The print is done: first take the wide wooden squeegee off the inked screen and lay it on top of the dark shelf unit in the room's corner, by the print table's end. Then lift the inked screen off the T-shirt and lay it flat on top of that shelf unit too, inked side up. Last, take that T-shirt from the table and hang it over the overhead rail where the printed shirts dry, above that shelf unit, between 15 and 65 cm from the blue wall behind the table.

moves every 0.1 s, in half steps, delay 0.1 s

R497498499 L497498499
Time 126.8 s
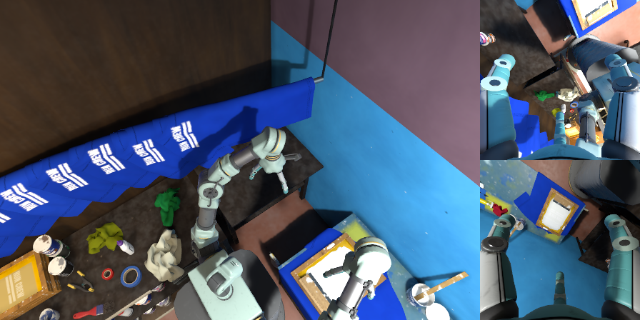C558 R565766300500600500446500584142t500418647i571541647m429541647e529742250 L505761391500600500555500416142t500582647i571459647m429459647e449741372

R497504499 L496504497e505506502
R497516499e503520505 L496516497e505520502
R496534497e504538503 L496534497e505538504
R496552497e506552499 L497552499e501552511
R496560497e511558494 L497562499e497558515
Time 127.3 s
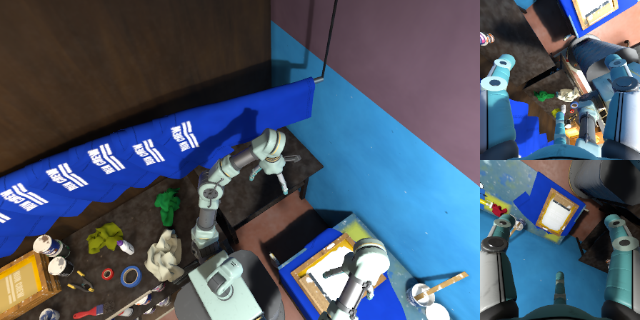C558 R565770300500600500446500584142t500418647i571541647m429541647e529745250 L505765391500600500555500416142t500582647i571459647m429459647e449743373

R497558499e510556497 L499560498e498556513
R497552499e505554502 L496552497e501554506
R497548499e503552505 L496550497e505552502
R496546497e499552507 L496546497e508552498
R496536497e493548517 L496536497e516548482
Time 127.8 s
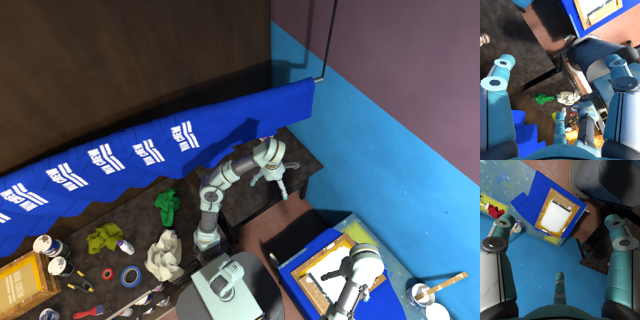C558 R565782300500600500446500584142t500418647i571541647m429541647e530756249 L505777391500600500555500416142t500582647i571459647m429459647e447755375

R497520499e492532518 L499520498e517532482
hold
hold
hold
hold
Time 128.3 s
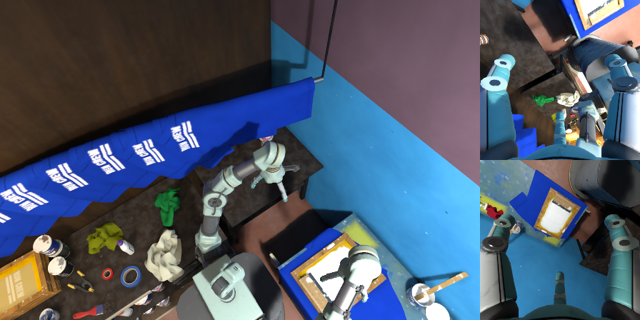C558 R565786300500600500446500584142t500418647i571541647m429541647e528762251 L505781390500600500555500416142t500582647i571459647m429459647e449761372

hold
L504526491501492502500t500496500i496502500m504502500
L512552480501484502500t500490500i492505500m508505500
L520584471500476504500t500489503i486508504m514508504
L527598465502470504500t500499500i499501500m501501500
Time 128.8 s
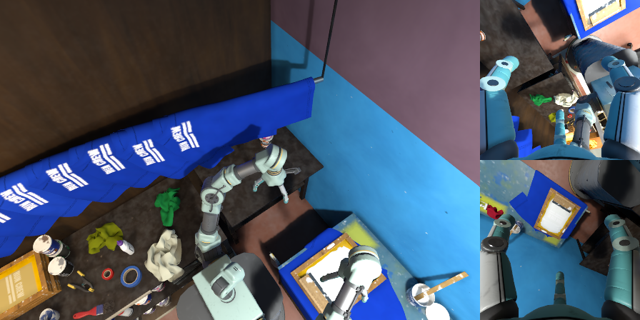C558 R565786300500600500446500584142t500418647i571541647m429541647e529762251 L507787389499600501559501419134t500575647i565463647m435463647e447762376

L531612460500466504500t500500499i498501499m502501499
L533616457502464504500i501499498m499499498
L533620455500464504500t500497499i499500499m501500499
L531620456500462504500t500487502i484509502m516509502
L531620456500462504500t500473502i466520500m534520500
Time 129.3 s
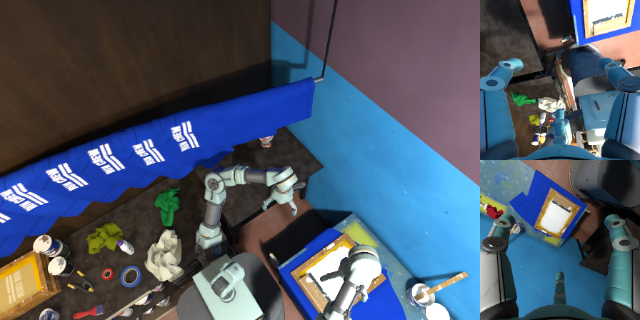C558 R565786300500600500446500584142t500418647i571541647m429541647e529762251 L514811380495600501577504436126t500572647i561465647m439465647e450772392

L532620458500462504500t500502499i503498499m497498499
L533620457501464506500t500511498
L533620457501464506500
L534620454501462506500
L536618453500462504500
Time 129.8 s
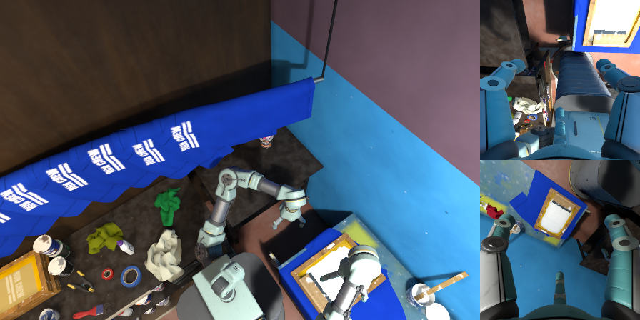C558 R565786300500600500446500584142t500418647i571541647m429541647e528762251 L521838371490600500591509459123t500570647i560465647m440465647e462783400

L537616450500462504500
L537614450500464504500
L537614446500464504500
L538614445500464504500
L539612442500466504500
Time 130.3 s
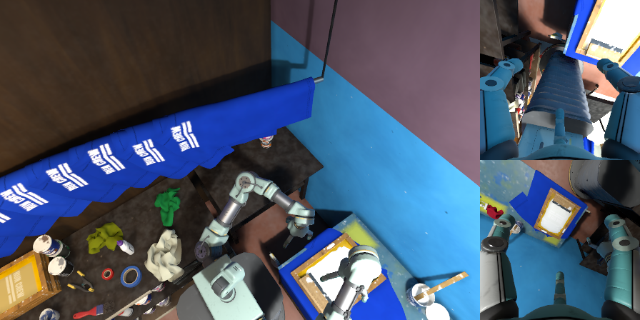C558 R565786300500600500446500584142t500418647i571541647m429541647e528762250 L529863361486599497598513485125t500571647i561464647m439464647e478797402

L540608440502466504500
L543606436502466504500
L545602432502466504500
L546600430500466504500
L546596425500466504500
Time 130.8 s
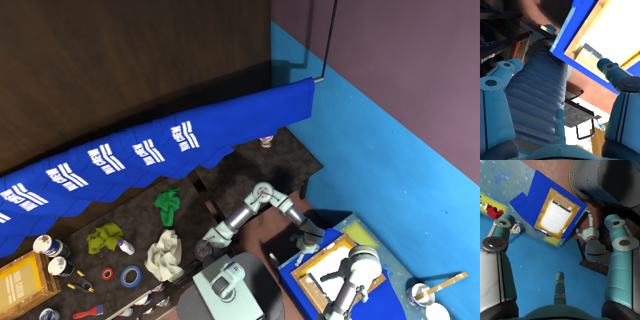C558 R565786300500600500446500584142t500418647i571541647m429541647e528762250 L539887347484599495598517510125t500571647i561464647m439464647e495812396

L548592421500468504500
L551588418502470504500
L552586415502470504500
L549586414502470504500
L547588415500470504500
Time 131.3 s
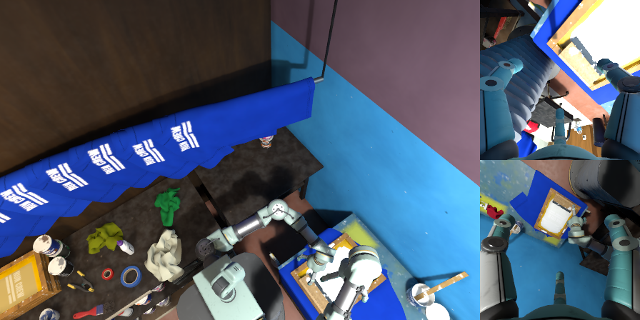C558 R565786300500600500446500584142t500418647i571541647m429541647e528762250 L550907329481598491592521533125t500571647i561464647m439464647e509829381

L545590419499472503500
L535598426499476503500
L522606436500480500500
L506608451500486500500
L497602465
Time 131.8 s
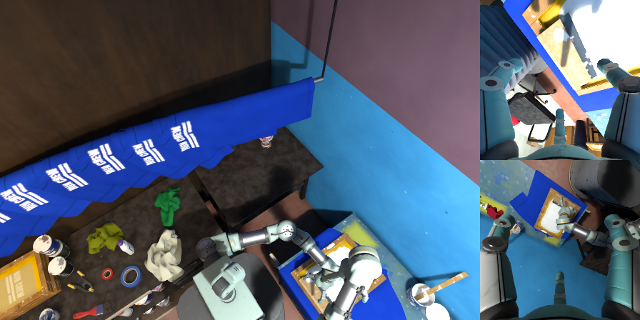C558 R565786300500600500446500584142t500418647i571541647m429541647e528762250 L559929313480597488583523550125t500571647i561464647m439464647e518847363

L489586479500496500500
L487568489
L490540494
hold
L497502499
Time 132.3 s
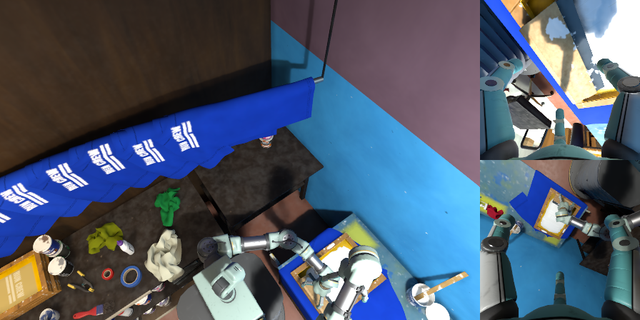C558 R565786300500600500446500584142t500418647i571541647m429541647e528762251 L557945309480597487582524552125t500571647i561464647m439464647e518860356

hold
hold
hold
L496496502
L495494503
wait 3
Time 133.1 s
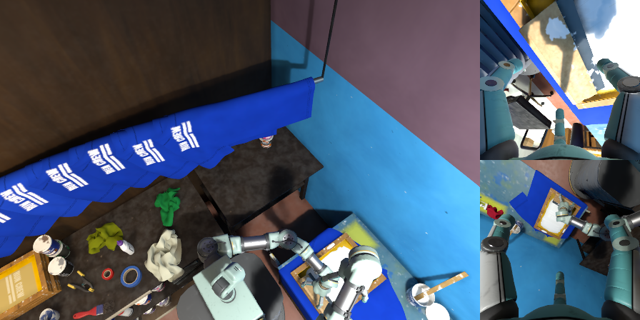C558 R565786300500600500446499584142t500418647i571541647m429541647e528762251 L557945309480597487582524552125t500571647i561464647m439464647e517860357

hold
L494500501
L492504502
L490508503501500497500
L489508506
L489508506
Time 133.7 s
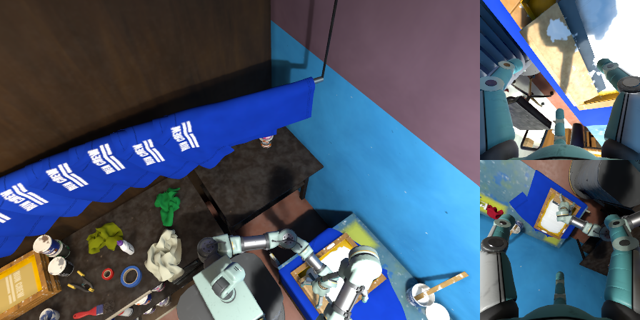C558 R565786300500600500446499584142t500418647i571541647m429541647e528762251 L556946309481597488582523552125t500571647i561464647m439464647e517861357

L489508506
L490508503500498500500
L490510503
L494510501
L494512501
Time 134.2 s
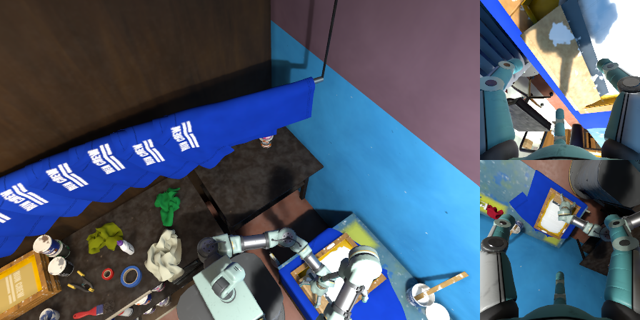C558 R565786300500600500446500584142t500418647i571541647m429541647e528762251 L554949310481597488582523553125t500571647i561464647m439464647e517862359

L495510498
L495510498
L495510498
L495512498
L495512498
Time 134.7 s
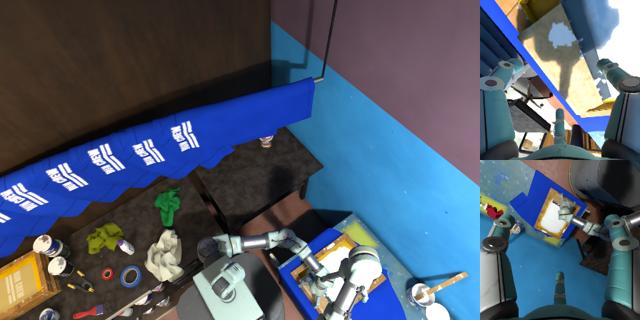C558 R565786300500600500446500584142t500418647i571541647m429541647e528762251 L554952310481597488582523553125t500571647i561464647m439464647e516864359

L495512498
L495510498
L495510498
L495510498
L495512498
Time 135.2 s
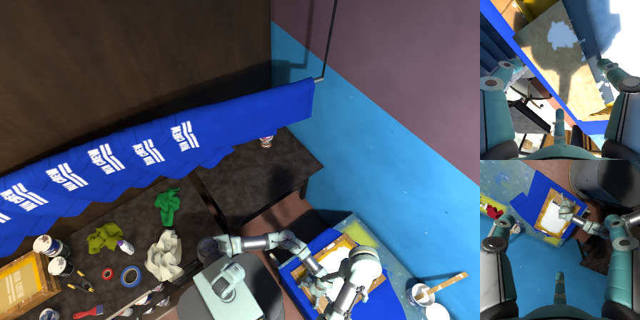C558 R565786300500600500446499584142t500418647i571541647m429541647e528762251 L553955309481597488582523553125t500571647i561464647m439464647e516866358

L495512498
L496512500
L496512500
L495512498
L497496499
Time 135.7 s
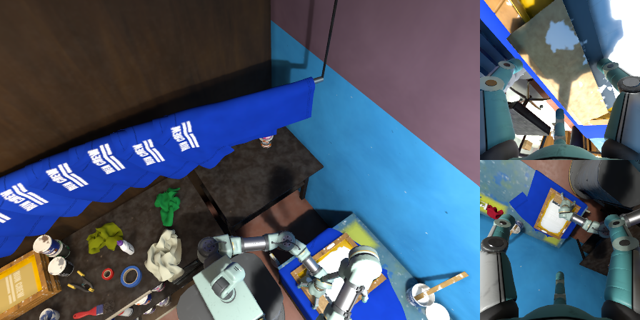C558 R565786300500600500446500584142t500418647i571541647m429541647e528762251 L553958309482598488582522553125t500571647i561464647m439464647e516868357

hold
hold
hold
hold
hold
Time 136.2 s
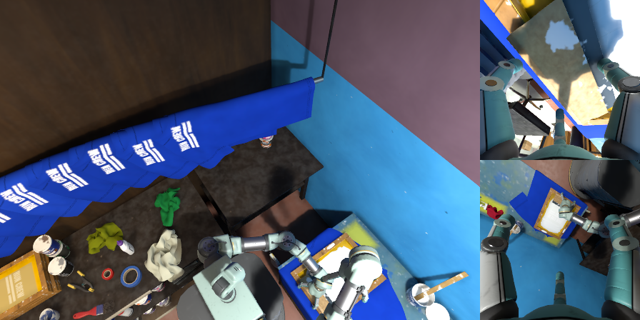C558 R565786300500600500446499584142t500418647i571541647m429541647e528762251 L553957309482598488582522553126t500571646i561464647m439464647e516868357

Lt500495500i498501500m502501500
Lt500493500i496503500m504503500
L496498500500500500500
Li496503500m504503500
Li496503500m504503500
Li496502500m504502500
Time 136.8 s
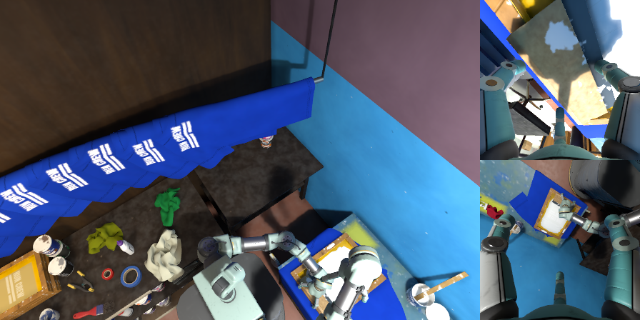C558 R565786300500600500446500584142t500418647i571541647m429541647e528762251 L553957309482598488582522553116t500566646i557467647m443467647e516868357

Lt500497500i495502500m504502500
Lt500496500i495502500m505502500
Lt500496500i496503500m504502500
Lt500495500i496503500m504503500
Lt500495500i496503500m504503500
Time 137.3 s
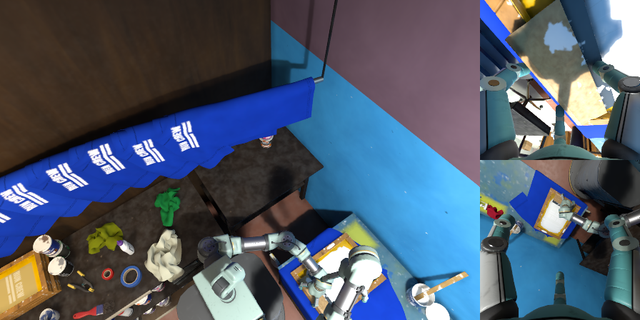C558 R565786300500600500446500584142t500418647i571541647m429541647e528762251 L553957309482598488582522553103t500563646i550471647m450471647e516868357

Lt500495500i495503500m504503500
Lt500495501m505503500
Lt500494501i495503500
Lm504503500
Lt500494500i496503500m504503500
Lt500493500i496503500m504503500
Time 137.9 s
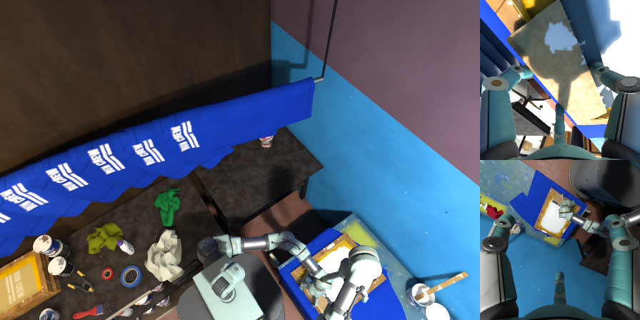C558 R565786300500600500446500584142t500418647i571541647m429541647e528762251 L553957309482598488582522553092t500559647i545473647m455474647e516868357

Lt500498500m504503500
Li496503500m504503500
hold
Li496504500m504503500
Lm499501500
Lt500490500i493506499m507505499
Lt500482499i484511497m517511497
Lt500475498i475516494m525516494
hold
Lt500472497i481517494m519516494
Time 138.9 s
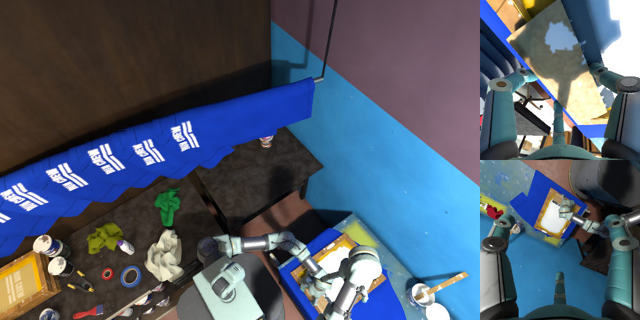C558 R565786300500600500446500584142t500418647i571541647m429541647e528762251 L553957309482598488582522553077t500557646i533475646m467476646e516868357

Li486516494
hold
hold
L498472501
L498442501
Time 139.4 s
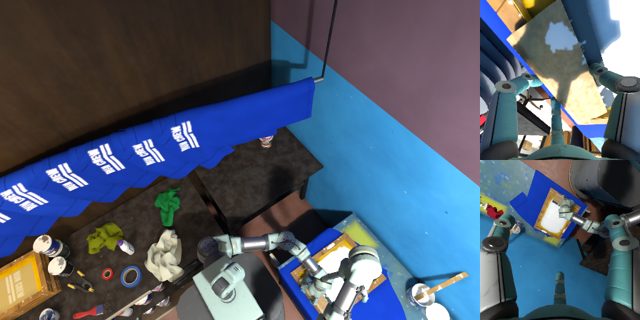C558 R565786300500600500446500584142t500418647i571541647m429541647e528762251 L553957309482598488582522553068t500557646i525476644m475476645e516868357

L498410505
L497396511
L494390522501500497500
L490392535
L483400557503500496500
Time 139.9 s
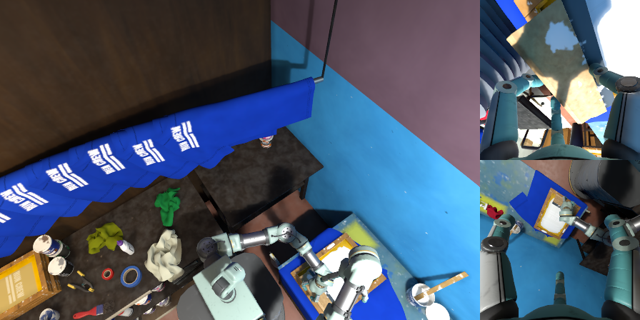C558 R565786300500600500446499584142t500418647i571541647m429541647e528762251 L552939311482598488582521553067t500557646i524476644m476477645e517856363

L480412577504500495500
L475430596505500493500
L472446611505500493500
L467464623505500493500
L466474630505500493500
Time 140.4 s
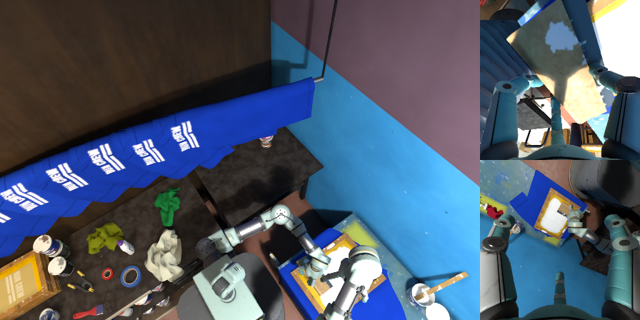C558 R565786300500600500446499584142t500418647i571541647m429541647e528762251 L548923330487599491583516554067t500557646i524476644m476477645e511840380

L465480633507500492500
L467480632507500492500
L467480632507500492500
L467480632506500490500
L467480632506500490500
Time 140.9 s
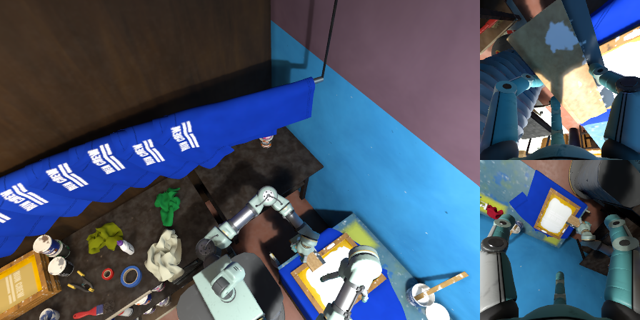C558 R565786300500600500446500584142t500418647i571541647m429541647e528762250 L542919358493600495583509554067t500557646i524476644m476477645e497833400

L464482631507500492500
L466484630507500492500
L467486627505500493500
L467486625505500493500
L467486623505500493500
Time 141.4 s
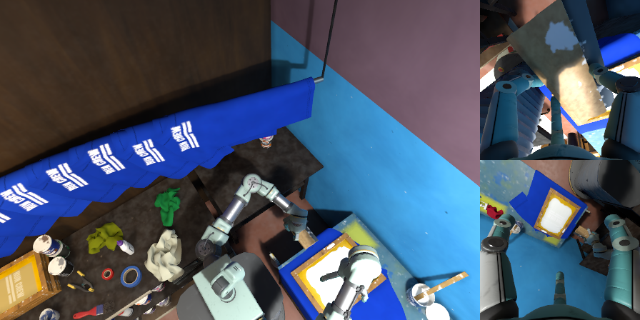C558 R565786300500600500446500584142t500418647i571541647m429541647e528762250 L535916387499600499584501555067t500557646i524476644m476476645e479830415

L465490619505500493500
L466492618505500493500
L467494616505500493500
L468494613506500494500
L469496610504500495500
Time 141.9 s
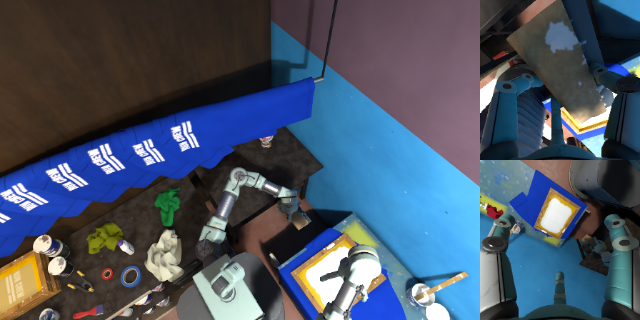C558 R565786300500600500446500584142t500418647i571541647m429541647e528762250 L528915413504600502584495554067t500557646i524476644m476476645e463829424

L468498608504500495500
L467500607504500495500
L468502604504500495500e467510511
L468502601504500495500
L468502600
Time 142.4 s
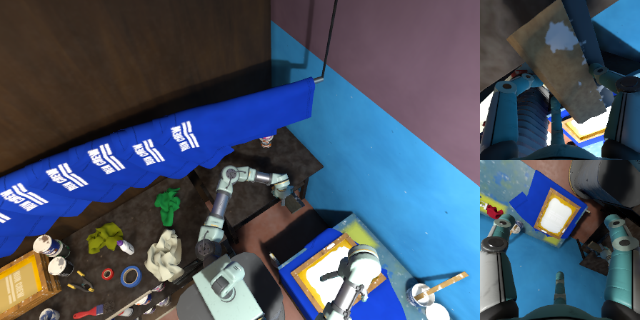C558 R564786300500600500446500584142t500418647i571541647m429541647e528762250 L521916437507600505584491554067t500557646i524476644m476476645e452832428

L468502600504500495500
L467504598
L469504599504500495500
L468506597503500496500
L470510591503500496500
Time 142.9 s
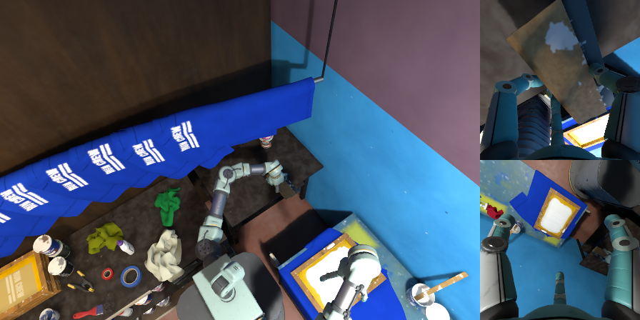C558 R564786300500600500446500584142t500418647i571541647m429541647e528762250 L515918459510599507583488554067t500557646i524476644m476476645e447835430

L471520584503500496500
L473532572
L475542559
L478546544
L482546530
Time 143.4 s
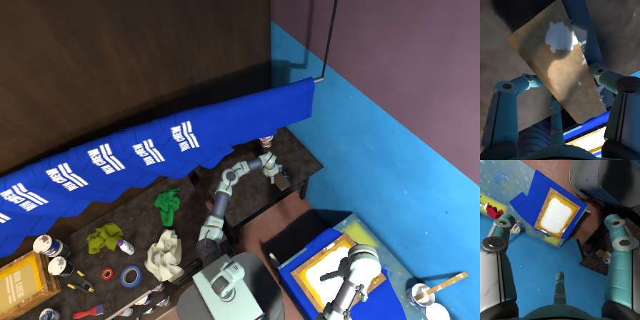C558 R564786300500600500446500584142t500418647i571541647m429541647e528762250 L509925476511599507583486554067t500557646i524476644m476476645e449843430

L488530516
hold
L497498499
hold
L498494496502500499500
hold
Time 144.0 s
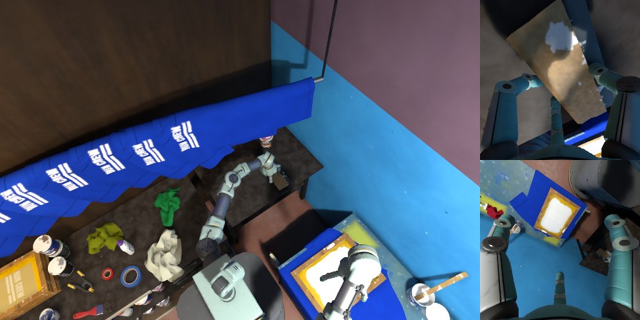C558 R564786300500600500446500584142t500418647i571541647m429541647e528762250 L507931480512599508583486554067t500557646i524476644m476476645e452849429

hold
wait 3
L500494496
L501492493
hold
hold
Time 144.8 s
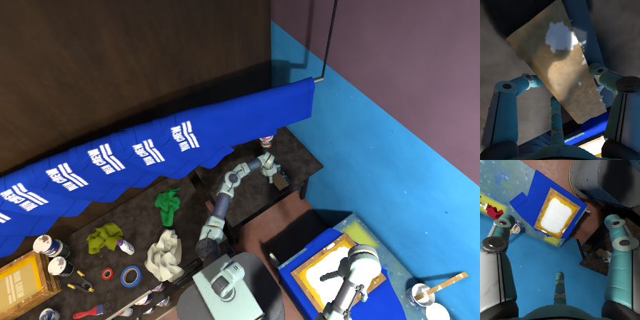C558 R564786300500600500446500584142t500418647i571541647m429541647e528762250 L508931479512599508583486554067t500557646i524476644m476476645e451849429

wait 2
L498498496
L498502496499500498500
L498506496
L500508496
L500510496
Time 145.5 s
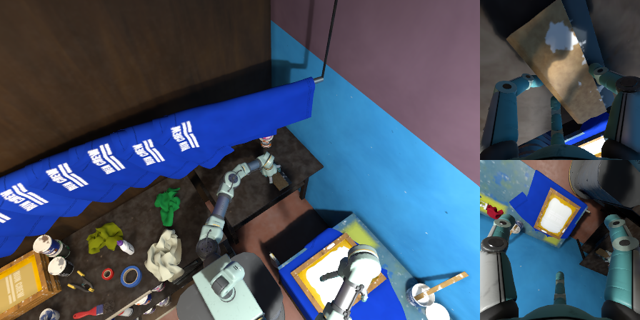C558 R564786300500600500446500584142t500418647i571541647m429541647e528762250 L507931479512599508583486554067t500557646i524476644m476476645e451849429

L500510496
L498508496
L498508496
L498494496
hold
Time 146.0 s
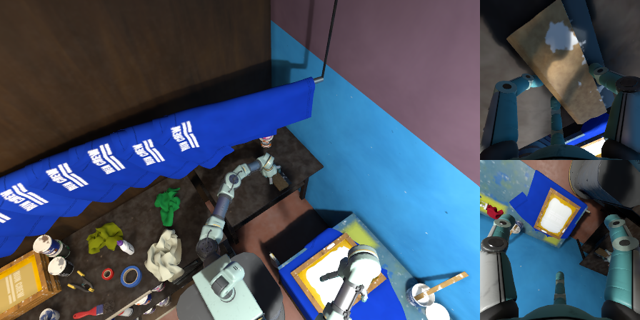C558 R564786300500600500446500584142t500418647i571541647m429541647e528762250 L508934479513599508583485554067t500557646i524476644m477476644e451851429

hold
hold
hold
hold
L498496496t500475497i491512496m508512496
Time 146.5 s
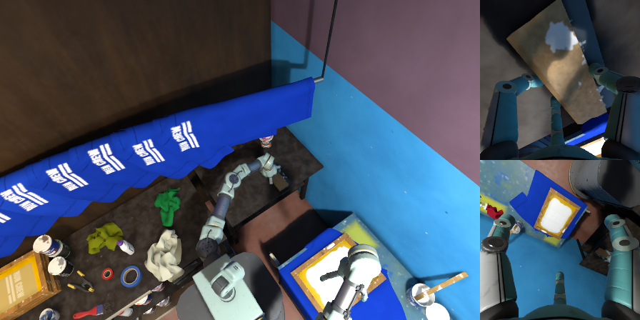C558 R565786300500600500446500584142t500418647i571541647m429541647e528762250 L508933479513599508583485554067t500557646i524476644m477476644e451851429

L498496496500498500500t500488501i506504502m494504502
Lt500505501i525492503m474493503
Lt500512500i534488502m466488502
Lt500513499i534488499m466488499
Lt500509499i527490497m474491496
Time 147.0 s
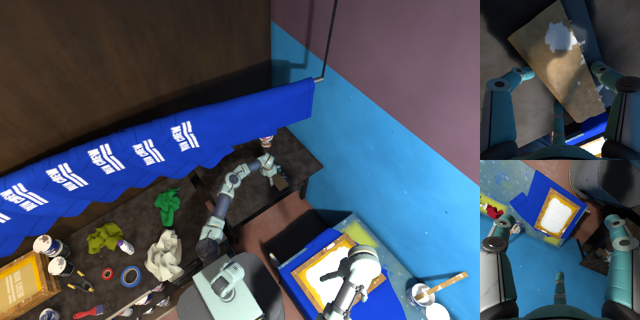C558 R564786300500600500446500584142t500418647i571541647m429541647e528762250 L508933479513599508583485554104t500565647i547469648m451468648e451850429

Lt500502500i519494496m491498498
Lm501502500
Li499502500
Li492504502m504502501
Li490504502m503501501
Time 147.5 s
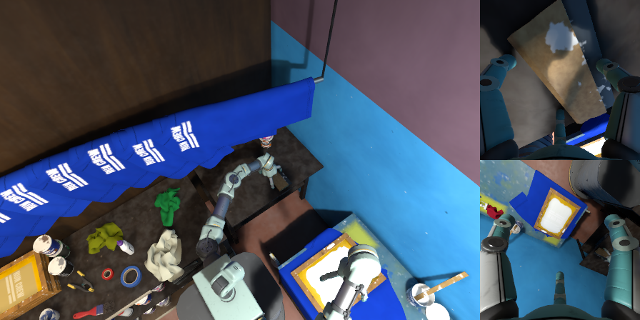C558 R564786300500600500446500584142t500418647i571541647m429541647e528762250 L507934479512599507583486554130t500569647i568462645m438465646e452851429

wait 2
Li497501501
Li497501501
hold
Li497501501
Li497501501
L500484496t500493500i492504501m507504500
L500456496t500489500i489506500m510506500
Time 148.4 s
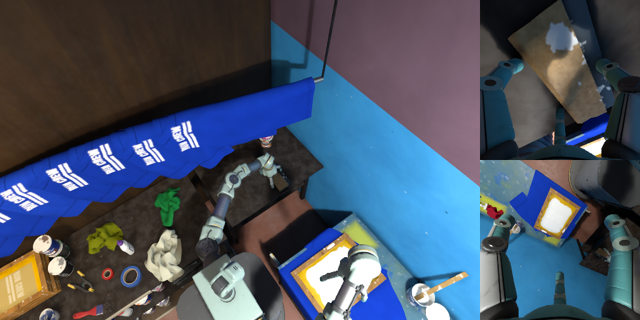C558 R564786300500600500446500584142t500418647i571541647m429541647e528762250 L507933479512599508583486554122t500569647i560465646m440466647e452851429

L502422492502504499500t500490500i490506500m510506500
L506394481500510500500t500493500i490506500m510506500
L514390458501520502500t500496500i490506500m510506500
L524406435502530504500t500496500i490506500m510506500
L533438414500540504500t500494500i490506500m510506500
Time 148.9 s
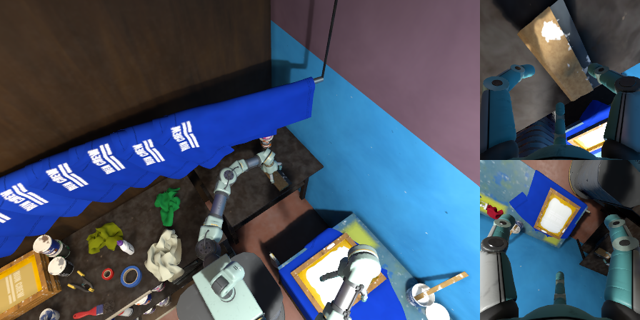C558 R564786300500600500446500584142t500418647i571541647m429541647e528762250 L509916475513599507586486548089t500556647i544475647m456475647e447841430

L535470406500544504500t500492500i496502500m504502500
L536492403500548504500t500491500i496502500m504502500
L538502402500548504500t500498500i499501500m501501500
L538504402500548504500t500496499i491505498m509505498
L537506400500546504500t500497500i499501500m501501500
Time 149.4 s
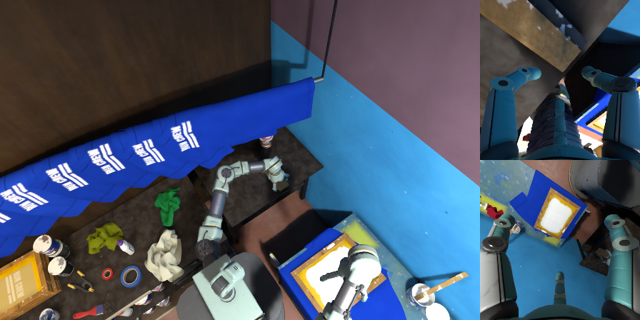C558 R564786300500600500446500584142t500418647i571541647m429541647e528762250 L517912456511599504598489517071t500547647i536479647m463479647e446833430

L540506398500548504500t500495500
L542508397500548504500t500497500i498501500m502501500
L547510395500548504500t500497500i501499500m499499500e557492483
L551514393502546504500
L555518388502546504500t500499500
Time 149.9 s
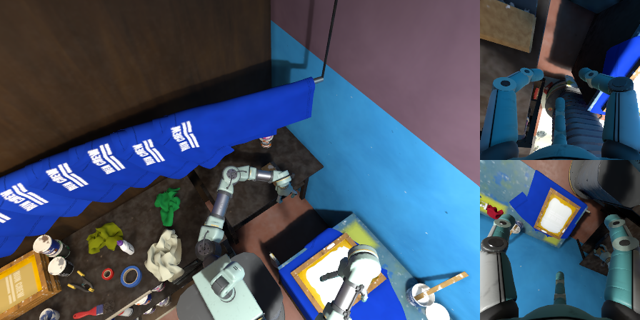C558 R564786300500600500446500584142t500418647i571541647m429541647e528762250 L526914434508600501598492481063t500542646i534481646m466481646e453832428

L558520384502546504500
L561524382500546504500
L565526381500544504500
L569530383500542504500
L571532384500540504500
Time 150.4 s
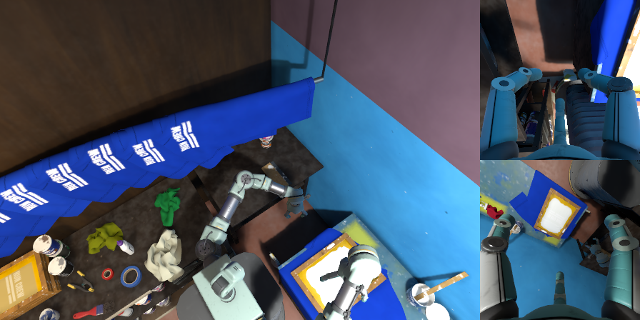C558 R565786300500600500446500584142t500418647i571541647m429541647e528762250 L539919409505600500586496449065t500541646i535480646m465480646e470832421

L572536386502536504500
L573538387501534502500
L574540389501532502500
L575542391499532503500
L573550395501530502500
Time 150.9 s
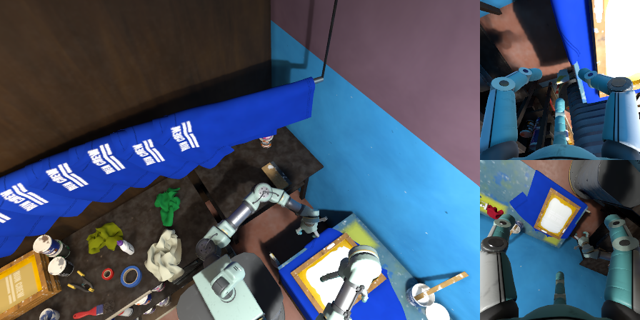C558 R565786300500600500446500584142t500418647i571541647m429541647e528762250 L555928385502600500570498428065t500541646i535480646m465480646e491839407

L566564403501528502500
L555582418500524500500
L540594440500518500500
L525594462
L510584481500506500500
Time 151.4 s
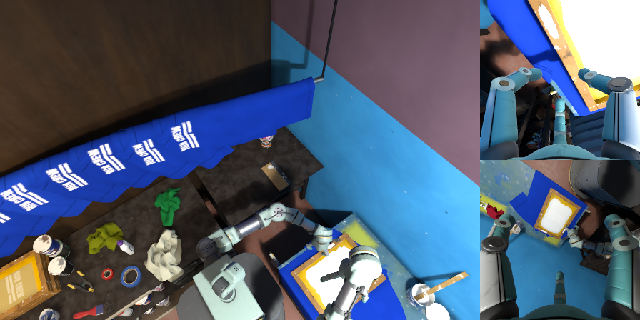C558 R565786300500600500446500584142t500418647i571541647m429541647e528762250 L568945367500600499555500417065t500541646i535480646m465480646e507853387

L502562492
L497534499
L497510499501500497500
L496498502
hold
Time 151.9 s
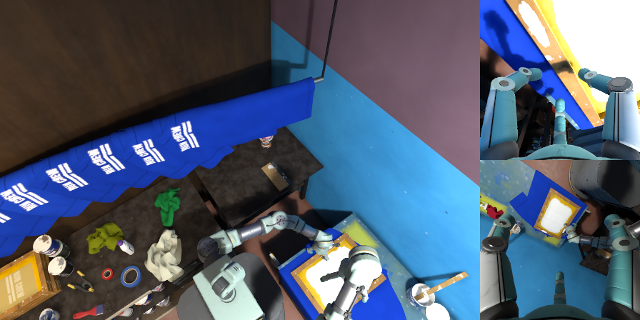C558 R565786300500600500446500584142t500418647i571541647m429541647e528762250 L569955365500600500554500416065t500541646i535480646m465480646e509863381

hold
hold
hold
L497498504
hold
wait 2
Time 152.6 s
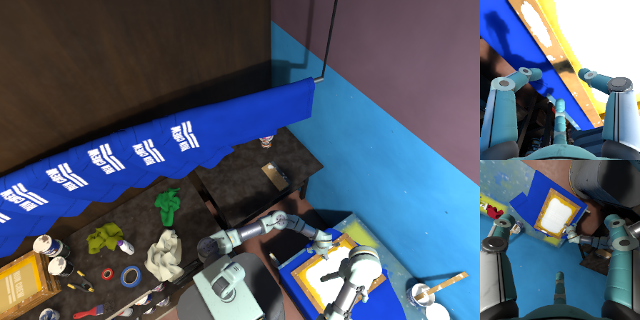C558 R565786300500600500446500584142t500418647i571541647m429541647e528762250 L569955365500600500554500416065t500541646i535480646m465480646e509863381

hold
L496500497
L495504496
L497508495500498500500
L497510495
L497510495
L495512496
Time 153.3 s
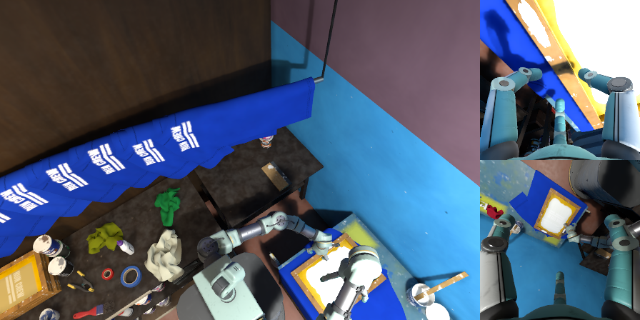C558 R565786300500600500446500584142t500418647i571541647m429541647e528762250 L569957365500600500555500416065t500541646i535480646m465480646e509864380

L496512497
L497512499
L498510501
L497510499
L496510500
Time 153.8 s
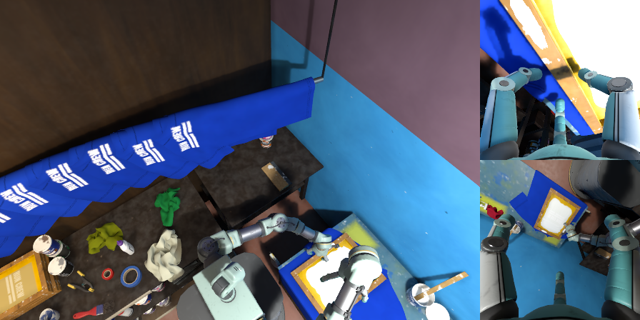C558 R565786300500600500446500584142t500418647i571541647m429541647e528762250 L569960364500600500555500416065t500541646i535480646m465480646e509867379

L496512500
L496512500
L497512499
L497510499
L498510501
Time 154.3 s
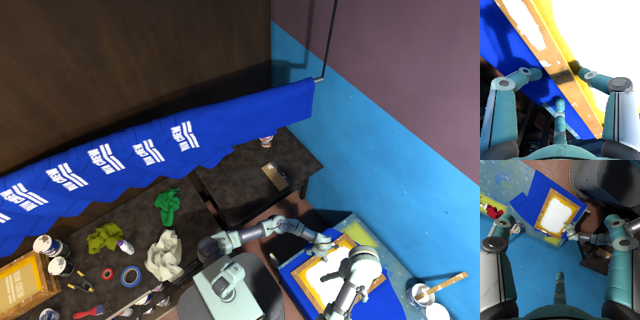C558 R565786300500600500446500584142t500418647i571541647m429541647e528762250 L569963364500600500555500416065t500541646i535480646m465480646e509869377

L496496500
hold
L496496502
hold
hold
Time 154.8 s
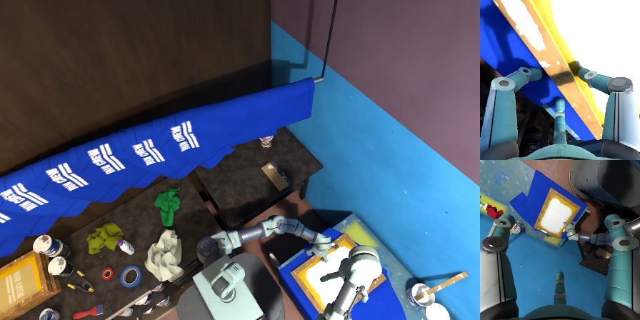C558 R565786300500600500446500584142t500418647i571541647m429541647e528762250 L569963364500600499555499416065t500541646i535480646m465480646e509870377

hold
hold
Lt500496500i496502500m504502500
L496496500
Lt500495500i496502500m504502500
Lt500496500i496503500m504502500
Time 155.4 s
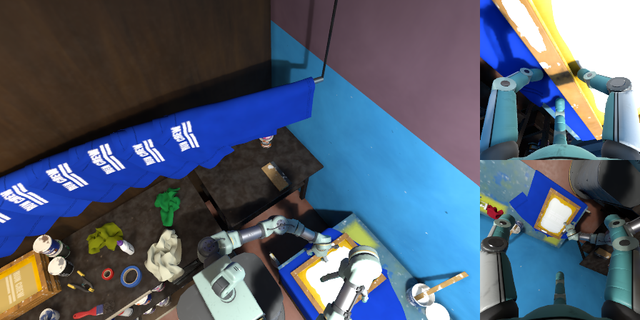C558 R565786300500600500446500584142t500418647i571541647m429541647e528762250 L569963364500600500555499416060t500539646i533481646m467481646e509870377

L498496501t500496500i496502500m504502500
Lt500496500i496502500m504502500
Lt500496500i496502500m504502500
Lt500501500i496502500m504502500
Lt500501500i496502500m504503500
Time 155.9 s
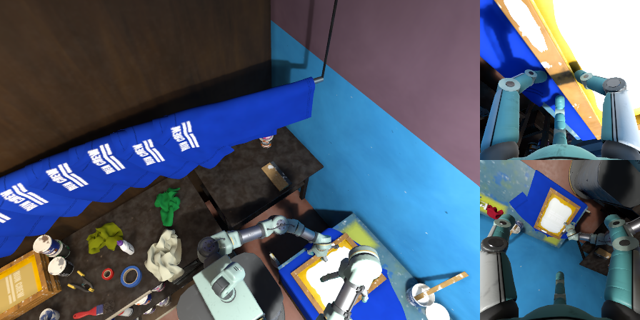C558 R565786300500600500446500584142t500418647i571541647m429541647e528762250 L569963364500600500555500416048t500534647i527484646m473484646e509869377

Li496502500m504503500
Li496503500m504503500
Li496503500m504502500
Li496503500m504502500
Li496502500m504502500
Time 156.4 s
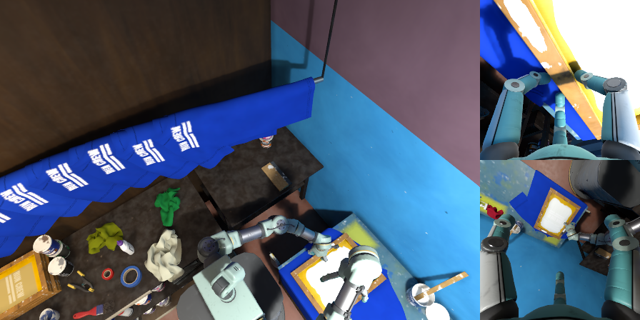C558 R565786300500600500446500584142t500418647i571541647m429541647e528762250 L569963364500600500555500416040t500535647i521488646m479488646e509869377

Li496502500m504502500
Li496502500m504502500
Li496502500m504502500
Li496502500m504503500
Li496502500m504503500
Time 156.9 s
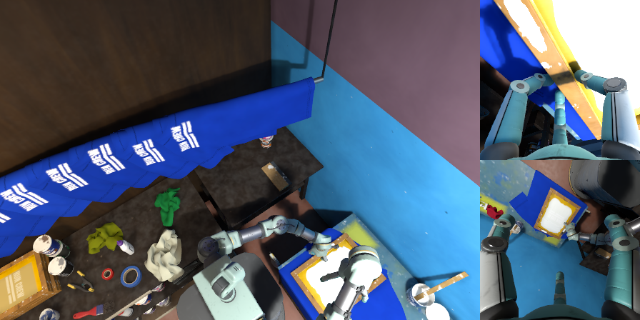C558 R565786300500600500446500584142t500418647i571541647m429541647e528762250 L569963364500600500555500416032t500535647i516491646m484491646e509869377

Li496503500m504503500
Li496503500m499500500
Li495503500
Li495504499
Li494504499
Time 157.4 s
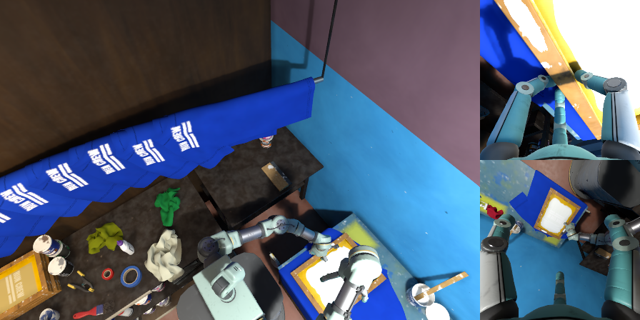C558 R565786300500600500446500584142t500418647i571541647m429541647e528762250 L569963365500600500555500416027t500535647i511492648m486492647e509869377

Li494505499
Lt500499500i498503499m501501500
Lt500483495i480514485m520512488
Lt500468486i466522466m535520471
Lt500461479i462525454m538523460
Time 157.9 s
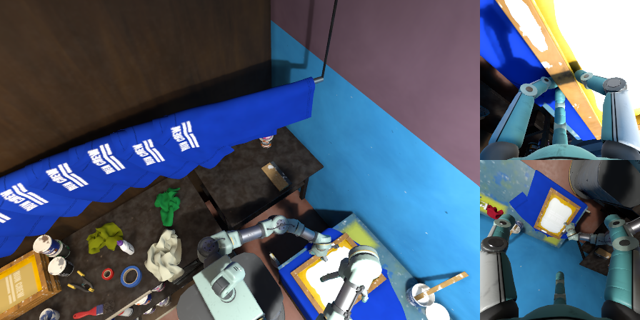C558 R565786300500600500446500584142t500418647i571541647m429541647e528762250 L569963365500600500555500416020t500533646i506494647m489493645e509869377

Li464524456m534522463
Li464525457
Lm534522464
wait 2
L494480501494500497500
L492464502486500492500
L490448503480500488500
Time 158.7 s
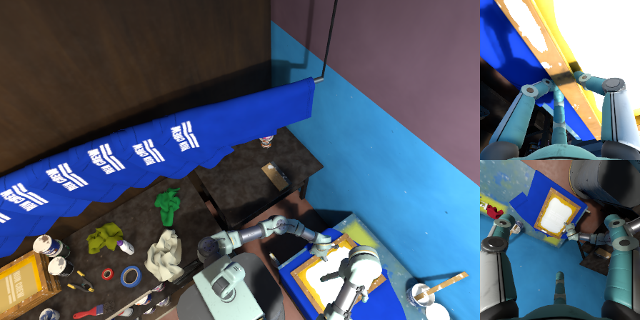C558 R565786300500600500446500584142t500418647i571541647m429541647e528762250 L569963364500600499554499416015t500531646i503494645m493494643e509869378

L490440503478500485500
L488428502475500484500
L484410504477498483500
L478390505482498487500t500461478
L473376505486500492500t500460478
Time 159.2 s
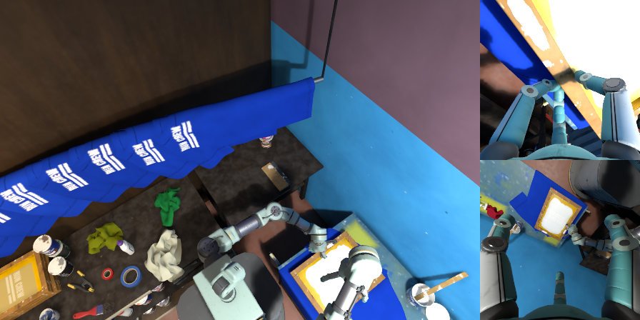C558 R565786300500600500446499584142t500418647i571541647m429541647e528762250 L567951364509599486554483417017t500534647i502493645m494494643e502861393

L469376506t500477487i463518459m535515466
L468390508t500482490m535513467
L473408505t500510508i501494504m499492506
L481442503m500492506
L491472500t500507506m501494504
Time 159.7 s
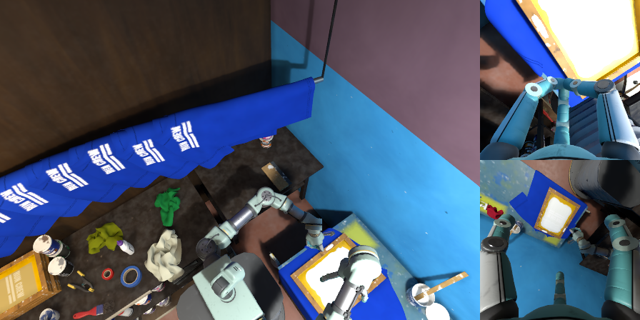C558 R565786300500600500446500584142t500418647i571541647m429541647e528762250 L562926366513597480553476419001t500514641i503503644m493503643e494845405

Lt500500502m504499501
Lt500496501
L497498499t500495500
Lt500495500
Lt500494500
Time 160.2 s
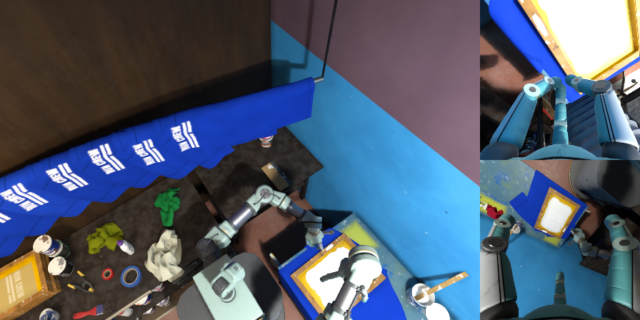C558 R565786300500600500446500584142t500418647i571541647m429541647e528762250 L561923366513597480553476419005t500518647i506498648m493498648e493842406

L501506497503500501500t500501500i509493499m492494499
L511526494509498504500t500511500i516489499m485490499
L521546489514498508500t500520500i522486499m478486499
L528562485517498511500t500523500i523486500m477486500
L530566484518498513500
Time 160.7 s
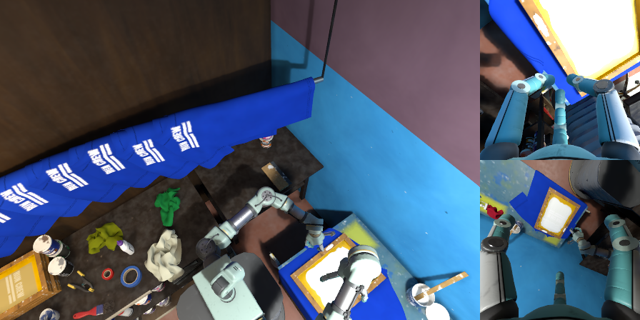C558 R564786300500600500446500584142t500418647i571541647m429541647e528762250 L563927365511598484554481418030t500525647i519489646m481489647e496844402

L527566487520498512500
L524564489516498509500t500503500
L518562490515500506500
L513560491510500506500
L509558495
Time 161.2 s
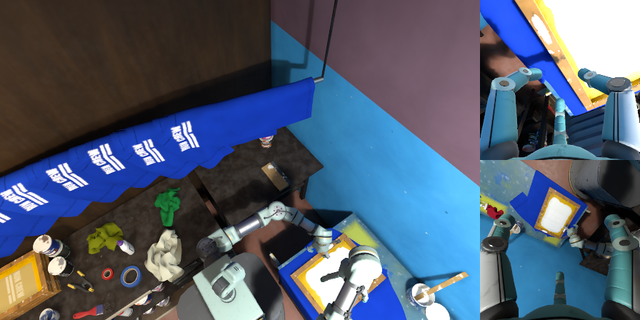C558 R565786300500600500446500584142t500418647i571541647m429541647e528762250 L569942363502600496556496417065t500541647i535479647m465480647e507853387

L505556497505500502500
L500552500
L499542498
L498524501
L497510499500498500500
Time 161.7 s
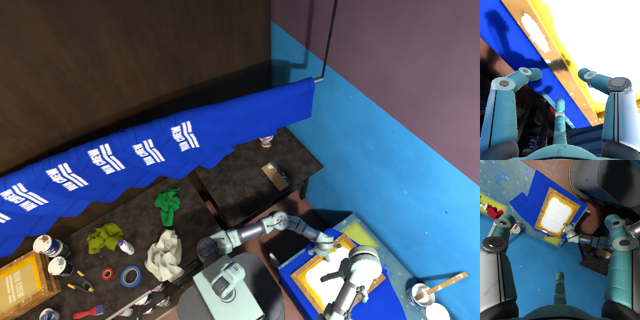C558 R565786300500600500446500584142t500418647i571541647m429541647e528762250 L570954362500600500556500417065t500541647i535479647m465480647e510862379

hold
hold
hold
L497498499
L496502502
L496508502
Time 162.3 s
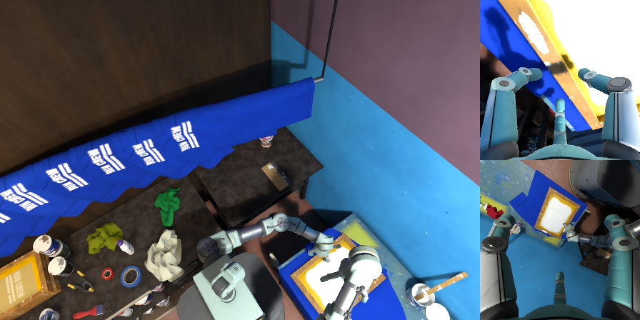C558 R565786300500600500446500584142t500418647i571541647m429541647e528762250 L570956362500600500557500418065t500541647i535479647m465480647e510864378

L496510502
L496512500
L496512500
L496512500
L496510502
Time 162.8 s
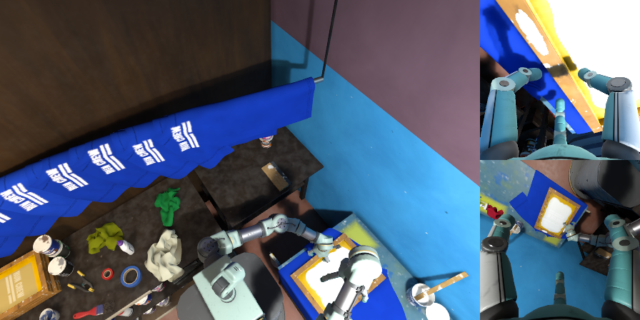C558 R565786300500600500446500584142t500418647i571541647m429541647e528762250 L570958362500600500557500418065t500541647i535479647m465480647e510866378

L498510501
L497512499
L497512499
L496512500
L496510500
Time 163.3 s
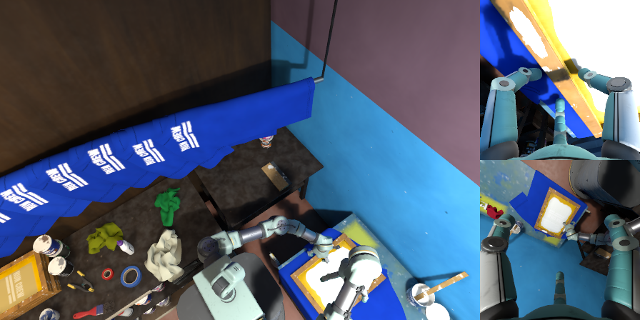C558 R565786300500600500446500584142t500418647i571541647m429541647e528762250 L570962362500600500557500418065t500541647i535479647m465480647e510868376

L497510499
L497510499
L497496499
hold
hold
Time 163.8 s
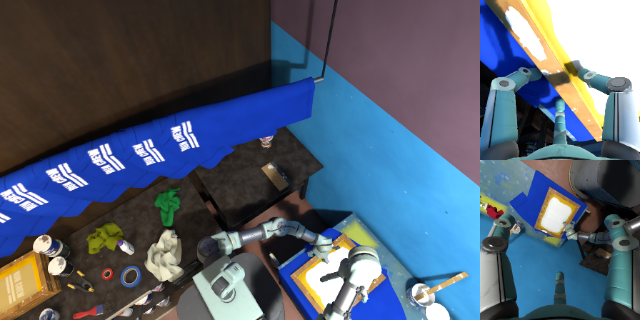C558 R564786300500600500446500584142t500418647i571541647m429541647e528762250 L570963362500600500557500418065t500540646i535479647m465480647e510870375

hold
hold
hold
Lt500499500i499501500m501501500
L496498502500498500500t500495500i496503500m505503500
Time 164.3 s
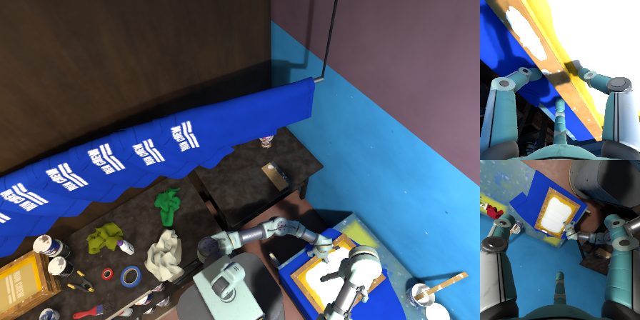C558 R565786300500600500446500584142t500418647i571541647m429541647e528762250 L570963362500600500557500418065t500541647i535479647m465480647e510870375

hold
Lt500495500i496503500m505503500
Lt500494500i496502500m505503500
Lt500494500i495502500m505503500
Lt500494500i496502500m505503500
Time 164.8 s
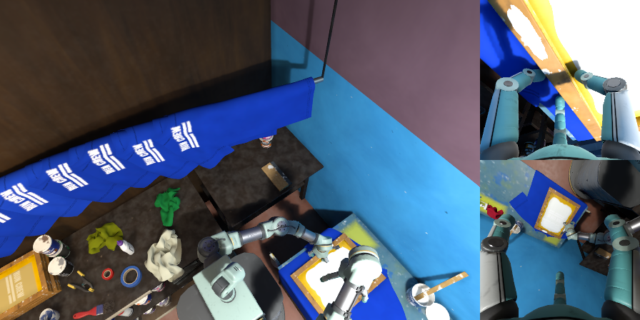C558 R565786300500600500446500584142t500418647i571541647m429541647e528762250 L570963363500600500557500418051t500534647i530483647m471484647e510870375

Lt500494500i496503500m505503500
Lt500494500i496503500m505503500
Lt500494500i496502500m505503500
L496498500t500499499i495502500m505503500
Li496502500m505503500
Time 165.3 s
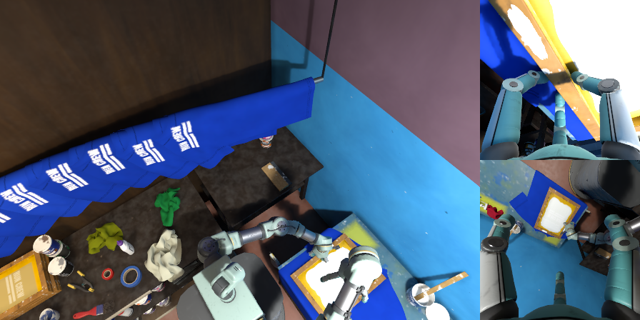C558 R565786300500600500446499584142t500418647i571541647m429541647e528762250 L570963362500600500557500418038t500528648i524486647m478487647e510870375

Li496503500m500501499
Li496503500
Lt500499500i495503500
Li495503500
Lt500499500i495504499
Li494504499
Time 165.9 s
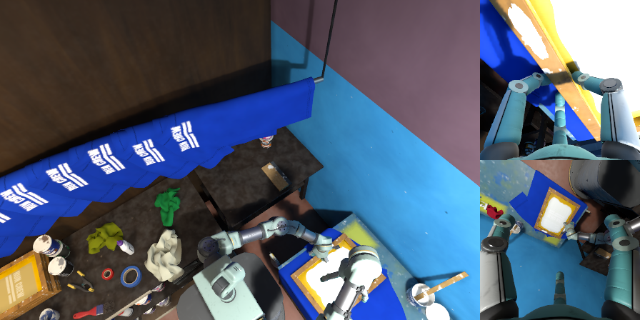C558 R565786300500600500446500584142t500418647i571541647m429541647e528762250 L570963363500600500558500418034t500530647i518489647m479488646e509870376

Li494505499
hold
Li494505499
Li494506499
Li493506498
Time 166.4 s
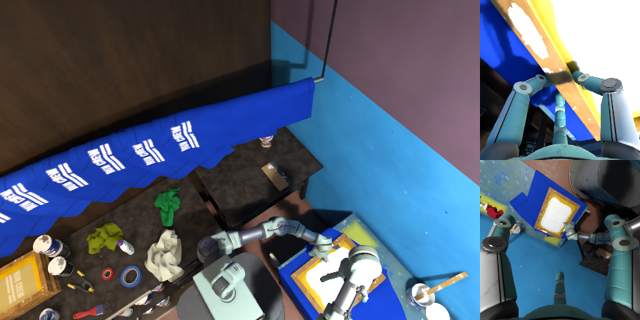C558 R565786300500600500446500584142t500418647i571541647m429541647e528762250 L570963363500600500558500418032t500530647i514489648m479488646e509870376

Li493507498
Li495506498
Lt500483494i479516485m519510491
Lt500469485i465524467m534519476
Lt500460476i460528452m539523464
Li467527459m530521471
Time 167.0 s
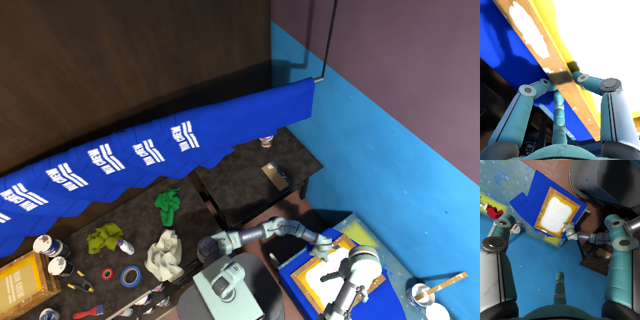C558 R565786300500600500446500584142t500418647i571541647m429541647e528762250 L570963363500600500557500418018t500529646i502491645m491491642e509870376

Lt500462477i467527459
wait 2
L496490500496500497500
L496482500493500495500
L494476501489500492500
L495474503488498491500
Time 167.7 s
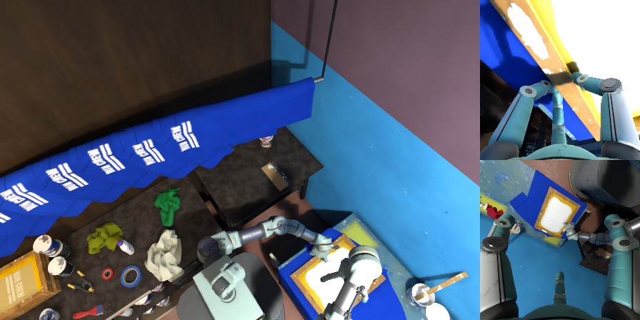C558 R565786300500600500446499584142t500418647i571541647m429541647e528762250 L570963362501600498557498418017t500528646i501491644m492490641e509869377

L495472503488498491500
L496472502488498491500i468527460
L496472500488500491500
L494470501485500490500
L495470503484500488500t500460476
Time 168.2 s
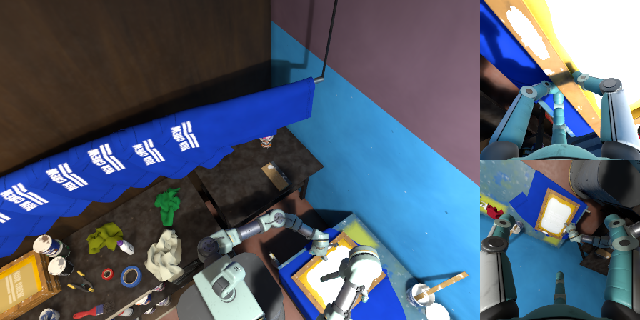C558 R565786300500600500446500584142t500418647i571541647m429541647e528762250 L569958363506599492557490418018t500530647i500492643m491492641e506866385

L495470503482498487500i470526462
L496472500482500487500
L496474500483500486500
L496480500487500489500
hold
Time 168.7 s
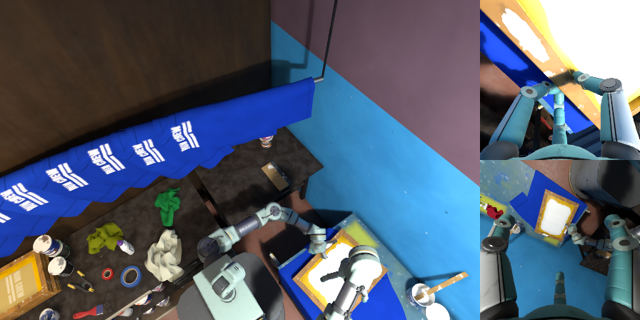C558 R565786300500600500446500584142t500418647i571541647m429541647e528762250 L569954363512598483556479420018t500530647i499492643m490492641e502864392

hold
hold
hold
hold
hold
hold
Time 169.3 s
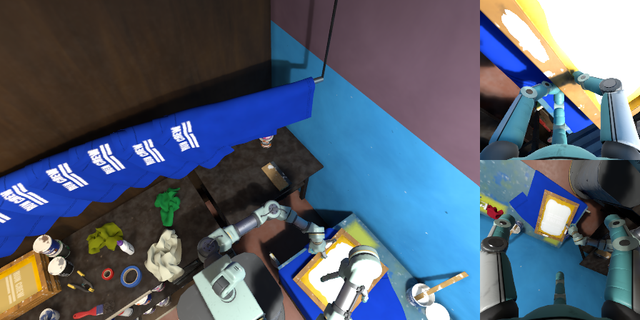C558 R565786300500600500446500584142t500418647i571541647m429541647e528762250 L569953363514597481556477421018t500530647i499491643m490492641e500864394

L496494497
hold
hold
hold
L494468501
L488444502
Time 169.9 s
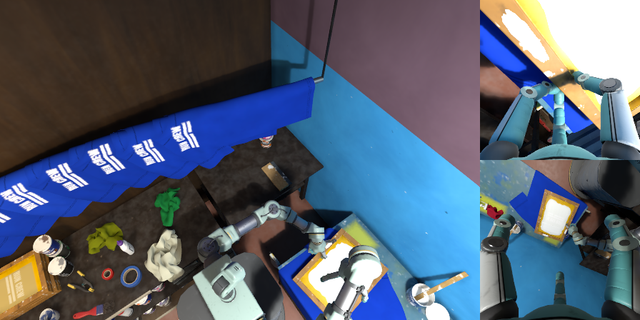C558 R565786300500600500446500584142t500418647i571541647m429541647e528762250 L569953362514597481556477420018t500530647i499491643m490492641e500864394

L484420504494500494500
L481414503
L480414502
L480414502
L481416503
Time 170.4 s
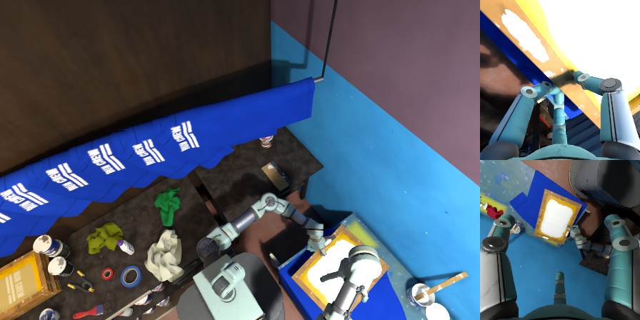C558 R565786300500600500446500584142t500418647i571541647m429541647e528762250 L566938363515597481556476421019t500531647i499492643m490492641e498854400

L481416503
L483422502
L483430502
L489452501
hold
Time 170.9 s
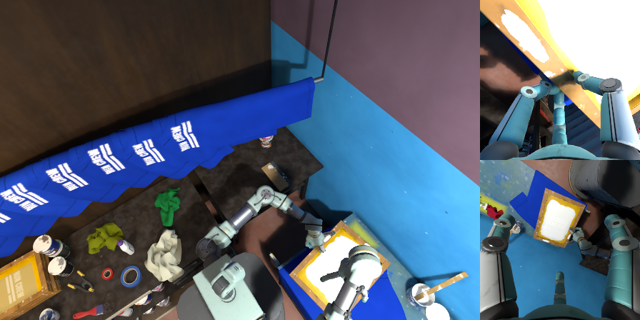C558 R565786300500600500446500584142t500418647i571541647m429541647e528762250 L562922364514597480556476421019t500531647i499492643m490492641e494843405

L497490499494502497500
hold
hold
hold
L478488514495490496500
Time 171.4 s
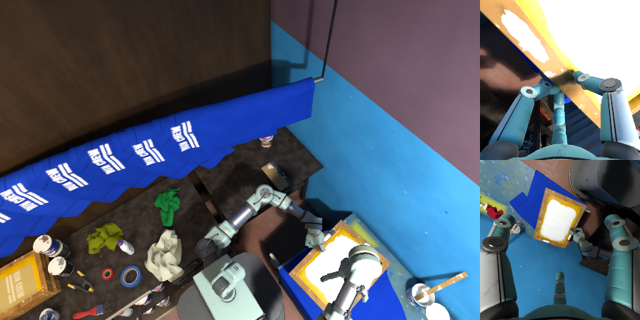C558 R565786300500600500446500584142t500418647i571541647m429541647e528762250 L562921364514597480555475420019t500531647i499492643m490492641e493841405

L456484528496480497500
L433478545496468497500
L422476554496464497500
L416472559496460497500
L414472560496458497500
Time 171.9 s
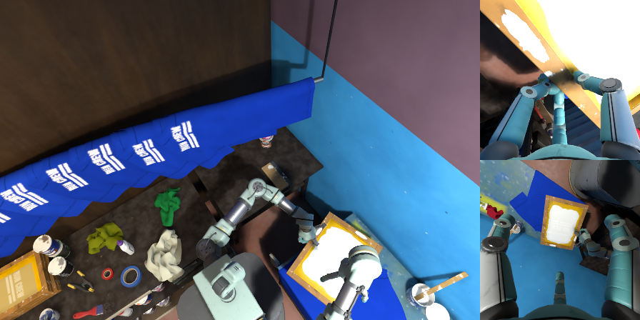C558 R565786300500600500446500584142t500418647i571541647m429541647e528762250 L551918372517597483569476431019t500531647i499491643m490492641e485838413

L413474558496458497500
L411476558496458497500
L411476558498460496500
L409478559498460496500e405484535
L408480557498460496500e403486530
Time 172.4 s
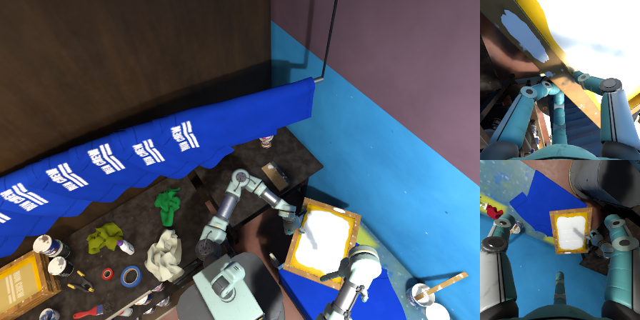C558 R565786300500600500446500584142t500418647i571541647m429541647e528762250 L533914385521597489587477456019t500531647i499491643m490492641e465834424

L405480556498458496500e398488526
L403482555498458496500e394502523
Re503504510 L401482556498458496500e387506523
L398484555498460496500e384512513
Re499508514 L395490555498460496500e379518509
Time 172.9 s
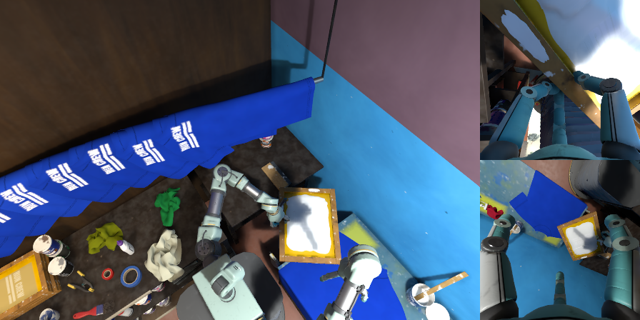C558 R565786300500600500446500584142t500418647i571541647m429541647e529762249 L512911398522598495596478485019t500531647i499491643m490492641e443831430

L395488555500460496500e376520501
Re501504511 L394492555500460496500e373524496
L393490554499460494500e371528488
Re497508515 L392496552500462496500e369536478
L393492551502464495500e371540468
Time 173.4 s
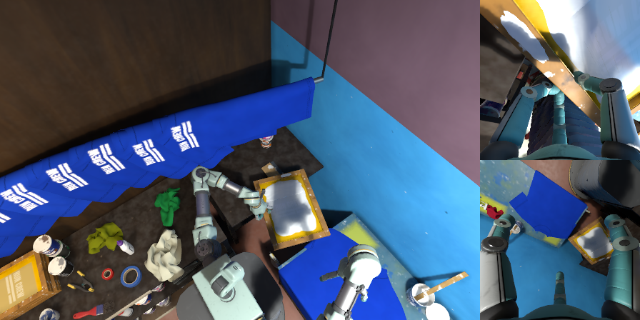C558 R564786300500600500446500584142t500418647i571541647m429541647e529762250 L490910410521598501597479515019t500531647i499491643m490492641e415835431

Re493510520 L395496550502468495500e377546462
L395494550502472495500e378554455
L399496548502476495500
L399496548503480496500
L401496549504484495500
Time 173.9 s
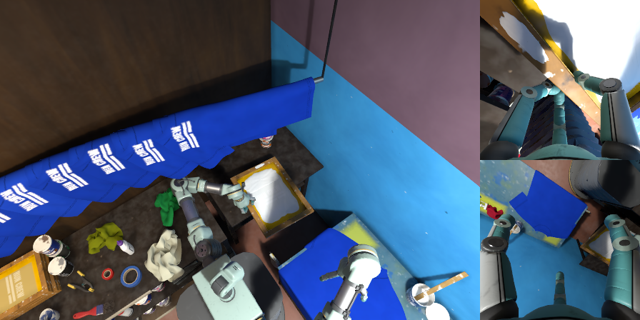C558 R564786300500600500446500584142t500418647i571541647m429541647e528762251 L467911422520598505591479536019t500531647i498492642m489492641e387844422

L403496548504488495500
L403496548504492495500
L405496547
L408496548
L408498548e445524441
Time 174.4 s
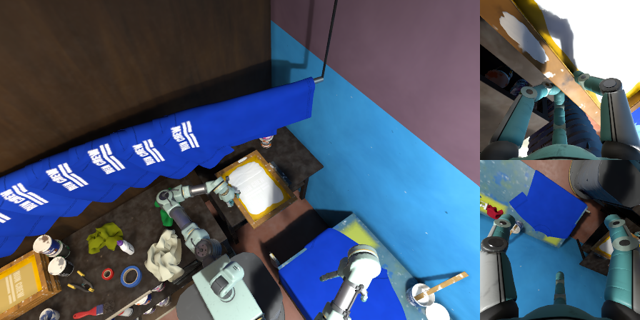C558 R564786300500600500446500584142t500418647i571541647m429541647e529762251 L446911433520598507588479543019t500531647i498492642m489492641e368854409

L409500547e452522444
L411502546e459520449
L416504546e469512460
L425508545503500496500e477508469
L433514545504500498500e484504479
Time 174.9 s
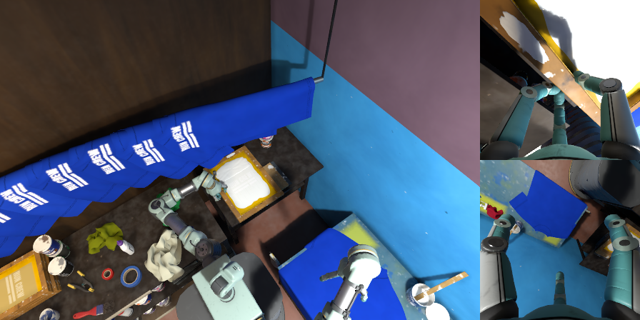C558 R564786300500600500446500584142t500418647i571541647m429541647e529762251 L427913444520598506588479543019t500531647i498492642m490492641e359858399

L446522543502500499500e492504489
L455528538501500502500e498506496
L469534531499500503500
L477536521498500505500
L488538511499500507500
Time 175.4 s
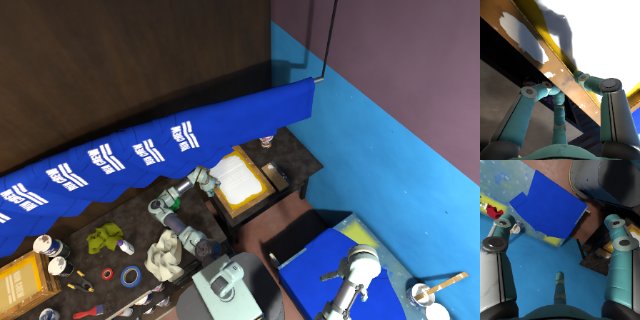C558 R564786300500600500446500584142t500418647i571541647m429541647e529762251 L416920452516599504589484543019t500531647i498492642m489492641e358857398

L494536506499500510500
L500536500498500508500
L502532499498500508500
L500522496500500504500
L499508498504500503500t500461477i470527461
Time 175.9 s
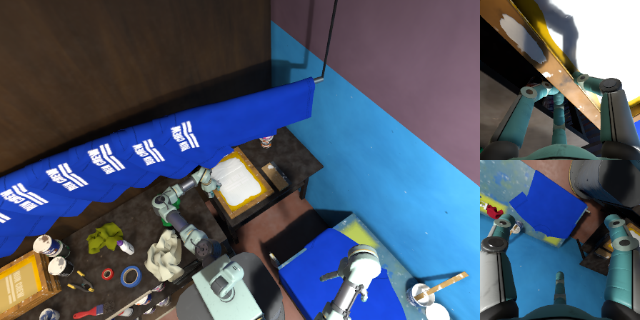C558 R564786300500600500446500584142t500418647i571541647m429541647e529762251 L415929454508600501590492544018t500528646i499490643m490491642e362856403

L498498496
L498494496504500500500
hold
L499494498503500501500
hold
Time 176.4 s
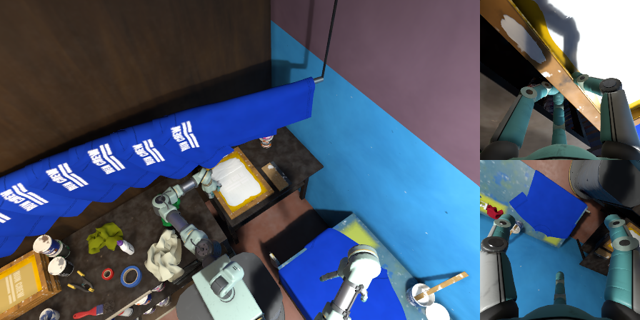C558 R564786300500600500446500584142t500418647i571541647m429541647e529762251 L415930454507600503590493543018t500528646i499490643m490491642e363856403

hold
hold
hold
L503496496
hold
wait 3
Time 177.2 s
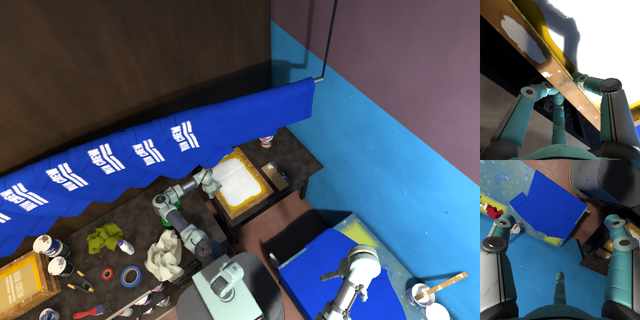C558 R564786300500600500446500584142t500418647i571541647m429541647e529762251 L415930454506600503590493543018t500528646i499490643m490491642e363856403

L501496497501502502500
L501500497498502505500
L501506497498502508500e516498516
L501508497496500509500m531521470
L501510497498500508500t500463478
L498510496
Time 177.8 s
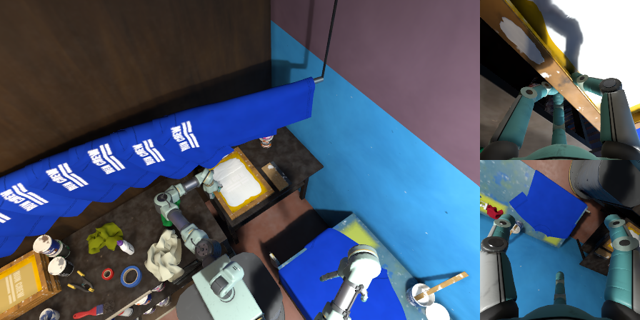C558 R564786300500600500446500584142t500418647i571541647m429541647e529762251 L416932454502600501590498543018t500527645i499490643m489490642e365855405

L498510496
L498510496t500464479
L499510498
L499510498
L499494498500500500500i470529460
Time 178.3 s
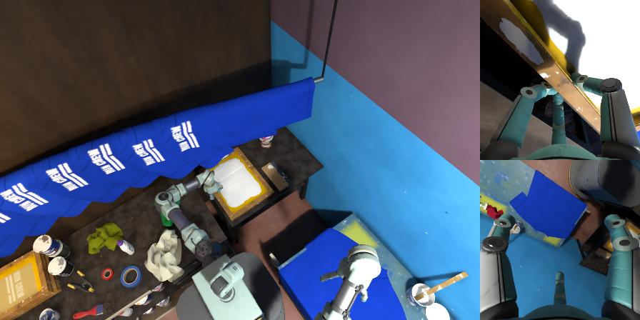C558 R564786300500600500446500584142t500418647i571541647m429541647e529762251 L416934454501600501590499543018t500526645i499489644m490490642e366855406

hold
hold
hold
hold
hold
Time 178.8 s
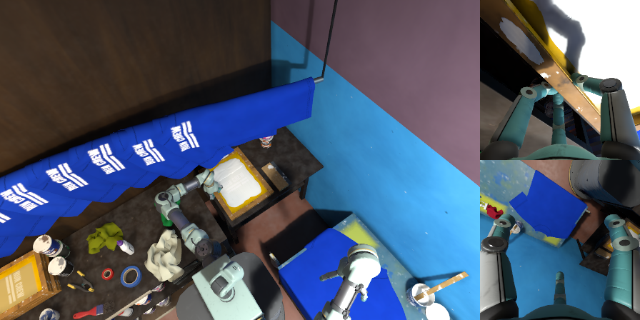C558 R564786300500600500446500584142t500418647i571541647m429541647e529762251 L415934454501600501590498543018t500526645i499489644m490490643e366855406

L501494497499500503500t500470485i472524468m527519477
L501494497497500504500t500488496i488511491m511508493
Lt500501500i501500500m500500501
Lt500502500i502500500m499499500
Lt500503500i502500499m498499500
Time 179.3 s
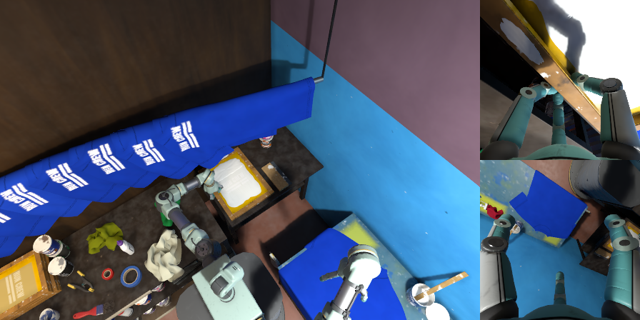C558 R564786300500600500446500584142t500418647i571541647m429541647e529762251 L416934453500600500590500543022t500528645i500487645m488489644e366855407

Lt500503500i502499499m497499499
Lt500512500i519493500m487494501
Lt500517501i536488500m482492502
Lt500512501i531492502m483493503
Lt500503501i518497501m489496502
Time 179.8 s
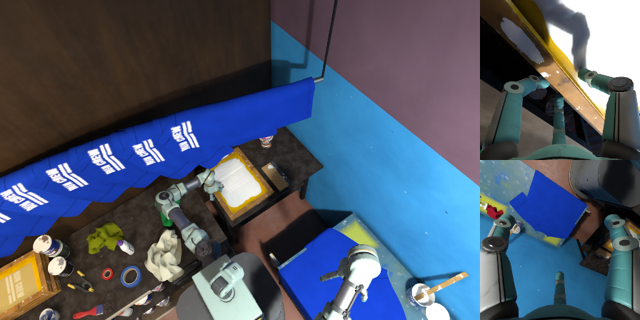C558 R564786300500600500446500584142t500418647i571541647m429541647e529762251 L416934453500600500590500543054t500543646i524480645m474483645e366854407

L499492498t500501500i508499501m491496501
L499468498t500510500i511495500m487493500
L503438496t500519500i517491500m481490500
L514408488t500514500i515492500
L530394479500502500500m490495500e497488499
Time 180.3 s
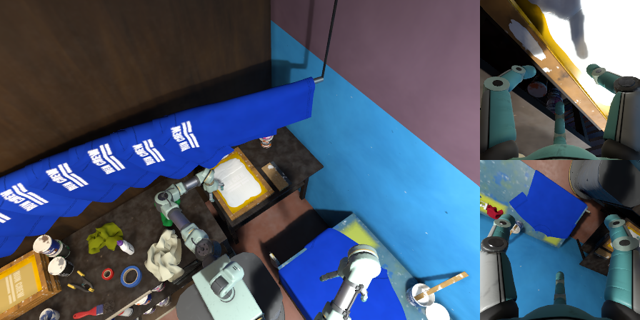C558 R564786300500600500446500584142t500418647i571541647m429541647e529762251 L416928453500600500590500543094t500558647i546472646m454473647e366854407

L560402463e511490512
L585424452500504500500
L606456440500504500500
L614484434500504500500
L618500432500504500500
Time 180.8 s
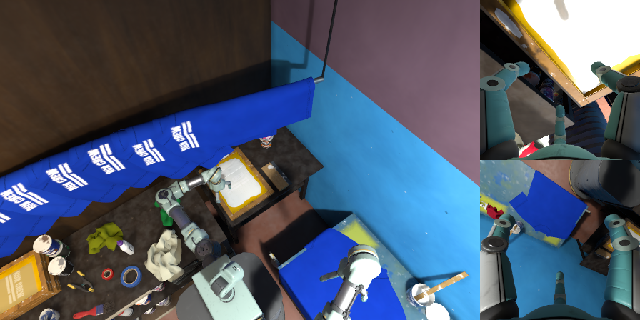C558 R564786300500600500446500584142t500418647i571541647m429541647e529762251 L431912445500600501591500541105t500561646i552469646m447470647e368851409

L618506429500504500500
L618506429500506500500
L618506429
L619506431499506498500
L619506431e622468550
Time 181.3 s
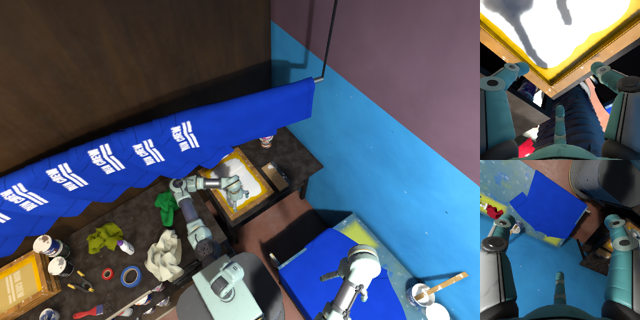C558 R564786300500600500446500584142t500418647i571541647m429541647e529762251 L457914430499600501593500538106t500561646i552469646m447470647e386845422

L618506429499504498500
L616506428499504498500
L615508426499504498500
L614512425499504498500
L612514421500504500500
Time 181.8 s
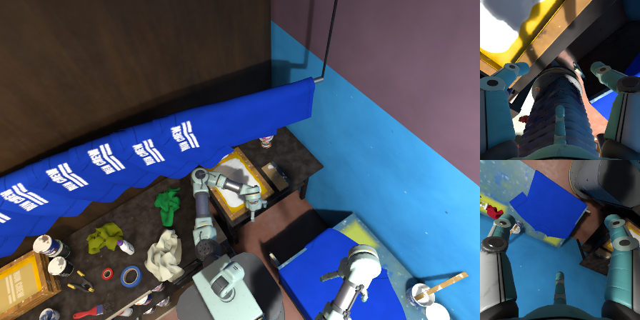C558 R565786300500600500446500584142t500418647i571541647m429541647e528762251 L483916415500600500594500535106t500561646i552469646m447470647e414840431

L610514418500504500500
L605516413e643508491
L603518412499502498500e638512482
L598522408499502498500e638516473
L596524405
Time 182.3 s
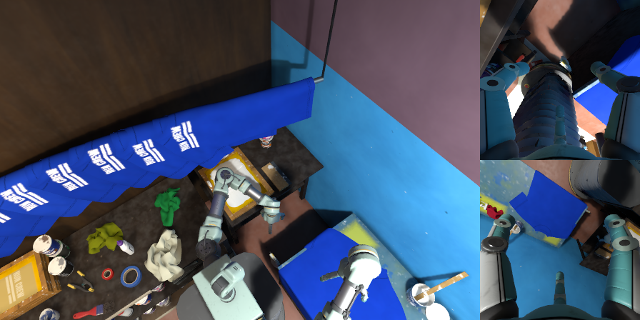C558 R565786300500600500446500584142t500418647i571541647m429541647e528763251 L506920397499600500595500532106t500561646i552469646m447470647e445841431

L592526400500502500500
L587530396
L581532394
L576534393
L573534392
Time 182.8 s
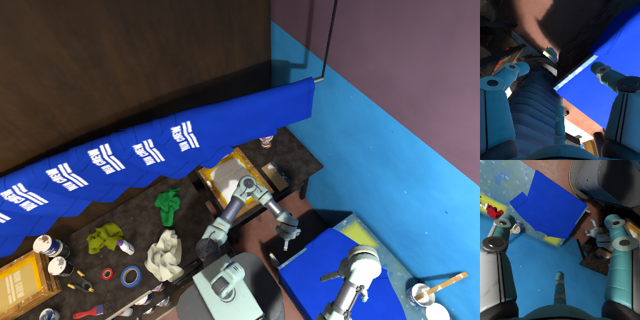C558 R565786300500600500446500584142t500418647i571541647m429541647e528762250 L526927375499600500595501531106t500561646i552469646m447470647e473847421

L571536391
L568542390
L565550394
L559568404
L552586420
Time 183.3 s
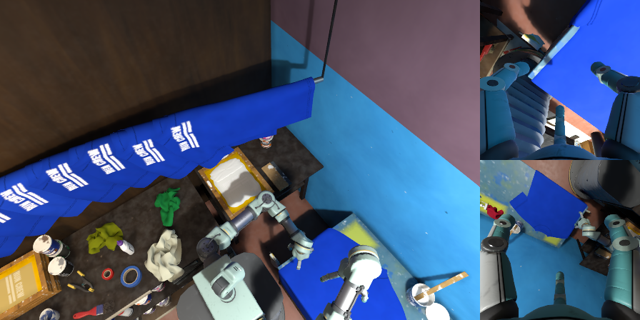C558 R565786300500600500446500584142t500418647i571541647m429541647e528762250 L541936352499600500595501531106t500561646i552469646m447470647e495856403

L535600442
L523600463
L508590482
L502572492
L499544498
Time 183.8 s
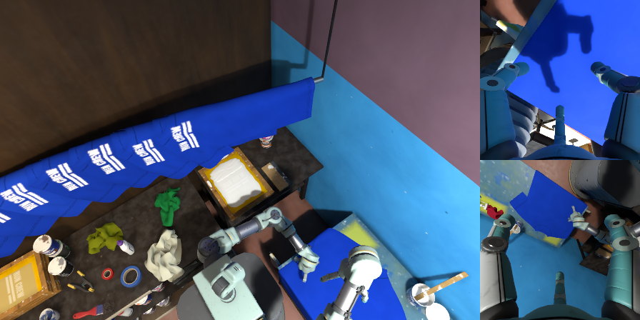C558 R565786300500600500446500584142t500418647i571541647m429541647e528762250 L548957342499600500595501531106t500561646i552469646m447470647e502871388

hold
hold
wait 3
L497498504
hold
hold
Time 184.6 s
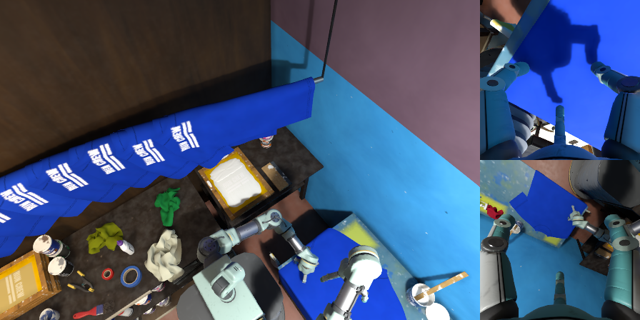C558 R565786300500600500446500584142t500418647i571541647m429541647e528762250 L548961341499600500595500531106t500561646i552469646m447470647e502875387

L496496502
hold
hold
hold
L497502499
L497510499
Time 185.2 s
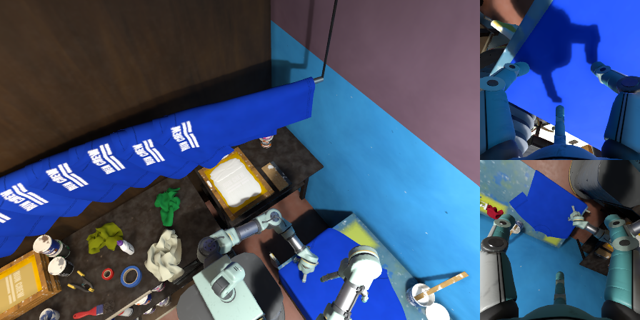C558 R565786300500600500446500584142t500418647i571541647m429541647e528762250 L548961342499600500595500531106t500561646i552469646m447470647e502875387

L497516499
L498514501
L500508500
L498506501
L497504499
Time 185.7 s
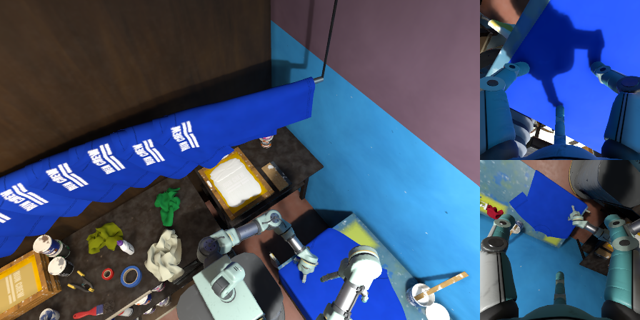C558 R565786300500600500446500584142t500418647i571541647m429541647e528762250 L548964342499600500595500531106t500561646i552469646m447469647e501876386

L497506499
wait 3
Lt500492500i495503500m504503500
L497504499502502499500
Lt500494500m505504500
Li495503500
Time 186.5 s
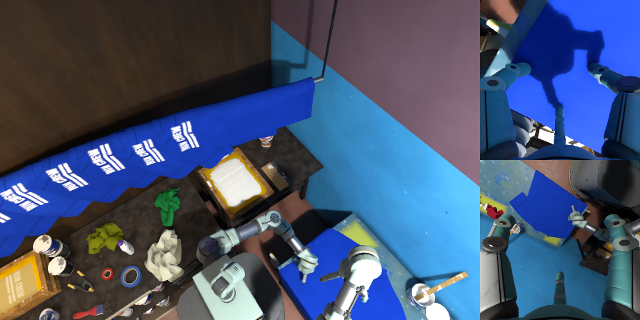C558 R565786300500600500446500584142t500418647i571541647m429541647e528762250 L548964342500600500595500531100t500556646i550471646m449470646e501877386

L496504502500500500500t500499500i495503500m505504500
Lt500503501i495503501m505504501
L496502502i495503501m506504501
Lt500503500
hold
Li496503500
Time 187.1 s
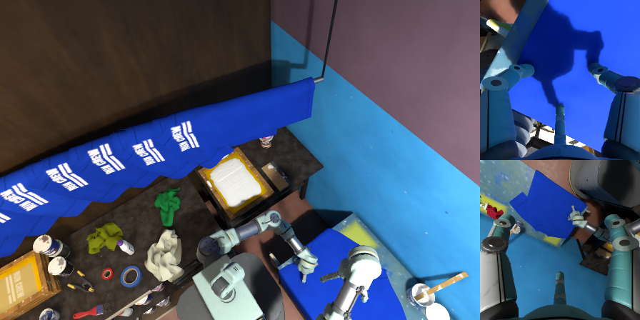C558 R565786300500600500446500584142t500418647i571541647m429541647e528762250 L548964342500600500595500531095t500558647i546473647m451472646e501877386

L499504503
Li496503500
Li496503500m501500500
Li496503500
Li496503500
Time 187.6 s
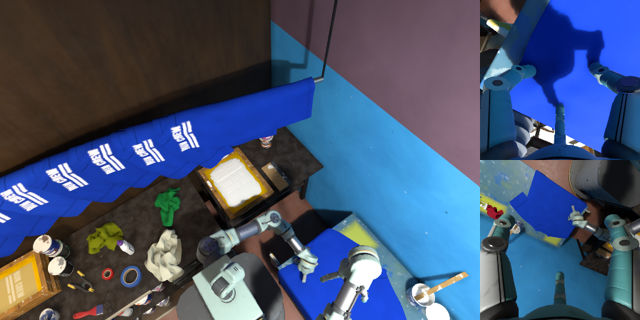C558 R565786300500600500446500584142t500418647i571541647m429541647e528762250 L548964342500600500595500531094t500559646i543475646m451472646e501877386

Li496503500
Li496503500m501501500
Li496503500
Lt500490500i491505499m510506500
Lt500473497i472517492m531518495
Lt500458490i457525479m548528482
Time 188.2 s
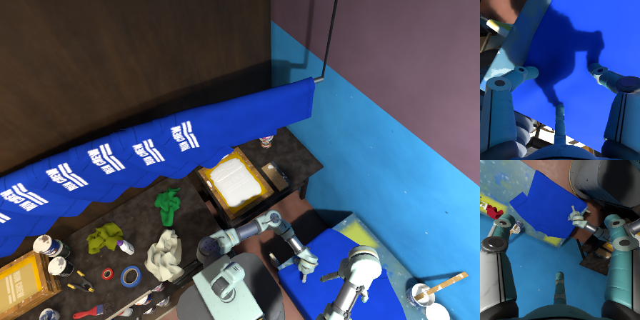C558 R565786300500600500446500584142t500418647i571541647m429541647e528762250 L548964342500600500595500531085t500554646i537478646m453473646e501877386

L496502502t500457484i456525472m550529473
L496500502t500465484i468518478m537522475
L498500501t500479492i481510492m520511490
Li481507492
L497502499t500481491i478510486m521512487
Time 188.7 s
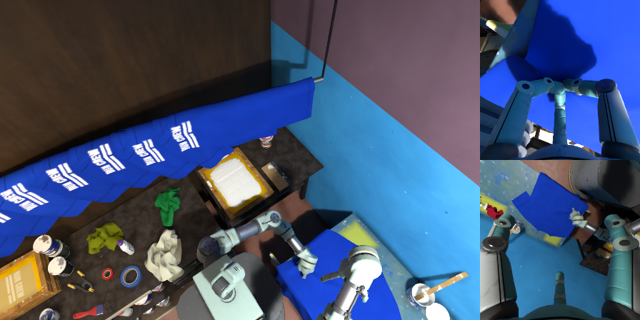C558 R565786300500600500446500584142t500418647i571541647m429541647e528762250 L548965342500600500595500531000t500512639i502501634m494496636e501877386

L497504499t500476486i473513478m527515479
L497504499t500474484i471514475m529517476
L498506501t500472483i470515472m531518473
Lt500472483i468516470m532519471
L496506500t500471481i468517468m533519469
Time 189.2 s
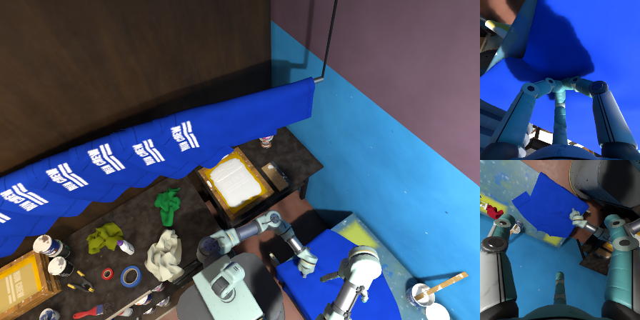C558 R565786300500600500446500584142t500418647i571541647m429541647e528762250 L548965342500600500595500531000t500510642i501501640m493496641e501877386

L495506498i467518466m534520467
L496506500t500471478m535520465
L496506500i466518464
L497504499
hold
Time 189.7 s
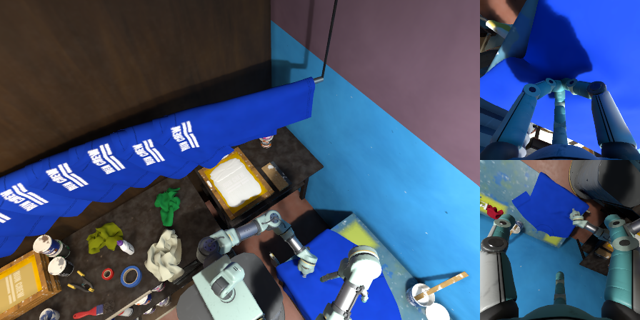C558 R565786300500600500446500584142t500418647i571541647m429541647e529762251 L548965342500600500595500531000t500509644i500501641m493496643e501877386

hold
Lt500470477
Lm535521464
hold
hold
hold
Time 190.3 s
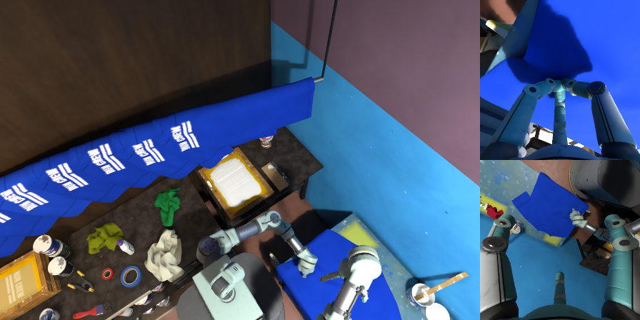C558 R565786300500600500446500584142t500418647i571541647m429541647e528762250 L548965342500600500595500531000t500509644i500501642m493496643e501877386

hold
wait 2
R497496499 L498500501
R497490499e504494507 L498494501e501496497
R498480501e504484507 L498484501e501486497
R496468502e503470505 L498472501e501474497
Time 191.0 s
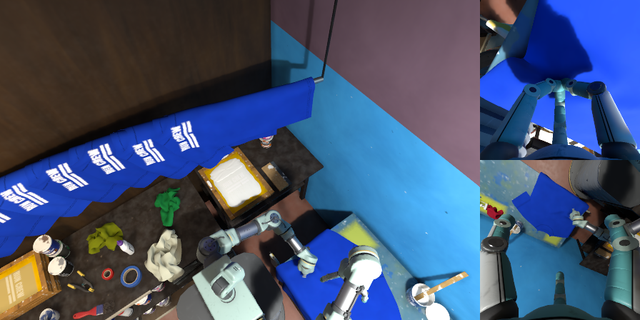C558 R565786300500600500446499584142t500418647i571541647m429541647e528762251 L548965342500600500595500531000t500509644i500501642m493496643e501877386

R496456500e505460504 L497458499i467518463e501462497
R495446498e502452508 L497446499e501452497
R496500500e519492490 L497498499t500502503i504497505m498499504e498498492
Re506520506 Lt500500503i502497505m499499504e501520497
L496532500t500498501i501498504m501500502
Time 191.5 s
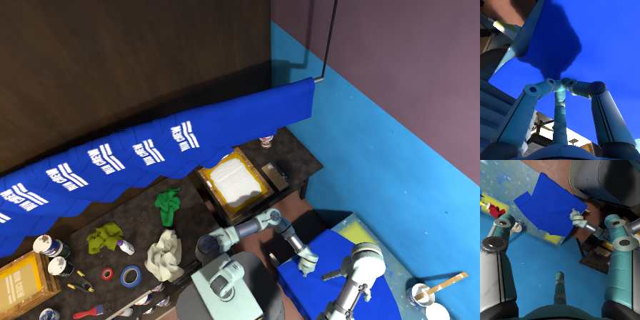C558 R565777300500600500446500584142t500418647i571541647m429541647e528754250 L548957342500600500595500531000t500511645i501501642m492496644e501869386

Lt500493499i501499502m505503500
Lt500492499i498501501m506504499
R491494500 Lm507505498
Lt500491498m508506498
Lt500490498m509506498
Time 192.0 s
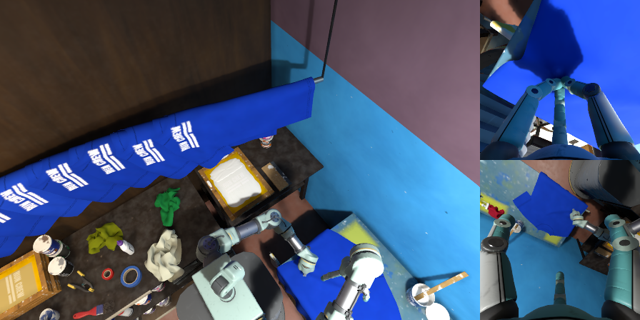C558 R565782300500600500446500584142t500418647i571541647m429541647e528758251 L548961342500600500595500531000t500510649i502498648m491494649e501873386

Lt500481489i481512485m522513484
Lt500467477i466521466m538522464
Lt500458464i458526446m546526444
Li458526447m546524446
Lt500461466i460527448m546522447
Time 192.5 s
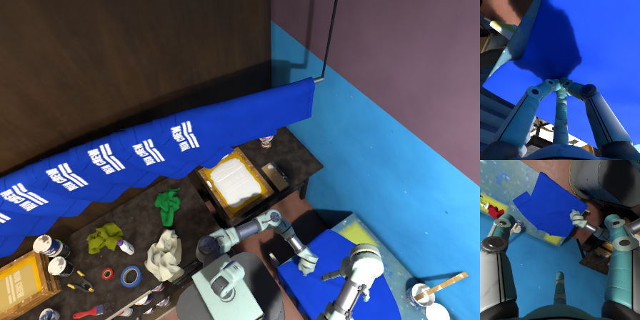C558 R565782300500600500446500584142t500418647i571541647m429541647e528758251 L548961342500600500595500531000t500505648i500496647m492500648e501873386

Lt500466470i469529455m547517449
Lt500520512i532501519m490478514
Li535500522
Lm490477514
hold
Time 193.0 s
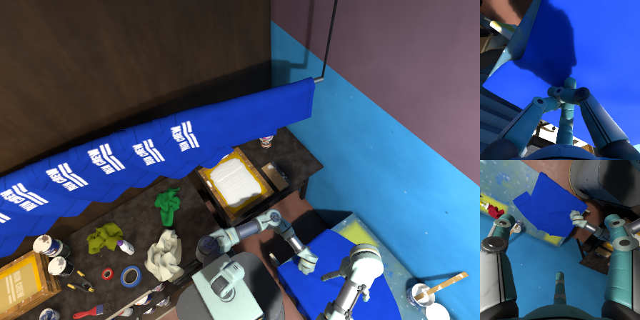C558 R565782300500600500446500584142t500418647i571541647m429541647e528758251 L548961342500600500595500531017t500490639i479494634m499517640e501873386

R497494499 L497494499i518504508
R497486499e504492507 L497486499e500492500
R496474500e504480507 L498474501e500480500
R496462500e506466503 L498460501i516503507m505488501e499466498
R496452500e506456506 L498452501i516503507m505488502e501456497
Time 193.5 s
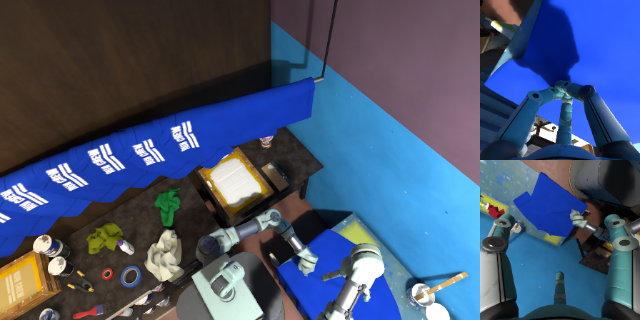C558 R565780300500600500446499584142t500418647i571541647m429541647e528756251 L548960342500600500595500531003t500499644i488494640m490510645e501872386

R496442500e500450513 L497442499t500505502i515503506m506488501e502446499
R496436500e495446521 L497436499t500504502i514504506m507489501e503442501
R496438500e498448517 L497438499t500503501i513504505e503446501
R496444500e501450511 L498444501m508490500e500450500
R496448500e506452506 L498448501e499452498
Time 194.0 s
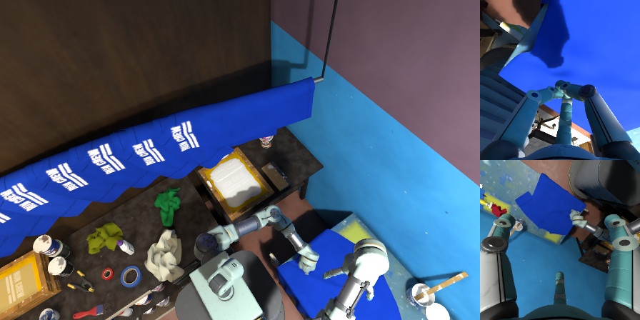C558 R565768300500600500446500584142t500418647i571541647m429541647e527746252 L548948342500600500595500531002t500500644i489494640m490510645e501860387

R497448499e505452509 L498446501i512504505e501450497
R497448499e506452506 L497448499m508490500e501452497
R497446499e505450509 L497446499m508491500e501450497
R496448500e506450506 L497448499e501452497
R496446500e505450509 L497444499e501450497
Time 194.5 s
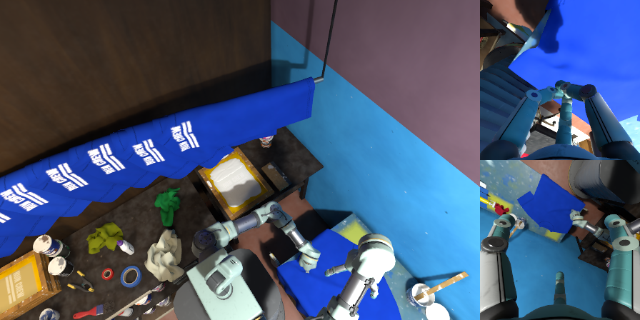C558 R565757300500600500446499584142t500418647i571541647m429541647e527735253 L548937342500600500595500531002t500500644i489494639m490510645e501849387

R496448500e506452506 L498446501e501450497
R496446500e503450510 L498444501e501450497
R496448502e506450506 L498448501e501450497
R496446502e506450506 L497446499e501450497
R496446500e507450505 L497446499e501450497
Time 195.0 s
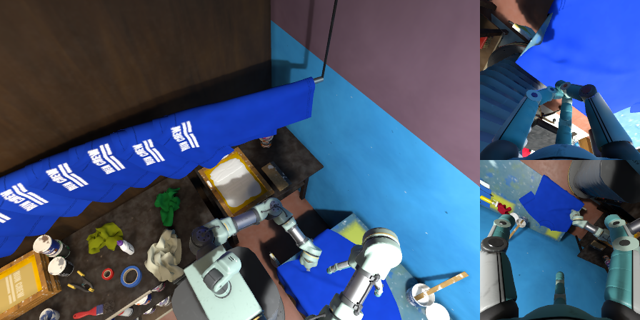C558 R565746300500600500446500584142t500418647i571541647m429541647e526723253 L548925342500600500595500531002t500500644i489494639m490510645e501838387

R496446500e506450506 L497446499e501450497
R496446500e504450507 L497444499e501448497
R496446500e505450509 L497444499e501448497
R496446500e506450506 L498446501e501450497
R496446500e506450506 L498446501i513504505e499450498
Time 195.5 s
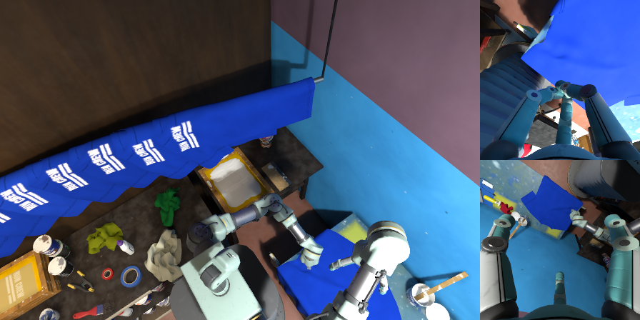C558 R565734300500600500446500584142t500418647i571541647m429541647e526712253 L548914342500600500595500531002t500500644i489494639m490510645e501826387

R496446500e507450505 L498446501e499450498
R496452500e510452501 L497450499e500452496
R496460500e517456493 L496460500i512504505e499460494
R496474500e515468494 L496472500m508492500e499472494
R497484499e511484499
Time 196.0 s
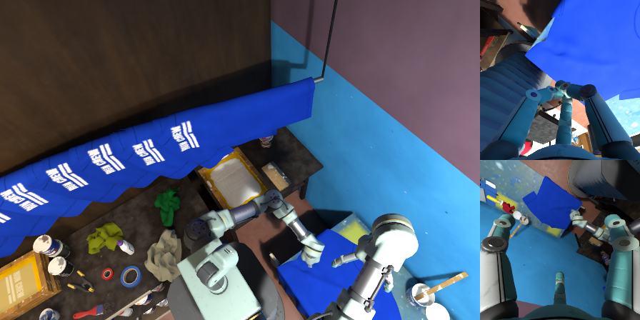C558 R565724300500600500446500584142t500418647i571541647m429541647e527701252 L548903342500600500595500531002t500500644i489494639m490510645e501816386

hold
Lt500503501
hold
hold
L498494501m508492499
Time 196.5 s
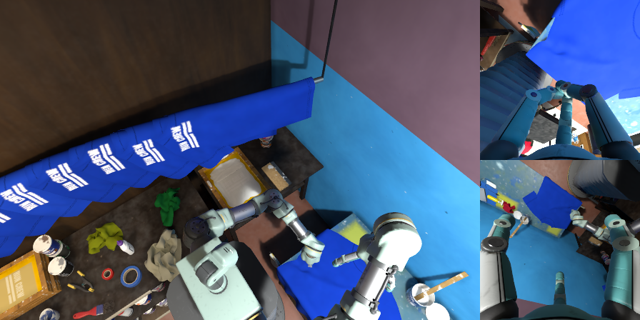C558 R565722300500600500446499584142t500418647i571541647m429541647e528698250 L548902342500600500595500531002t500500644i490494639m490511645e501814386

Lt500503501i510501505m507494499
L497502499500496500500t500516506i519496509m498489504
L496510497500490500500t500547510i546480514m472474509
L495518496500486500500t500568505i569467508m448459504
L495518496500484500500t500559497i561470498m449462497
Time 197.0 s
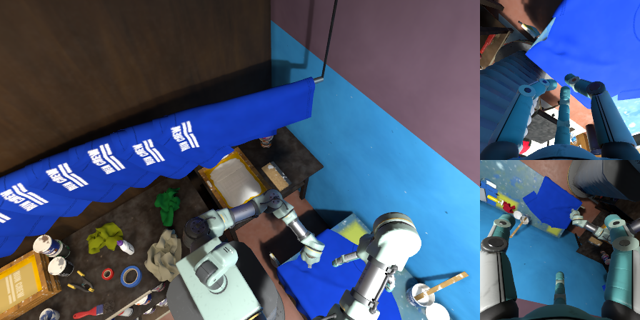C558 R565722300500600500446500584142t500418647i571541647m429541647e528698251 L548903342500600500594500534036t500530653i517484651m476495652e501815386

L494518497500484500500t500535493i538482494
L494520497500484500500i517493495
L494520497500484500500i506499498m495495497
L494520497500484500500
L493520495500484500500t500499500
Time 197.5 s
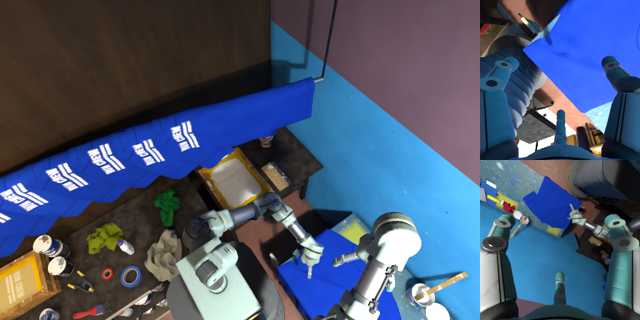C558 R565722300500600500446500584142t500418647i571541647m429541647e528698251 L547908341500600500589500545137t500578647i566461646m434464647e500819384

L494520497499482498500m500499500
L495518496501484497500t500498500i499501500m501499500
L494520497502484499500
L495518496500484500500
L494520497500484500500
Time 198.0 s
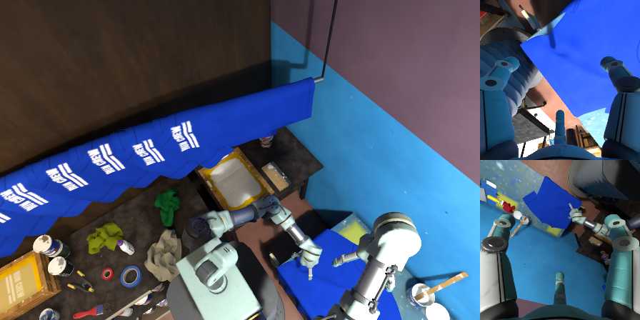C558 R565722300500600500446500584142t500418647i571541647m429541647e528698251 L546913340500600500583500556135t500576647i565462646m434462647e499823382

L495520496500484500500
L495520496500484500500
L495518496500484500500
L493518495499484498500
L495514498
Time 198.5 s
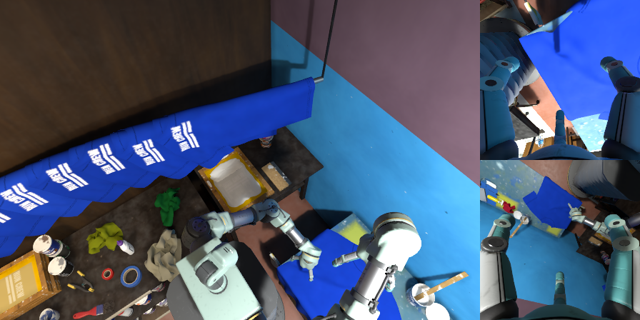C558 R565722300500600500446500584142t500418647i571541647m429541647e528698251 L546918339500600500576500565135t500576647i565462646m434462647e497827379

L496506500500494500500
L496500502500498500500
hold
hold
hold
R496504500 L497502499
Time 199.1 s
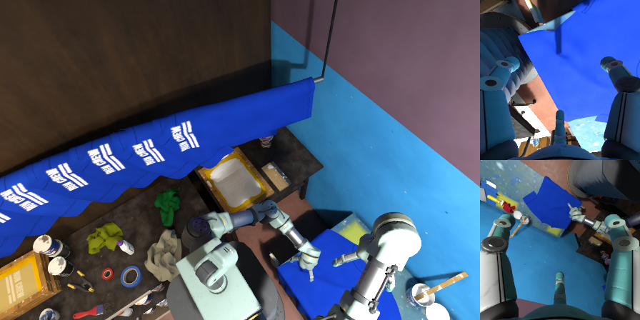C558 R565722300500600500446500584142t500418647i571541647m429541647e528698251 L546920339500600500573500568135t500576647i565462646m434462647e497829379

R496514500e504518507 L497512499e503516496
R496528500e504532507 L497526499e503530496
R496544500e504548507 L497542499e503546496
R496558500e511558499 L498556501e501556493
R494560501e511558499 L498556501e501558493
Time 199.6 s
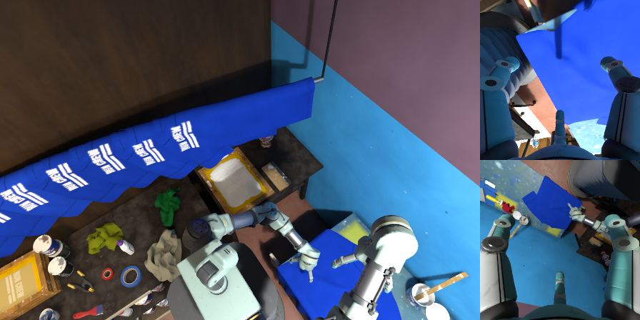C558 R565728300500600500446499584142t500418647i571541647m429541647e528702250 L545925339500600500573500568135t500576647i565462646m434462647e497833378

R496556500e508556502 L498554501e500556496
R496550500e504554507 L497546499e501552497
R495548498e504552507 L498546501e501550497
R494546501e503552510 L498544501e502550499
R494546501e503552510 L498546501e502550499
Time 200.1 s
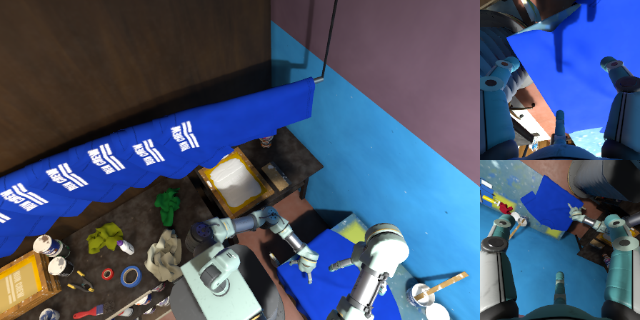C558 R565740300500600500446500584142t500418647i571541647m429541647e530714249 L546938339500600500573500568135t500576647i565462646m434462647e496845378

R496546500e503552510 L497546499e502550499
R496550500e506554506 L497550499e501552497
R496548500e502554508 L497546499e502552499
R496550500e503554510 L498548501e501552497
R496548500e503554510 L498546501e502552499
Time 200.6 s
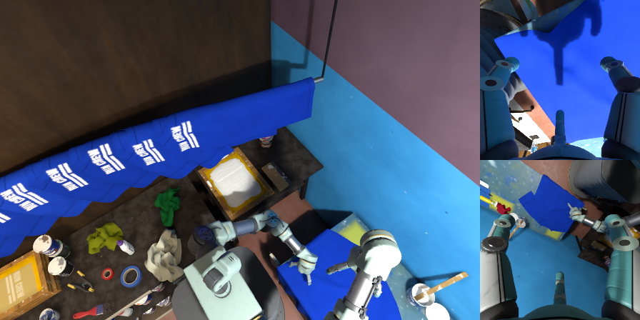C558 R565751300500600500446500584142t500418647i571541647m429541647e530725249 L545949339500600500573500568135t500576647i565462646m434462647e497856378

R494546501e501552511 L498546501e502550499
R494538501e496550518 L497538499e502546504
R496526500e494536519 L497524499e502532504
R496510500
hold
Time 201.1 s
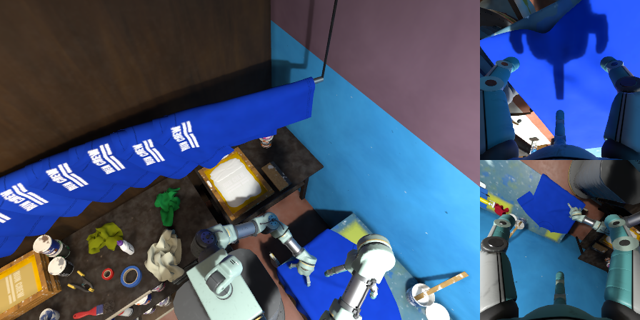C558 R565760300499600500446500584142t500418647i571541647m429541647e528736250 L546958339500600500573500568135t500576647i565462646m434462647e497866378

hold
hold
hold
hold
L498506501
L496518502
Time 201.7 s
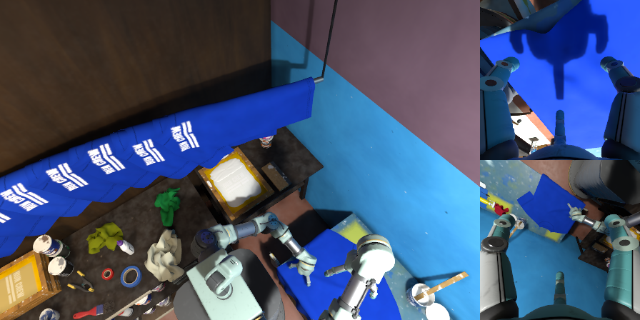C558 R565760300500600500446500584142t500418647i571541647m429541647e528736251 L546957339500600500573500568135t500576647i565462646m434462647e497866379

L496530502
L497534499
L499528498
L497520499
L498512501
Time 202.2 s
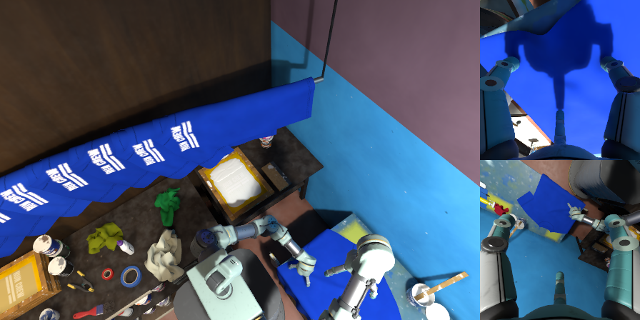C558 R565760300500600500446500584142t500418647i571541647m429541647e528736251 L545963339500600500573500568135t500576647i565462646m434462647e496870376

L498508501
L498508501
hold
L496504502i500501501m499500500
hold
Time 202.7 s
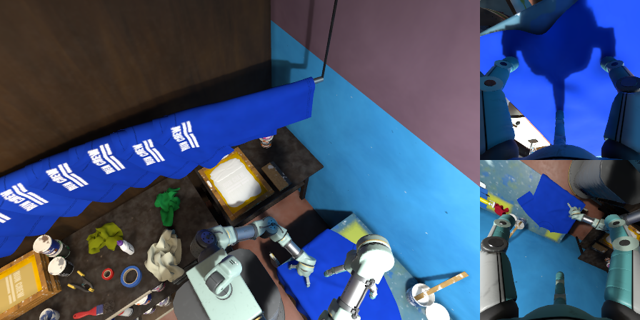C558 R564760300500600500446500584142t500418647i571541647m429541647e528736251 L546965339500600500573500568136t500576647i566461646m435462647e496871374

Lt500501500
Lm499501500
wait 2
Lt500495500i496503500m504503500
hold
Li496503500m505503500
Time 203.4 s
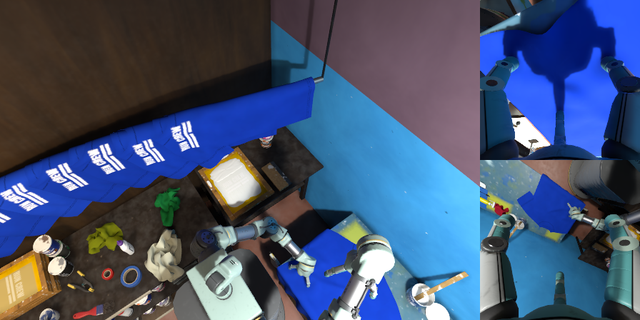C558 R565760300500600500446500584142t500418647i571541647m429541647e528736251 L546964339500600500573500568136t500576647i566462646m434462646e496871374

L496504500t500496501i494504501m506503501
Li494504501m506504501
L496506500t500496501i494504501m506504501
Li494504501m506504501
L496504500t500495500i494504501m506504501
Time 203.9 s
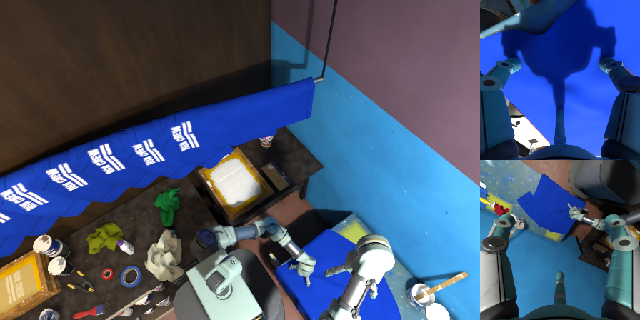C558 R565760300500600500446500584142t500418647i571541647m429541647e528736251 L546965339500600500573500568129t500574646i563463646m438464646e496871374

Li494504501
Lt500501500i494504501m506504501
Li493504501m506503501
Lm506503501
Li493504501m506503501
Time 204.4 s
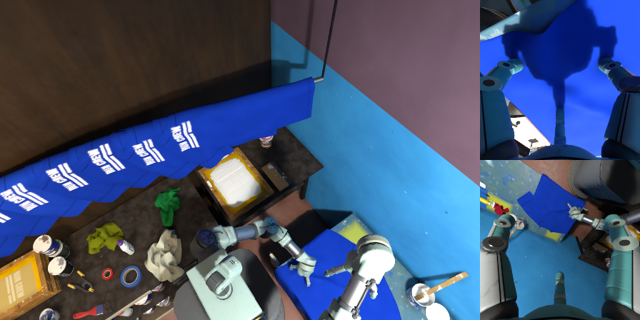C558 R565760300500600500446500584142t500418647i571541647m429541647e528736251 L546965339500600500573500568124t500572646i560465646m440466646e496871374

Lm502501501
Li493504501
hold
hold
Li494504501m501500500
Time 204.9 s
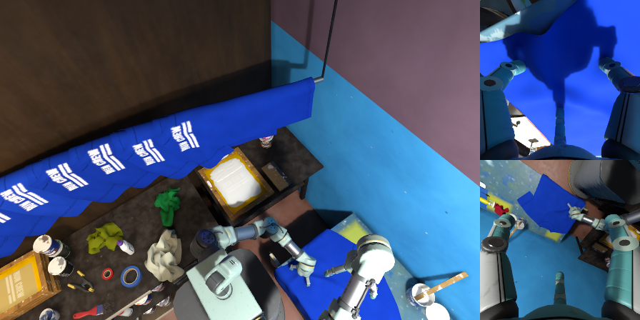C558 R565760300500600500446500584142t500418647i571541647m429541647e528736251 L546964339500600500573500568121t500573646i556468646m441466646e496871374

Li494504501
hold
Li494504501
hold
Li498501501
Lt500481502i480512501m521512502
Lt500464500i459524494m542524496
L495504503t500450494i444533480m558533483
Lt500456488i454527476m549529477
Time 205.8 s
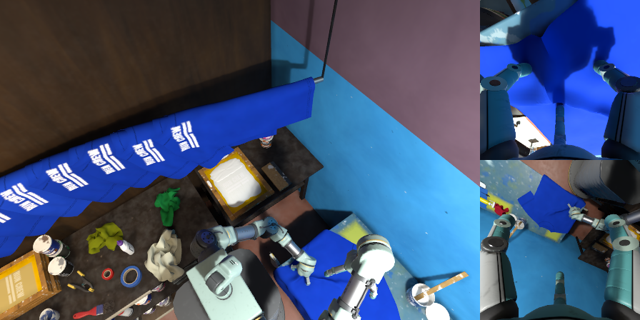C558 R565760300500600500446500584142t500418647i571541647m429541647e528736251 L546964338500600500573500568089t500558648i541477647m455474647e496870374

Lt500466486i471517481m531518479
Lt500469485i475513486m526514483
L497500499t500475489i476510488
Lt500476488i474511485m528513482
L496504500t500472484i470513479m532515476
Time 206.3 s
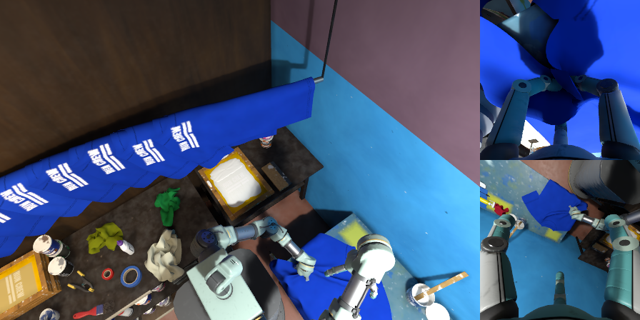C558 R565760300500600500446500584142t500418647i571541647m429541647e528736251 L546965339500600500573500568009t500518642i507500636m489497638e496871375

L496506500i470513478m532515475
Li470513477m532515474
L495506498t500468479i466515473m536517470
L495506498t500468479
L495506498i466516471
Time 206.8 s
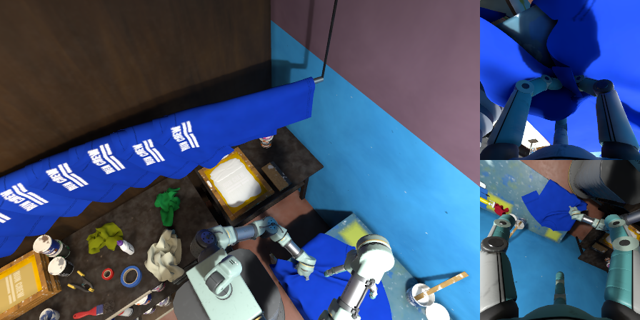C558 R565760300500600500446500584142t500418647i571541647m429541647e528736251 L546965339500600500573500568008t500517644i507500639m489497641e496871375

L495506498t500468477m537518467
L495506498i465516469
Lt500468477
L496504500
hold
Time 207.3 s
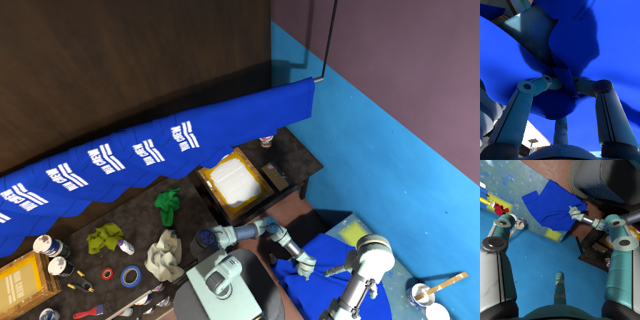C558 R565760300500600500446500584142t500418647i571541647m429541647e528736251 L546964339500600500573500568008t500517645i507500641m489497643e496870375

hold
hold
hold
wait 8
R498494501 L496500500
R498482501e504486507 L496488500e499488494
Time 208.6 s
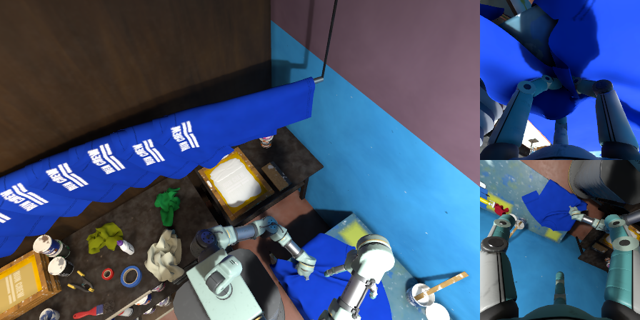C558 R565760300500600500446500584142t500418647i571541647m429541647e528736251 L546964339500600500573500568008t500517645i507500641m488497643e496870375

R496468502e505470504 L496474500e499472494
R496450500e505454504 L497454499i466516467e499456494
R493438499e498446513 L497438499m537518465e502446499
R495432498e495444521 L497432499e502442504
R494436501e498446517 L498436501e503442501
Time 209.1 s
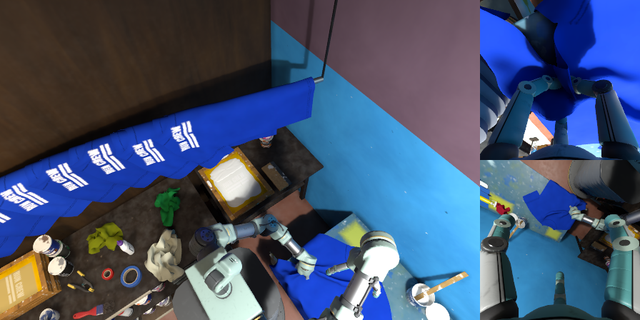C558 R565751300500600500446499584142t500418647i571541647m429541647e527730251 L545956339500600500573500568007t500516645i507500641m488497643e496864375

R496442502e504448512 L498442501e501446497
R496448502e507450505 L498444501e502448495
R497448499e507450505 L498444501e501448497
R497448499e506450506 L498444501e501448497
R496446500e506450506 L498446501e502448495
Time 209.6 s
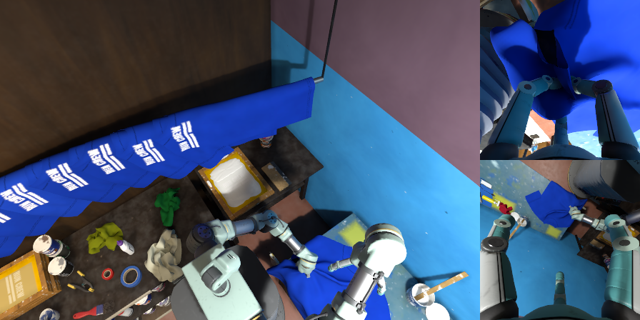C558 R565739300500600500446500584142t500418647i571541647m429541647e527718253 L546944339500600500573500568007t500516645i507500641m488497643e496852376

R496444500e506448506 L497444499e502448495
R494444501e506448506 L497444499e502446495
R496446500e506450506 L497444499e500448496
R496448500e506452506 L497446499e500450496
R496454500e512454501 L498452501e501454493
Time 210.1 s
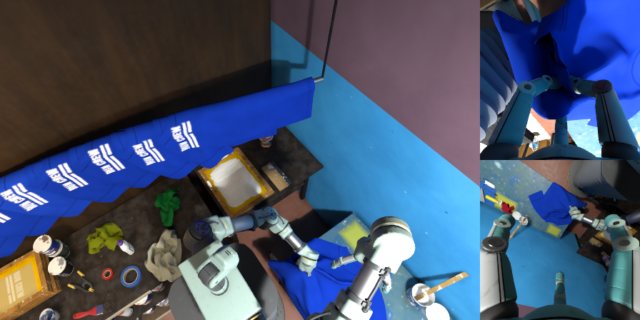C558 R565727300500600500446500584142t500418647i571541647m429541647e527706253 L546932339500600500573500568007t500516645i507500641m488497643e496840376

R496466500e517460493 L496464500e499462489
R496480500e515476494
L497492499
hold
hold
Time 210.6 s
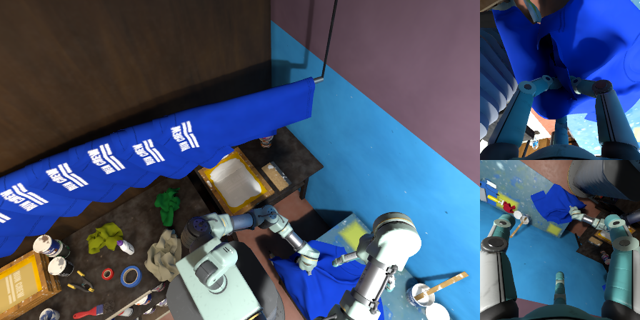C558 R565722300500600500446500584142t500418647i571541647m429541647e528698250 L546927339500600500573500568007t500516645i507500641m488497643e496833374

hold
L496494502
hold
hold
hold
R496498500
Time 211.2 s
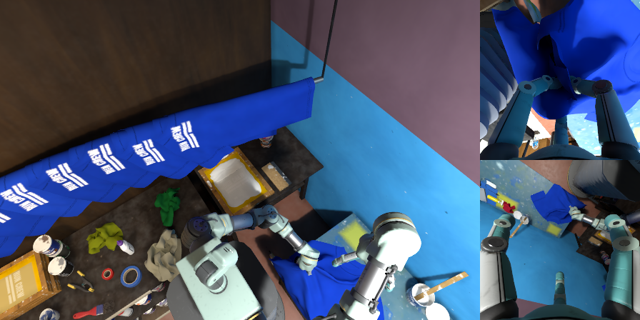C558 R565722300500600500446500584142t500418647i571541647m429541647e528698250 L546927339500600500573500568007t500516645i507500641m488497643e496833375

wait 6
L494468506503502496500
L492438511505504493500
L490402519509506491500
L489384522508506489500
L488372525509506488500
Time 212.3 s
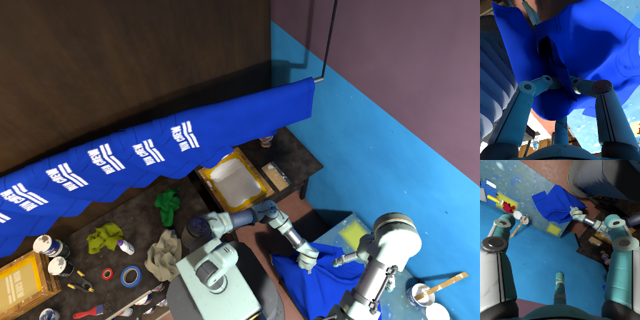C558 R565722300500600500446499584142t500418647i571541647m429541647e528698251 L545919340503600502574496567007t500516645i507500641m488497643e496828381

L487366526509508488500
L486362524511508487500
L486362524509508488500
L486362524510508485500
L487364526508508486500
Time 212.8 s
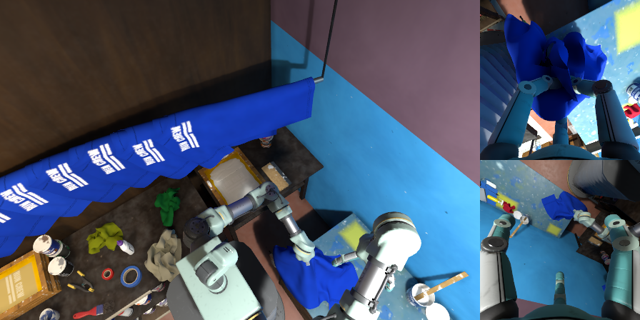C558 R565722300500600500446500584142t500418647i571541647m429541647e528698250 L543891346513599509577484562007t500516645i507500641m488497643e497809394

L487364526511508487500
L487364526511508487500
L487364526511508487500
L485364526511508487500
L484364529511506487500
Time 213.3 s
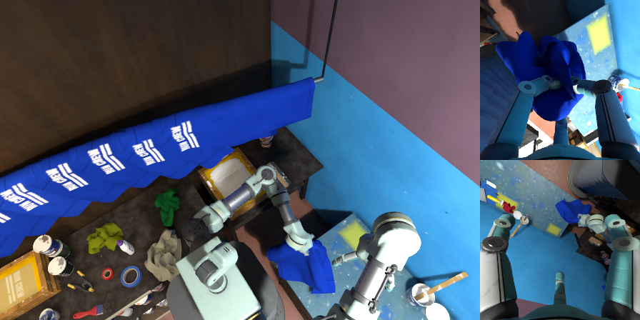C558 R565722300500600500446500584142t500418647i571541647m429541647e528698250 L541862352524596515578471555007t500516645i506500641m488497643e496787403

L483364532512504484500
L481366536512502484500e461394524
L479368537514502483500e456396519
L477370537514502483500e450398516
L476370540516500482500
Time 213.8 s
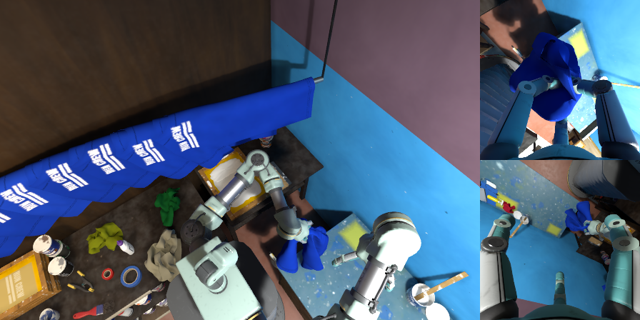C558 R565722300500600500446500584142t500418647i571541647m429541647e528698250 L538833359535591522576458550007t500516645i506500641m488497643e489764408

L475370543516498482500
L475372546516496482500
L472374549517494482500
L470376550516492480500
L470378553518490479500
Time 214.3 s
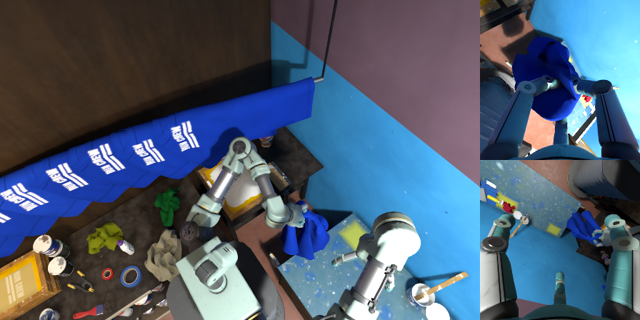C558 R565722300500600500446500584142t500418647i571541647m429541647e528698251 L533806369546582533569443545007t500516645i507500641m488497643e475744411

L466380555518490479500
L465382558520488478500
L464382560520486478500
L463382561519484476500
L462382559520484478500
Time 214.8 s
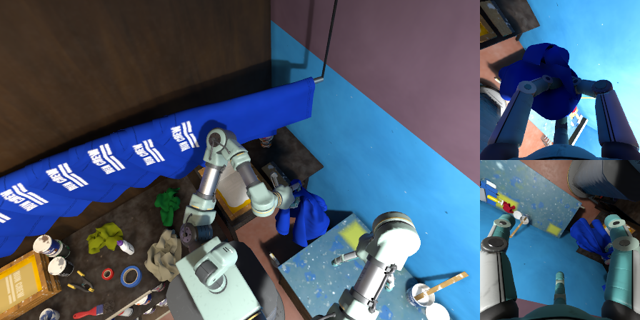C558 R565722300500600500446500584142t500418647i571541647m429541647e528698251 L527780382556569547555427541007t500516645i507500641m488497643e456730412

L461382558520484478500
L460382556521484480500i465516467
L458382552521482480500
L457382551522482481500
L456382549520480482500
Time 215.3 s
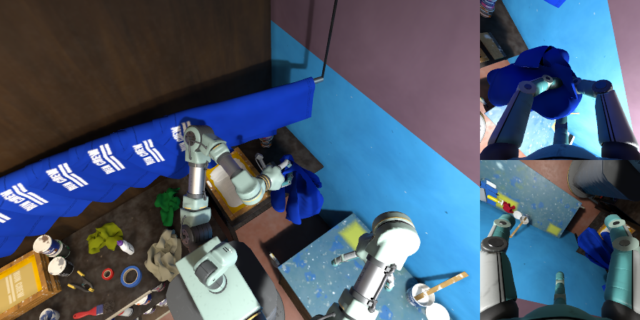C558 R565722300500600500446500584142t500418647i571541647m429541647e528698251 L519755395559552562538414536007t500516645i507500641m488497643e437722410

L455380547520480482500
L454380545520480482500e438470470
L455378543521480484500
L454378541521480484500
L453378539521480484500
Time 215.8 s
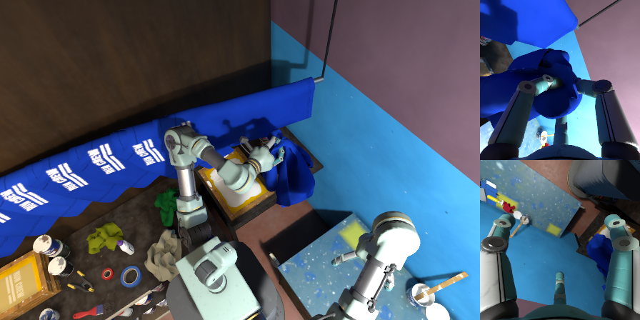C558 R565722300500600500446500584142t500418647i571541647m429541647e528699251 L509729407554534577522406527007t500516645i507501641m489497643e423715404

L450380538522480486500
L449382537520478487500
L452386533518478488500
L456394528517480489500
L464412522516484491500e492488481
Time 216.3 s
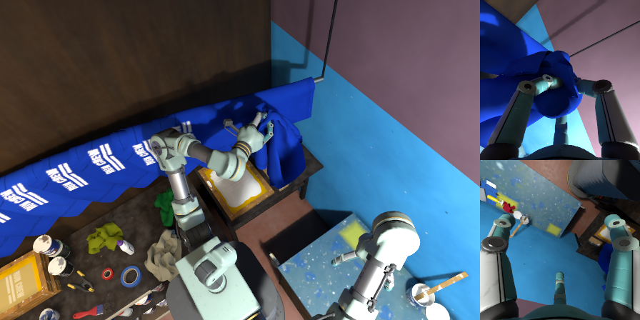C558 R564722300500600500446500584142t500418647i571541647m429541647e528699251 L499703416544518588509402515007t500516645i507501641m489498643e414710397

L470430516512488493500e501494493
L482458510509492495500
L490478503
hold
hold
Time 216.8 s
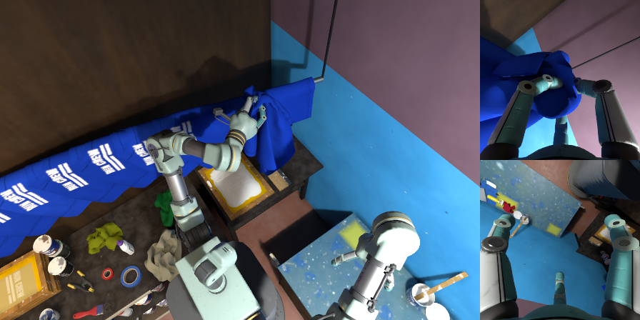C558 R565722300500600500446500584142t500418647i571541647m429541647e528698251 L493690420537509592503400509007t500516645i507501641m489498643e412709395

hold
hold
hold
hold
L499496494
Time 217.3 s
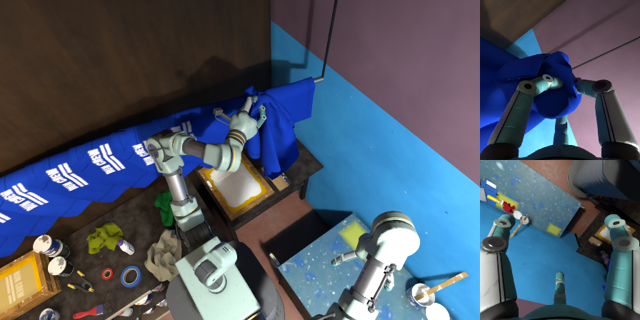C558 R565722300500600500446500584142t500418647i571541647m429541647e528698251 L493690420537509593503400508007t500516645i507501641m489498643e412708395

hold
hold
L497498495
hold
hold
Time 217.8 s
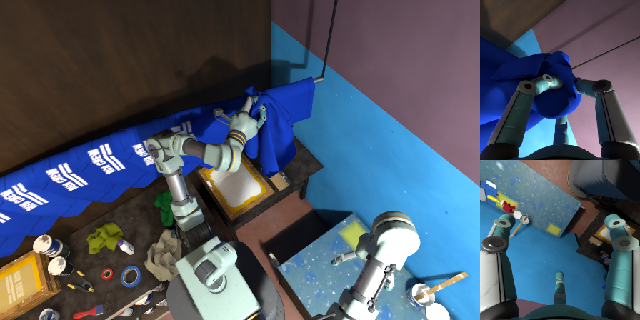C558 R565722300500600500446500584142t500418647i571541647m429541647e528698251 L493690420537509593503400508007t500516645i507501641m489498643e412708394

L498496496
hold
hold
hold
hold
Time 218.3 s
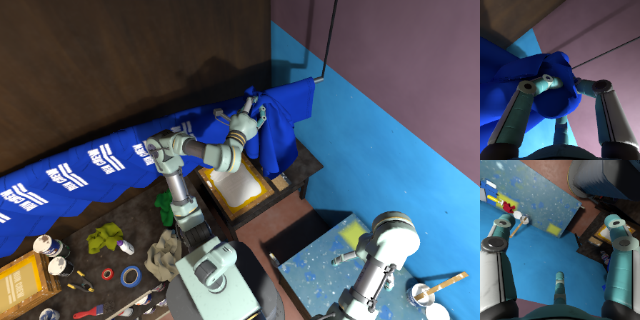C558 R565722300500600500446500584142t500418647i571541647m429541647e528698251 L493690420537509593503400508007t500516645i507501641m489498643e412708394

hold
hold
hold
hold
hold
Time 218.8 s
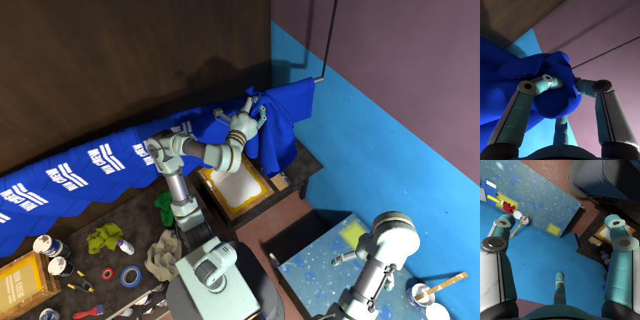C558 R565722300500600500446500584142t500418647i571541647m429541647e528698251 L493690419537509593503400508007t500516645i507501641m489498643e412708394

hold
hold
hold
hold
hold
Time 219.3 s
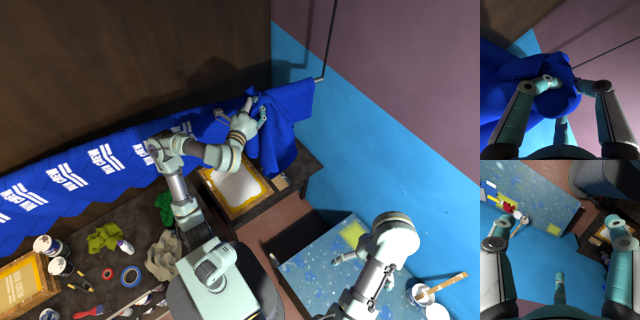C558 R565722300500600500446500584142t500418647i571541647m429541647e528698251 L493690419537509593503400508007t500516645i507501641m489498643e412708394

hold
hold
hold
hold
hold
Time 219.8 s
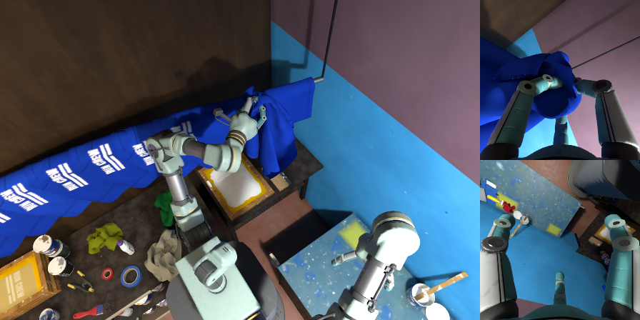C558 R565722300500600500446500584142t500418647i571541647m429541647e528698251 L493690419537509593503400508007t500516645i507501641m489498643e412708394

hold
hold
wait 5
L496472505505500497500
L492444515512498496500
L489410526517496493500
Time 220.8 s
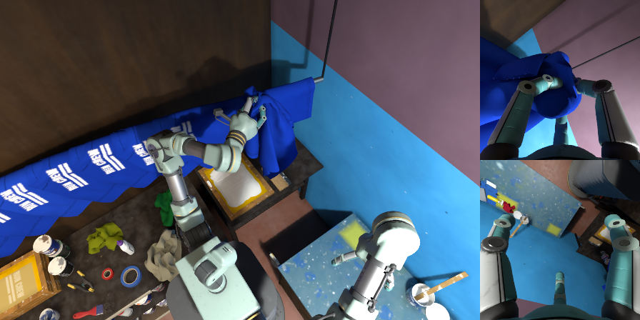C558 R565722300500600500446500584142t500418647i571541647m429541647e528698251 L493689420537508593503400508007t500516645i507501641m489498643e412708394

L487394534519494492500
L484386543520494491500
L481390553521494493500
L477404567519492494500
L475422580515490494500
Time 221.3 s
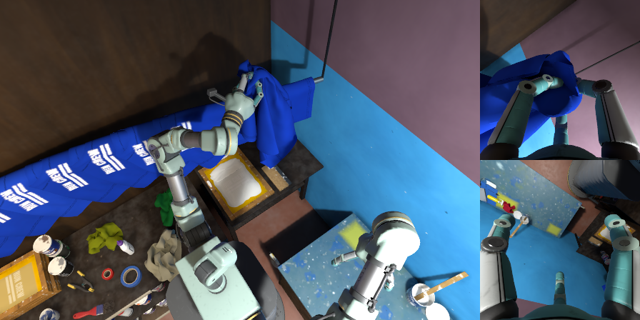C558 R565722300500600500446500584142t500418647i571541647m429541647e528698251 L491668428534495594498400495007t500516645i507501641m489498643e414707393

L473444588511488494500
L470464591507486496500
L468482592504486498500
L469494590500486500500
L471502589498488501500
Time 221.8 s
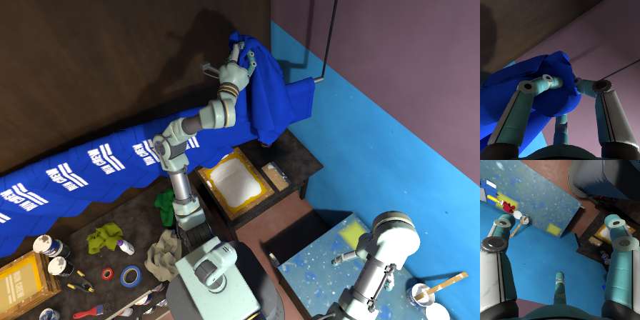C558 R565722300500600500446500584142t500418647i571541647m429541647e528699251 L485656448525488596496401488007t500516645i507501641m489498643e418710397

L472504586498488501500
L472508586498490501500
L473508585498490501500
L473512585497490499500
L472516583497490499500
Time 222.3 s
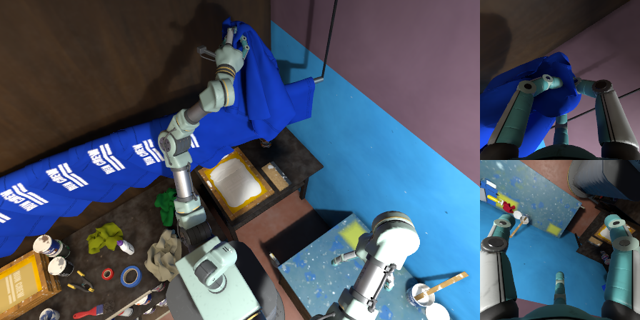C558 R564722300500600500446500584142t500418647i571541647m429541647e528698251 L479658468517490598499400490007t500516645i507501641m489498642e420714403

L473518581497490499500
L474522578496492500500
L475528575494492501500
L476536572491492500500e518512513
L477544567489490501500e516510509
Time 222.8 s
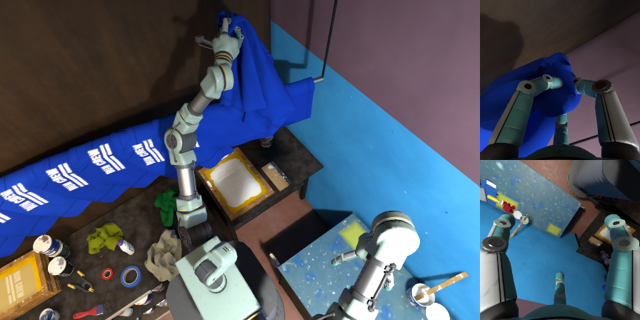C558 R564722300500600500446500584142t500418647i571541647m429541647e528698251 L473663486511494599499400494007t500516645i507501641m489498642e424718407

L478550560488490499500e516510509
L482556551487490500500
L484562545484490500500
L484564543482492501500
L485566540482492501500
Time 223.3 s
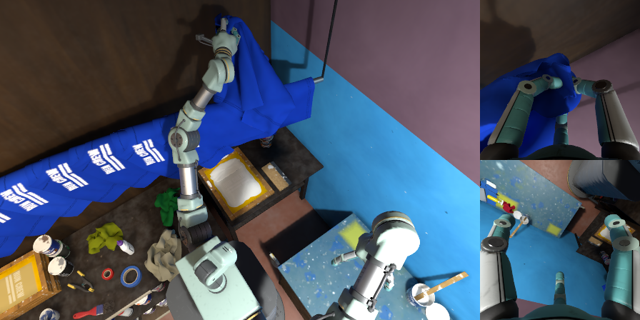C558 R564722300500600500446500584142t500418647i571541647m429541647e528699251 L469675500504504600500400504007t500516645i507501641m489498642e426721410

L486566537482492501500
L488566532482492501500
L488566529481494499500
L489564526481496499500
L489564526481496499500
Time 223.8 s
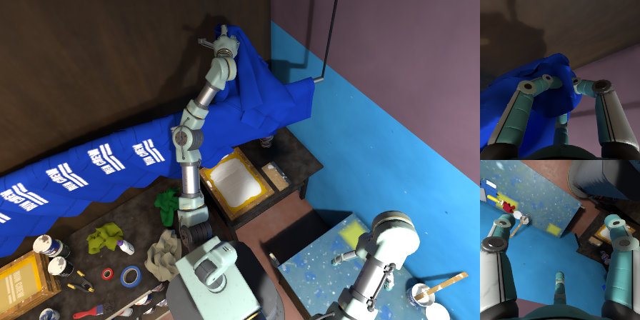C558 R564722300500600500446500584142t500418647i571541647m429541647e528699251 L466691509498518598500402518007t500516645i507501641m489498642e428725413

L491564525481496499500
L490560524481494499500
L493552520484496500500
L494534510
hold
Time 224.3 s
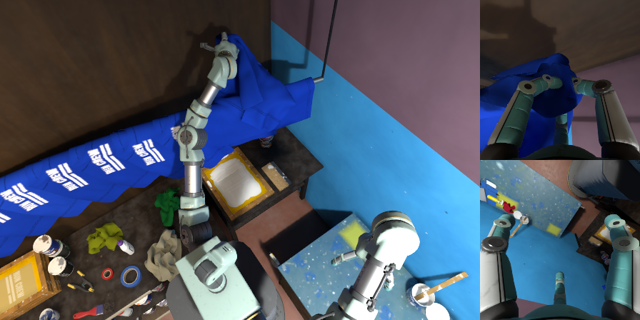C558 R564722300500600500446500584142t500418647i571541647m429541647e528699251 L465705516495532595498405532007t500516645i508501642m489498642e432728415

hold
L496494493500500500500
hold
hold
L502498495
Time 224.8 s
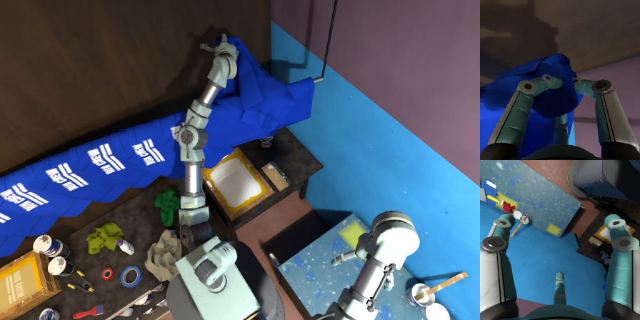C558 R564722300500600500446500584142t500418647i571541647m429541647e528699251 L464708517495534594498406534007t500516645i508501642m489498642e432729416

hold
hold
L497496495m536517466
hold
hold
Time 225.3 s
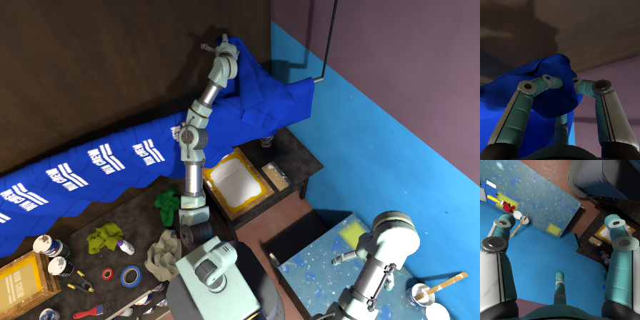C558 R565722300500600500446500584142t500418647i571541647m429541647e528699251 L464708517495534594498406534007t500516645i508501642m489498642e432729416

hold
hold
hold
hold
hold
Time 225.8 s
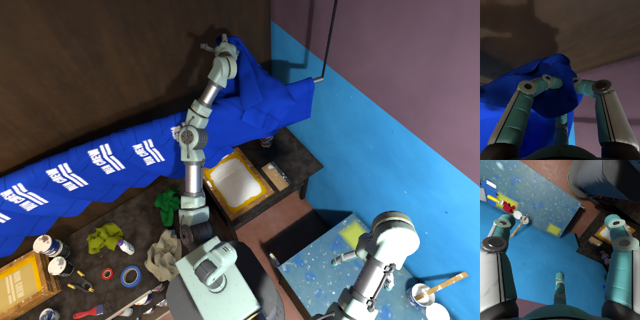C558 R564722300500600500446500584142t500418647i571541647m429541647e528699251 L464708517495534594498406534007t500516645i508501642m489498642e432729416

hold
hold
hold
hold
hold
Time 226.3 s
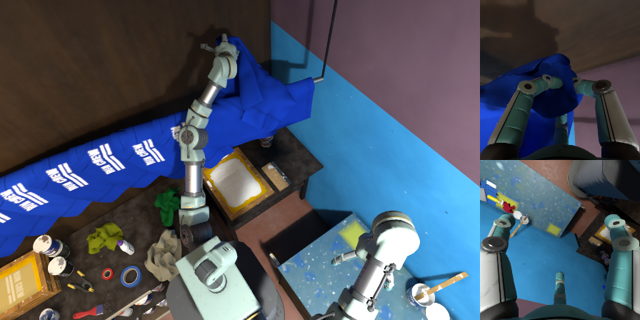C558 R564722300500600500446500584142t500418647i571541647m429541647e528699251 L464708517495534594498406534007t500516645i508501642m489498642e432729416

hold
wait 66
L504472482507500501500
L508448468513502500500
L512422455521504500500
L511414449523504501500
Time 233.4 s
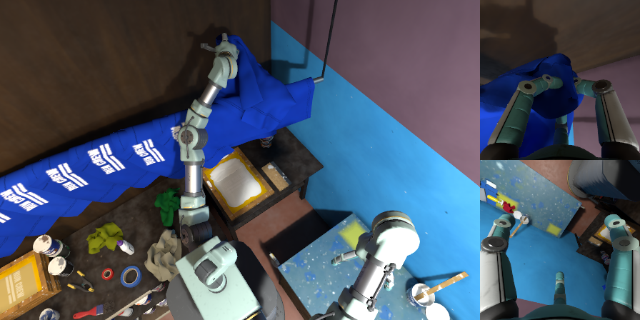C558 R564722301500600500446500584142t500418647i571541647m429541647e528699251 L465704515496531595499405531007t500516645i507501642m489498643e431728415

L512410446525506500500
L513410445525506500500
L514410442525508500500
L517412439525508500500
L517414431525510500500
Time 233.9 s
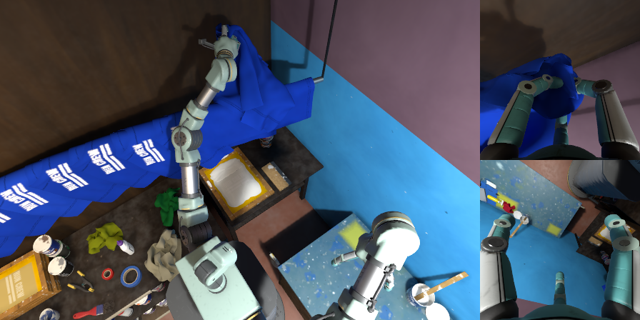C558 R564722300500600500446500584142t500418647i571541647m429541647e528699251 L468686505500514599500401514007t500516645i507501641m489498642e427723412

L518416424524510498500
L520424416522512499500
L523432408520512498500
L527444399515512499500
L529454393511512499500
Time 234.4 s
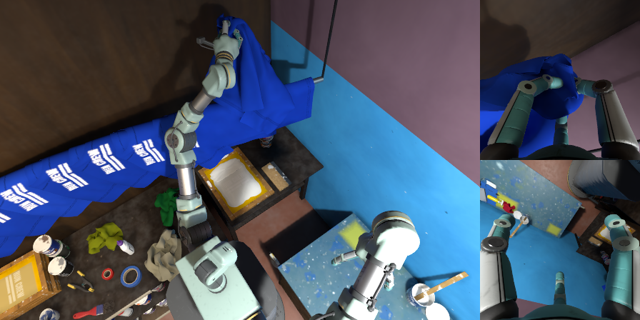C558 R564722300500600500446500584142t500418647i571541647m429541647e528699251 L473669490508497600500400497007t500516645i507501641m489498643e422719408

L531462390508512498500
L530470388506512499500e486472469
L530478388504512500500
L529484386503512501500
L529492386500512500500
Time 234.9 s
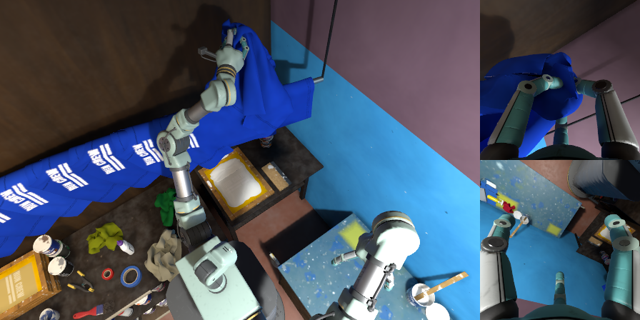C558 R565722300500600500446500584142t500418647i571541647m429541647e528699251 L480661467517491598498400491007t500516645i507501641m489498643e418714402

L530496388500512500500
L530502388498512501500
L531506390498512501500
L529510391497512499500
L528516396496512500500
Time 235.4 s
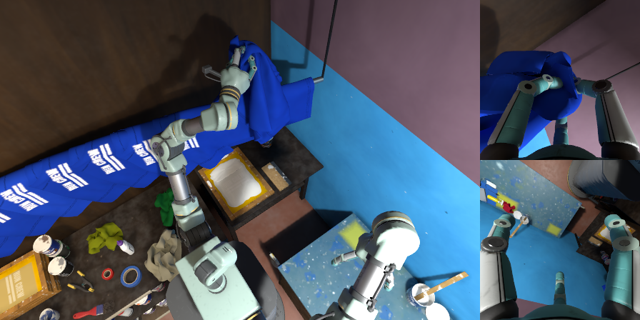C558 R564722300500600500446500584142t500418647i571541647m429541647e528699251 L486661443525491596498400491007t500516645i507501641m489498643e416708395

L522528411496510500500
L516542430494508501500e503496496
L509552454494506501500
L504552473494506501500
L501536488496504502500
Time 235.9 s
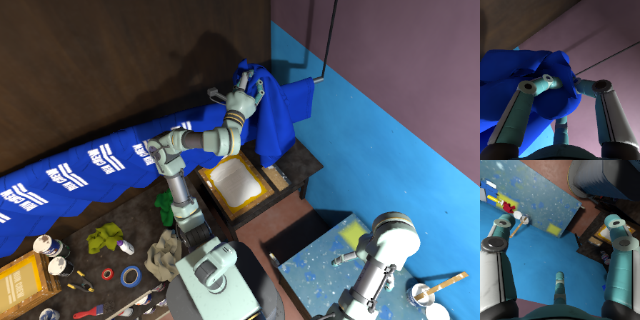C558 R565722300500600500446500584142t500418647i571541647m429541647e528699251 L492668425532494594498400495007t500516645i507501641m489497643e415706391

hold
hold
hold
hold
hold
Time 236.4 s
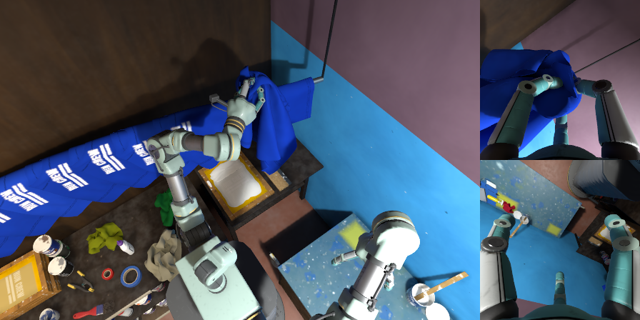C558 R564722300500600500446500584142t500418647i571541647m429541647e528699251 L492674425534496594499400497007t500516645i507501641m489497643e414707393

hold
hold
hold
hold
L498498496
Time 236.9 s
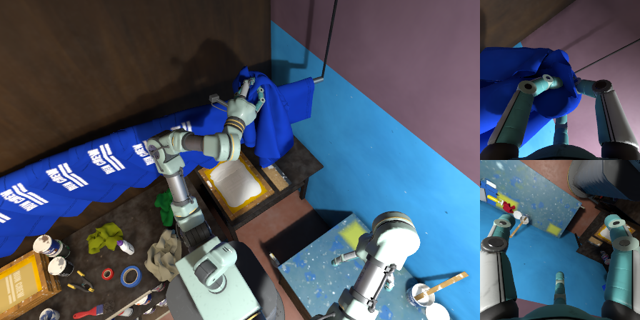C558 R565722300500600500446500584142t500418647i571541647m429541647e528699251 L492673424534496594499400497007t500516645i507501641m489497643e414707393

hold
hold
hold
hold
hold
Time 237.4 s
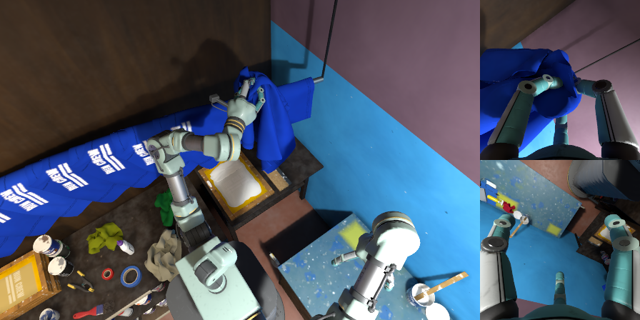C558 R565722300500600500446500584142t500418647i571541647m429541647e528699251 L492674424534496594499400497007t500516645i507501641m489497643e414707393

hold
hold
hold
hold
hold
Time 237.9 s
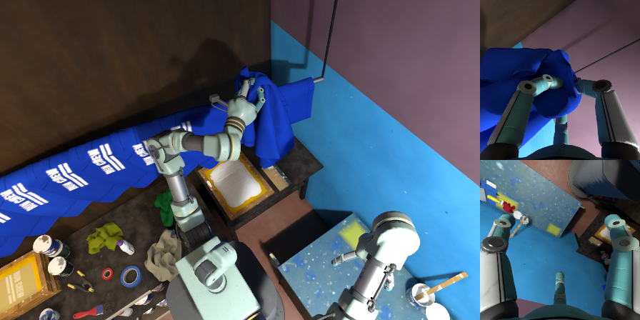C558 R565722300500600500446500584142t500418647i571541647m429541647e528699251 L492674424534496594499400497007t500516645i507501641m489497643e414707393

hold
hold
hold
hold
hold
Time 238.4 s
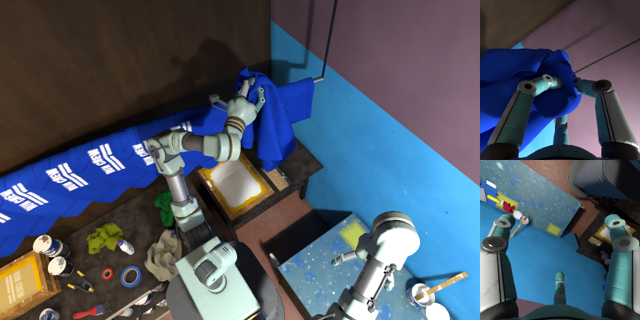C558 R565722300500600500446500584142t500418647i571541647m429541647e528699251 L492674424534496594499400497007t500516645i507501641m489497643e414707393

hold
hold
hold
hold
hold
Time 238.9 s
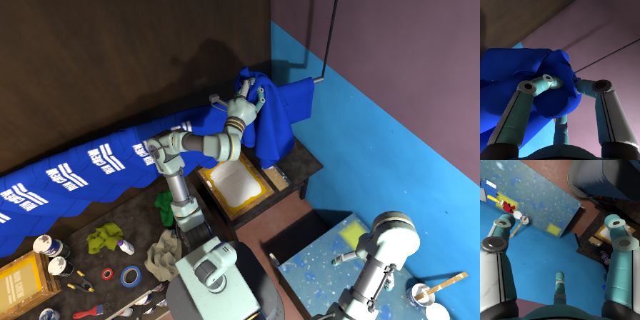C558 R565722300500600500446500584142t500418647i571541647m429541647e528699251 L492674424534496594499400497007t500516645i507501641m489497643e414707393

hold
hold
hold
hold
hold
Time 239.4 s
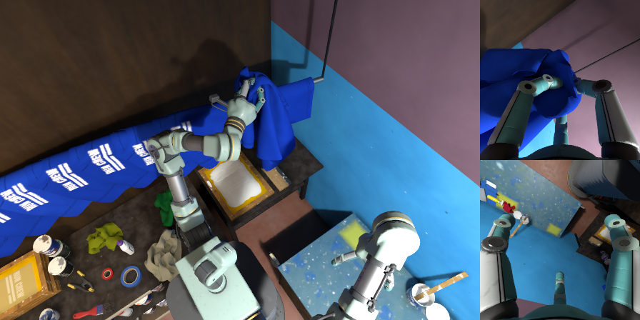C558 R565722300500600500446500584142t500418647i571541647m429541647e528699251 L492674424534496594499400497007t500516645i507501641m489497643e414707393

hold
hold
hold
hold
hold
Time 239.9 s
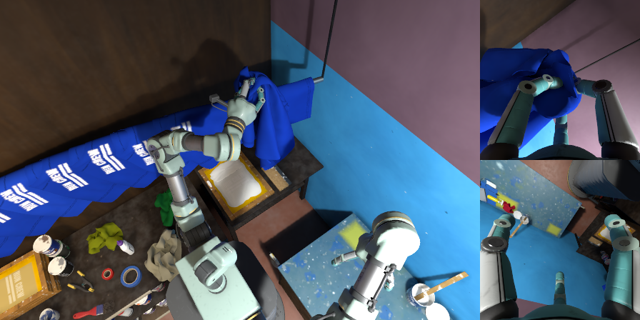C558 R565722300500600500446500584142t500418647i571541647m429541647e528699251 L492674424534496594499400497007t500516645i507501641m489497643e414707393

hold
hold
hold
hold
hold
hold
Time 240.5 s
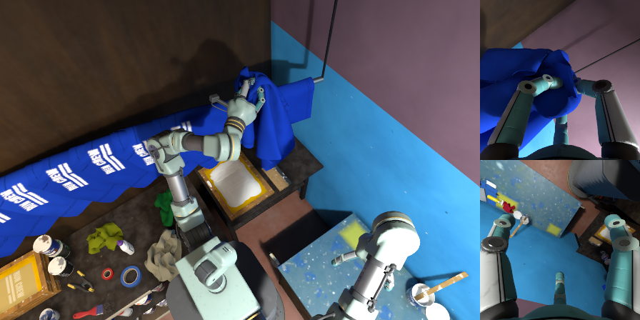C558 R565722300500600500446500584142t500418647i571541647m429541647e528699251 L492674424534496594499400497007t500516645i507501641m489497643e414707393

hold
L490496524502496499500
L481496553504494498500
L472496583504490498500
L469498594504488498500
L467498598504488500500
L467496595506488499500e490524528
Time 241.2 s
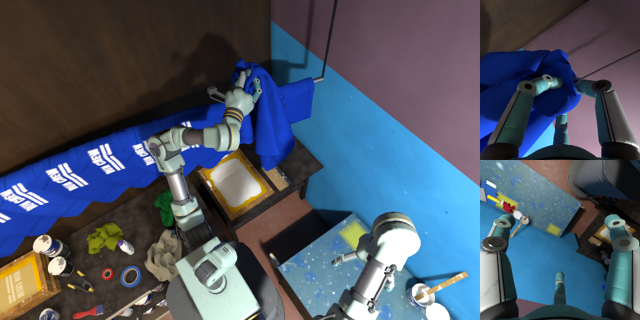C558 R565722300500600500446500584142t500418647i571541647m429541647e528699251 L489673436529495596498400495007t500516645i507501641m489498643e413711397

L469496594506488499500e489522522
L470496591505488497500e492516515
L469500590504488498500e499520519
L469502590502488499500e503520521
L470506591502488499500e508520523
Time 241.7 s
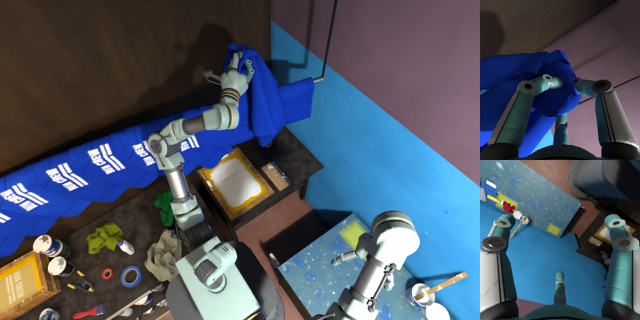C558 R564722300500600500446500584142t500418647i571541647m429541647e528698251 L482674458520492598498400492007t500516645i507501641m489498643e410715402

L472510590500488500500e511520524
L473516588497490499500e513520525
L473522585494490501500
L474530578489488501500
L476538572485488501500
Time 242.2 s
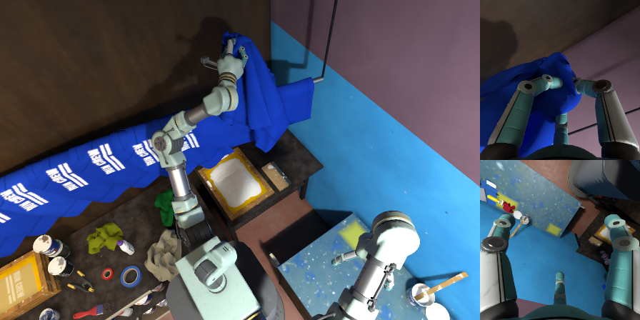C558 R565722300500600500446500584142t500418647i571541647m429541647e528698251 L476677478512494599499400494007t500516645i507501641m489498643e412720407

L478548564479488500500
L480556556478488501500
L485558547473488501500
L485556540473490501500
L488550536472490499500
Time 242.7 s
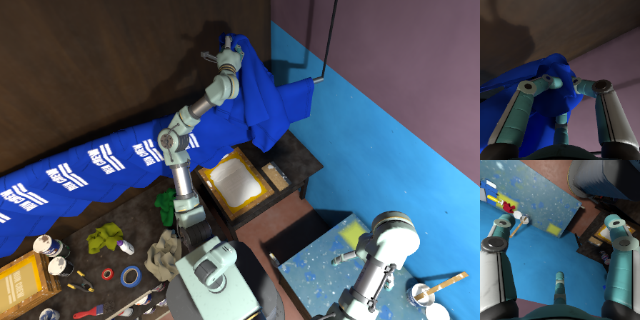C558 R564722300500600500446500584142t500418647i571541647m429541647e528698251 L471689493503509600500400509007t500516645i507501641m489498643e416722410

L489546531472492499500
L490540528472494499500
L491536525473494501500
L490534524473494501500
L490532524475494500500
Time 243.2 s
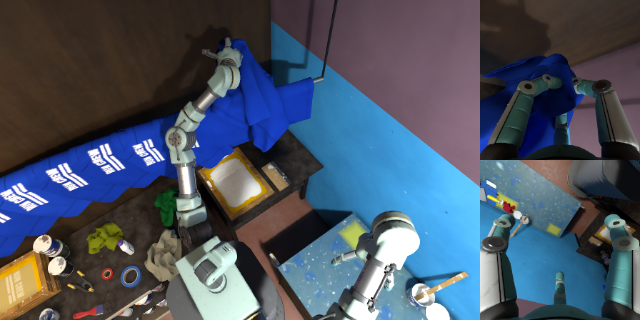C558 R564722300500600500446500584142t500418647i571541647m429541647e528698251 L469700501498530595499405530007t500516645i507501642m489497643e423722411

L490530524474496498500
L493526520478496498500
L495516512486498499500
L496506502
hold
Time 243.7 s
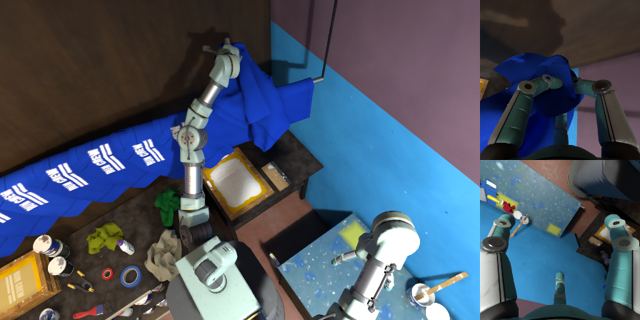C558 R565722300500600500446500584142t500418647i571541647m429541647e528698251 L468707507495547588497412547007t500516645i507501642m489497643e434722411

hold
hold
hold
hold
hold
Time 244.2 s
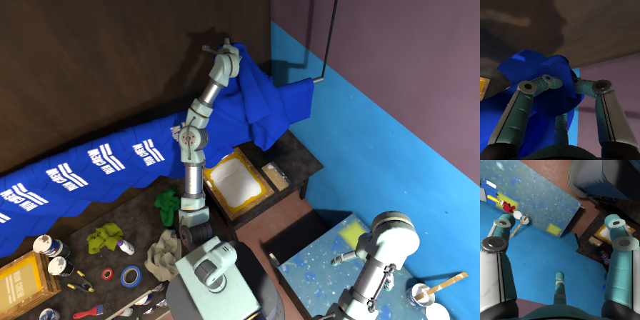C558 R564722300500600500446500584142t500418647i571541647m429541647e528698250 L467707507495547588497412547007t500516645i507501642m489497643e434722411

hold
hold
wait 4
Lt500469478i465515467m536517467
Lt500483490i477508484m524510484
Lt500519504i513487506m487489505
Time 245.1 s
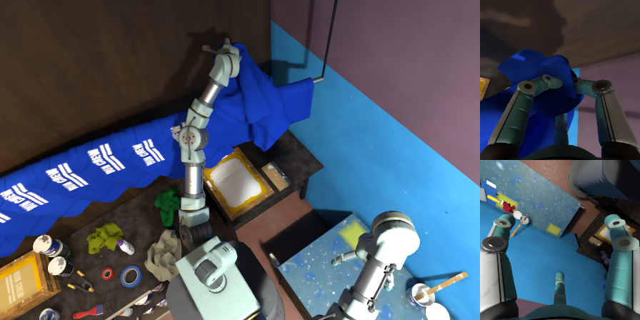C558 R564722300500600500446500584142t500418647i571541647m429541647e528698251 L467707507495547588497412547007t500516645i507501642m489497643e434722411

Lt500549503i548467506m455470505
Lt500554501i556463503m448468502
Lt500538497m457475497
Lt500513497i519489496m482490496
Li504498498m496498498
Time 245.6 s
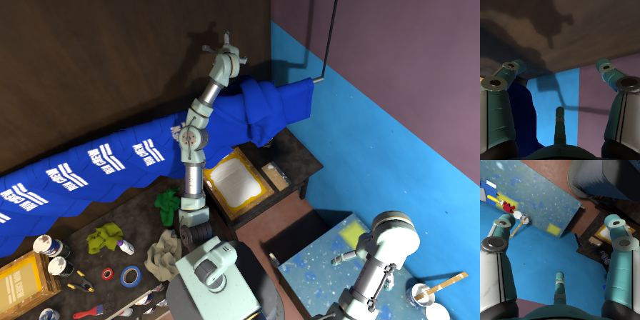C558 R564722300500600500446500584142t500418647i571541647m429541647e528698251 L467707507495547588497412547125t500571647i560465647m439465647e434722411

Lt500499500m501501500
hold
hold
hold
hold
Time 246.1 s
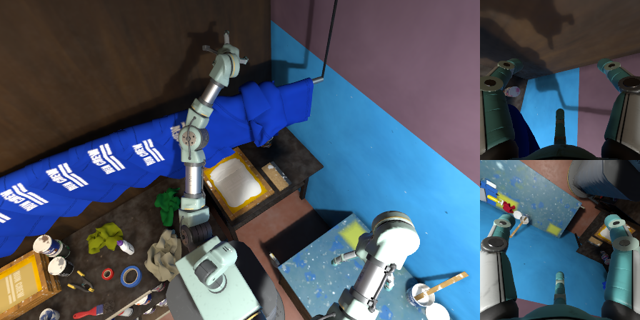C558 R564722300500600500446500584142t500418647i571541647m429541647e528698250 L467707507495547588497412547125t500571646i561465646m438465646e434722411

hold
hold
hold
hold
hold
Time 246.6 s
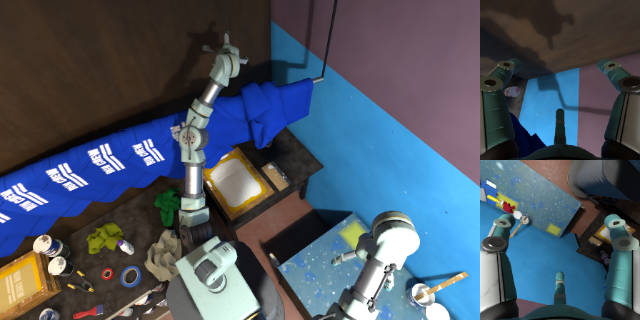C558 R564722300500600500446500584142t500418647i571541647m429541647e528698250 L467707507495547588497412547125t500571646i561465646m438465646e434722411

hold
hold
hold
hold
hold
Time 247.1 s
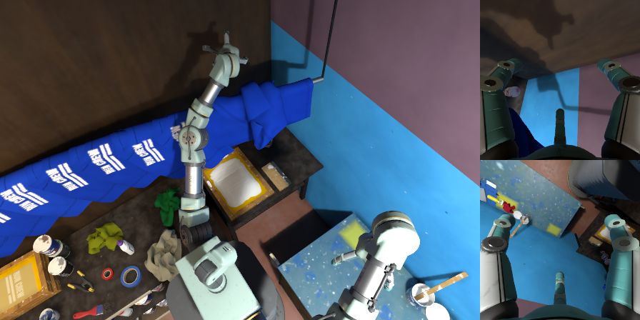C558 R564722300500600500446500584142t500418647i571541647m429541647e528698250 L467707507495547588497412547125t500571646i561465646m438465646e434722411

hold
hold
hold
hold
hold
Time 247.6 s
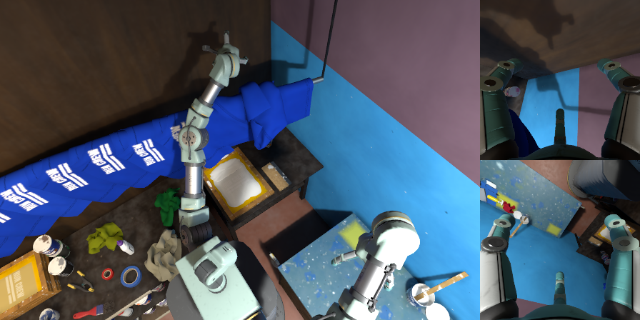C558 R564722300500600500446500584142t500418647i571541647m429541647e528698250 L467707507495547588497412547125t500571646i561465646m438465646e434722411

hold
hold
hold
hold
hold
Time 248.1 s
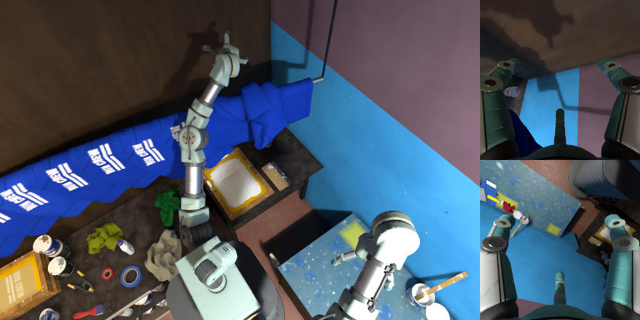C558 R564722300500600500446500584142t500418647i571541647m429541647e528698250 L467707507495547588497412547125t500571646i561465646m438465646e434722411

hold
L501484486507502501500t500504500i504498500m497498500
L503468476516504500500t500511500i510494500m491494500
L506450465528508501500
L507440458536510499500
L510434451540512499500
L511430444540512499500
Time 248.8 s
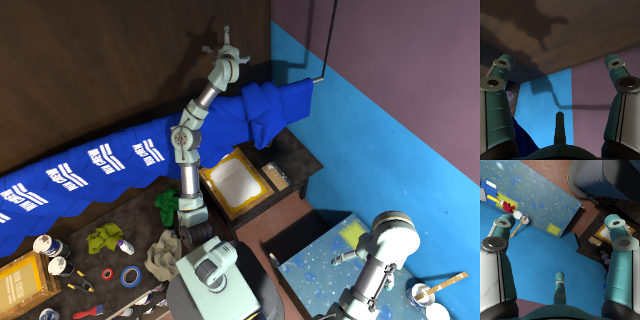C558 R565722300500600500446500584142t500418647i571541647m429541647e528698250 L469701503498535594499406535142t500582646i571459646m429459646e426722411

L517430431541512500500
L523432417538514500500
L530442400531516499500
L529452386522516499500
L532466378513516500500
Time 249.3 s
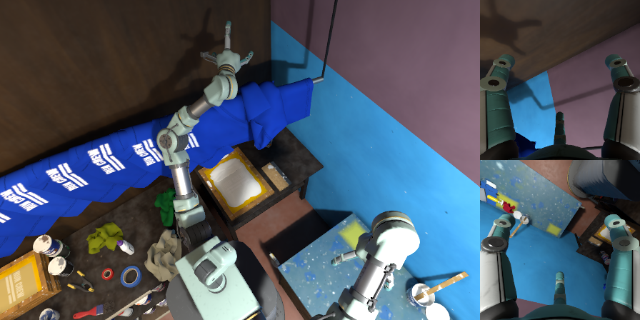C558 R564722300500600500446500584142t500418647i571541647m429541647e528698251 L473686488508506599500400506142t500582646i571459646m429459646e414722410

L532476374507514501500
L534486374501514502500
L534492374496512502500
L535496376494512501500
L535496376494512501500
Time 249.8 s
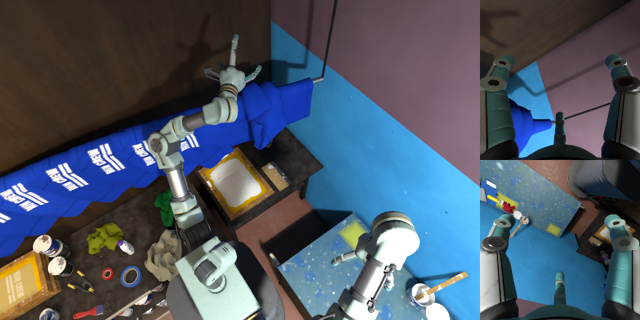C558 R564722300500600500446500584142t500418647i571541647m429541647e528698251 L480681462519501598501400501142t500582646i571459646m429459646e409717404

L532498383494512501500e514472472
L529498393496512500500e517476477
L523498412496510500500e518482483
L518496433e516484484
L509496459498504501500
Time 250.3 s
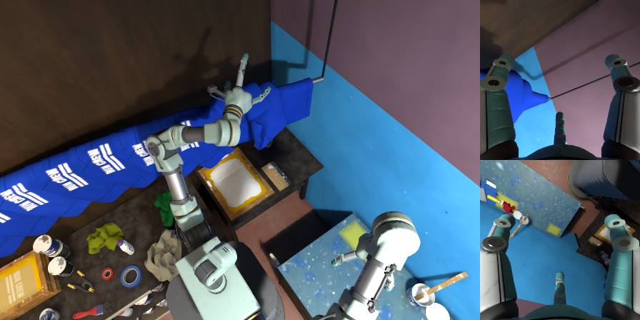C558 R565722300500600500446500584142t500418647i571541647m429541647e528698251 L488681439527504596501400504142t500582646i571459646m429459646e411711397

hold
L499498494
hold
hold
hold
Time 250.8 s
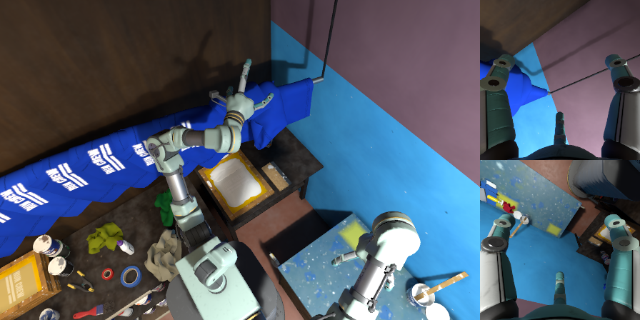C558 R565722300500600500446500584142t500418647i571541647m429541647e528699251 L489681434529505596502400505142t500582646i571459646m429459646e412710396

hold
hold
hold
hold
hold
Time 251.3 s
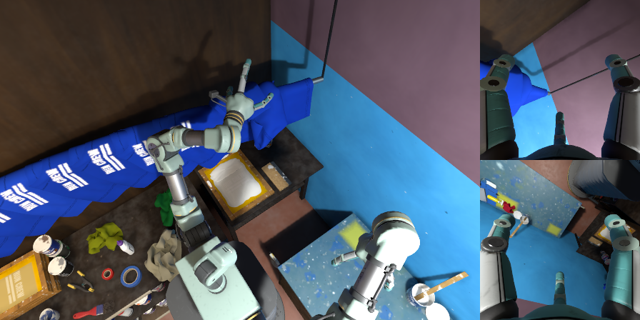C558 R564722300500600500446500584142t500418647i571541647m429541647e528698251 L489681434529505596502400505142t500582646i571459646m429459646e412710396

hold
hold
hold
hold
hold
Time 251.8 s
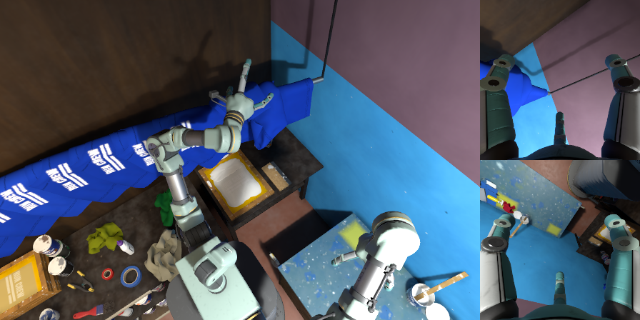C558 R565722300500600500446500584142t500418647i571541647m429541647e528699251 L489681434529505596502400505142t500582646i571459646m429459646e412710396

done
